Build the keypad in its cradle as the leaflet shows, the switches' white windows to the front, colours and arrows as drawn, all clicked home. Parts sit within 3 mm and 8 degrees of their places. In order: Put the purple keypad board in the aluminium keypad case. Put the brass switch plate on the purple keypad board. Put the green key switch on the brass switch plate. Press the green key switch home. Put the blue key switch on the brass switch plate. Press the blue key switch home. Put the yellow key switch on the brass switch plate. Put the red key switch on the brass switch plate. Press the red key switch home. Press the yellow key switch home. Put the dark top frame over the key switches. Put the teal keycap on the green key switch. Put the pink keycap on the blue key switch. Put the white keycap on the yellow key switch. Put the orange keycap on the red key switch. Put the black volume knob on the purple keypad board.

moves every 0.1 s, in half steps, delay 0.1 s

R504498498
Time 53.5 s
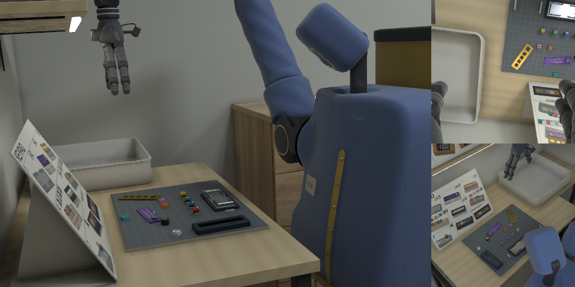C511 R431526598500600500534500406152t500408677i515590678m485590678e525448657

B497503500
B491509500
B482518500
B474527500
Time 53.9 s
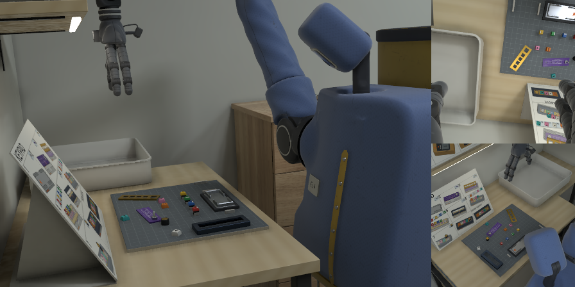C511 R434526596501600500534499406152t500408677i515590678m485590678e527448656

B466534499
R504496498 B461540499
B457544499
B455546499
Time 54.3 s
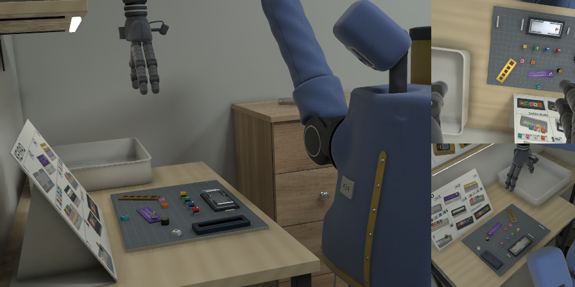C511 R454525587501600500534500406152t500408677i515590678m485590678e545448648

B455545499
B458542499
B462538500
B468532500
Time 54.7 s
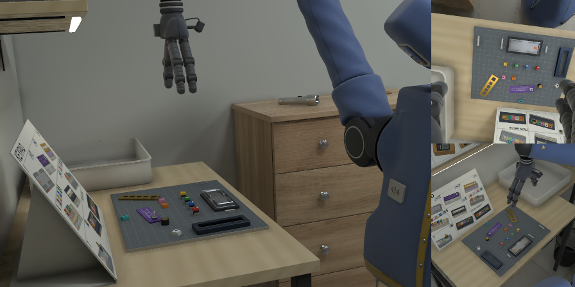C511 R478525577500600500534500406152t500408677i515590678m485590678e569448637

B476525500
B485516499
hold
hold
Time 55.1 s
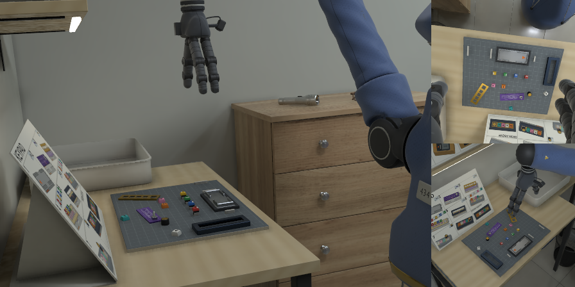C511 R489525571500600500534500406152t500408677i515590678m485590678e583449630

hold
hold
hold
hold
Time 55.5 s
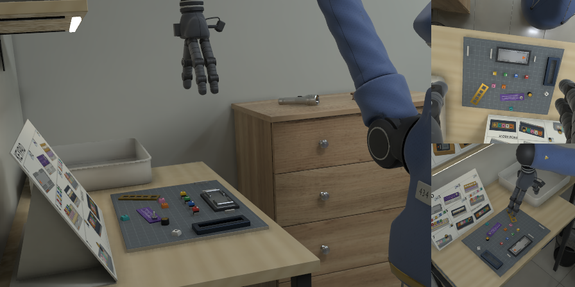C511 R489526571501600500534500406152t500408677i515590678m485590678e583448630

hold
R502498499
hold
hold
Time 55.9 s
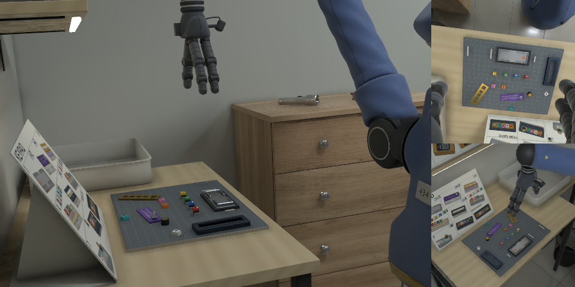C511 R489526571501600500534500406152t500408677i515590678m485590678e583448630

hold
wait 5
R503496496500498500500t500501500i500499500m500499500
R494498489500488500500t500509500i500491500m500491500
R483500482500474500500t500512500i500488500m500488500e474504494
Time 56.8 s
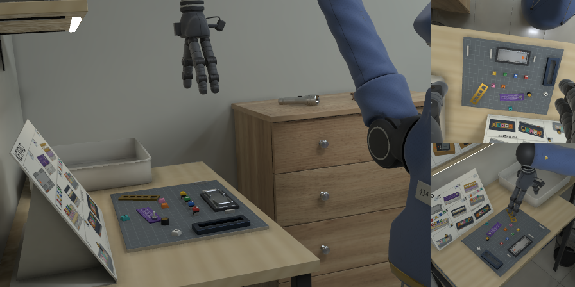C511 R489526571501600500535500406152t500409677i515589678m485589678e583448630

R470506470501454502500t500511500i500489500m500489500e457508492
R460516460501438502500t500509499i500490499m500490499e443512487
R450534450500424500500t500507500i500489500m500489500e432514480
R442554443500414500500t500506500i500489500m500489500e425518479
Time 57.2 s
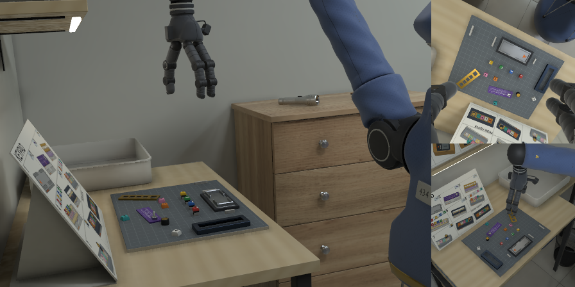C511 R481529564501600501567500426129t500423677i515574678m485574678e575449626

R441572441499412503500t500506500i500489500m500489500e426522481
R444584446499416503500t500507500i500489500m500489500e429526486
R451592451498424501500t500507500i500489500m500489500e429530491
R456598456496432502500t500508500i500489500m500489500e420544504
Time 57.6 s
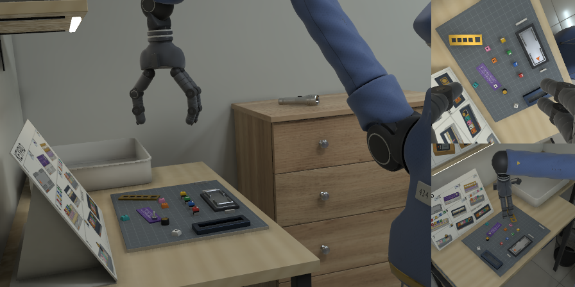C511 R468545552501600501598499481108t500431677i515561678m485561678e560452619

R460604460497440504500t500508500i500488500m500488500e415558516
R466606466497446504500t500509499i500488497m500488497e419560514
R470602470498454501500t500509500i500488492m500488492e419566519
R477594474498462501500t500509500i500488486m500488486e425566518
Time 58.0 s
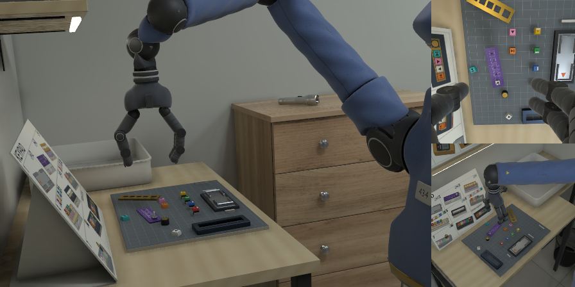C511 R460568544501600501597499525084t500440677i515547677m485547677e543461618

R483580482497472504500t500509500i500488485m500488485e435566523
R491560487497482504500t500511495i500496492m500496492e451556522
R496538493499490503500t500512490i500497495m500497495e468538513
R498522496500494500500t500512486i500499498m500499498e482520505
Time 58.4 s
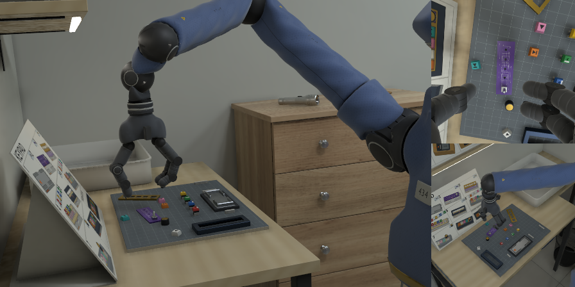C511 R456584541500600500591500542059t500453674i515535662m485535662e530473621

R501508497t500512490
Rt500511499i500493497m500493497
Rt500499500i500500499m500500499
Rt500499495
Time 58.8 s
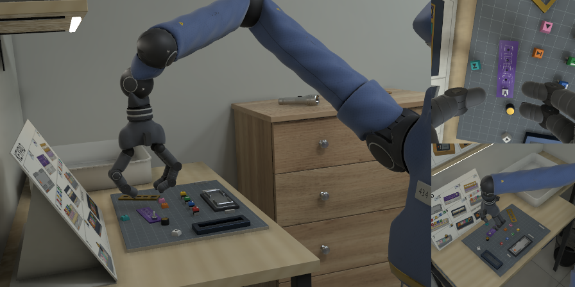C511 R456587540501600500590499544041t500467665i515531659m485531659e528475621

Rt500499495i500501500m500501500
Rt500506497i500495499m500495499
R504496498t500500499i500501501m500501501
R505494497t500499499
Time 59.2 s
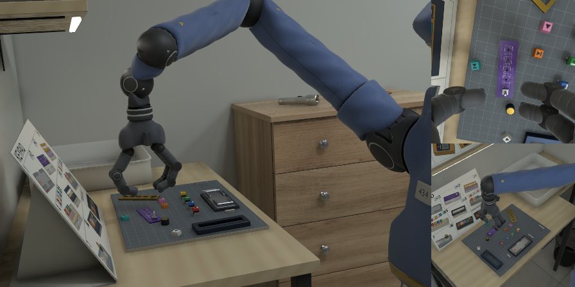C511 R456587540501600500590499544040t500468660i515530659m485530659e528475621

hold
Rt500499499
hold
hold
R505514509
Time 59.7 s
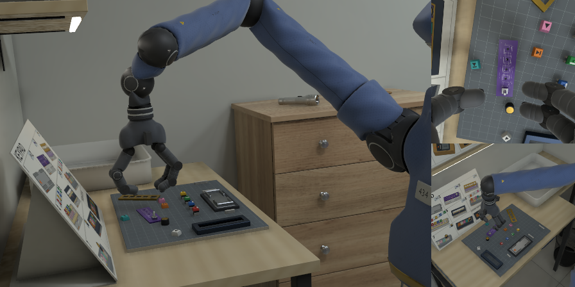C511 R456586540500600500590499544045t500466659i515533660m485533660e528475621

R508534519500502500500
R506548515
R503550505
R502544499
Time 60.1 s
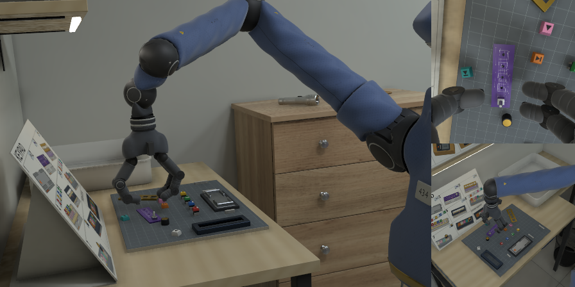C511 R457594543501600500590499543045t500466659i515533660m485533660e527478624

R504536498
R504524498
R502514499
hold
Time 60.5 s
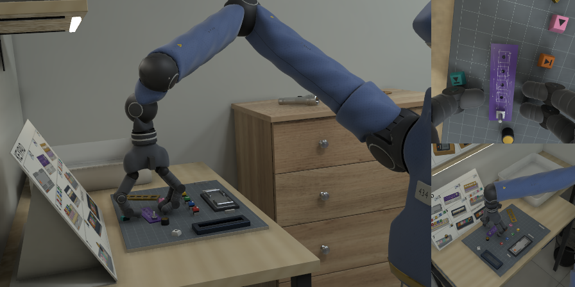C511 R457602543501600500590499543045t500466659i515533660m485533660e524481624

hold
hold
Rt500507500i500495500m500495500
R502498499
Ri500495500m500495500
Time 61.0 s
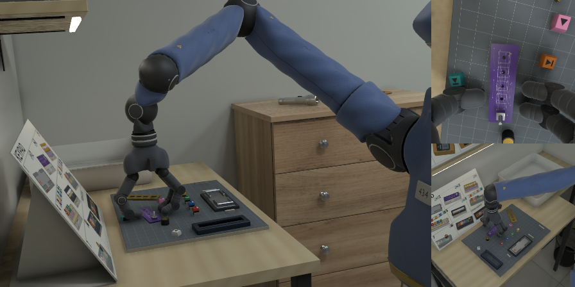C511 R457602543501600500590499543040t500469659i515531660m485531660e523482624

Rt500503500i500495500m500495500
Rt500502500i500495500m500495500
Ri500495500m500495500
Rt500502500i500495500m500495500
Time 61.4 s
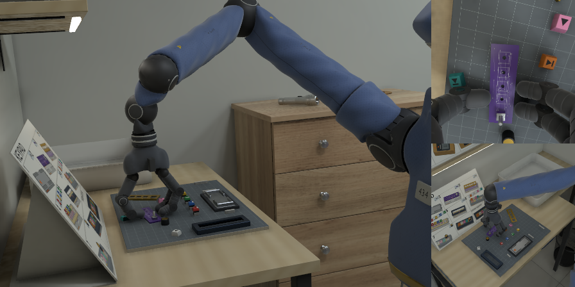C511 R457602543501600500590499543029t500473659i515525660m485525660e523482624

Rt500503500i500495500m500495500
Rt500503500i500495500m500495500
Rt500500499i500499499m500499499
Rt500502498i500498498m500498498
Rt500504497i500496497m500496497
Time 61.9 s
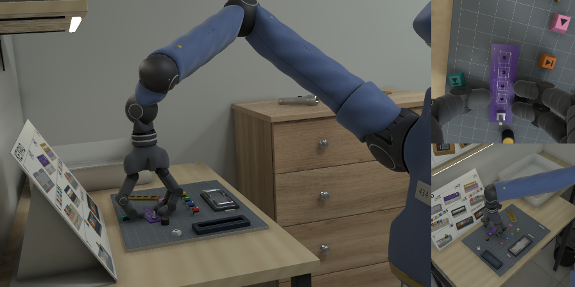C511 R457602543501600500590499543026t500474660i515522661m485522661e523482624

R504488500
R504472500t500506498
R510456501500516500500e512496509
R520446507500542500500i500495499e518498520
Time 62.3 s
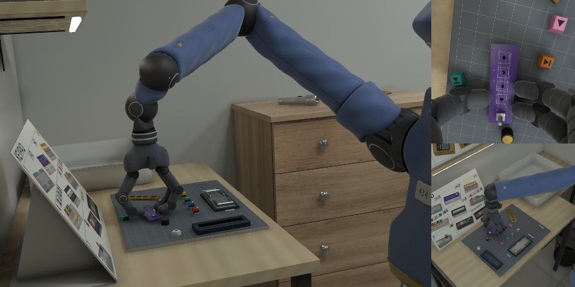C511 R457600543501600500590499543026t500473659i515522660m485522660e525481624

R531450515500566500500e522502532
R538464520500584500500e518508538
R542478523502592499500e513518541
R544492522502594499500
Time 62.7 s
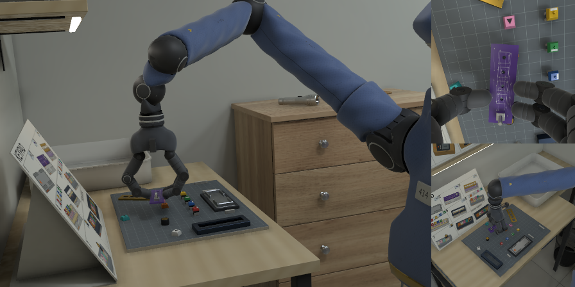C511 R462591546500600499600500500026t500474659i515522661m485522660e530481631

R541496521502592499500
R541496521499592498500
R543496520499592498500e511528542
R541498521502590499500e517514532
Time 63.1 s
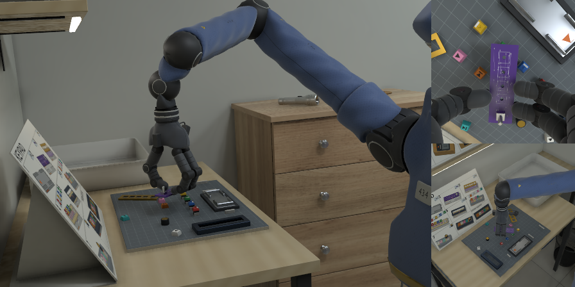C511 R471590551500600500577500436026t500474659i515522661m485522660e533485640

R540498519502588499500e528494522
R542496518500590500500e528498526
R541496521499592498500e521516534
R541498521499592498500e515526537
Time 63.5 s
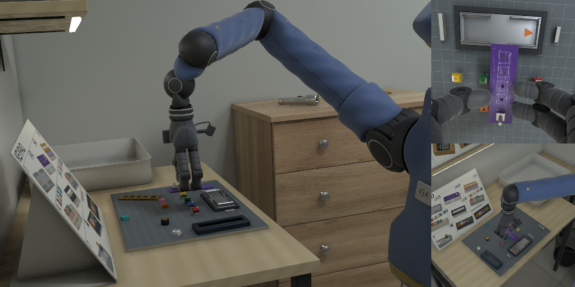C511 R479590556499600500520500402026t500474659i515522661m485522660e538485646

R541498521499590498500e515526537
R541496521500592500500e515526537
R541498521502592499500
R540498519501586497500e536492519
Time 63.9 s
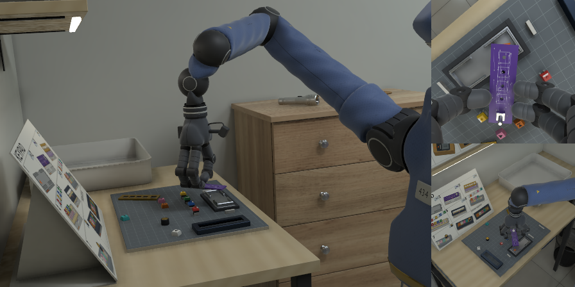C511 R488590561499600500453500412026t500474659i515522661m485522660e542490654

R536498517499580498500e558454503
R531500515500566500500e562442494
R525506512500552500500e550452491
R518512508500536500500e529478498
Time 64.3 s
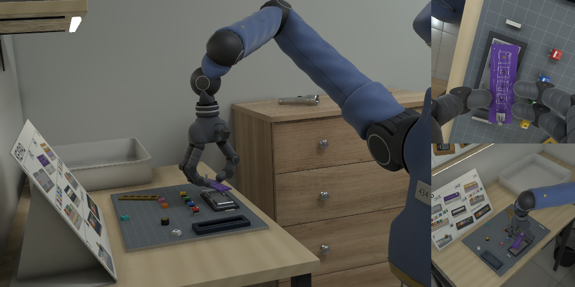C511 R495590565500600500412500452026t500474659i515522661m485522660e553483656

R512512505500524500500e510500506
R508508502500514500500
R505506502
hold
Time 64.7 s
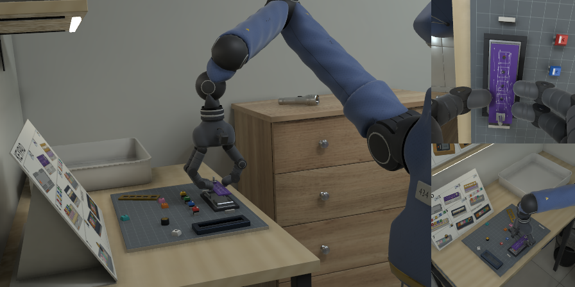C511 R498593566500600500404500471026t500474659i515522661m485522660e557479655

hold
hold
R501508497499500498500
R499516498496500497500
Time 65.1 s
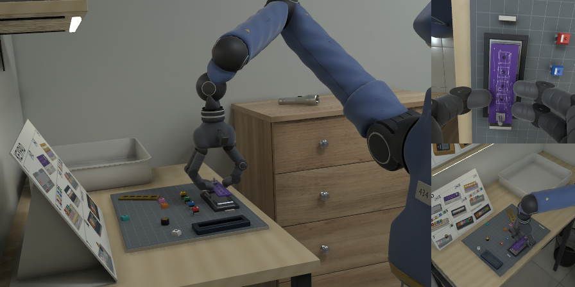C511 R498594566500600500404500472026t500474659i515522661m485522660e556480655

R500518500
R501512502t500506497i500495497m500496499
R502508499500500500500
R503504496
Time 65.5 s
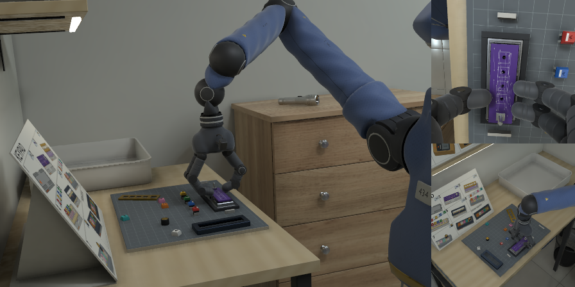C511 R497598566502600499404501472026t500474659i515522661m485522660e555482656

hold
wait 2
Rt500503499i500497499m500498500
R502496499t500499500i500499500m500499500
Rt500498500i500502500m500502500
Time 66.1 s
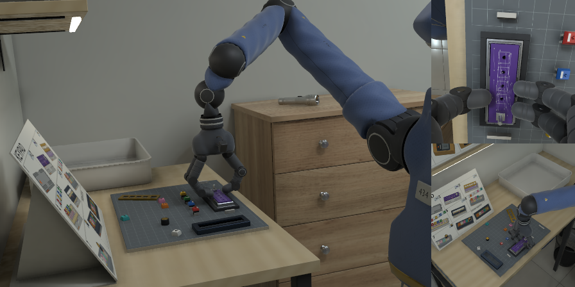C511 R497599566502600499404501472026t500473659i515522660m485522660e554483656

Rt500497500i500503500m500503500
Rt500495500i500507500m500507500
Rt500495500i500508500m500508500
hold
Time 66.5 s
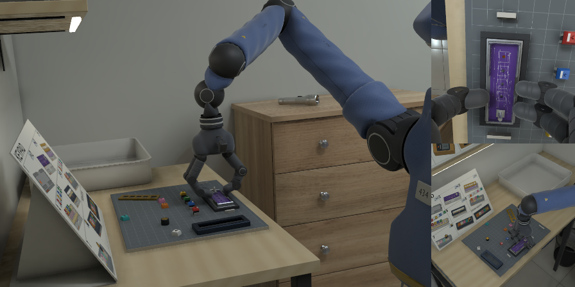C511 R497598566502600499404501472034t500470659i515526661m485526660e554483656

R502496499t500499500
R502490499m500501500
R504484498
R504480498
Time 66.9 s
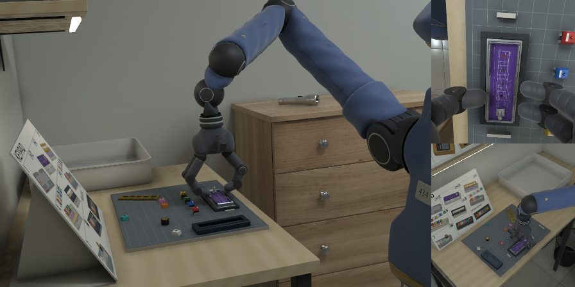C511 R497597566502600499404501472041t500468659i515531661m485531660e554482656

R502476499
R502480499
R502488499
R502494499
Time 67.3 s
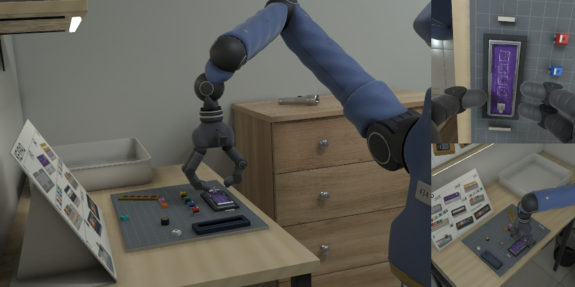C511 R497594566502600499404501472041t500468659i515531661m485531660e556481656

hold
hold
R494484501500494500500t500498500i500502500m500502500
R480474504500486500500
R454478511501474502500
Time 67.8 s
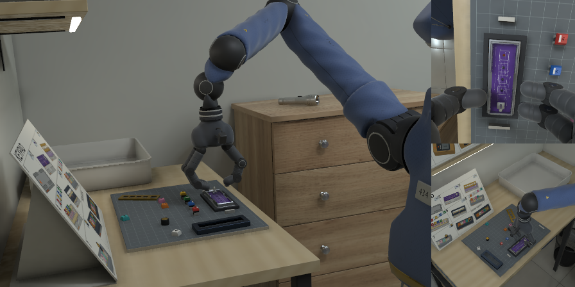C511 R497593566502600499405501470041t500468659i515531661m485531660e557480656

R431490519501458502500
R407496525501444502500
R394496530501438502500
R387496531501434502500
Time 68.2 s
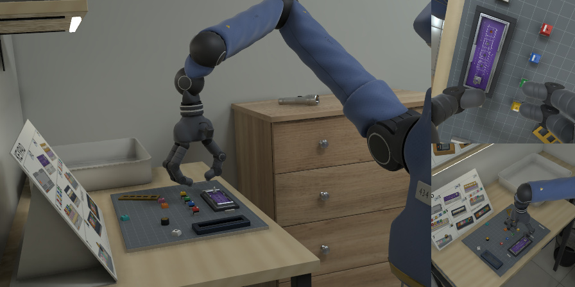C511 R482590570502600499417501444044t500466659i515533661m485533661e553477650

R387496531502434504500
R394498530502436504500
R403498527500442504500e452508467
R421500522500452504500e455526488
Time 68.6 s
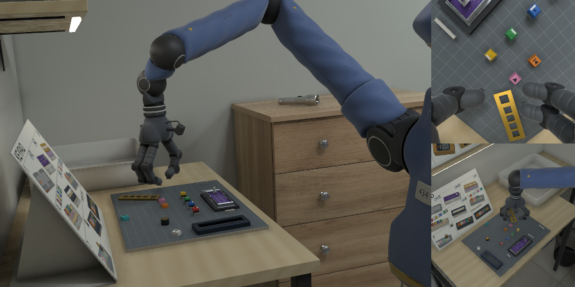C511 R458590577503600500453501412044t500466659i515533661m485533661e545473639

R441504518500464504500e463524490
R465508510502478504500e476514490
R483508502502488504500
R496504500
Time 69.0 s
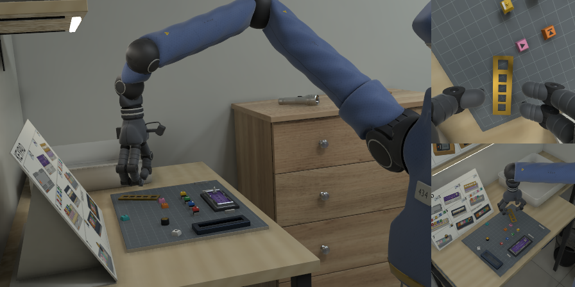C511 R444592581502600500479500402044t500466659i515533661m485533661e537477635

hold
hold
hold
R502516499
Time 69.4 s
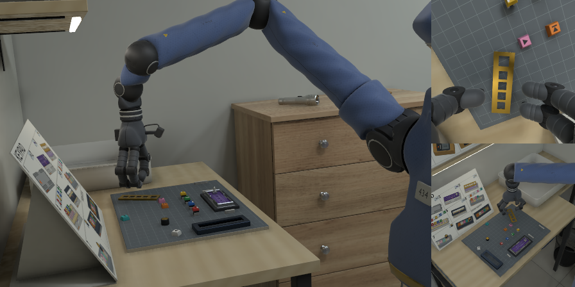C511 R443593581501600500481500402044t500466659i515533661m485533661e537477635

R501534497
R502540499
R504532498
R504520498
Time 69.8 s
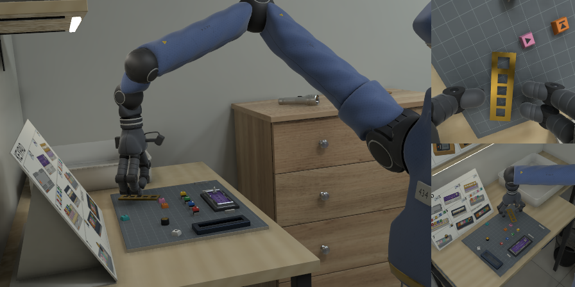C511 R443599581501600501481501402044t500466659i515533661m485533661e535480636

R504510498
hold
R502498499
hold
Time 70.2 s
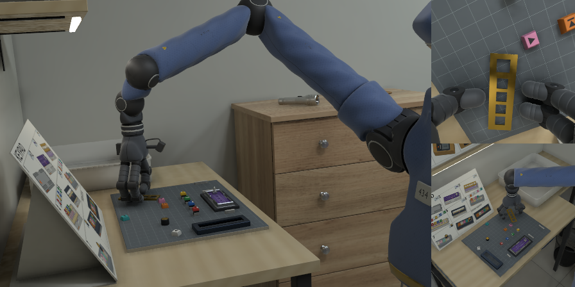C511 R443602581500600500481501402044t500466659i515533661m485533661e534481637

hold
Rt500506499i500495499m500495499
Rt500507499i500494499
Rm500495500
Ri500495500m500495500
Rt500502500i500495500m500495500
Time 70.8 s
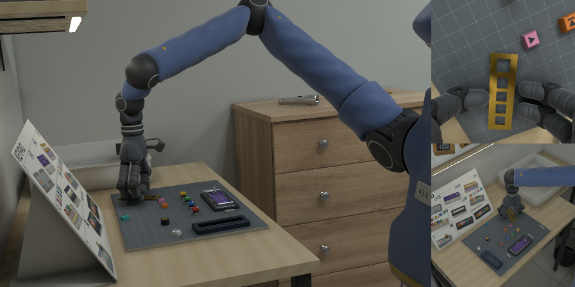C511 R443602581500600500481501402033t500472658i515528660m485528660e534481637

Ri500495500m500495500
Rt500497500i500495500m500495500
Ri500495500m500495500
Ri500495500m500495500
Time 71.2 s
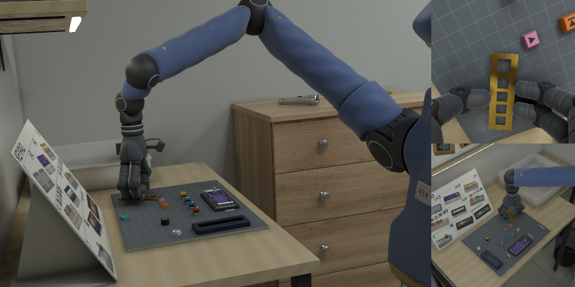C511 R443602581500600500481501402027t500473658i515523660m485523660e534481637

Ri500501500m500495500
Rt500504500i500499500m500499500
Rt500507499i500498499m500498499
Rt500510497i500494498m500496498
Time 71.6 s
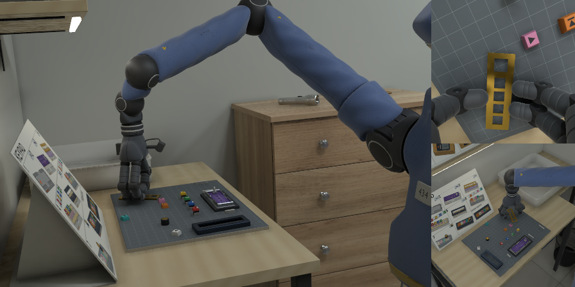C511 R443602581500600500481501402026t500471659i515520660m485519660e534481637

Rt500510497m500494497
Rt500510496i500493497m500492496
R502496499
R502490499
R504476498
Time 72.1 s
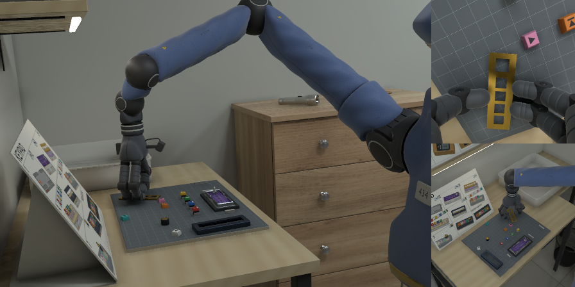C511 R443602581501600500481501402025t500472659i515520660m485520660e534481636

R507462496500496500500
R523446492500480500500
R543442486500458500500
R566458478500434500500e535490527
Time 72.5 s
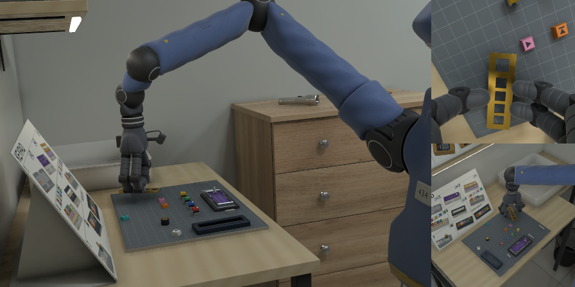C511 R445595580501600500487500401025t500472660i515520660m485520660e537478636

R580480475500418500500e531506540
R584494475500410500500e535500531
R587496471500408500500e539488518
R589496470502408499500e537484514
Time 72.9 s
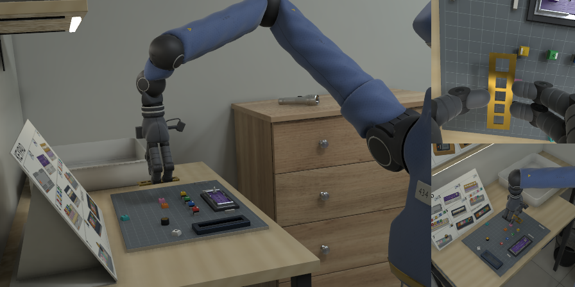C511 R460590576499600500543500410025t500472660i515520660m485520660e546475642

R589496470501410497500e534486513
R589498470501410497500
R587498471499410498500
R582498474499416498500
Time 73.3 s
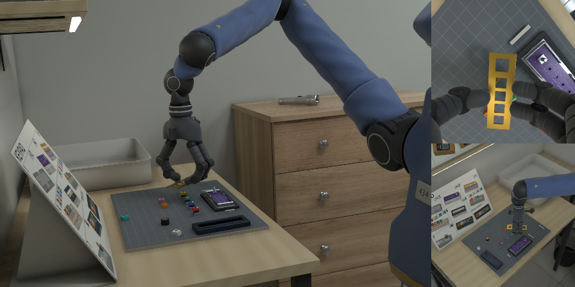C511 R479590570500600501590501457025t500472660i515520660m485520660e555471645

R572498477499426498500
R558500480499440498500
R544504485499454498500
R530510488499470498500
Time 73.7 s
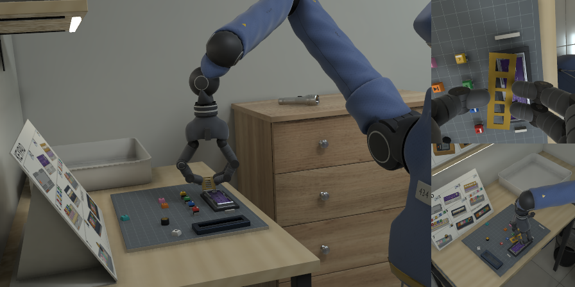C511 R494590565499600500599501511025t500472660i515520660m485520660e562468647

R519510492500482500500
R512508496500490500500
R506504499
hold
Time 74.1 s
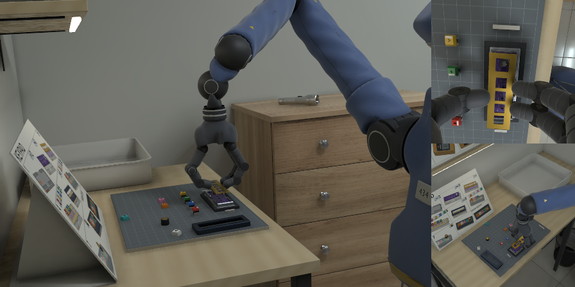C511 R499593564500600500596500528025t500472660i515520660m485520660e563469647

R502498499
hold
hold
R504510500
R506520499501498502500
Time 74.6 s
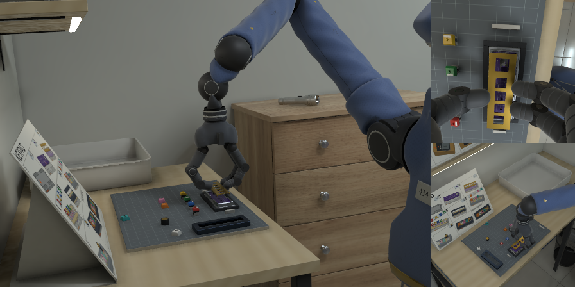C511 R499593564500600500596500528025t500472660i515520660m485520660e562469648

R506520499
R504514498
R504508498
R504504498
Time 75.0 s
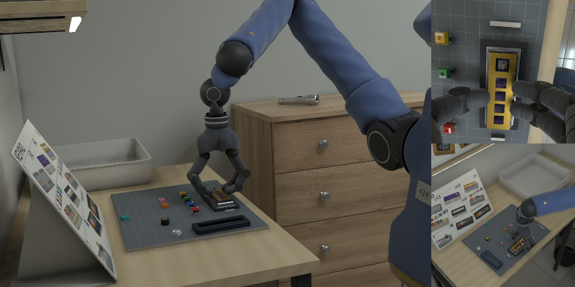C511 R499598564499600500596501529025t500472660i515520660m485520660e560470648

R502502499t500510495i500493498m500493497
hold
R502498499
hold
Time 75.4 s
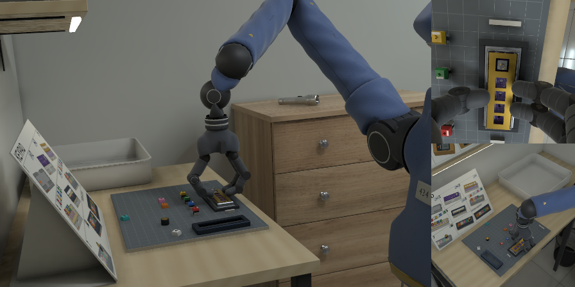C511 R500599564499600500596501529025t500472660i515520660m485520660e560471648

Rt500508496i500495498m500495498
R502498499t500503499i500498500m500498500
R502496499t500499500i500501500m500501500
Rt500498500i500502500m500502500
Rt500496500i500504500m500504500
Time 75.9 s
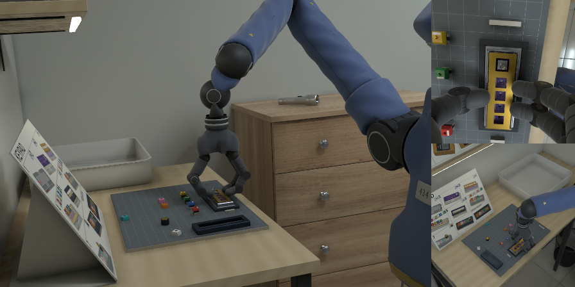C511 R499598564499600500596501529026t500472660i515520661m485520661e560471648

Rt500495500i500505500m500505500
Rt500495500i500510500m500510500
Rt500498500i500508500m500508500
Rt500500499
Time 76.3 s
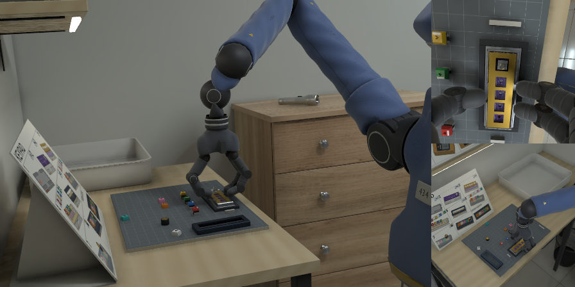C511 R499598564499600500596501529038t500467659i515527661m485527661e560471648

R502492499
R502484499t500501499
R504478498t500501500
R504476498
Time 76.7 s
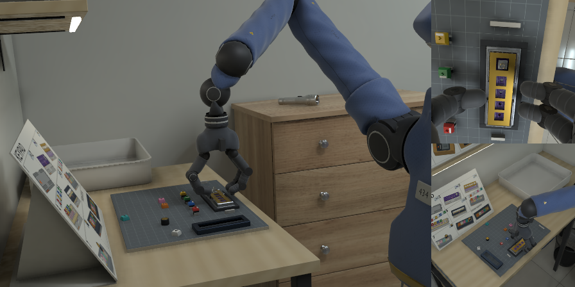C511 R499597564499600500596501529041t500467658i515531661m485531661e561470648

R502482499
R502488499
hold
hold
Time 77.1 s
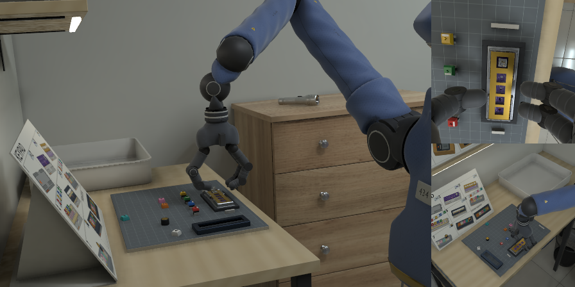C511 R499594564499600500596501529040t500468659i515531661m485531661e563469648

hold
R497486499500510500500t500509500i500491500m500491500
R490478499500522500500t500501499i500499499m500499499
R480478497500538500500t500503499i500497499m500497499
R469486497500554500500t500504500i500494500m500494500
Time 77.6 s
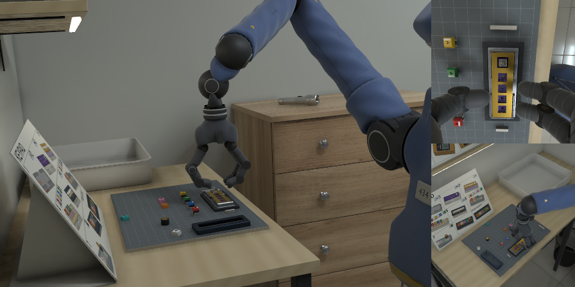C511 R498591564499600500598501518032t500472658i515527660m485527660e563468647

R461492496500568500500t500509500i500495500m500495500
R457496496500578500500t500504500i500495500m500495500
R455498497500584500500t500502500i500495500m500495500
R455498497500584500500t500501500m500496500
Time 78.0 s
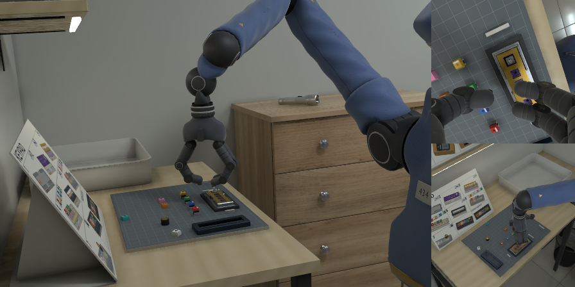C511 R490590563500600500596500473022t500478658i515523660m485522660e558468644

R458496498500576500500
R462498498500568500500t500499500
R471500497498556501500t500502499i500497499m500497499
R478504498499542503500t500500499i500499500m500499500
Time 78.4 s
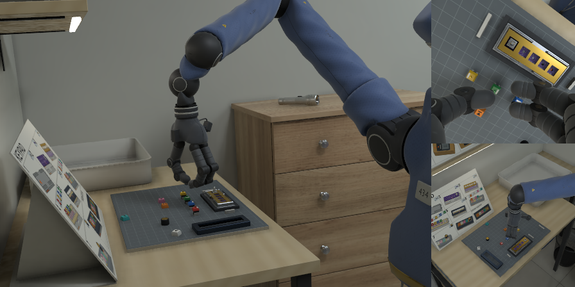C511 R481590563501600500566500425018t500478658i515519660m485519660e552470641

R486504499501528502500t500503499i500497499m500497499
R492506498500518500500t500501501i500501500m500501500
R496506497500510500500
R499504498
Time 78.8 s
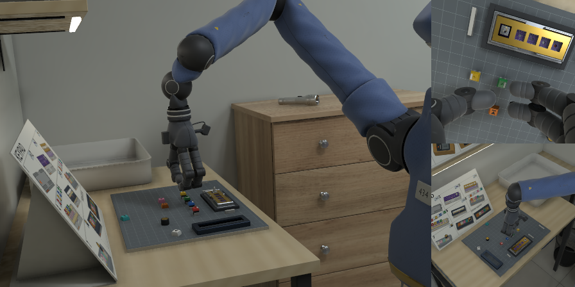C511 R476592563501600500546499411015t500480658i515517660m485517660e548472640

R501498497501502502500
hold
hold
hold
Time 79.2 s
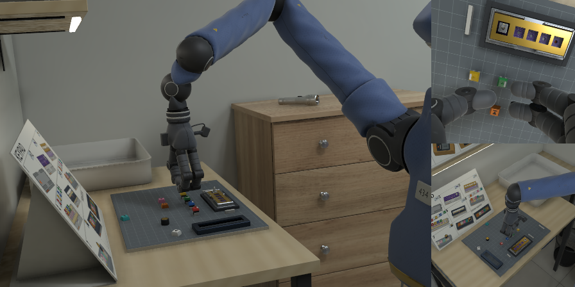C511 R476592562500600500544500410016t500480659i515518660m485518660e548472640

R502512499
R502526499500498500500e482522512
R502530499
R502524499
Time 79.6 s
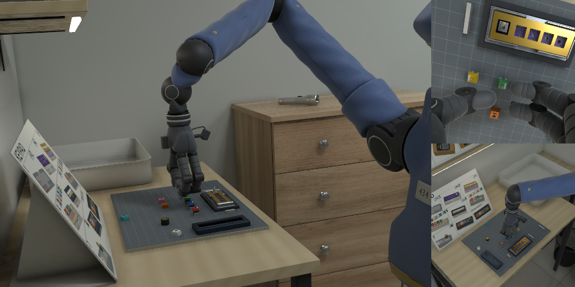C511 R476595562500600500545500411016t500480659i515518660m485518660e546473641

R504514498
R504506498
hold
hold
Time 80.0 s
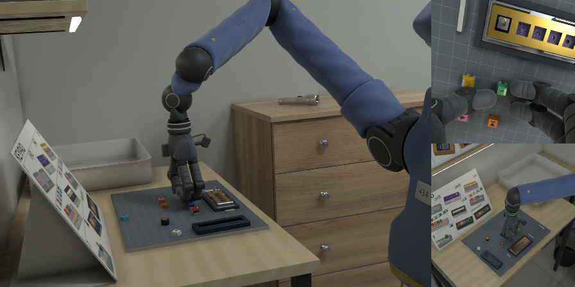C511 R476600562500600500545500411016t500480659i515518660m485518660e544475641

hold
Rt500505500i500495500m500495500
hold
Rt500505500i500495500
Rt500504500i500495500m500495500
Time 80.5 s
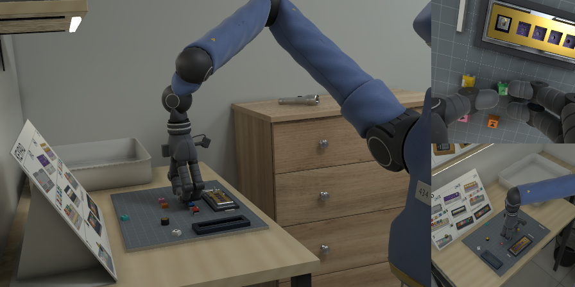C511 R476600562500600500545500411008t500484659i515514660m485514660e544475641

Rt500499500i500499500m500495500
R502498499
Ri500500499m500495500
Rt500505498i500496498m500499499
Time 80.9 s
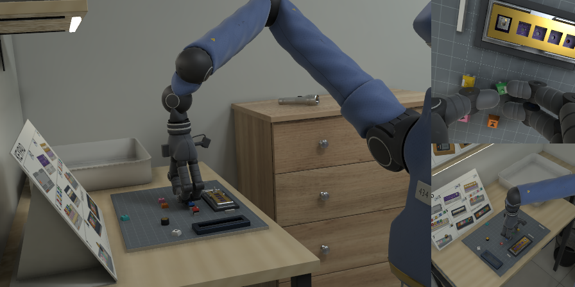C511 R476600562501600500545500411005t500483659i515513660m485509660e544475641

Rt500509496i500493497m500496497
Rt500501500i500499500m500500501
Rt500504498i500496498m500497500
Rt500507495i500492495m500495498
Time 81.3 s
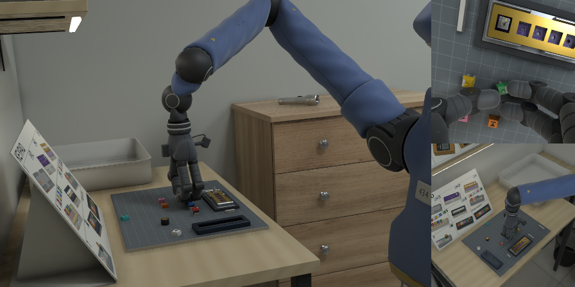C511 R476600562500600500545500411003t500485659i515514661m485507659e544475641

Rt500510493i500490494m500492495
Rm500494496
R504488498t500511494i500488494m500496498
R504472500500498500500m500498500
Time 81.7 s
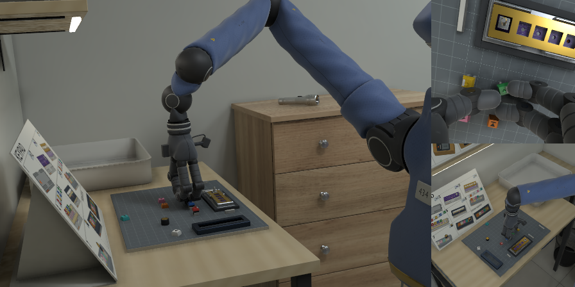C511 R476600562501600500545500411000t500486658i515514661m485501656e544475641

R513458500500482500500t500510495
R529452503500458500500t500510495i500486493m500498500
R544460506500432500500
R555476509500414500500
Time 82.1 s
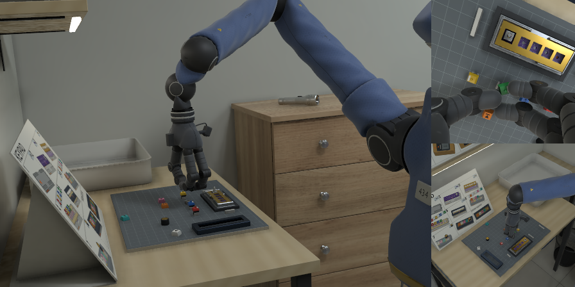C511 R480592563500600500563500422000t500487659i515515662m485500656e550472642

R558492507500410500500t500510494i500484492m500497499
R556498506500414500500
R547500507500428500500
R537502505500444500500
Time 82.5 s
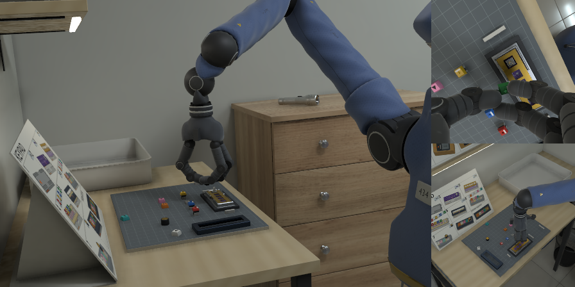C511 R492590565500600500597500476000t500487659i515515662m485499657e559469646

R526504502502458499500
R521506500502470499500
R513506500499482498500
R507504501
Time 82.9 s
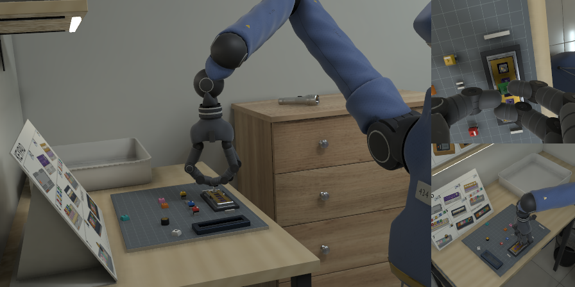C511 R497592566500600500600500504000t500487659i515515662m485499657e563469648

R504502500500498500500
hold
Rt500510494i500484490
R502498499
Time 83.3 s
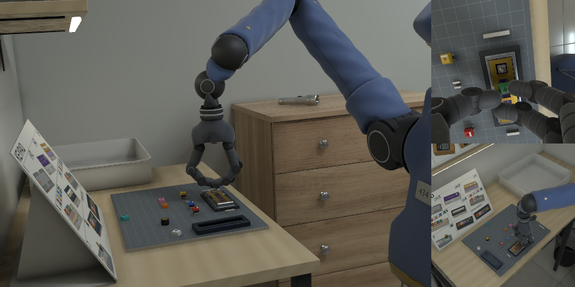C511 R497593566501600500600499506000t500487659i515515662m485499657e563469648

hold
hold
R503506496500502500500
R504516495
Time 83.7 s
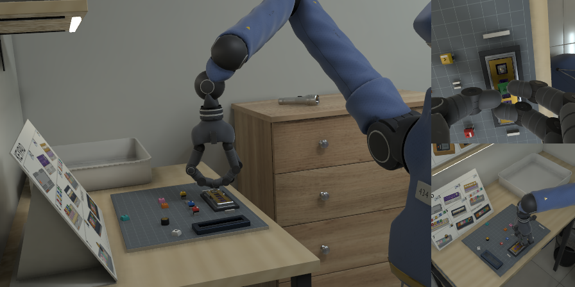C511 R497593566501600500600499506000t500486659i515515662m485499657e562470648

R504518498
R502514499
R502510499
R503510501
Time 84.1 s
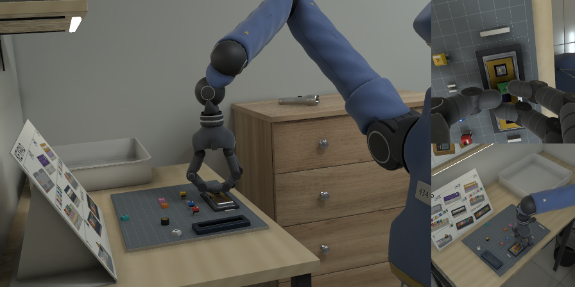C511 R497597565501600500600499506000t500487659i515514662m485499657e560471648

R503510501
R503512501
R503514501
R503512501
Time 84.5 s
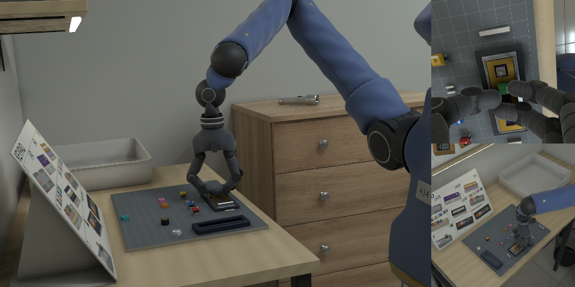C511 R497598565500600500600500506000t500486659i515515661m485499657e559471648

R503504501
R502496499
R502494499
hold
hold
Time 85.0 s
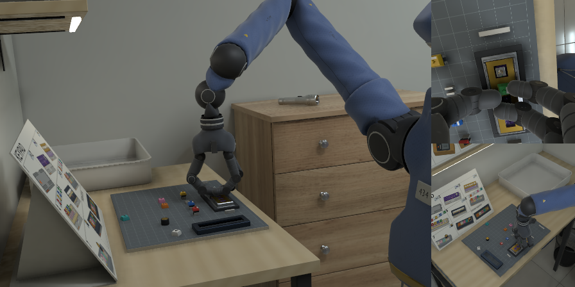C511 R497598566501600500600499506000t500486659i515515661m485499657e559471648

hold
Rt500505497i500491496m500499499
Rt500500501i500499500m500499500
R502494499t500498500i500502500m500502500
Rt500497500i500503500m500503500
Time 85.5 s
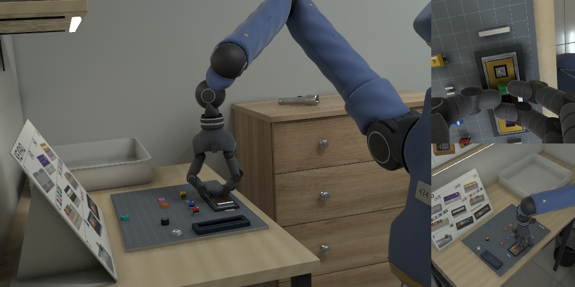C511 R497598566501600500600499506000t500486659i515514661m485499657e559471649

Rt500496500i500505500m500505500
Rt500493499i500508499m500513501
Rt500496499i500505499m500515502
Rt500498499i500501499m500513502
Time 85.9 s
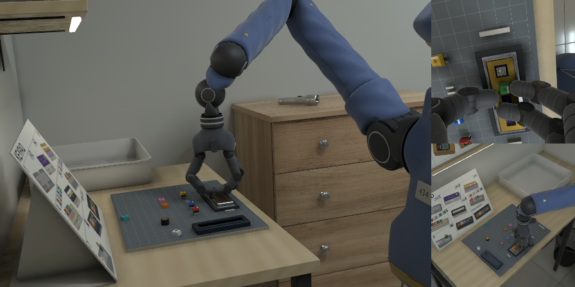C511 R497598566501600500600499506008t500482660i515519661m485504657e560471649

Ri500497500m500508502
R504496498
R504484498i500498500m500502501
R505472502
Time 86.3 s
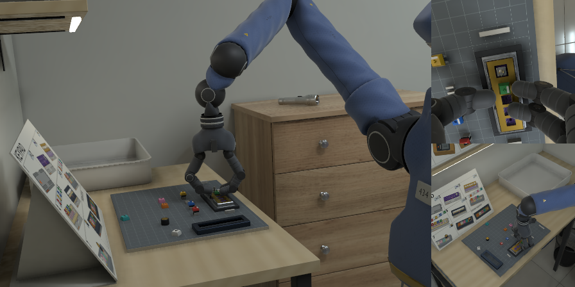C511 R497598566501600500600499506016t500479658i515519660m485517659e560471649

R517474507
R529488512
R527498513e512516523
R518504508e504514516
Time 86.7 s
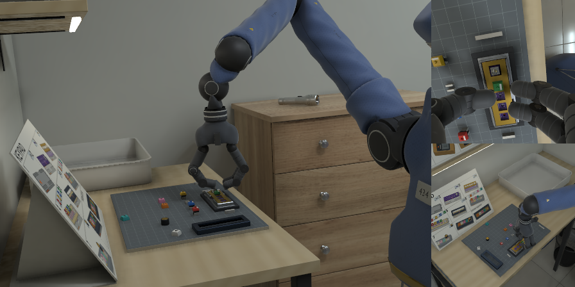C511 R500594567500600500600500505016t500479659i515519660m485518660e564471651

R508508502e495510507
R503510496e489508501
R500512496e487510500
R501512497e487510500
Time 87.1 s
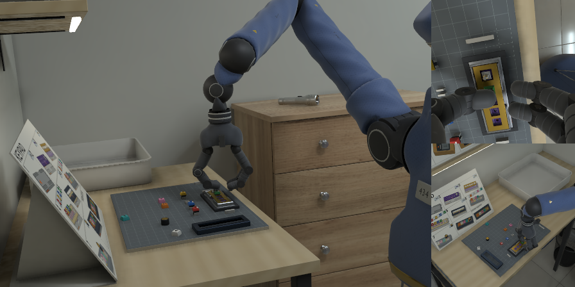C511 R502596568501600500600499506016t500480658i515519660m485518660e564472653

R502510499e488510502
R502508499t500499503e492508502
Re495508503
Rt500498504
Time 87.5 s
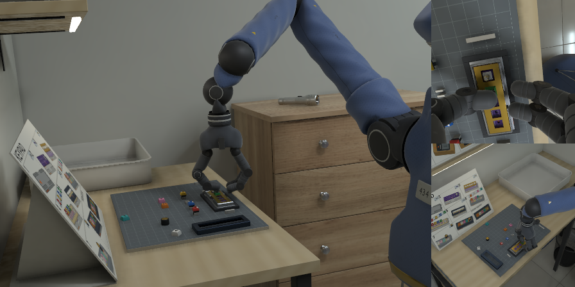C511 R502597568500600500600500505015t500481656i515519660m485518660e563473653

R504506498502500499500
Rt500497505
hold
R504502500t500496505
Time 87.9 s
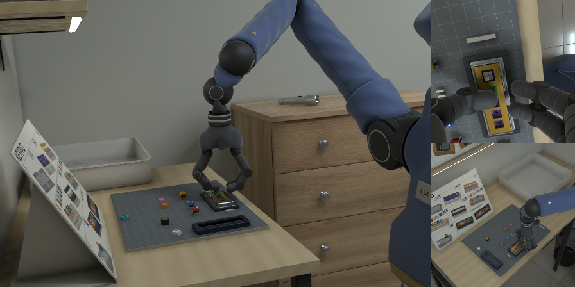C511 R502597568500600500600500505014t500482657i515519660m485518660e563472652

R504490500t500495505
R500474496t500495505
R479464477499498498500
R458464459500494500500t500501498e460496472
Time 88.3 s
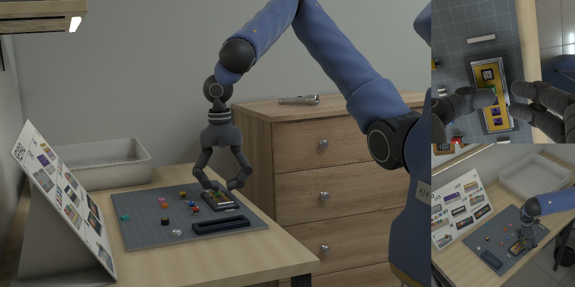C511 R502595568500600500600500505018t500478661i515519660m485518660e565471652

R442478447500490500500t500503497e434510465
R437492446500490500500t500503497e431506456
R443500449500492500500e437508459
R457500458499494503500e442520477
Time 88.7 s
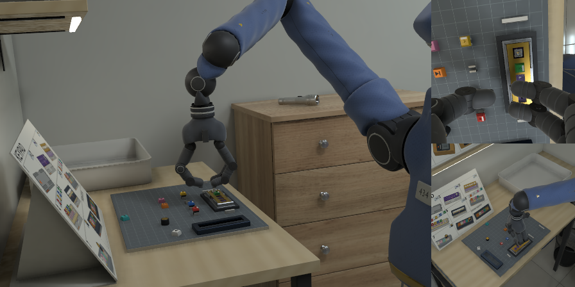C511 R490590558501600500599499511016t500479660i515519660m485518660e554470642

R470504470499496503500t500500499e456524490
R482508483498496501500
R492508489
R497504495
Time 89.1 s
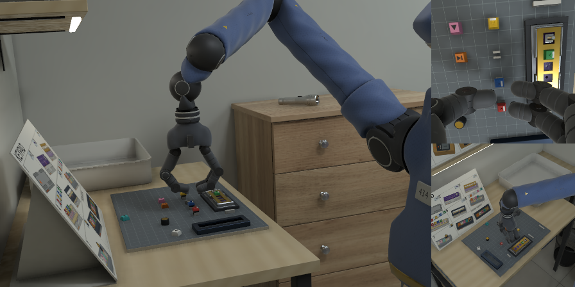C511 R482592551501600500599499515016t500480659i515519660m485518660e544472637

hold
hold
hold
R502510499501502502500
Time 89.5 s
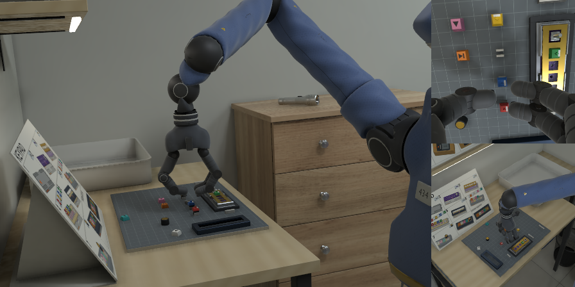C511 R482593551501600500599499515016t500480658i515519660m485518660e544473637

R502524499
R502528499
R502524499
R502516499
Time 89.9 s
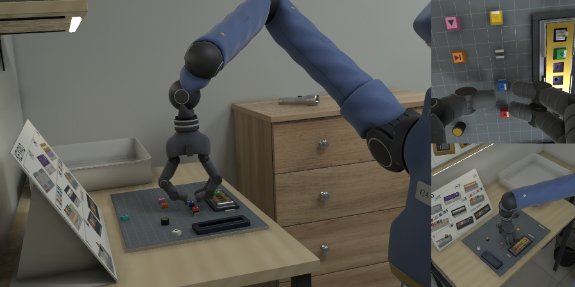C511 R482597551500600500599500514016t500480658i515519660m485518660e542474637

R504508498
hold
R503498501
hold
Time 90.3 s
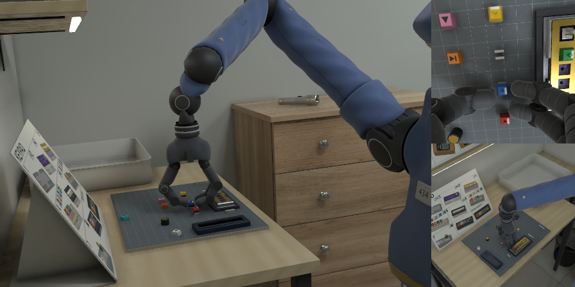C511 R482600551500600500599500514016t500480658i515519660m485518660e540475637

hold
Rt500504500i500495500m500496500
Rt500505500m500495500
Ri500495500
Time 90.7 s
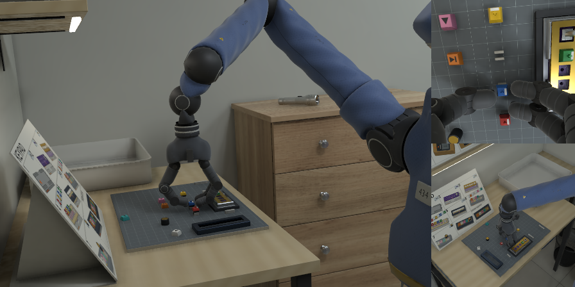C511 R482600551500600500599500514015t500480658i515518660m485518660e540475637

Rt500504500i500495500m500495500
Rt500500501i500498500m500495500
Rt500498500i500499499m500495500
Rm500495500
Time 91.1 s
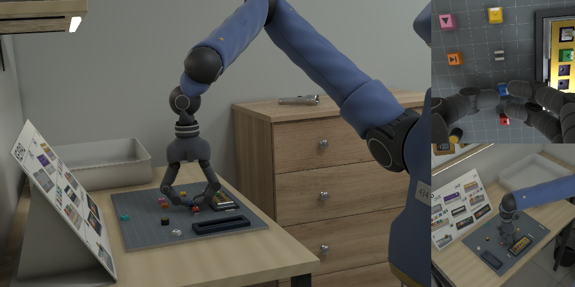C511 R482600551500600500599500514006t500484659i515514661m485511660e541475637

Rt500504498i500496498m500499499
Rt500509496i500493497m500496497
Rt500512494i500490496m500495496
R502494499t500511494i500490495
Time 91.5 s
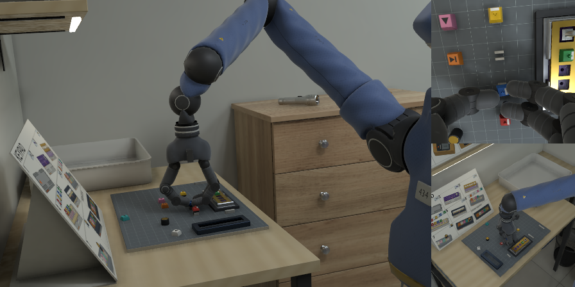C511 R482600551500600500599500514003t500485659i515513660m485508659e540475637

R502484499t500511494i500488494m500496498
R504470500i500486493m500497499
R517454507500502500500t500510494
R534450516500504500500t500510494i500485492
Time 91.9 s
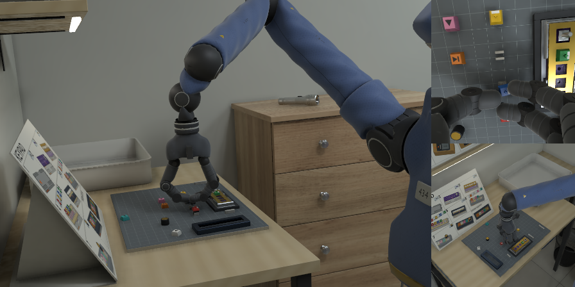C511 R482597551500600500599500514000t500487659i515515662m485502656e542474637

R552464529500508500500
R563486537500508500500e538520557
R557500533501506497500
R543504525501506497500
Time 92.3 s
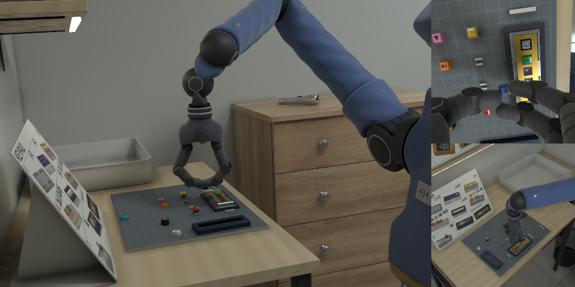C511 R491590557499600500600501510000t500487659i515515662m485502656e552474646

R530506513i500484491m500498500
R520508507502502499500
R509506504
R505504502
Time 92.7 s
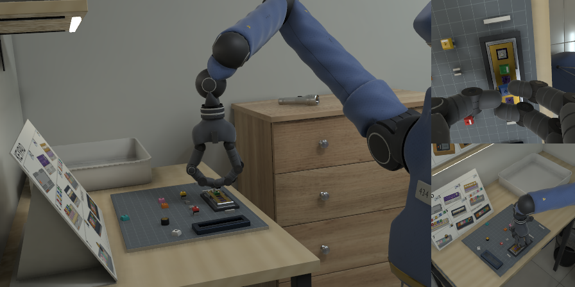C511 R498592561500600500600500507000t500487659i515515662m485501656e555477651

hold
hold
hold
R502508499500502500500
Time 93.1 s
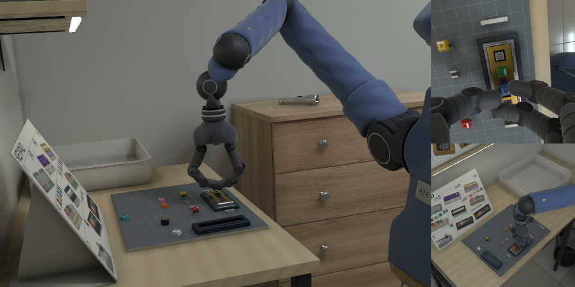C511 R498592561501600500600499507000t500487659i515515662m485501656e555477652

R503520501500504500500
R503520501
R503514501
R502510499
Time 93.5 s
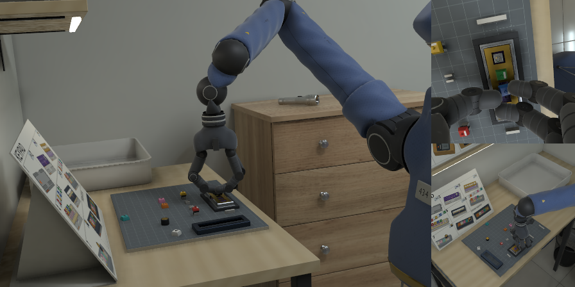C511 R499596562501600500600499505000t500487659i515515662m485501656e553479652

R502508499t500510495i500483490
R502510499
R502514499
R502516499
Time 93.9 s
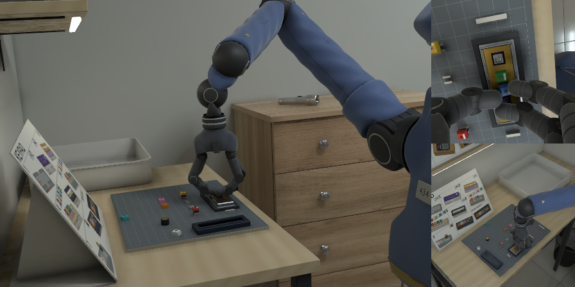C511 R498598562501600500600499505000t500487658i515515662m485501656e552479652

hold
R504504498
R504498498t500512493i500486494
R504496498
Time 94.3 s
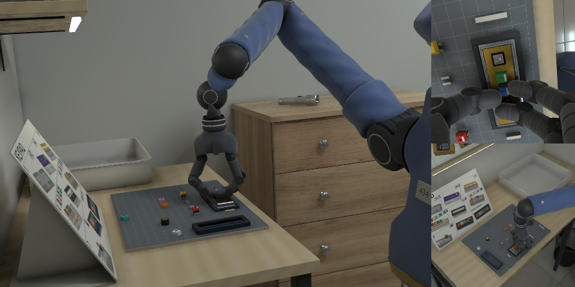C511 R498599562501600501600499505000t500486659i515515661m485501656e552479652

hold
hold
hold
R502496499t500506497i500492497
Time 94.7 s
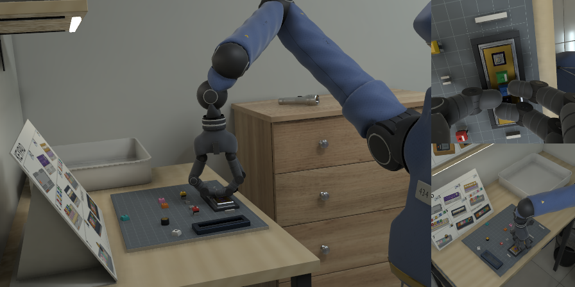C511 R499598561501600500600499505000t500487659i515515662m485501657e552479652

Rt500499500i500499500m500499500
Rt500498500i500501500m500502500
Rt500497500i500503500m500503500
Rt500496500i500505500m500505500
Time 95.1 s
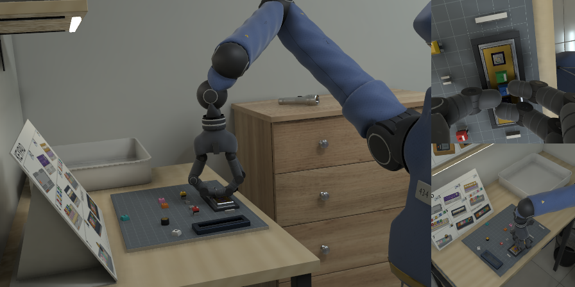C511 R498598562501600500600499505000t500486660i515515662m485501657e552479652

Rt500493499i500508499m500513501
Rt500495499i500503499m500513502
Rt500497499i500500499m500512503
hold
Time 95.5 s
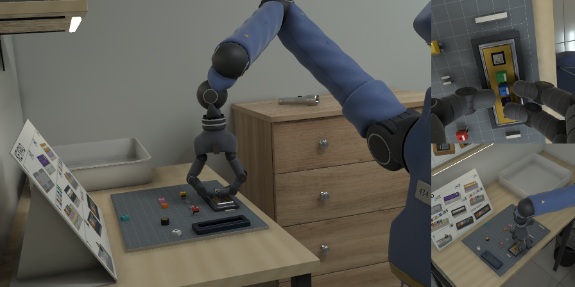C511 R498598562501600500600499505015t500480659i515521661m485513658e552479652

R502494499i500498499
R504482498m500502501
R507472501
R519476506t500501500
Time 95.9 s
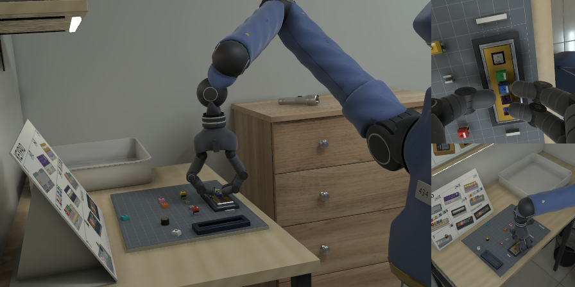C511 R499596562501600500600499505017t500479659i515519660m485518660e553479652

R528486510i500499500
R528498510
R520504507500500500500
R510508501
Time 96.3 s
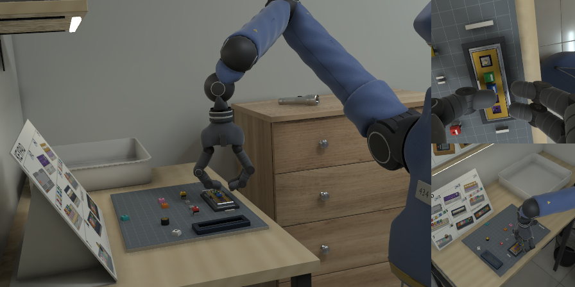C511 R504595564500600500600500505016t500480658i515519660m485518660e557480656

R502510499
R498512496
R498512496e488518507
R502510499t500498502e491518509
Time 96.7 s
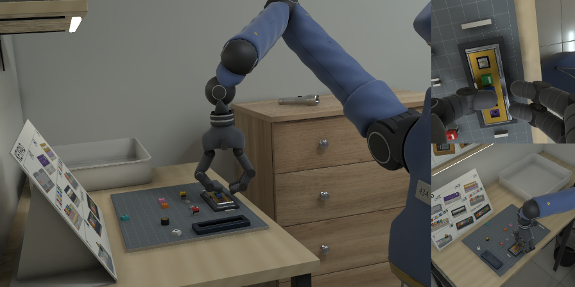C511 R503597563500600500600500505014t500482656i515518660m485518660e556480656

R503508501500500500500t500497503
hold
Rt500496505
hold
Rt500495505
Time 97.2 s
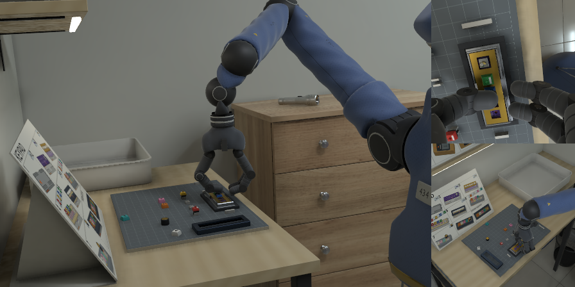C511 R503597564499600500600501505014t500482656i515518660m485518660e556481656

R504502498t500494506
R502486499
R498470501499494498500t500494506
R486464508500468500500t500497502
R471466513500440500500t500502498
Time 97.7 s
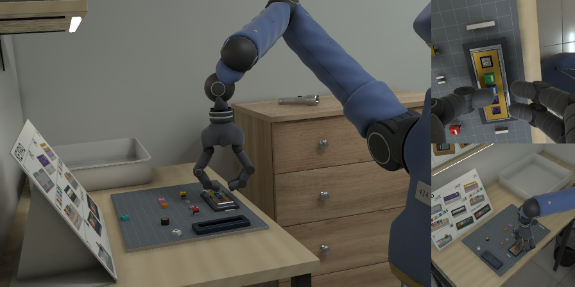C511 R502593564500600499600500510019t500477662i515518660m485518660e557480656

R459478517502424499500t500503497e507476483
R455490518503420501500t500503497e503476480
R455496518501418502500
R457498521501418502500
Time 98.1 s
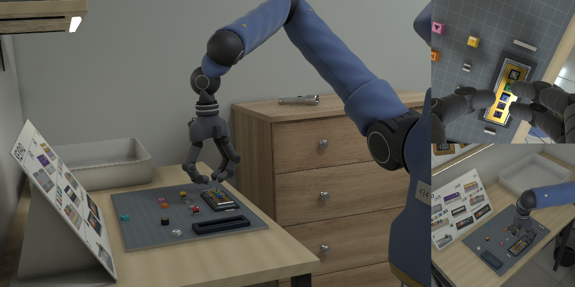C511 R492590568501600500574499567016t500479659i515518660m485518660e559475652

R455498522501416502500
R456496519501416502500
R458496518501416502500
R464498517501428502500
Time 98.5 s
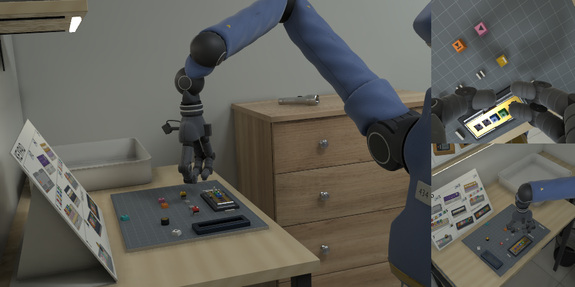C511 R483590572501600500529500596016t500480659i515518660m485518660e558473649

R471502513501446502500
R481506508499462503500
R488506504499474503500
R495506503500484500500
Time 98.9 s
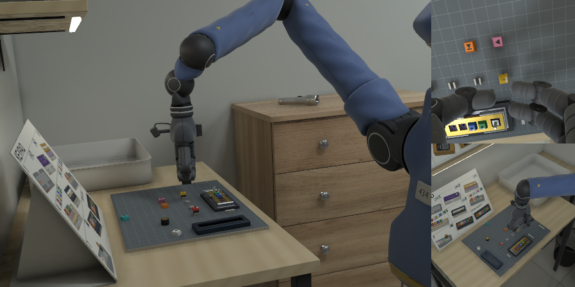C511 R477591575500600500491500600016t500480659i515518660m485518660e556471646

R498504501
R502502499501498502500
R502498499
hold
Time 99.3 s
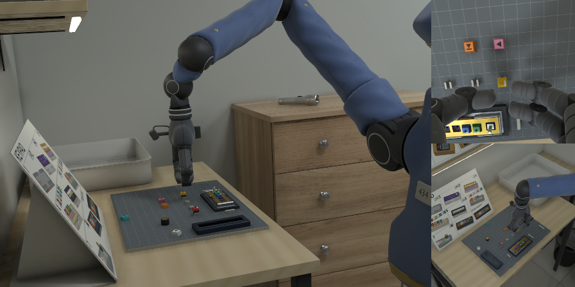C511 R477593575500600500486500599016t500480659i515518660m485518660e556472646

hold
R504512498
R504524498499500498500
R502528499e478522510
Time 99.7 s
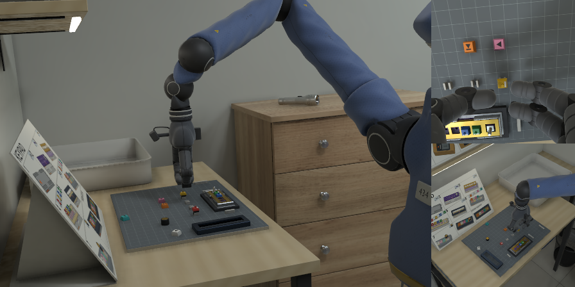C511 R477594575500600500486500599016t500480659i515518660m485518660e555472646

R502524499500500500500e482520509
R502516499
R502506499
R502500499
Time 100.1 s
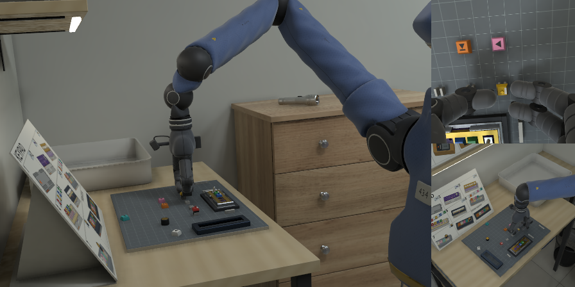C511 R476600575501600500486500599016t500480659i515518660m485518660e552475647

hold
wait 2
Rt500505500i500495500m500495500
hold
Ri500495500m500495500
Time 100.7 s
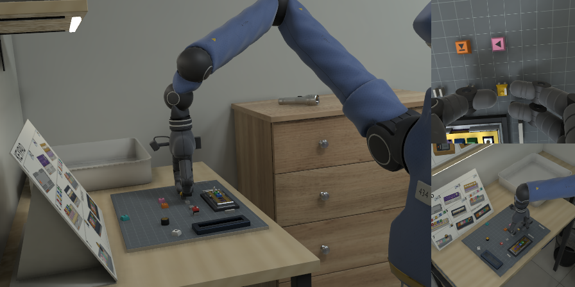C511 R476600575501600500486500599012t500482659i515517660m485517660e552475647

Rt500504500i500495500m500495500
Rt500499500i500499500m500495500
Rm500495500
Rt500500499i500499499m500498500
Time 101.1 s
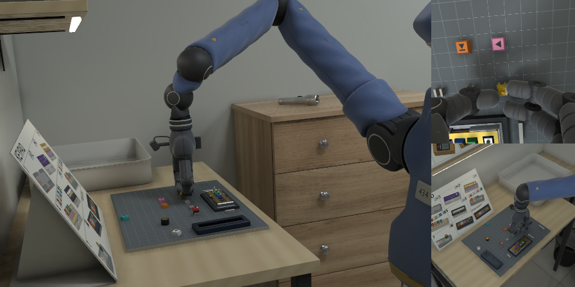C511 R476600575501600500486500599005t500484659i515513661m485511660e552475647

Rt500505497i500496498m500498498
Rt500509496i500493497m500496497
Rt500512494i500490495m500494496
R504486498
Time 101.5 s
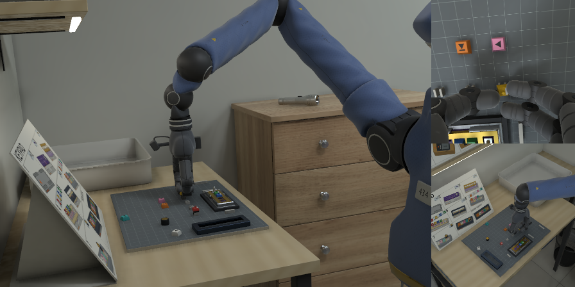C511 R476600575501600500486500599002t500485659i515514661m485506658e552475647

R504470498500502500500i500488494m500496498
R511456492500520500500t500511494i500486493m500497499
R525452480500546500500i500485492
R537462471500568500500e504512516
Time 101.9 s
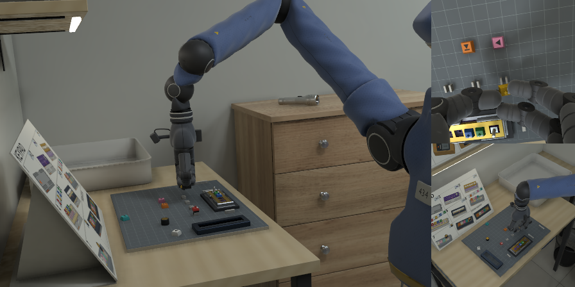C511 R478593574501600500496500600000t500487659i515515662m485502656e554473647

R542480468502580499500e493524520
R541496467502582499500e489520513
R541498467500582500500e492510507
R543496466500582500500e494508506
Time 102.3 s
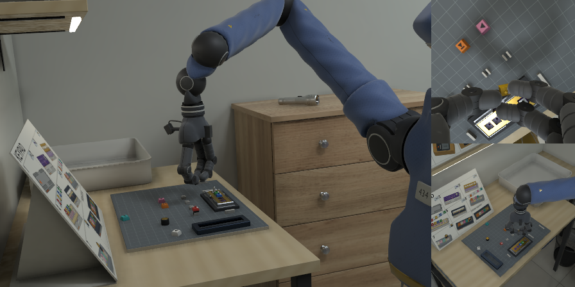C511 R487590567500600500558500581000t500487659i515515662m485502656e555475650

R544496467499580498500
R541498467499580498500
R538500470500574500500
R531502474500562500500i500484491m500499500
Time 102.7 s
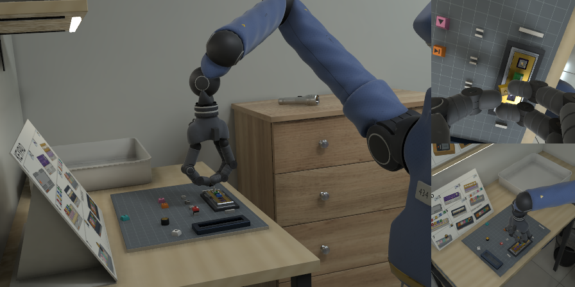C511 R495590561500600501591500541000t500487659i515515662m485502656e554476650

R525504480499548498500
R517506486499534498500
R511506492500522500500
R507506496498510501500
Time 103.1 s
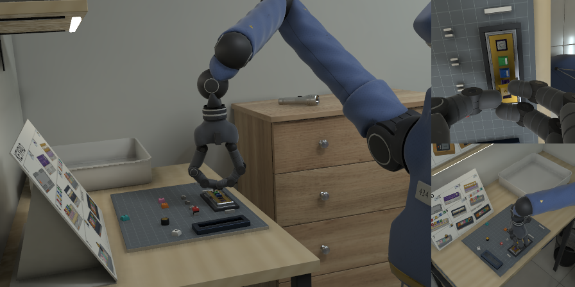C511 R499592557500600501600500510000t500487659i515515662m485502656e553475648

R505504497497504499500
R504500498
hold
hold
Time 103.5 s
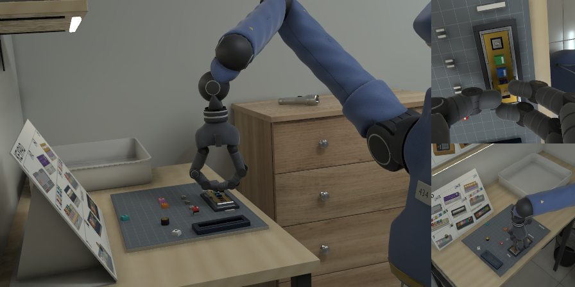C511 R500593557501600500600499507000t500487659i515515662m485502656e553476649

hold
R502508499
R502518499t500509495i500483490
R502518499
R503512501
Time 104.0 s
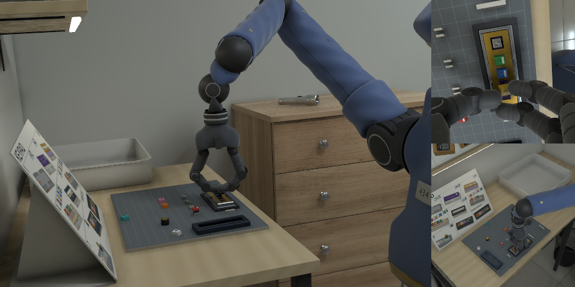C511 R500595557501600500600499507000t500487659i515515662m485502656e552477649

R503510501
R502510499
R502512499
R502514499
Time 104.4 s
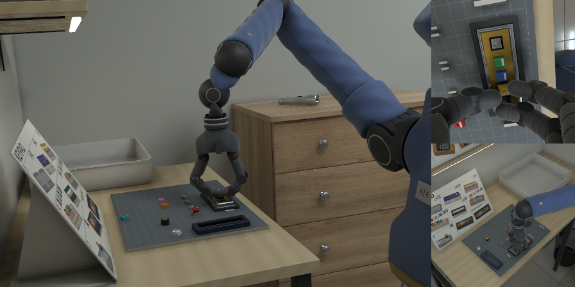C511 R500597557501600500600499507000t500486659i515515662m485501656e551478649

R502514499
R502514499
R503506501
R504496500t500511493i500486494
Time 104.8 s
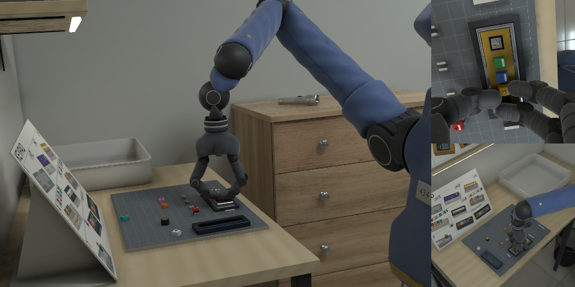C511 R500599557501600500600499507000t500486659i515515661m485501656e550478649

hold
hold
hold
hold
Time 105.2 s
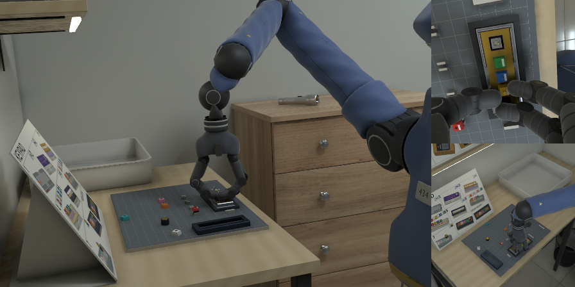C511 R500598557501600500600499507000t500487659i515515661m485501656e550478649

R502496499t500506497i500493497
Rt500499500i500499500
R502496499t500498500i500501500m500502500
Rt500497500i500503500m500503500
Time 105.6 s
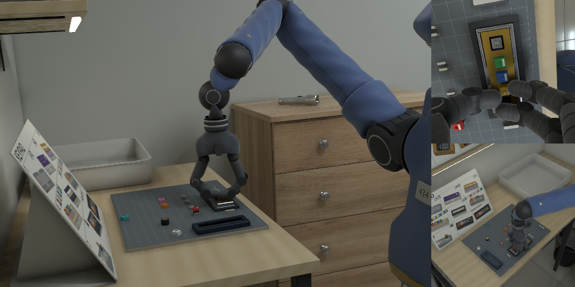C511 R500598557501600500600499507000t500487659i515515662m485501656e550478649

Rt500496500i500505500m500505500
Rt500493500i500507500m500512502
Rt500495499i500502499m500513503
Rt500498499m500511503
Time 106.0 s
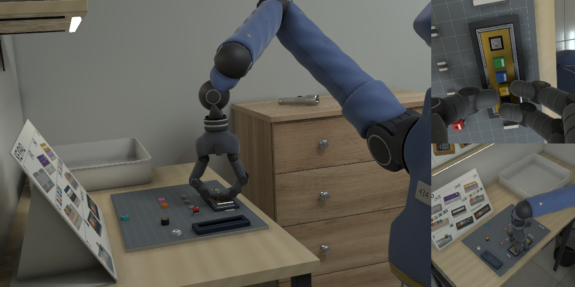C511 R500598557501600500600499507011t500481659i515520662m485509657e550478649

Ri500498499
R502494499m500503501
R504482498m500502501e501504506
R500470496
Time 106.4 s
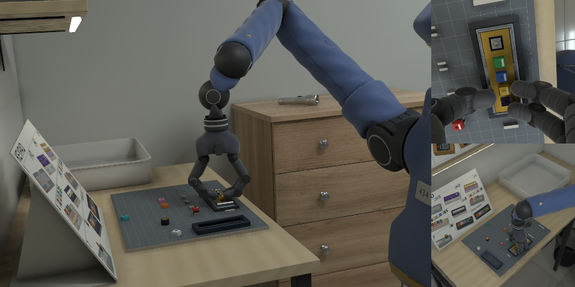C511 R500598557501600500600499507016t500480658i515519661m485517659e550478649

R487462480501498502500
R470460462501496502500
R457472446500494500500
R450490441500492500500e453486439
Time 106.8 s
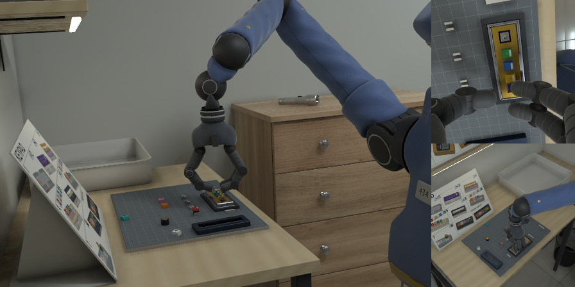C511 R497591553500600500600500508016t500480658i515519661m485518660e550474645

R454500445500492500500e446506454
R467504459e446524477
R480506475498496501500e461524491
R489508483e478514494
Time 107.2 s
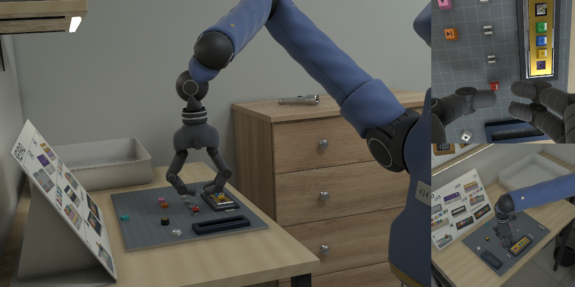C511 R487591542501600501599499513016t500480658i515519661m485518660e540473634

R496506488e489508497
R500502496e492508502
hold
hold
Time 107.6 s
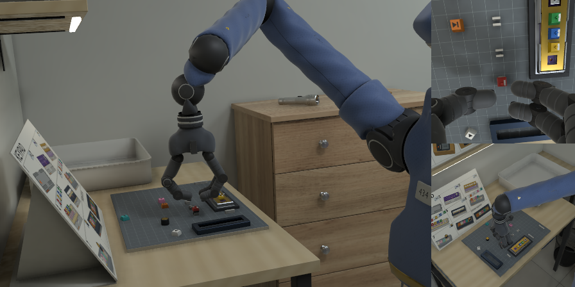C511 R485592540501600500599499514016t500480658i515519661m485518660e537474632

R502498499
hold
R502500499
R502512499
R502524499
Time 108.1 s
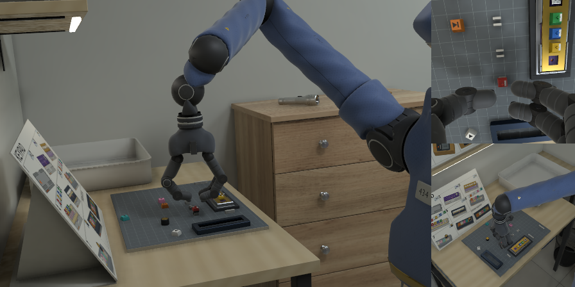C511 R485593540501600500599499514016t500480658i515519661m485518660e537475632

R504528498
R504524498
R502514499
R502506499
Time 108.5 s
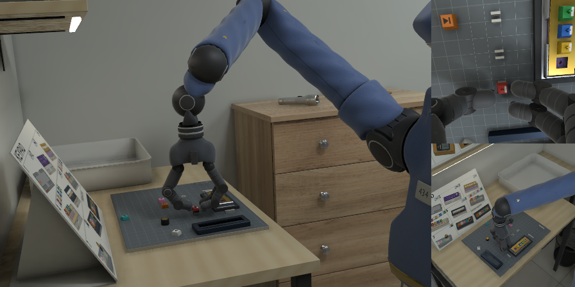C511 R485599540501600500599499514016t500480658i515519661m485518660e534477632

hold
hold
R502498499
hold
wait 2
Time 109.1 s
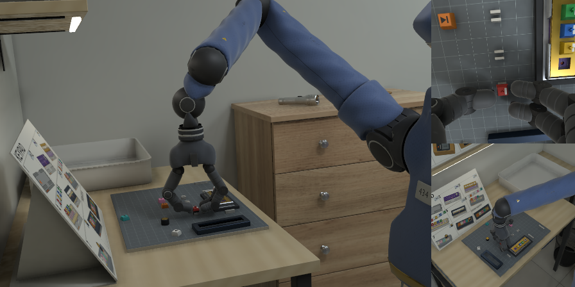C511 R485600540501600500599499514016t500480658i515519661m485518660e534477632

Rt500505500i500494499m500495500
R502496499
Rt500505500
Rt500504500i500495500m500495500
Rt500499500i500500501m500495500
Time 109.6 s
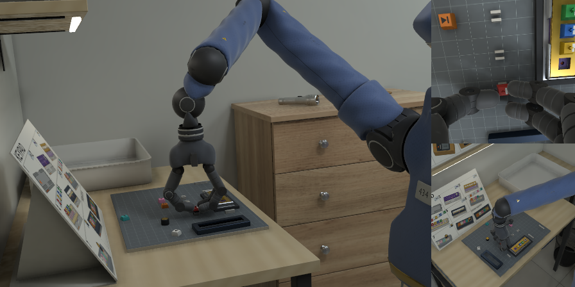C511 R485600540501600500599499514007t500484659i515514660m485514660e534477632

Ri500501500
Rm500495500
Rt500505498i500496498m500498499
Rt500509495i500492496m500496497
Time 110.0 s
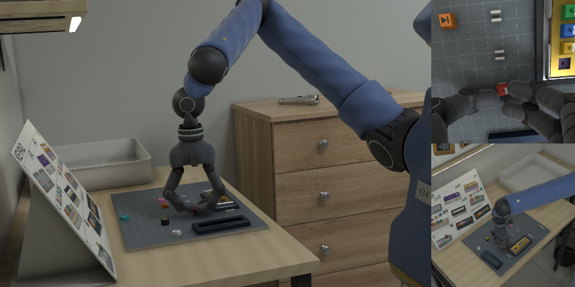C511 R485600540501600500599499514006t500483659i515515660m485508660e534477632

Rt500503500i500497500m500499500
Rt500502499i500497498m500498500
Rt500506496i500493496m500496499
Rt500510493i500490494m500493496
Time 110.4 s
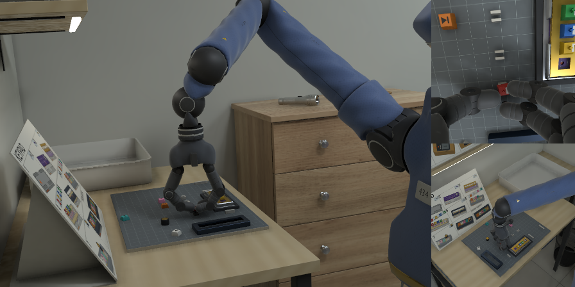C511 R485600540501600500599499514002t500485659i515514661m485506659e534477632

Rt500510494
R504488498t500510494i500488494
R504476500t500510495m500497499
R512462505
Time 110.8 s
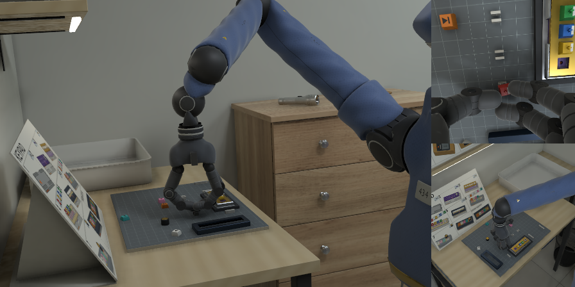C511 R485598540501600500599499514000t500487658i515515661m485501656e534477632

R525450516501502502500i500486493
R540456528501506502500
R558476539500508500500e540516558
R560494543501508497500e532526560
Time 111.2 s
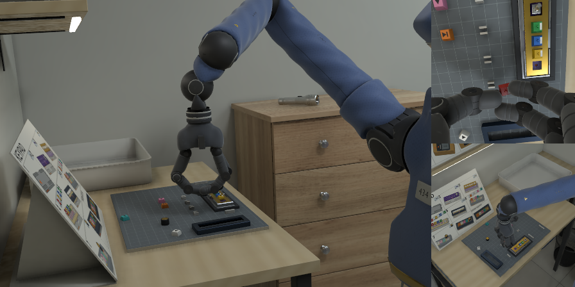C511 R491590544499600500599501511000t500487658i515516662m485500656e541474637

R549502535502506499500
R535504522502506499500
R523508513
R514508509
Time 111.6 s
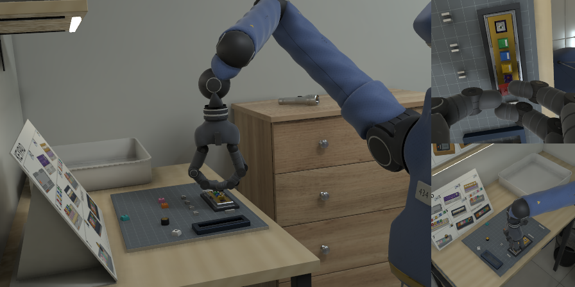C511 R500591551500600500600500507000t500487658i515516662m485500656e548478647

R506506503
R504502500
hold
hold
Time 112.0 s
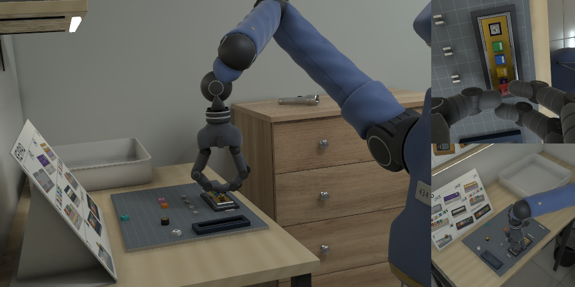C511 R501592552500600500600500506000t500487658i515516662m485500656e548479648

Ri500485492m500497499
hold
R502504499
R502514499500502500500
R504520498
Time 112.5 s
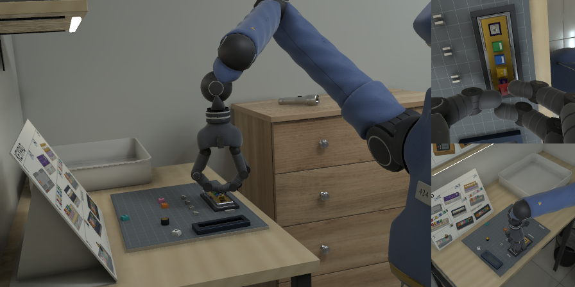C511 R501593552500600500600500507000t500487658i515515662m485500657e548479648

R504516498
R502510499
R502508499
R502510499
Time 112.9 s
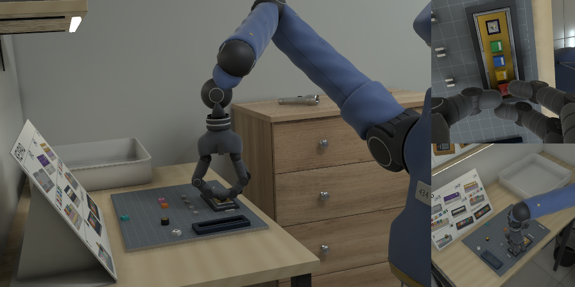C511 R501597552500600500600500506000t500487658i515515661m485500657e546481648

R502512499
R502514499
R502514499
hold
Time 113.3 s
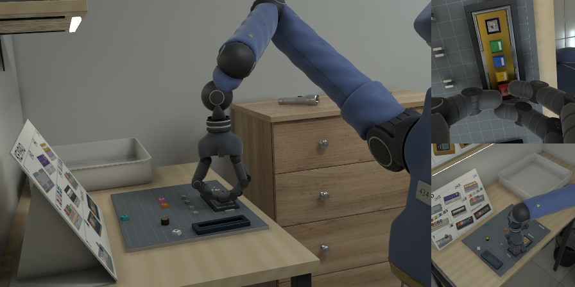C511 R501598552500600500600500506000t500487658i515516661m485499657e545481648

R503500501
R503494501
hold
R502496499
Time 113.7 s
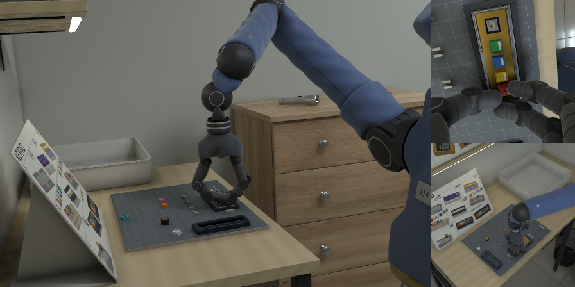C511 R501599552501600500600499506000t500486659i515515660m485499657e545481648

hold
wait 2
R502496499t500505497i500492496m500499499
Rt500501500i500499500m500499500
R502496499t500498500i500501500m500502500
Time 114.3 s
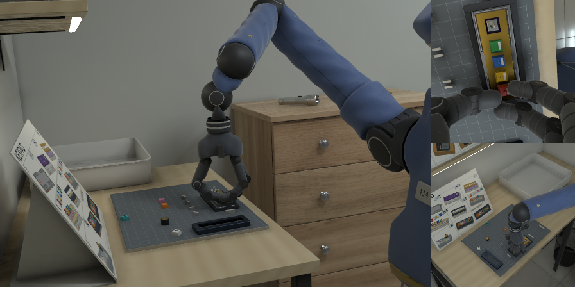C511 R501598552500600500600500506000t500486659i515515661m485499657e545481648

R502496499t500497500i500503500m500503500
Rt500496500i500505500m500505500
Rt500493500i500508500m500512501
Rt500496499i500505499m500515502
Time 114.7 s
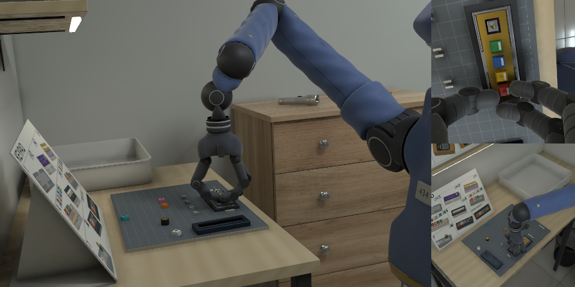C511 R501598552500600500600500506005t500483659i515518661m485503657e545481648

Ri500500499m500513503
Rm500508502
R502494499i500497500
R504482498
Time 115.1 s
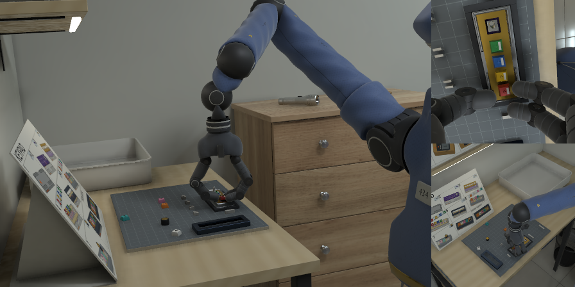C511 R501598552500600500600500506016t500480658i515520660m485517659e545481648

R507470501
R519474506m500501500
R528486510e514514526
R528500510
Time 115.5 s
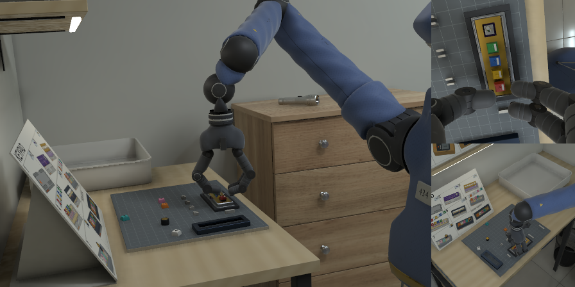C511 R503594553500600500600500506016t500480658i515519660m485518660e548480649

R520506507
R510508501
R501508497
R496512497
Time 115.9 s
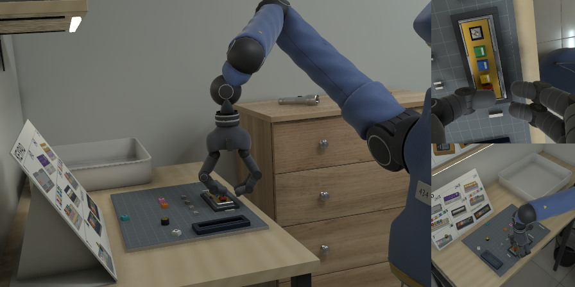C511 R507595554500600500600500506016t500480658i515519660m485518660e549482652

R497514499t500500502
R500514500
Rt500496505
Rt500494506
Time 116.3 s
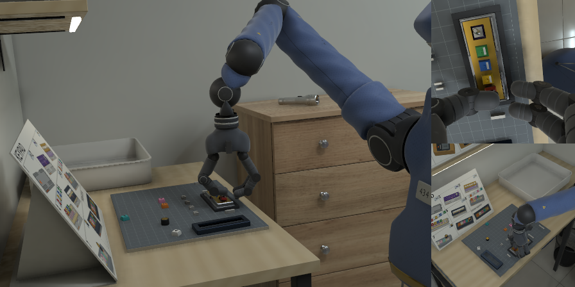C511 R506597554500600500600500506012t500484654i515519660m485518660e548482652

Rt500493507
Rt500492508
Rt500491509
Rt500490509
R502510499t500489509
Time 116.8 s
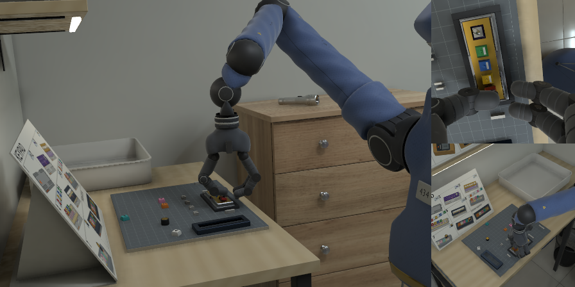C511 R506596554499600500600501506013t500483657i515519660m485518660e548482652

R499508498t500491507
Rt500490507
hold
Rt500489508
hold
Rt500488508
R499496498
R500484500t500487508
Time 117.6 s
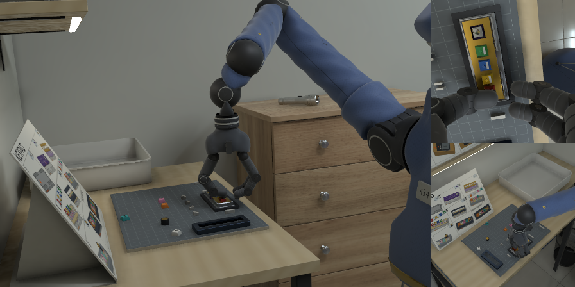C511 R506597554499600500600501506014t500482658i515519660m485518660e548482652

R499484512
R501490522t500494502
R502498521t500506496
R503504514t500509494
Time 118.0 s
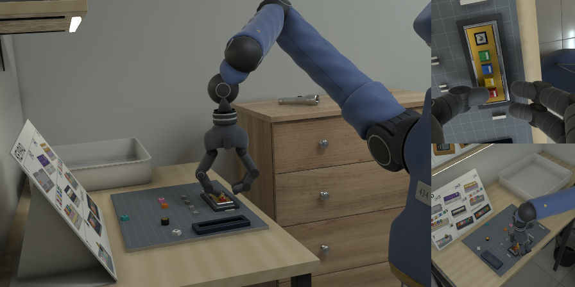C511 R505594557500600500600500506026t500470665i515519660m485518660e551483655

R501506506t500509494
R498508501
R497512499
R499512498
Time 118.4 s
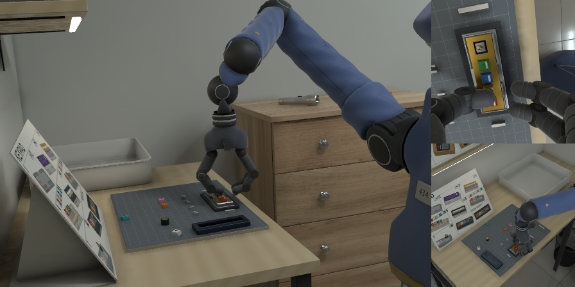C511 R505596559500600500600500506017t500479659i515519660m485518660e551484655

hold
R504508500
R504506500t500499503
hold
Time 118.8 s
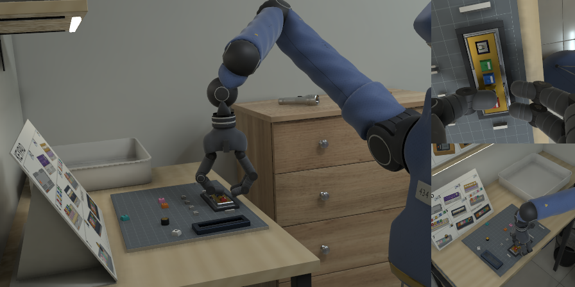C511 R504597559500600500600500506015t500481656i515519660m485518660e550484655

Rt500498504
Rt500498504
Rt500497504
Rt500497504
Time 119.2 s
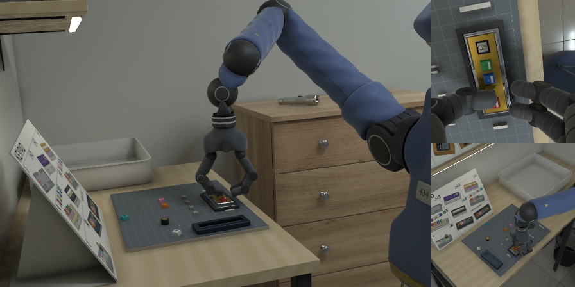C511 R504597559500600500600500506015t500481657i515519660m485518660e550484655

R504504500t500492505i500505500m500505501
R504492500t500481504i500513500m500514500
R503476496499504498500t500474506i500516501m500516501
R498466476500522500500t500475504m500513501e497488486
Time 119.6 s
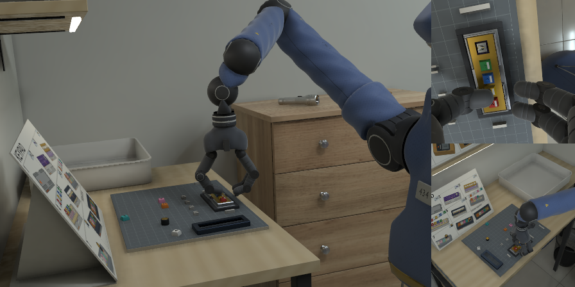C511 R505596559500600500600500505032t500471660i515526660m485526660e551484655

R497464452500542500500t500492500
R494476430502562499500t500504498
R491490421500572500500t500508497
R491498416500576500500t500506498
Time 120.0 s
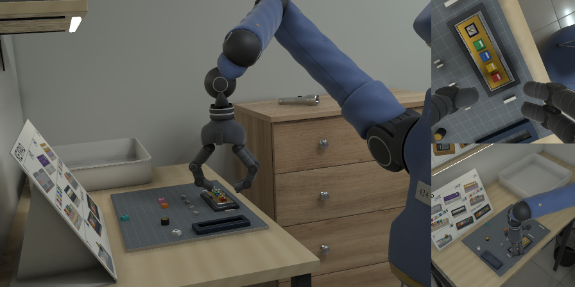C511 R503590548500600501595500470054t500459661i515535661m485535661e548478647

R491498416497578499500e452488440
R491498416497578499500e451494442
R493498420498576501500e455494442
R493500429498566501500e451510456
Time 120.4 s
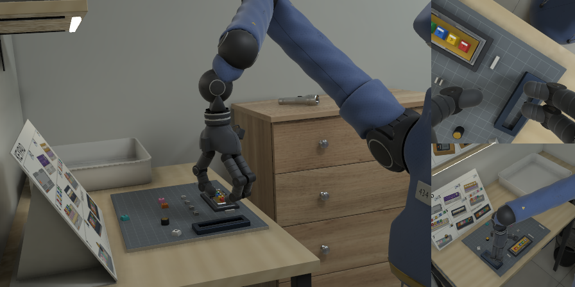C511 R501590528501600502558501419050t500463660i515535661m485535661e536471627

R495502441498552501500e446530475
R497508461497536499500e458530486
R499512478498520501500e477518494
R501508490498508501500
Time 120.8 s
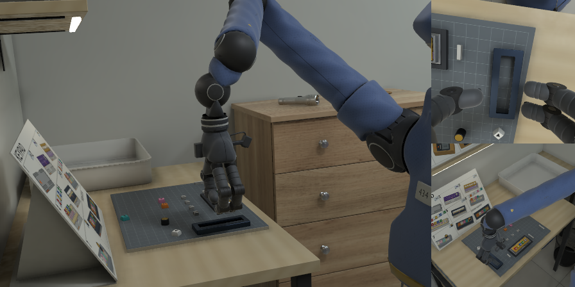C511 R499592519501600501533501406050t500463660i515535661m485535661e529474621

hold
hold
R502500499
R502514499
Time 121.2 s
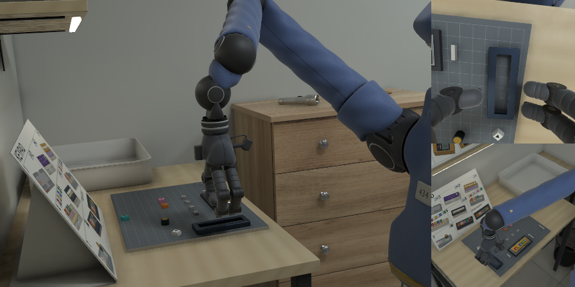C511 R499593519501600500532500405050t500463660i515535661m485535661e528475621

R502528499
R502532499
R502526499
R504516498
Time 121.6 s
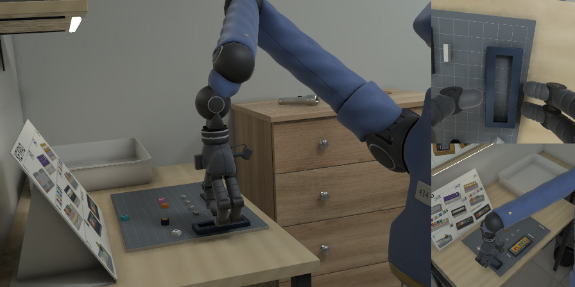C511 R499599519501600500532500405050t500463660i515535661m485535661e525477620

R504508498
R502502499
hold
hold
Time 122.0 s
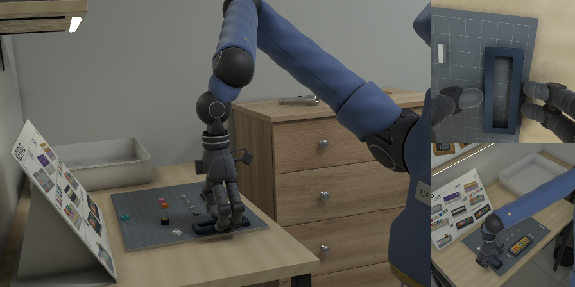C511 R499601519501600500532500405050t500463660i515535661m485535661e524478619

hold
Rt500505499i500495499m500495499
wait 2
Rt500497501i500495500m500494500
Ri500495500
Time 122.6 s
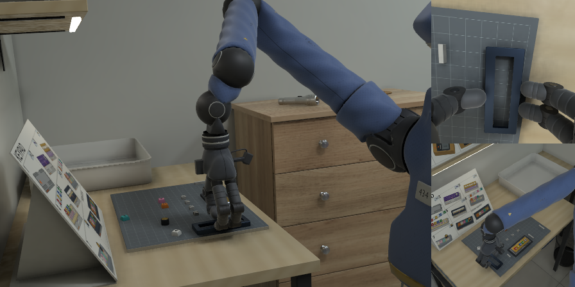C511 R499601519501600500532500405042t500467659i515531660m485531660e524478620

Rt500503500i500499500m500500499
Rt500507498i500499499m500499499
hold
Ri500498499
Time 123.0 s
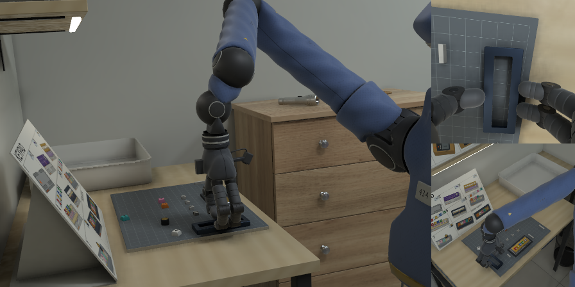C511 R499600519501600500532500405040t500466659i515529660m485529660e524478620

R504494498i500497499m500498499
R504484498
R502468499
R501456515501486502500
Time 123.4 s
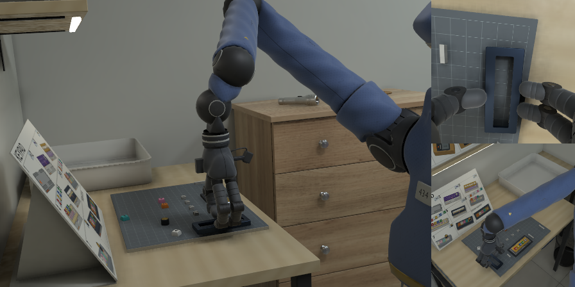C511 R499599519501600500532500405040t500467659i515529660m485530660e526477620

R503448539501462502500e535496547
R503458560500440500500t500506498i500496499m500496499
R501478574500428500500
R500494580503422501500t500507497i500495498m500495498
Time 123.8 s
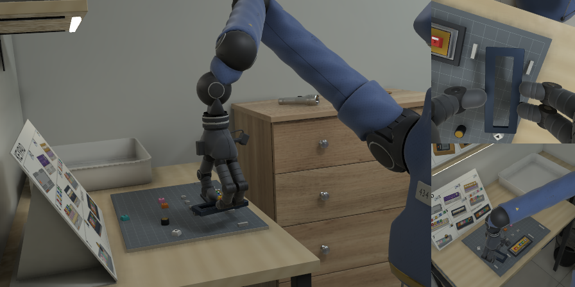C511 R499590526500600500555500416040t500467659i515529660m485530660e532476628

R503498580503422501500e534524568
R503498578503424501500t500508497i500493497m500494498e533530569
R502498579503424501500
R501496577503424501500t500509497m500493497
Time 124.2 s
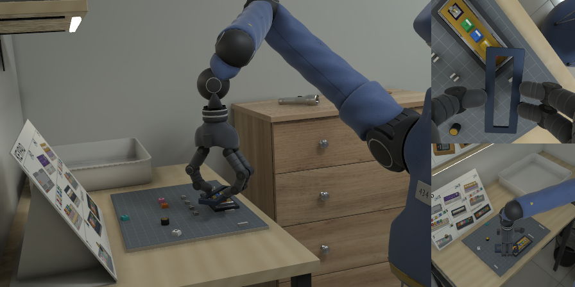C511 R499590543500600499591500460039t500468659i515530660m485530660e541481644

R502496572503428501500
R503498560503440501500t500510496i500492497m500492497e547496532
R501500545503456501500e553470510
R503500530503470501500e541470501
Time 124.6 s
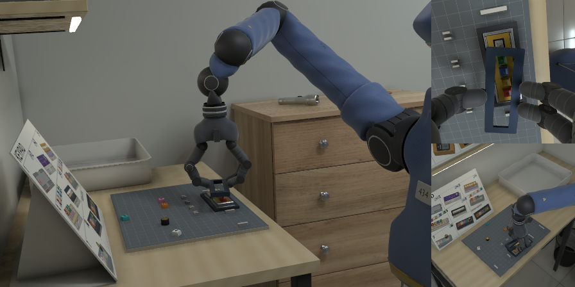C511 R499590559500600499599500510039t500468660i515530660m485530660e550484655

R502502520503480501500t500511495i500491496m500491496e521490505
R501504511501488502500
Rt500513494i500490496m500490496
R503498501
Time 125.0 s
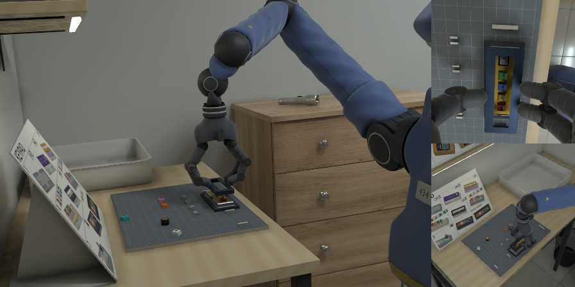C511 R499591564500600500596500527039t500468660i515529660m485530660e556481656

R502496499t500514494i500489496m500489496
hold
hold
R503510496t500515493i500488495m500488495
R502524495
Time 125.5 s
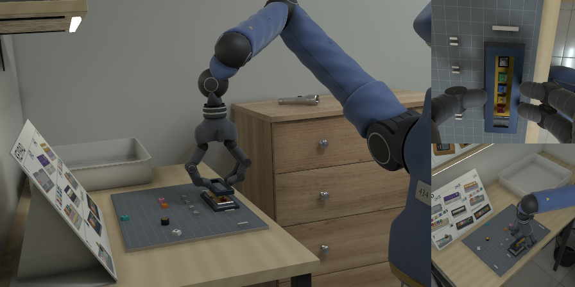C511 R499591564500600500596500528039t500468660i515529660m485530660e556481656

R501526497
R502518499501500502500
R504512498
R504512498
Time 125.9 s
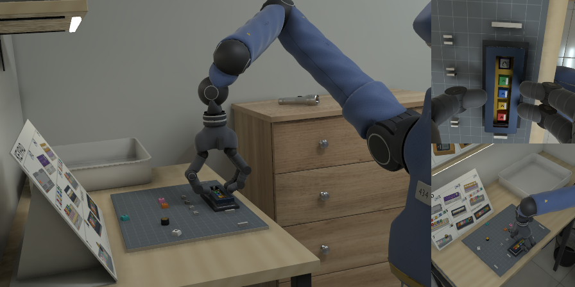C511 R499597564500600500596500528039t500468660i515529660m485530660e553482655

R502512499
R502514499
R502520499
R502524499
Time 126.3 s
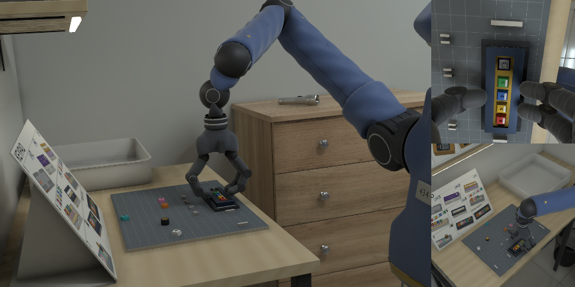C511 R499598564499600500596501528039t500468659i515530659m485530659e552483655

hold
R502518499
R502508499
R502498499
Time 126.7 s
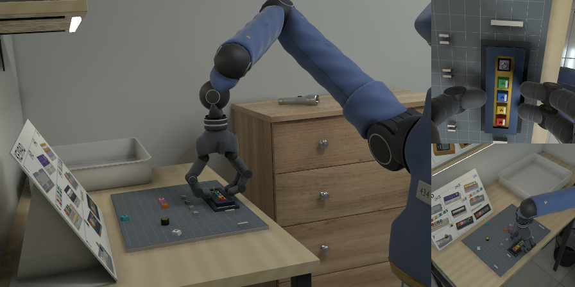C511 R499599564499600500596501528040t500468659i515530658m485530658e552483655

R504496498
hold
hold
Rt500508497i500494498m500494498
R504496498t500500499i500501500m500501500
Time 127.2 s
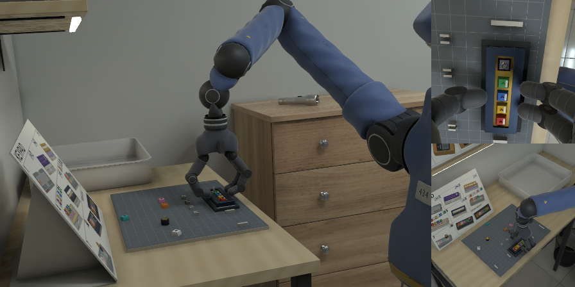C511 R499598564499600500596501528039t500468660i515530660m485530659e553483655

Rt500499500i500502500m500502500
Rt500497500i500503500m500503500
Rt500495500i500505502m500505502
Rt500495501i500504501m500503501
Ri500503501m500503501
Rt500499500
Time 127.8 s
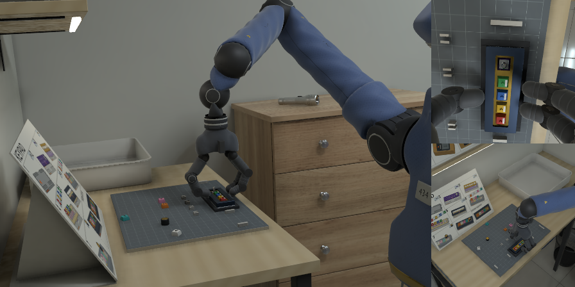C511 R499598563499600500596501528048t500464660i515534661m485534661e553482655

hold
Rt500501500
R502492499m500500501
R502486499
R502480499
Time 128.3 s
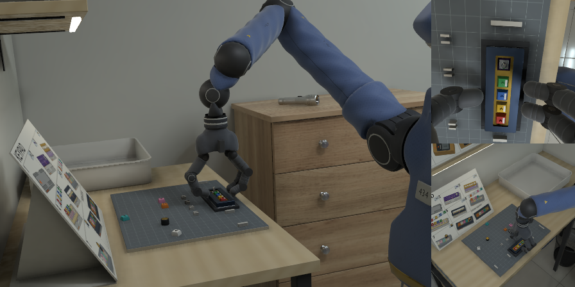C511 R499598564499600500596501528049t500463660i515535661m485535661e553482655

R502476499
R502480499
R502488499
R502494499
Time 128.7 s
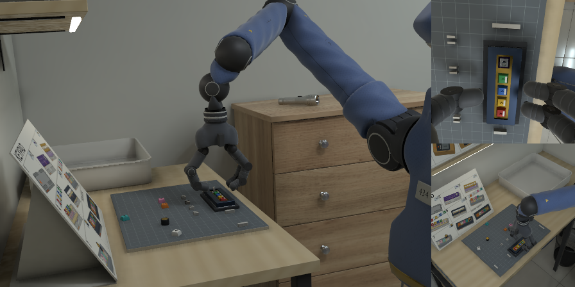C511 R499594564499600500596501528049t500463660i515535661m485535662e555481655

hold
hold
R493484495502498499500t500508498i500492499m500492498
R475474488502494499500t500512498i500488499m500488498
R449478477504486500500t500511499m500489499
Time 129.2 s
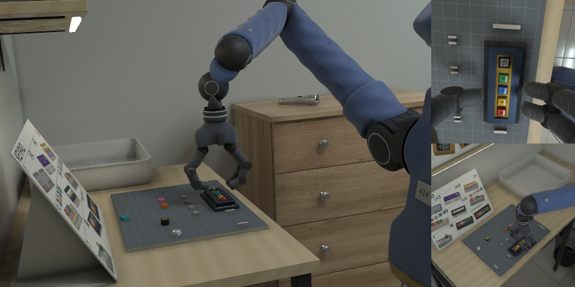C511 R498593563499600500596500528047t500464660i515534661m485534661e555480654

R424490468507480501500t500507500e450472432
R399496459508474502500t500502499i500499499m500499499
R382498454509470504500t500499500i500497500m500497500
R376496451510468506500t500501500i500496500m500496500
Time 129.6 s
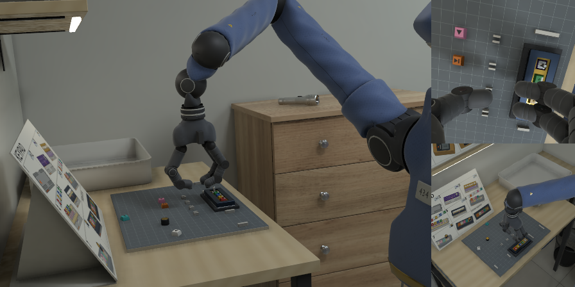C511 R482590557500600505591498541026t500476659i515524660m485524660e546472639

R379496452510468506500t500503501e430488395
R388498456508470507500t500504500m500497500e422522426
R399500464507474508500t500505498i500497499m500496499e419548455
R419500471506480506500t500502500i500499501m500499500e438540465
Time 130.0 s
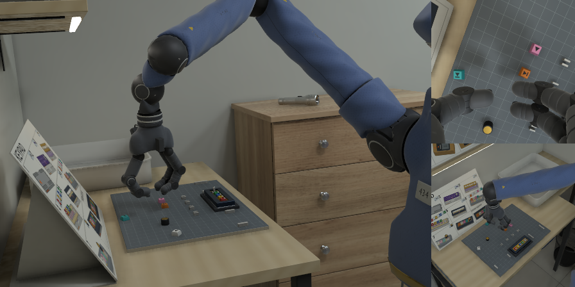C511 R456590547496599511579496561020t500477659i515520660m485520660e531470616

R440500478506484506500t500502498i500497499m500497499e461518462
R463502481503488505500t500499501i500501501m500501501
R478506489502492504500
R489506497t500499501
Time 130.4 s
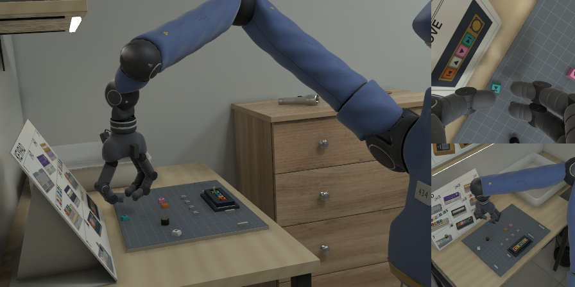C511 R442591542492599514571496570015t500480657i515518659m485518659e521474608

R496504497m500501500
R501502497
hold
hold
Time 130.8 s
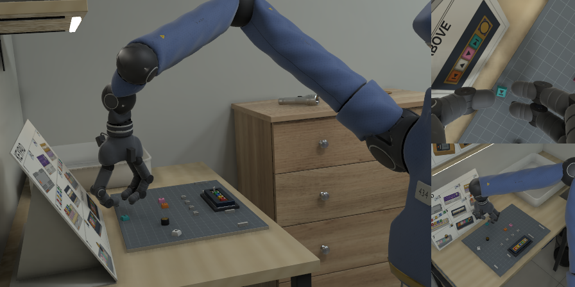C511 R440593541491599514570496571018t500479659i515519660m485519660e520475606

hold
R503514501501500502500
R501530502e477534517
R501536502e467550527
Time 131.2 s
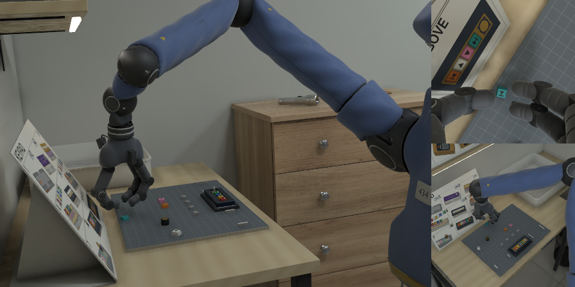C511 R440595542490598515570496572018t500479659i515519660m485519660e520475606

R501530502e473540521
R502518499
R504508498
hold
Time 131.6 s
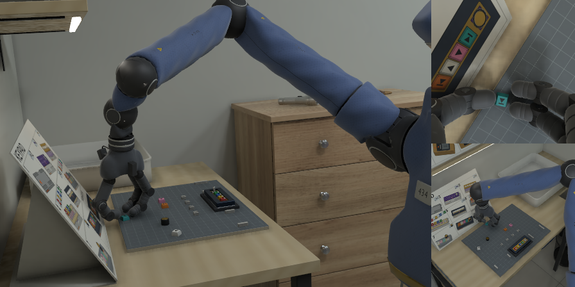C511 R440601542490598515570496571018t500479659i515519660m485519660e515482610

hold
R502498499
hold
Rt500504500i500496500m500496500
Rt500505500i500495500m500495500
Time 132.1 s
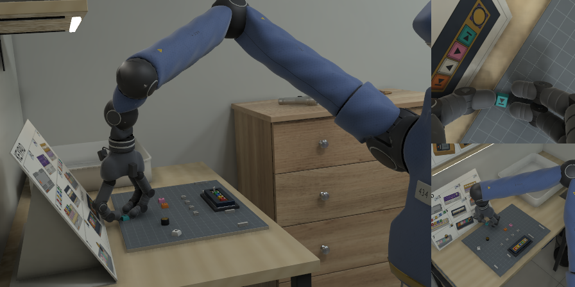C511 R440602542490598515570496571018t500479659i515519660m485519660e515482610

Rt500505500i500495500m500495500
Rt500504500i500495500m500495500
Rt500499500i500495500m500499500
Ri500495500
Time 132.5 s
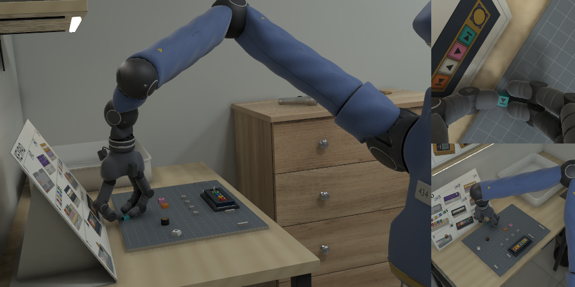C511 R440602542490598515570496571009t500483659i515514660m485516661e515482610

Ri500495500m500500499
Rt500502499i500499499m500498499
Rt500506498i500498498m500495498
Rt500509496i500496497m500492497
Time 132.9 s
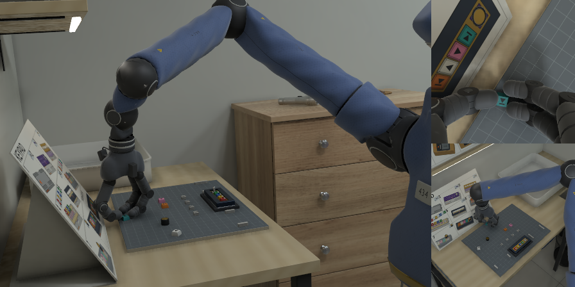C511 R440602542490598515570496571007t500482659i515509660m485515660e515482610

R504494498t500510495i500495497m500491496
R504478500500502500500i500495498m500490495
R505462502500508500500t500509495m500488494
R519448506500530500500t500509495i500498499
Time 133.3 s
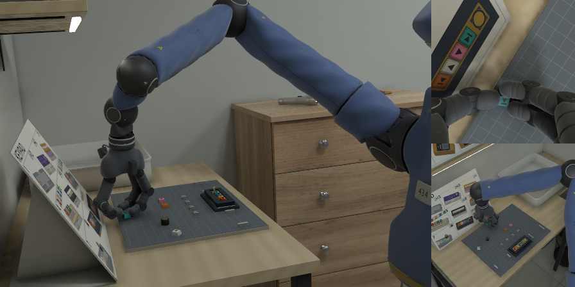C511 R440598542491598515572496570003t500485659i515504657m485517662e516481610

R535446511500554500500
R548460517500578500500e507502512
R555480522500594500500e498516522
R558494523502602499500e496520527
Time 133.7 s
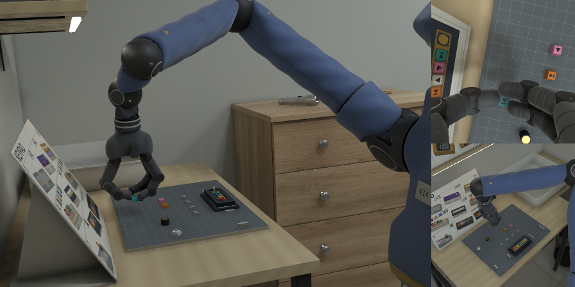C511 R449590546498599517597497524003t500485659i515503656m485517662e519480613

R560496522501602497500e497522533
R560498522501598497500e503520539
R558498523501596497500m500486493e516508539
R555496522499592498500e528496539
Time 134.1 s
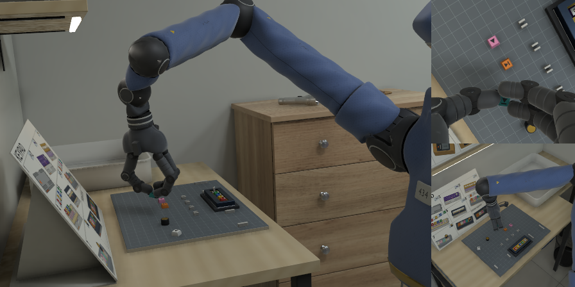C511 R460590550509599515592497461003t500485659i515503656m485517662e520482620

R553496522499590498500e534496545
R553496522499588498500e536502553
R553498522499586498500
R553498522499586498500e538522570
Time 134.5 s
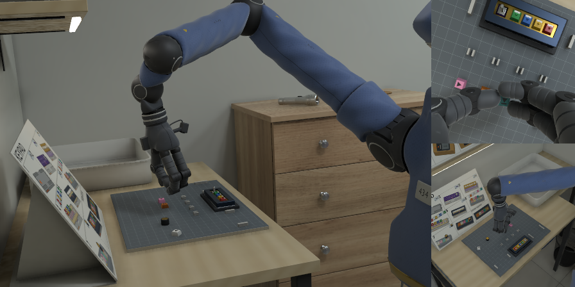C511 R471590555516599506548497412003t500485659i515503656m485517662e528481630

R553498522499584498500e542522570
R552494520500584500500e540538578
R553496522500586500500e537558589
R554498523499586498500e538568591
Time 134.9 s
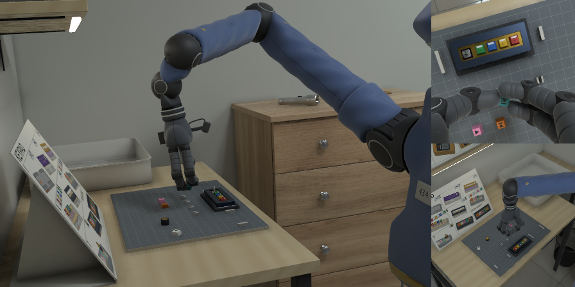C511 R482590560516599495487497401003t500485659i515503656m485517662e537487646

R554498521499586498500
R553496519499584498500
R548498517499576498500
R537500514499560498500e544524544
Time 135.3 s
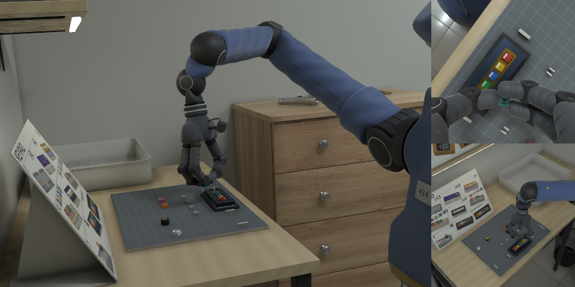C511 R493590564510598486431496428003t500485659i515503656m485517662e546500665

R528504510502544499500e545494524
R521504505502530499500e539482513
R515508503500520500500e527490508
R508504502500510500500e519490506
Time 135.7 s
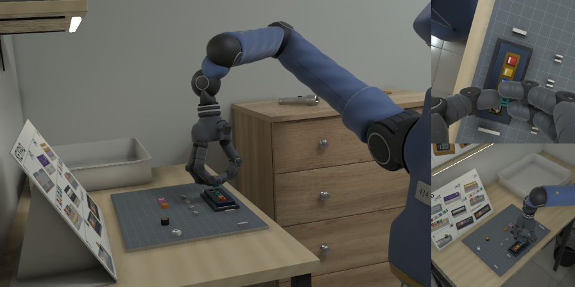C511 R498592566506599484412497452003t500485659i515503656m485517662e555501671

R504502500t500508496m500486492e511494503
Re504500503
R502498499500500500500
hold
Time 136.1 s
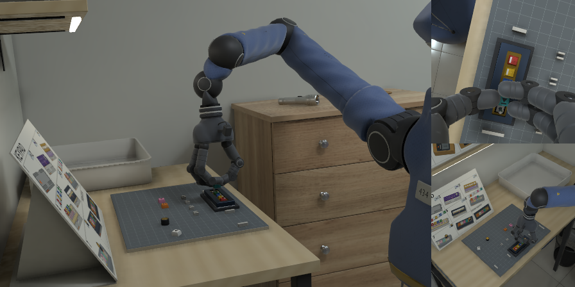C511 R499592567505599484411497454003t500485659i515503656m485516662e557498671

hold
R501502497500504500500
R500508496500506500500
R501510497500504500500
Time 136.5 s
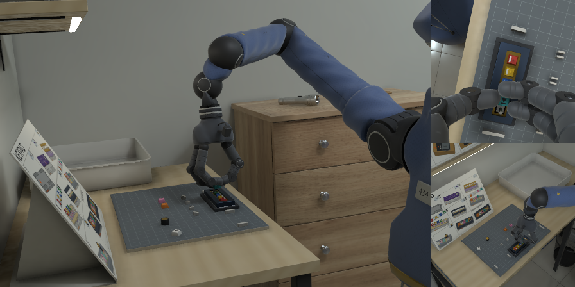C511 R498593566505599484410497456003t500485660i515503656m485516662e557499671

R502508499
R502508499
R502508499
R502508499
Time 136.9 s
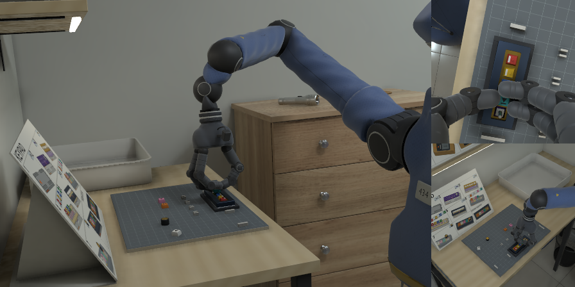C511 R498596566505598483410497457003t500485660i515503656m485516662e556500671

R502510499
R502506499
R502500499
R502498499
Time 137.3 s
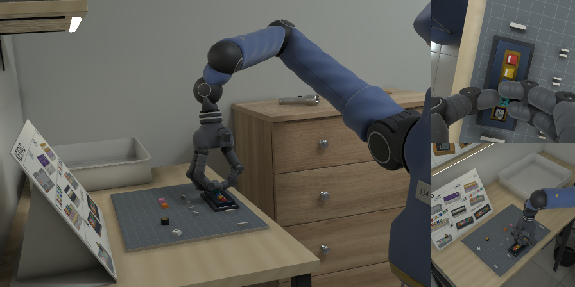C511 R498596566505599484410497457003t500484660i515503656m485516661e556500671

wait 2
Rt500504498m500493497
R502496499t500500499m500499500
Rt500498500i500502500m500502500
Rt500497500i500503500m500503500
Rt500495500i500505500m500505500
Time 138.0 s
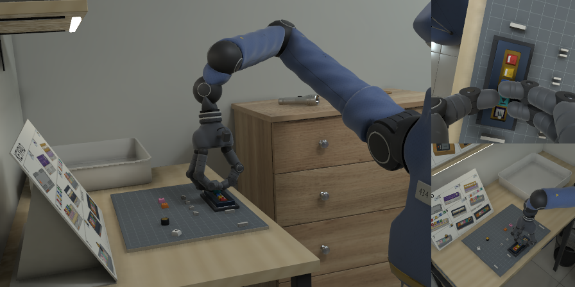C511 R498596566505598483410497457003t500484659i515503656m485516661e556500671

R502494499t500495500i500512502m500505500
R499480498501498502500t500497499i500512503m500501499e514478492
R491468500502490504500i500510503e523450479
R464466501507466508500i500506502e505436459
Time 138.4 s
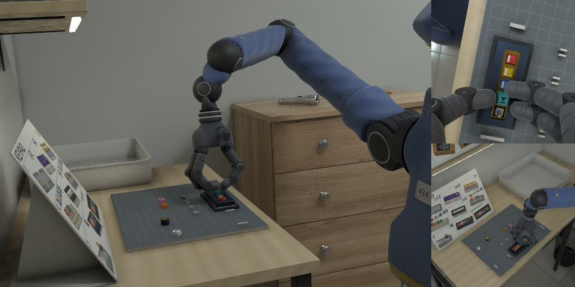C511 R498595567505599484410497457016t500479659i515513658m485521661e557498670

R436478503510440515500e483440443
R416492504510424519500e475452445
R409496508508418523500
R410496510504418525500t500501500
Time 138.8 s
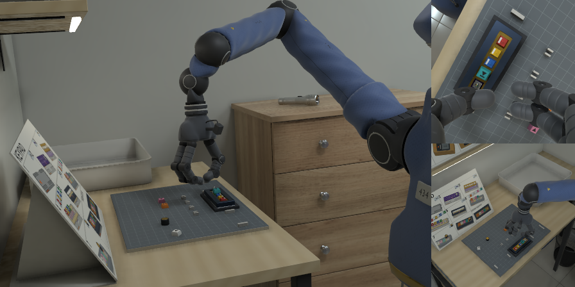C511 R485590567501600490434493425018t500479659i515519659m485520660e556484659

R413496511502418524500
R423498510499428523500
R438498506497444520500
R455502506497460515500
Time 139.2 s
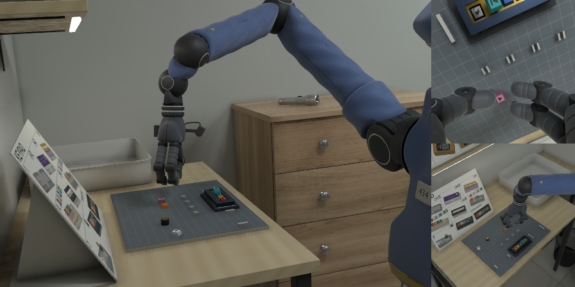C511 R466590569491599489488488402018t500479659i515519659m485520660e553481654

R472508504499472510500
R485508501498484505500
R493506499
R500502500499498503500
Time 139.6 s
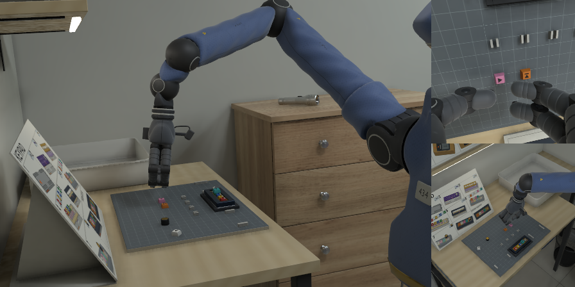C511 R459592570488598484511486402017t500479659i515519659m485520660e551484655

hold
hold
hold
R502500499
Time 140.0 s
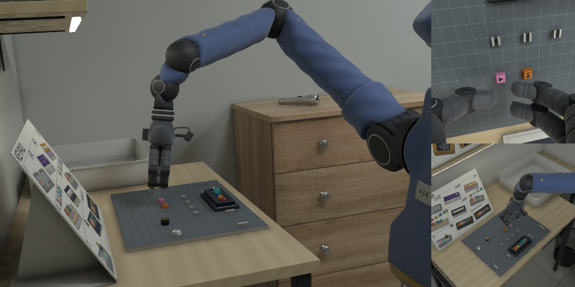C511 R458593570487598484512485402017t500479659i515519659m485520660e551484656

R503514496
R503530496500498500500
R501536497
R502530499
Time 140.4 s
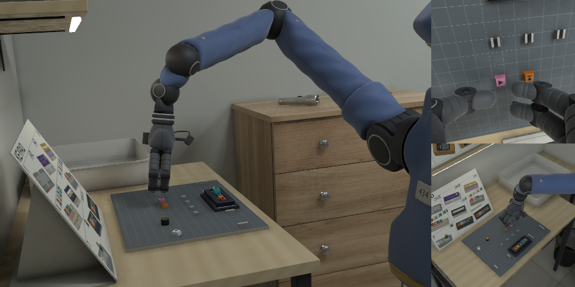C511 R458596570487598484513485402017t500479659i515519659m485520660e550486656

R504520498
R504510498
hold
hold
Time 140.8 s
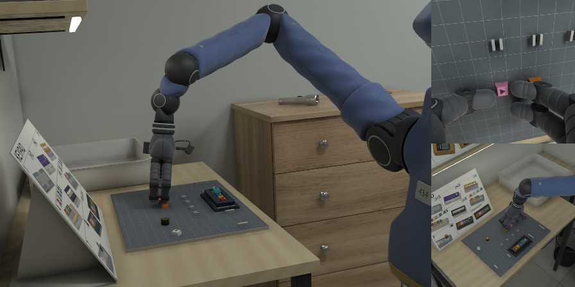C511 R458602570487598484513485402017t500479659i515519659m485520660e548488656

hold
Rt500505500i500496501m500495500
R502496499
Ri500495500m500495500
Rt500504500i500495500m500495500
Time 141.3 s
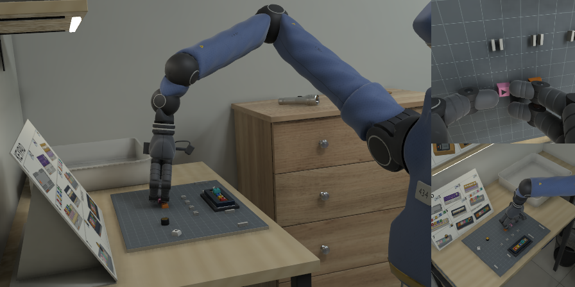C511 R458602570487598484513485402010t500483659i515516660m485516660e548488657

Rt500499500i500499500m500495500
Rm500495500
Ri500500499m500495500
Rt500502499i500498499m500499499
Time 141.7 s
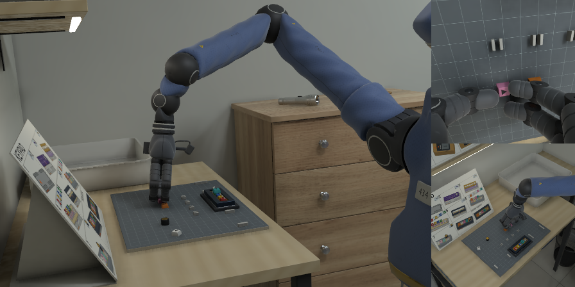C511 R458602570487598484513485402008t500483659i515515661m485511660e548488657

Rt500506498i500495498m500498498
Rt500509495i500492496m500496496
R504486498t500510495i500491496m500495497
R504470498i500490495m500495498
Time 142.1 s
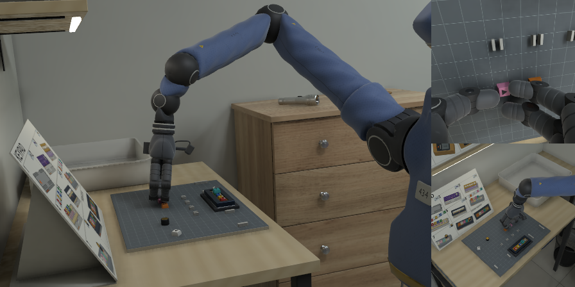C511 R458602570487598484513485402005t500484659i515516661m485507658e548488657

R514452497500486500500i500489495
R536442492500460500500t500509495i500487494
R559450487500434500500m500498500
R577472483500414500500
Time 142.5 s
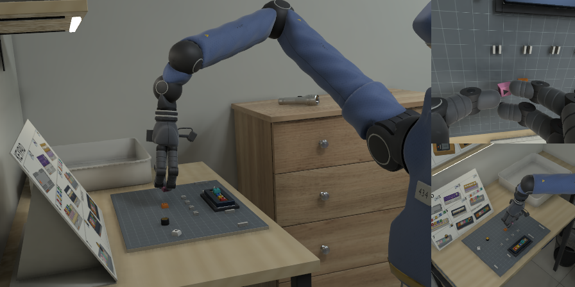C511 R463592569490598481532485406002t500485659i515517662m485504657e552485657

R587490480500402500500
R591498478501398497500
R588498478501402497500
R581498477501408497500
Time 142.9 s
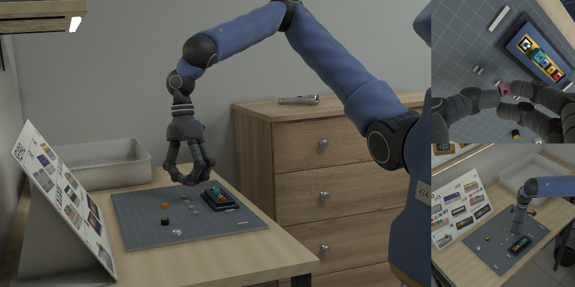C511 R482590565505598480585485450002t500485659i515517662m485502657e559480657

R568500484499422498500
R554500487499440498500i500486493
R540504490501456497500
R527508492502470499500
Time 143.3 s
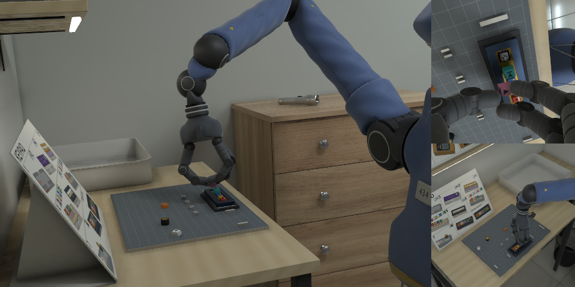C511 R495590562515598485599485499002t500485659i515517662m485502657e562473651

R518510495500482500500
R510506497
R506502499499498498500
R504500498
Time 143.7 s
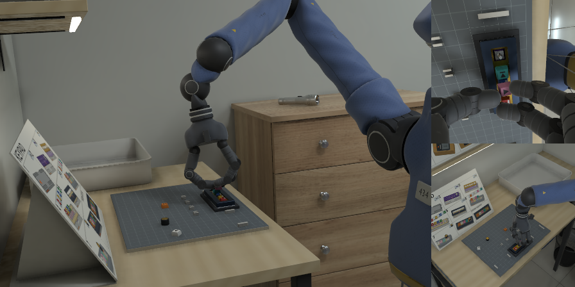C511 R498592561516598487598485511002t500485659i515517662m485502657e561471649

hold
hold
hold
R502502499
R501506502
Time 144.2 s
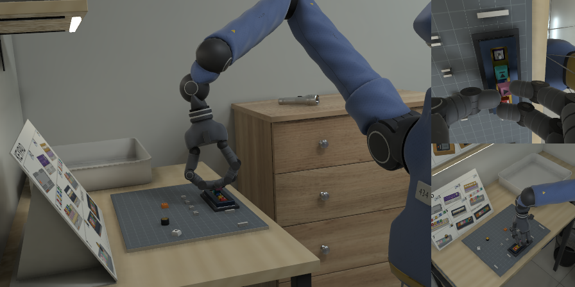C511 R498593561517598487598484511002t500485659i515517662m485502657e561471649

R501508502t500508496i500485492
R502506499
R504508498
R504508498
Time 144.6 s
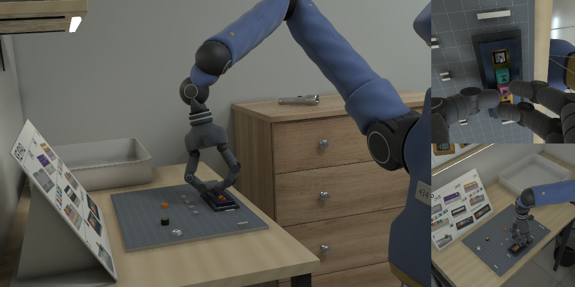C511 R498595562517598487598484511002t500485660i515516662m485502657e560472649

R502510499t500509495m500499500
R502512499
R502508499
R502502499t500510495i500487495
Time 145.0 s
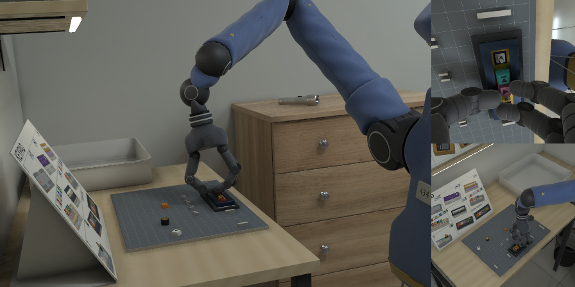C511 R498596562517598487598484511000t500486658i515517661m485502657e559472649

hold
hold
R504502498
hold
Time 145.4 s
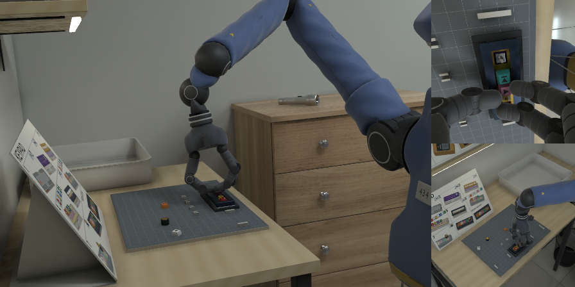C511 R498595562517598487598484511000t500487659i515517661m485502657e559472649

Rt500507496i500489496
R504500498t500502499i500496499
Rt500499500i500501500m500501500
Rt500498500i500502500m500502500
Rt500496500i500504500m500504500
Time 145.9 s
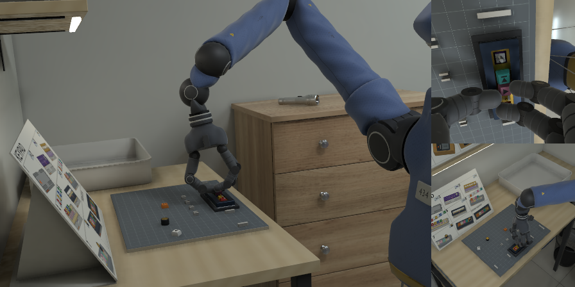C511 R498596562517598487598484511001t500486659i515517661m485502657e559472649

Rt500495500i500505500m500505500
R502494499t500492501i500506500m500514502
R501480497t500495500i500502499m500513503
R499468489501496502500t500498500i500498499m500511503
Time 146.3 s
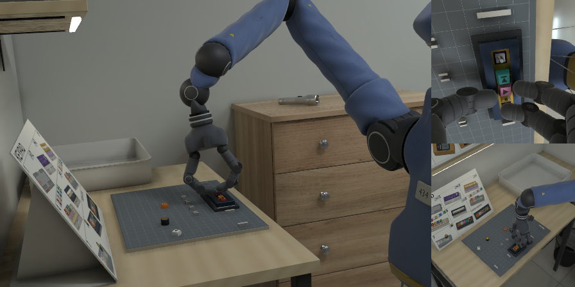C511 R498595562517598487598484511014t500480659i515522661m485511658e559472649

R488470461499482503500e477490474
R475478432498466505500m500503501e441500459
R461490407498454505500e425490429
R455496390497446506500
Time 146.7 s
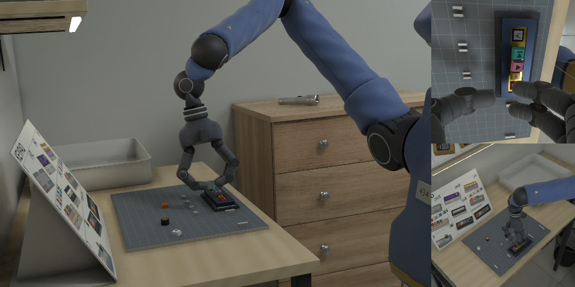C511 R494590552517598489595487528018t500479659i515520660m485518660e555470643

R455496383495444507500
R456496385492444507500e439482395
R459496395492446507500e427512424
R461498407491452505500e419538451
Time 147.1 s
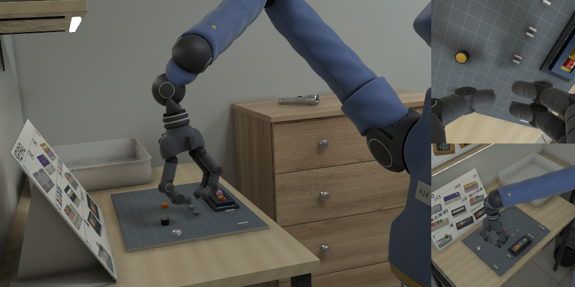C511 R484590527517598493576491564018t500479659i515520660m485519660e541463618

R469500426493464504500e430544467
R478502442495472503500e448532471
R487504459496482502500e464524481
R493506474496488502500e471522493
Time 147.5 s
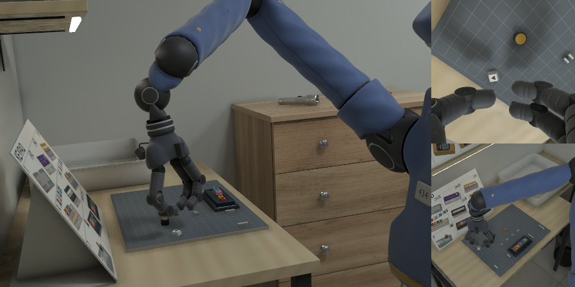C511 R477591513517598494557495582018t500479659i515520660m485519660e527469608

R499508489e478524505
R501504497e481522510
R501502497e488516507
Re494508501
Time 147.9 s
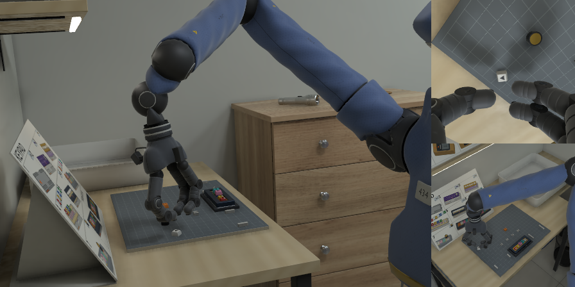C511 R476592510517598493554497584018t500479659i515520660m485519660e522473607

hold
hold
R503514501e479526511
R504532503e463548520
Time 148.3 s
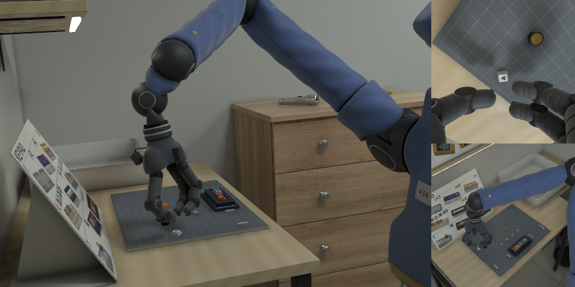C511 R476593510516598493554497584018t500479659i515520660m485519660e522474607

R502538504e459558520
R503532501e463552515
R502520499e475536509
R504508498e488518502
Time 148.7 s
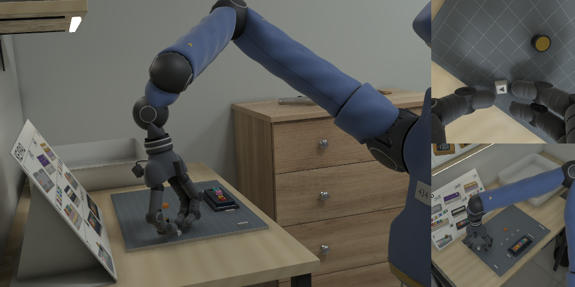C511 R476601511517598493554497584018t500479659i515520660m485519660e515484611

R504502498e494508501
Re496504500
hold
hold
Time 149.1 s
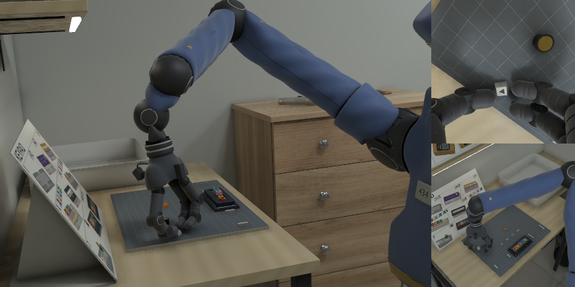C511 R476602511517598493554497584018t500479659i515520660m485519660e513485612

R502496499t500504500i500495500m500496500
Rt500505500m500495500
Rt500505500i500495500
Rt500504500i500494500m500495500
Rt500499500i500499500m500495500
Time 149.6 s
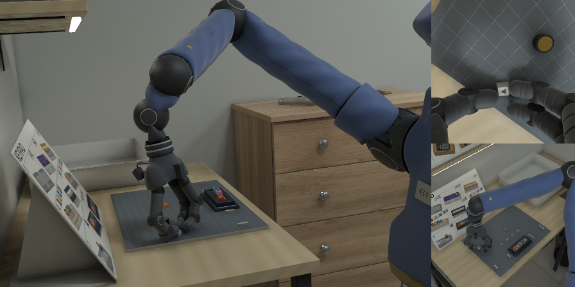C511 R476601511517598493554497584010t500483659i515516661m485515660e513485612

Rm500495500
Rm500495500
Rt500501499i500498499m500500499
Rt500504498i500496498m500499499
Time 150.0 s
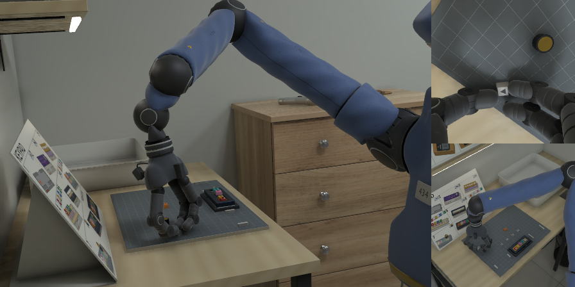C511 R476601511517598493554497584007t500483659i515515661m485510659e513485612

Rt500508496i500493496m500497497
R502494499t500510495i500491495m500495497
R502480499t500509495
R504464503501502502500t500509495i500489495m500497499
R513448520501512502500i500488494
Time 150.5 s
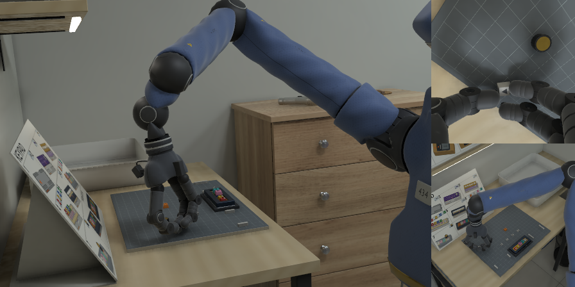C511 R476599511516598493554497584004t500485658i515516661m485505657e514485612

R526442545500524500500m500498500e535498561
R541458576500540500500i500487494e543522602
R551482600502556499500e551542629
R557494610501562497500e559556639
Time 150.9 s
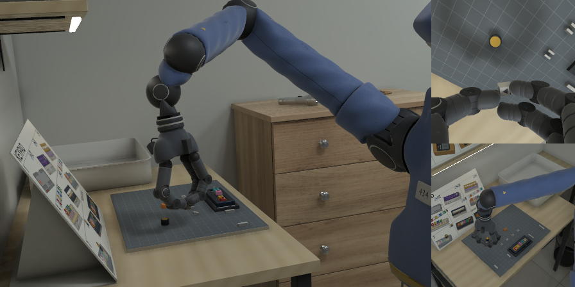C511 R482590523513599490572497569002t500485658i515517662m485503657e522484625

R559496609501562497500t500508496i500486493m500499500e563562634
R557498601502558499500e565564620
R550498589502550499500
R538500570504540498500t500508496i500485492m500499500e555540573
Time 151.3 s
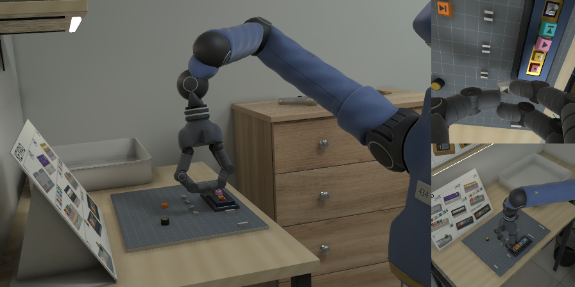C511 R494590546508598484595498532001t500486658i515517663m485503657e536497654

R528502553504530498500e548516547
R521506534504520498500e537504530
R514508522502514499500e526502518
R508508511e515498508
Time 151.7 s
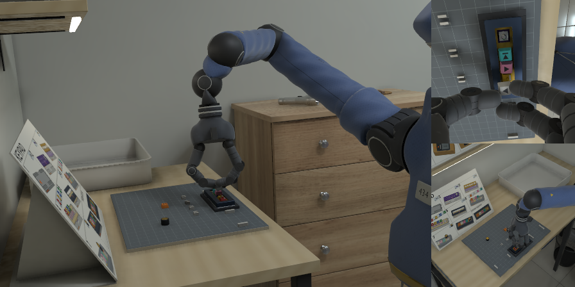C511 R499591556505598483599497512001t500486658i515517663m485502657e546502666

R505504504e508496502
Re504496500
Rt500508497i500484491
hold
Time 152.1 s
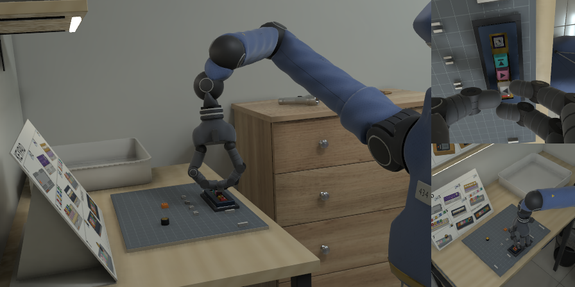C511 R499592557505598484599496510001t500486658i515517663m485502657e549501667

hold
R503504496500498500500e500500500
R503510494500496500500e503492496
R504510495e505490497
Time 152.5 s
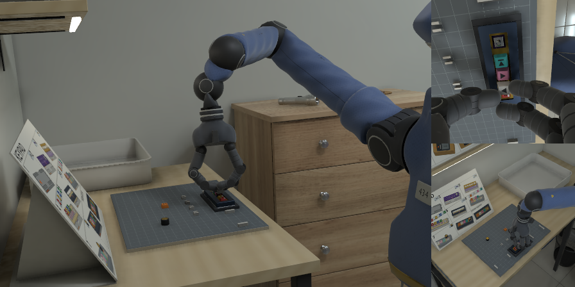C511 R500593557506598484599496511001t500485660i515516662m485502657e549500667

R504506498501498502500e506492499
R502506499e504500503
R502508499
R502510499
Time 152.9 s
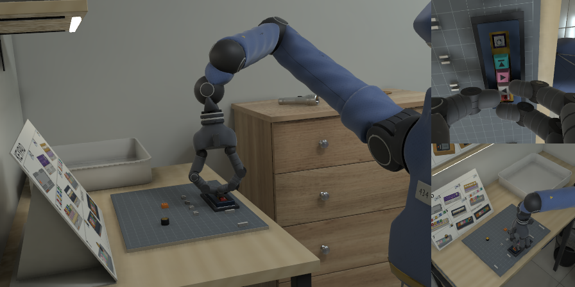C511 R500595557505599484599497512001t500485660i515516662m485502657e550497665

R502512499
R502506499
R502502499
hold
hold
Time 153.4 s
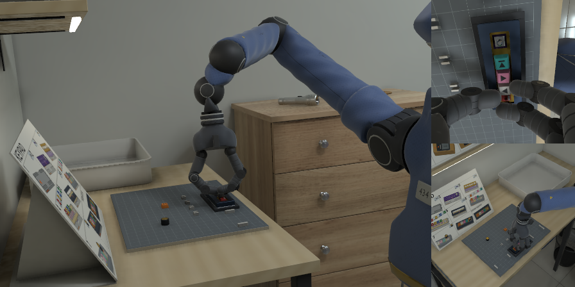C511 R500596557505599484599497512001t500486659i515517662m485502657e550497665

R502500499t500504498i500492496
Rt500500499i500499500
R502498499t500498500i500502500m500502500
Rt500497500i500503500m500503500
Rt500495500i500505500m500505500
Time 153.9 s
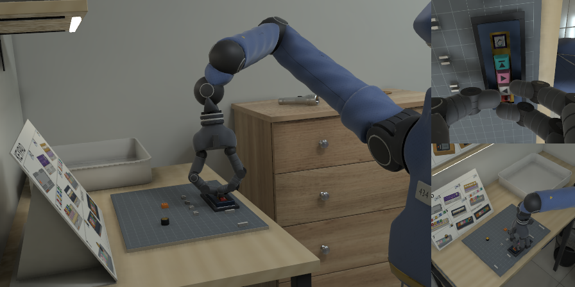C511 R500596557505599484599497512002t500485659i515518662m485502657e550497665

R502496499t500493500i500506499m500513501
R502482499500496500500t500496500i500502499m500513503
R496468500500488500500i500499499m500511503
R476468502500466500500i500497499m500506503
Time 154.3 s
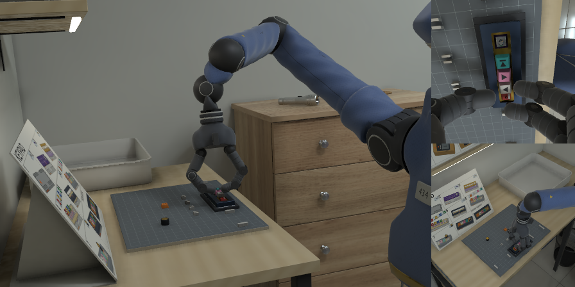C511 R499593557506599484599497515017t500479659i515522661m485514658e550497665

R455478501500444500500m500503501
R444490501500430500500
R442496502500424500500m500501500e465460439
R441498505500420500500m500501500e462458434
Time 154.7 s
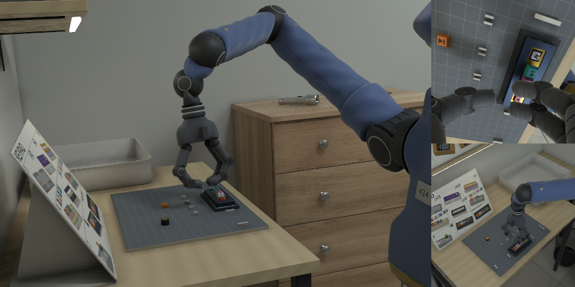C511 R489590558513598487584496554018t500479659i515520661m485518660e547489657

R441496505501420502500e465454426
R441496505501420502500
R443498504499420503500
R445498503499424503500
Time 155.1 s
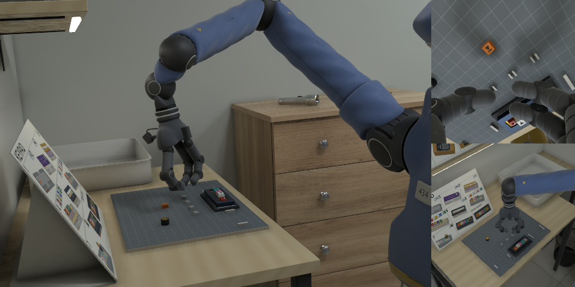C511 R476590559518598496539496592018t500479659i515520661m485519660e540478640

R454500502501436502500
R466502500501452502500
R480506502501466502500e481498474
R488506502501478502500e478516496
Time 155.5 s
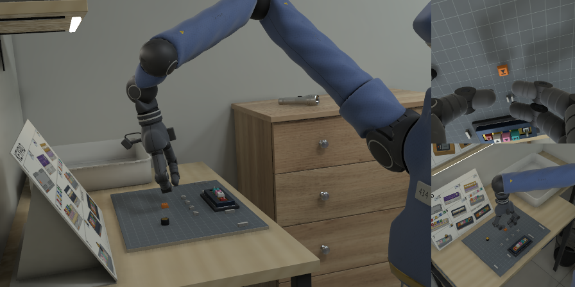C511 R467591560518598504496497600018t500479659i515520661m485519660e536470624

R494506501e478524510
R497504499500496500500e483524511
hold
R504498498
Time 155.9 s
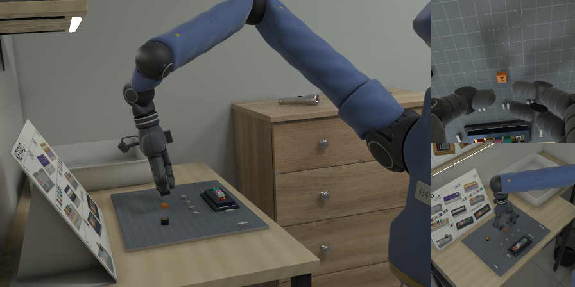C511 R465593560518598505489497599018t500479659i515520661m485519660e532474625

hold
hold
hold
R502500499
R502514499501500502500
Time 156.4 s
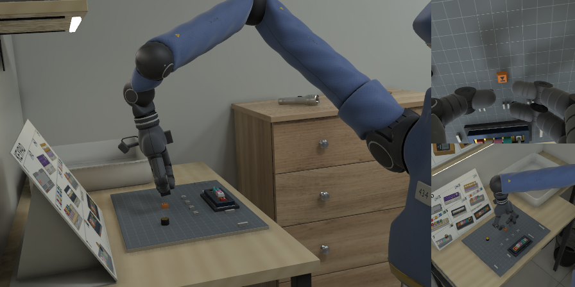C511 R465593560518598505489497599018t500479659i515520661m485519660e532474625

R503528501
R503534501
R502530499
R502520499
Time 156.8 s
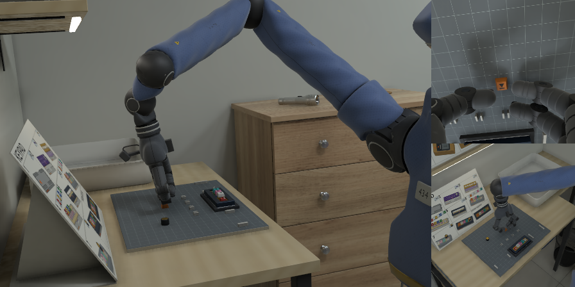C511 R465599560517598506489496599018t500479659i515520661m485519660e530476626

R502508499
hold
R504498498
hold
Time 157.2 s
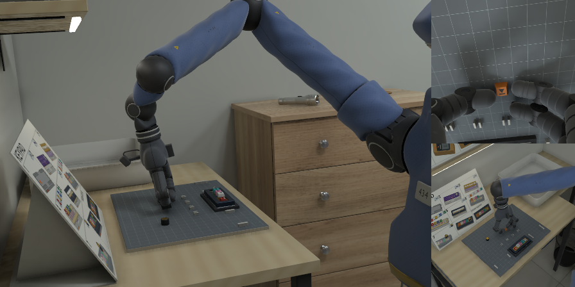C511 R465601560517598506489496599018t500479659i515520661m485519660e529478626

hold
Rt500505499i500495499m500496500
Ri500494499m500495500
hold
Rt500504500i500495500m500495500
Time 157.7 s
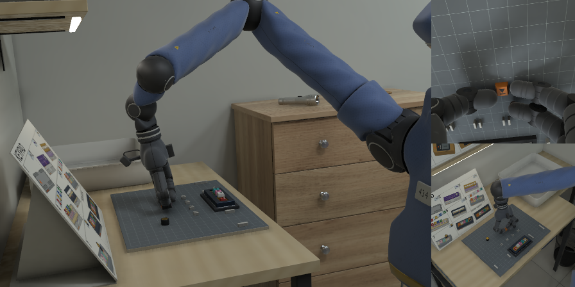C511 R465602560517598505489496599012t500482659i515517660m485517660e529478626

Rt500498500i500500501m500495500
Ri500500499m500495500
Ri500500499m500495500
R502498499t500501500i500499500m500500499
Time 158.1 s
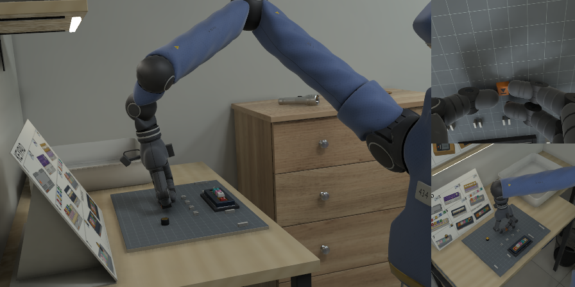C511 R465601560517598505489496599008t500482659i515515661m485511660e529478626

Rt500505498i500496499m500499499
Rt500504500i500497500m500498500
Rt500502499i500499499m500499500
Rt500505498i500496498m500497499
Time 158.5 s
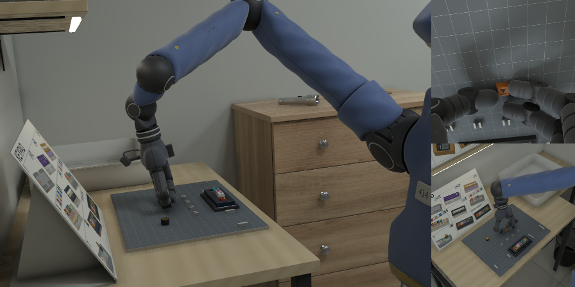C511 R465601560517598505489496599007t500483659i515515660m485509659e529478626

Rt500508495i500493496m500496497
Rt500509495i500492496m500495497
R502494499t500510495i500491496m500495498
R502480499500502500500i500490496
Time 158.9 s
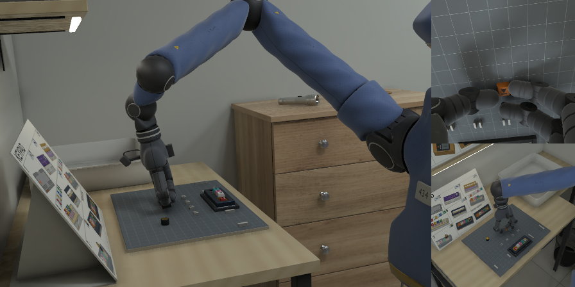C511 R465601560517598505489496599003t500484658i515515660m485505657e529478626

R508462498500506500500i500489495
R524446494500528500500i500487494m500498500e521498527
R544444490500554500500e528510551
R556462490500570500500e527526567
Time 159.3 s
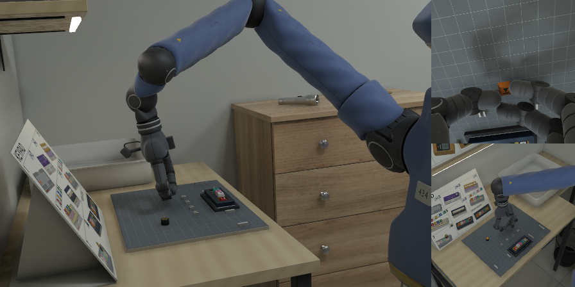C511 R467595560517598504498497600001t500486658i515517662m485502657e532476628

R562484489500576500500t500508496i500486493e522540574
R563494486499578498500e521550577
R563498486499578498500e522552574
R563498486499576498500e525552571
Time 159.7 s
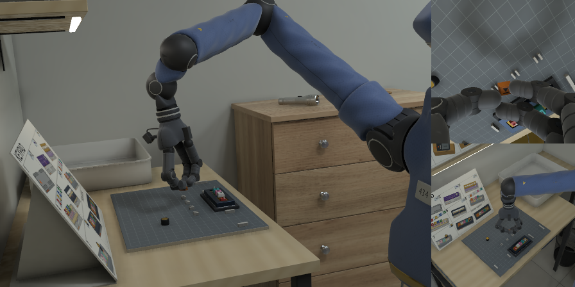C511 R479590557516599494550497586000t500486658i515517662m485501657e538483644

R561496487499576498500i500485492m500498499e524552566
R560496486499576498500e524550562
R557498487499568498500e530530547
R548500488499556498500e534506529
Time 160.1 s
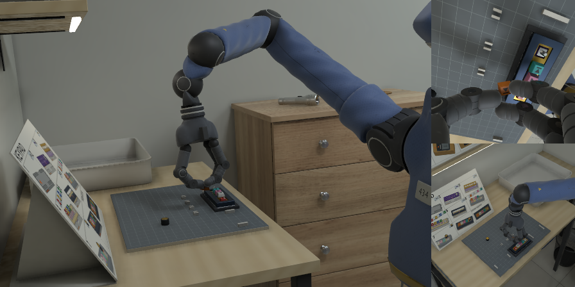C511 R492590555510599487589497546000t500486659i515516662m485501657e544493658

R536504492500544500500e527504520
R526506493500532500500e512514518
R516508496499518498500
R508506498499508498500
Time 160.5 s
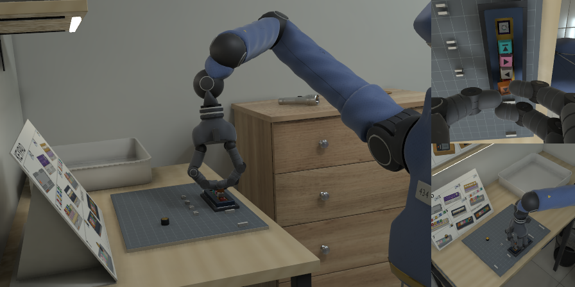C511 R500591553505599484599497513000t500486659i515516662m485501657e549493662

hold
R504500498
hold
Rt500508497i500484491
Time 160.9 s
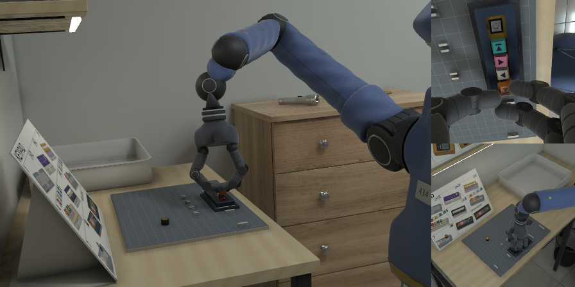C511 R501592553505598483600496509000t500486659i515516662m485501657e549494663

hold
R502498499
R504504498500496500500
R503508496500494500500
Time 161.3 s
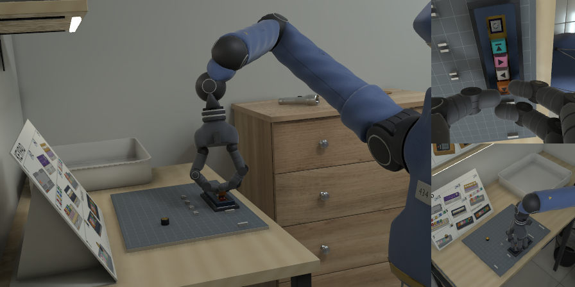C511 R501593553505598483599496509000t500485661i515515662m485500656e549495663

R503508496t500510494i500486492
R504506498
R503508501
R502512499
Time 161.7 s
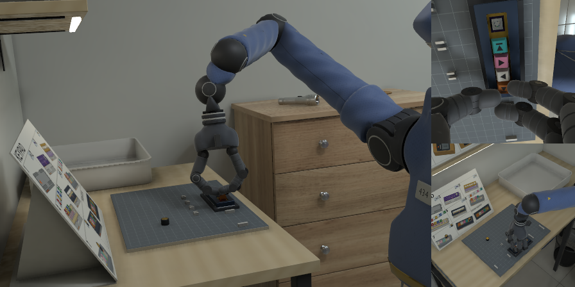C511 R501594552506598484599496512000t500486661i515514661m485500656e548495663

R502516499
R502512499
R502506499t500511493i500487496m500498500
R502504499
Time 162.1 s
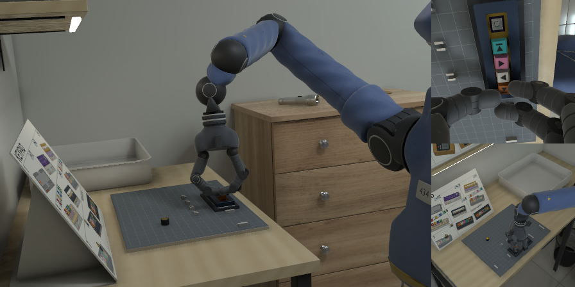C511 R501595552506599484599496512000t500486659i515515660m485500656e548495662

hold
hold
R502504499t500505497i500493498m500499500
R502502499t500499500i500499500m500500499
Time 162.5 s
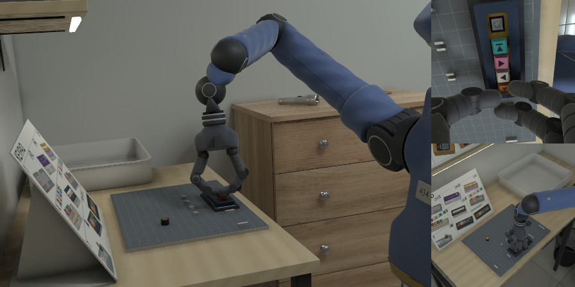C511 R501595552506598484599496512000t500486659i515516661m485499657e548495662

Rt500498500i500501500m500502500
Rt500497500i500503500m500503500
Rt500496500i500505500m500505501
R502494499t500493500i500508500m500513502
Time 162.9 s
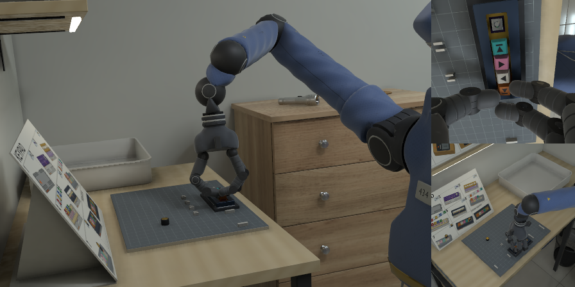C511 R501596552506598484599496512003t500484659i515517661m485501656e548495662

R501482497t500493499i500508499m500518502
R493470492501496502500i500503499m500516502
R470470478504488503500i500499500m500511502
R442478461509478504500
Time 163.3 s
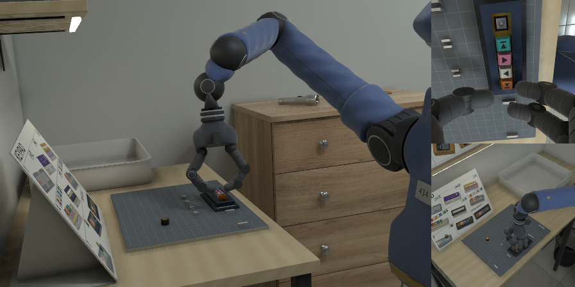C511 R498591550506599485599497516022t500477658i515524660m485519659e548490659

R418488444512470505500i500498500e441436391
R407494437513464507500e433442380
R409498440511464508500e440454385
R419496446509468509500e442478406
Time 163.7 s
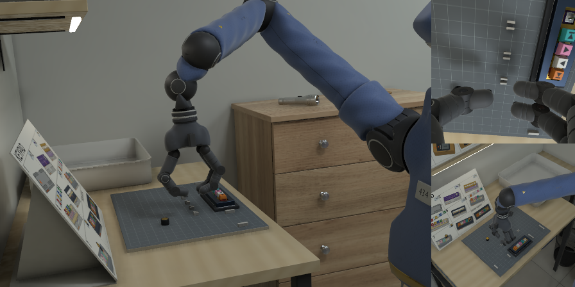C511 R481590540505600494593497536023t500476658i515522660m485521660e538479639

R436498457507476508500e446506438
R453502468504482507500e458510457
R468506479504488507500e475506470
R481506485503492505500e484504479
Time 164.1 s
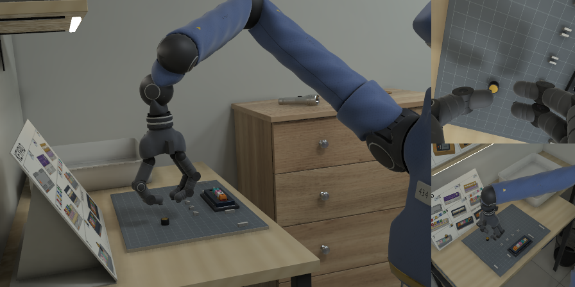C511 R468591532502600499586499552023t500476658i515522660m485521660e527476622

R493506492
R498504496
hold
hold
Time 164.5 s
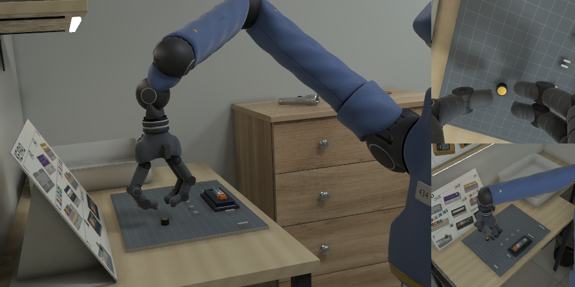C511 R466593530501600500584499554023t500476658i515522660m485521660e525476619

hold
R504514498
R502532499e475534513
R502540499e464550522
R503534501e471542518
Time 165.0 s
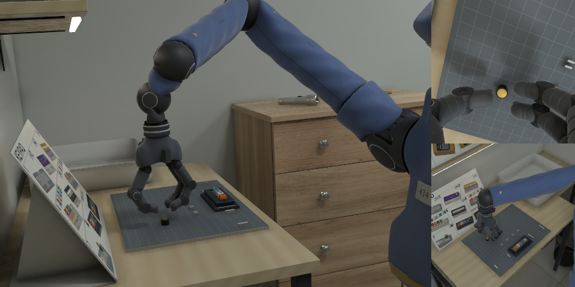C511 R466596530500600500584500554023t500476658i515522660m485521660e523479620

R504522500
R504510498
hold
hold
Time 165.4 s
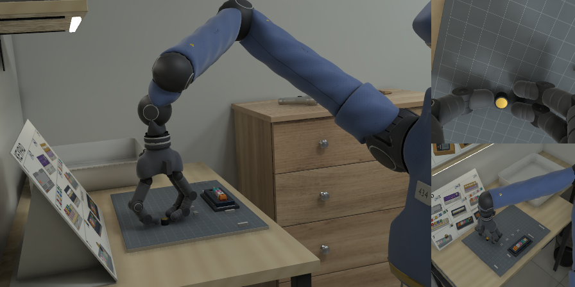C511 R466602530501600500584499554023t500476658i515522660m485521660e519484621

hold
Rt500505500i500495500m500495500
hold
Rt500505500i500495500
Rt500503500i500495500m500495500
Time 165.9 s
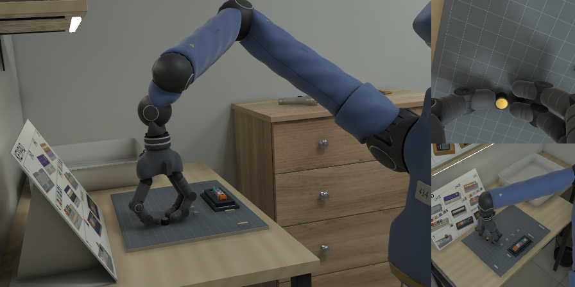C511 R466602530501600500584499554016t500480658i515519660m485518660e519484621

Rt500498500i500495500m500500501
Ri500495500
Ri500495500m500501500
Ri500495500
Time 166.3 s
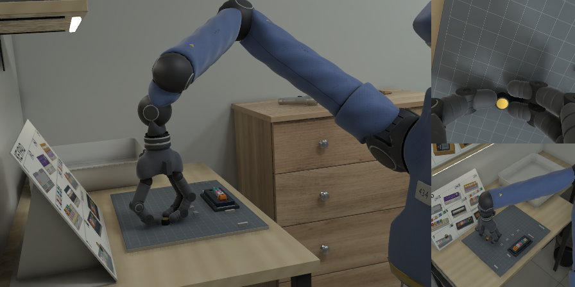C511 R466602530501600500584499554013t500480659i515513660m485517661e519484621

Ri500495500
Rt500503499i500499499m500497499
Rt500508497i500496497m500493497
Rt500506500i500498500m500494499
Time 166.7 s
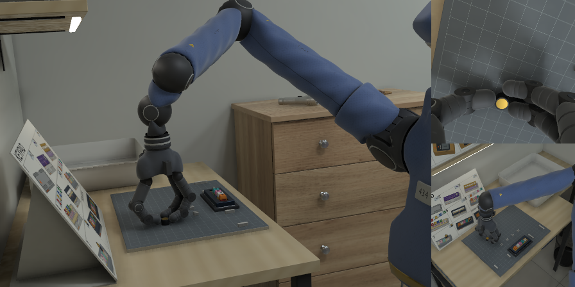C511 R466602530501600500584499554011t500479658i515508660m485517661e519484621

Rt500502500i500498500m500498499
Rt500505498i500496499m500494497
Rt500509494i500493496m500490494
Rt500510493
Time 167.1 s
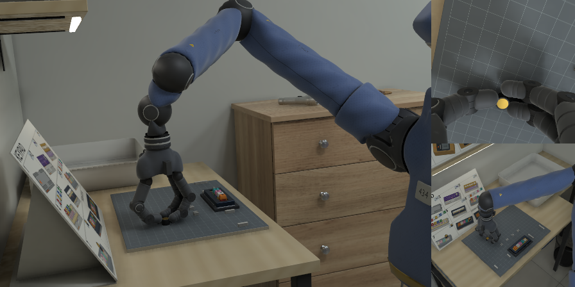C511 R466602530501600500584499554006t500482658i515506659m485516661e519484621

R502488499t500512494i500494497m500488494
R503472501m500487494
R510452510501498502500i500497499m500486494
R522440529501494502500m500485493
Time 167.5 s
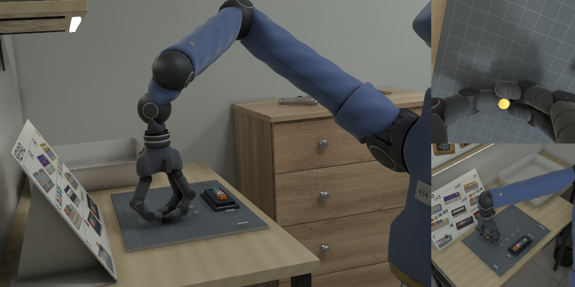C511 R466600531501600500584499554002t500484658i515499655m485517661e520483622

R539448556500492500500e545498562
R555470586500490500500e554518591
R567490603500486500500e561530604
R570496605502486499500e564536606
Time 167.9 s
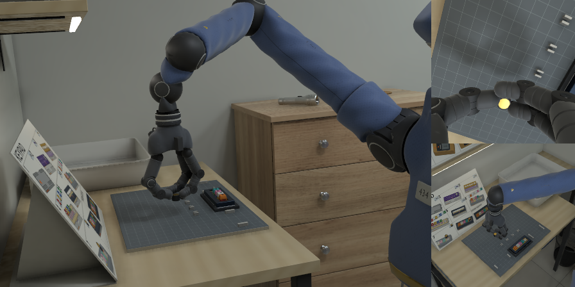C511 R473590542499600500581501558001t500484658i515498655m485517661e531482634

R568498600502488499500
R561498592502488499500
R551498577504488498500
R541500560504492498500e547514545
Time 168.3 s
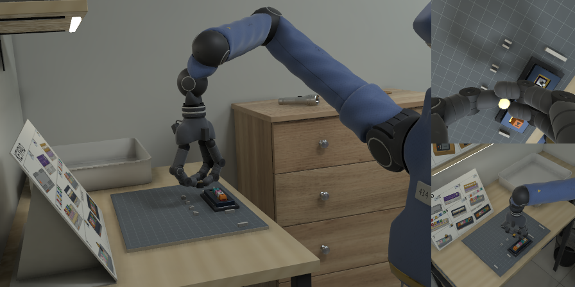C511 R487590564499600499575502566001t500484658i515498656m485517661e545491657

R529506541504494498500e541496526
R521508527e530492513
R512510514e516494505
R506506506t500511494i500497499m500484492e511490499
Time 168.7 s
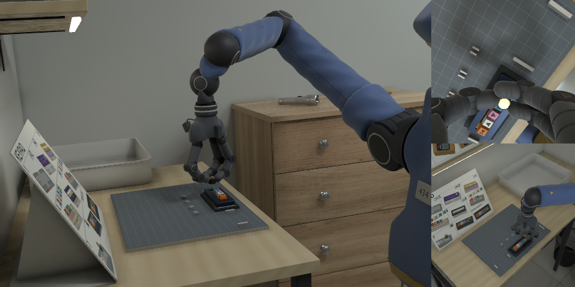C511 R493592574500600500572501570001t500484658i515498656m485517661e554492664

R503504501e507490496
hold
hold
hold
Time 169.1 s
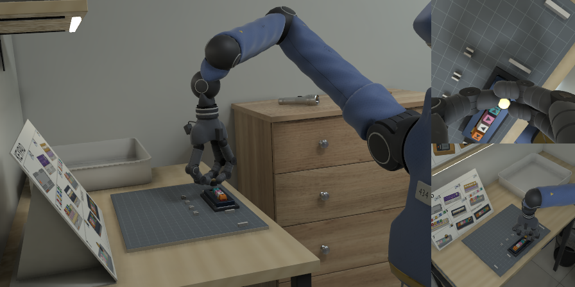C511 R494593575500600500572500570001t500484658i515498656m485517661e556490663

R502502499e501500502
R503510496500498500500e503492496
R503512496e504490495
R504512498e504490495
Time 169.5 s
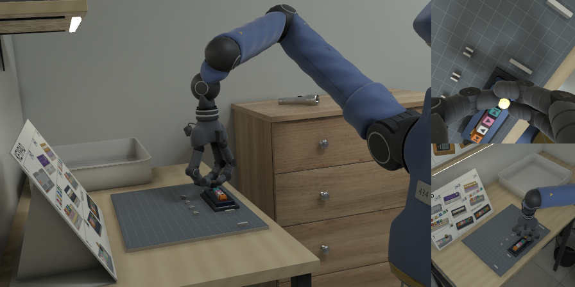C511 R494595575500600500571500570001t500484658i515498656m485517661e556488662

R502510499e507490496
R502510499e506490494
R502512499e504492495
R502516499e503494496
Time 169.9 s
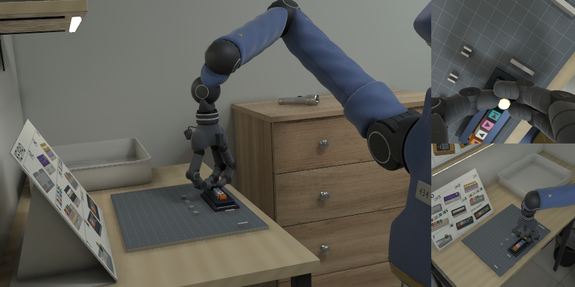C511 R494597575500600500571500570000t500485658i515498656m485517661e558484660

R502506499e504498498
R503498501t500512494m500485494e504502503
R502496499
hold
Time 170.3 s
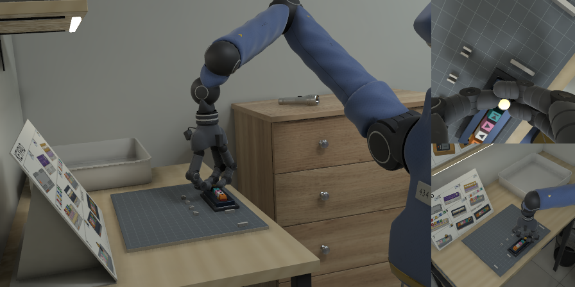C511 R494597575500600500571500570000t500485658i515498656m485518661e559482659

hold
Rt500509495i500499499m500488495
R504496500t500503499i500499500m500496499
Rt500499500i500501500m500501500
R502498499t500498500i500502500m500502500
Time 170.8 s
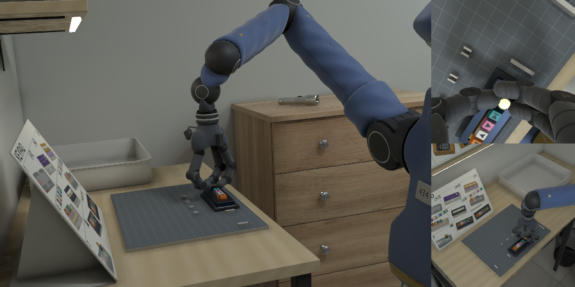C511 R494597575500600500571500570001t500485659i515498656m485518661e559482659

Rt500497500i500504500m500504500
Rt500496500i500505500m500505500
Rt500487500i500522502m500512499
R504494498t500489500i500524503
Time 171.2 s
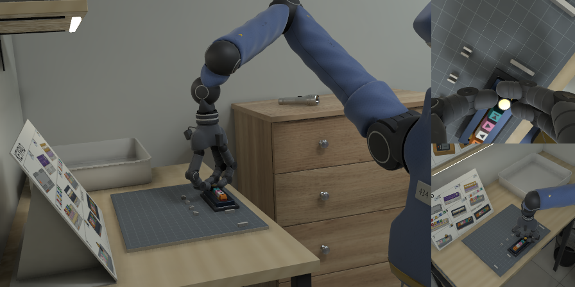C511 R494597575500600500571500570009t500481659i515502656m485522661e559482659

R504480498t500492500i500521503m500505499
R502462499t500498500m500498499
R504436498i500505501
R504412495m500497500
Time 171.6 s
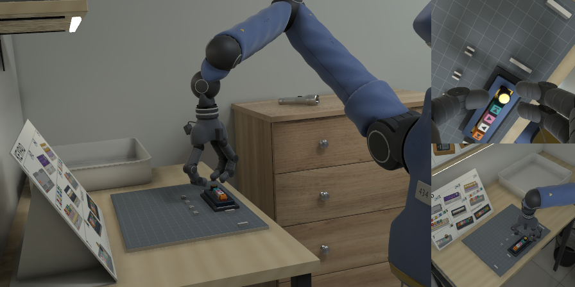C511 R494589575500600500571500570033t500471659i515525659m485528660e563479658

R509390486
R515386474
R525410457
R531446444
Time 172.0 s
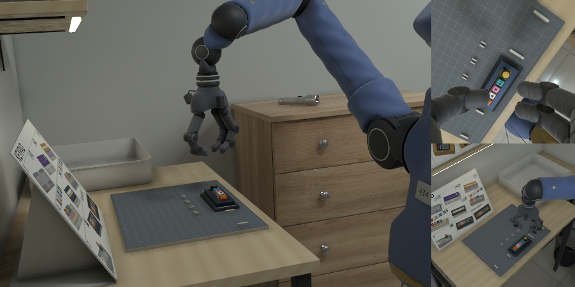C511 R496569571499600500571500570032t500472659i515526660m485527660e570470654

R529476448
R522492461e489498492
R514500479
hold
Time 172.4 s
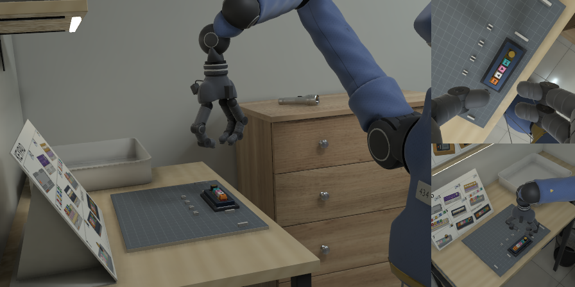C511 R501565562500600501571500570032t500472659i515526660m485527660e571465648

hold
hold
hold
hold
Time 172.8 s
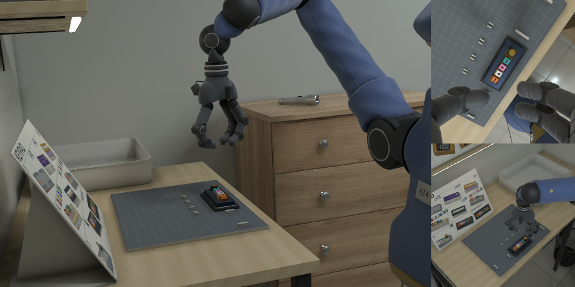C511 R501565561500600500571500570032t500472659i515526660m485527660e571465648

hold
hold
hold
hold
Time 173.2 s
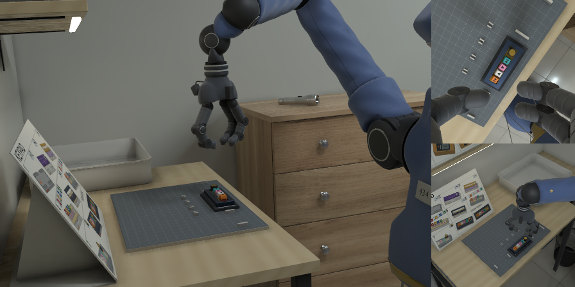C511 R501565561500600500571500570032t500472659i515526660m485527660e571465648

hold
hold
hold
hold
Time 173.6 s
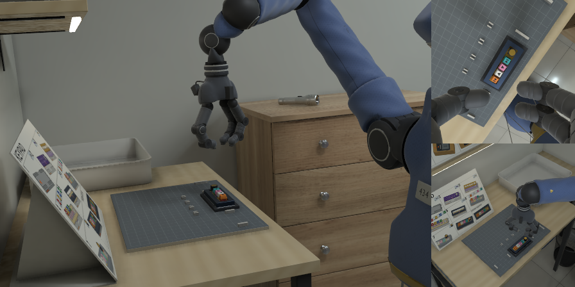C511 R501565561500600500571500570032t500472659i515526660m485527660e571465648

done
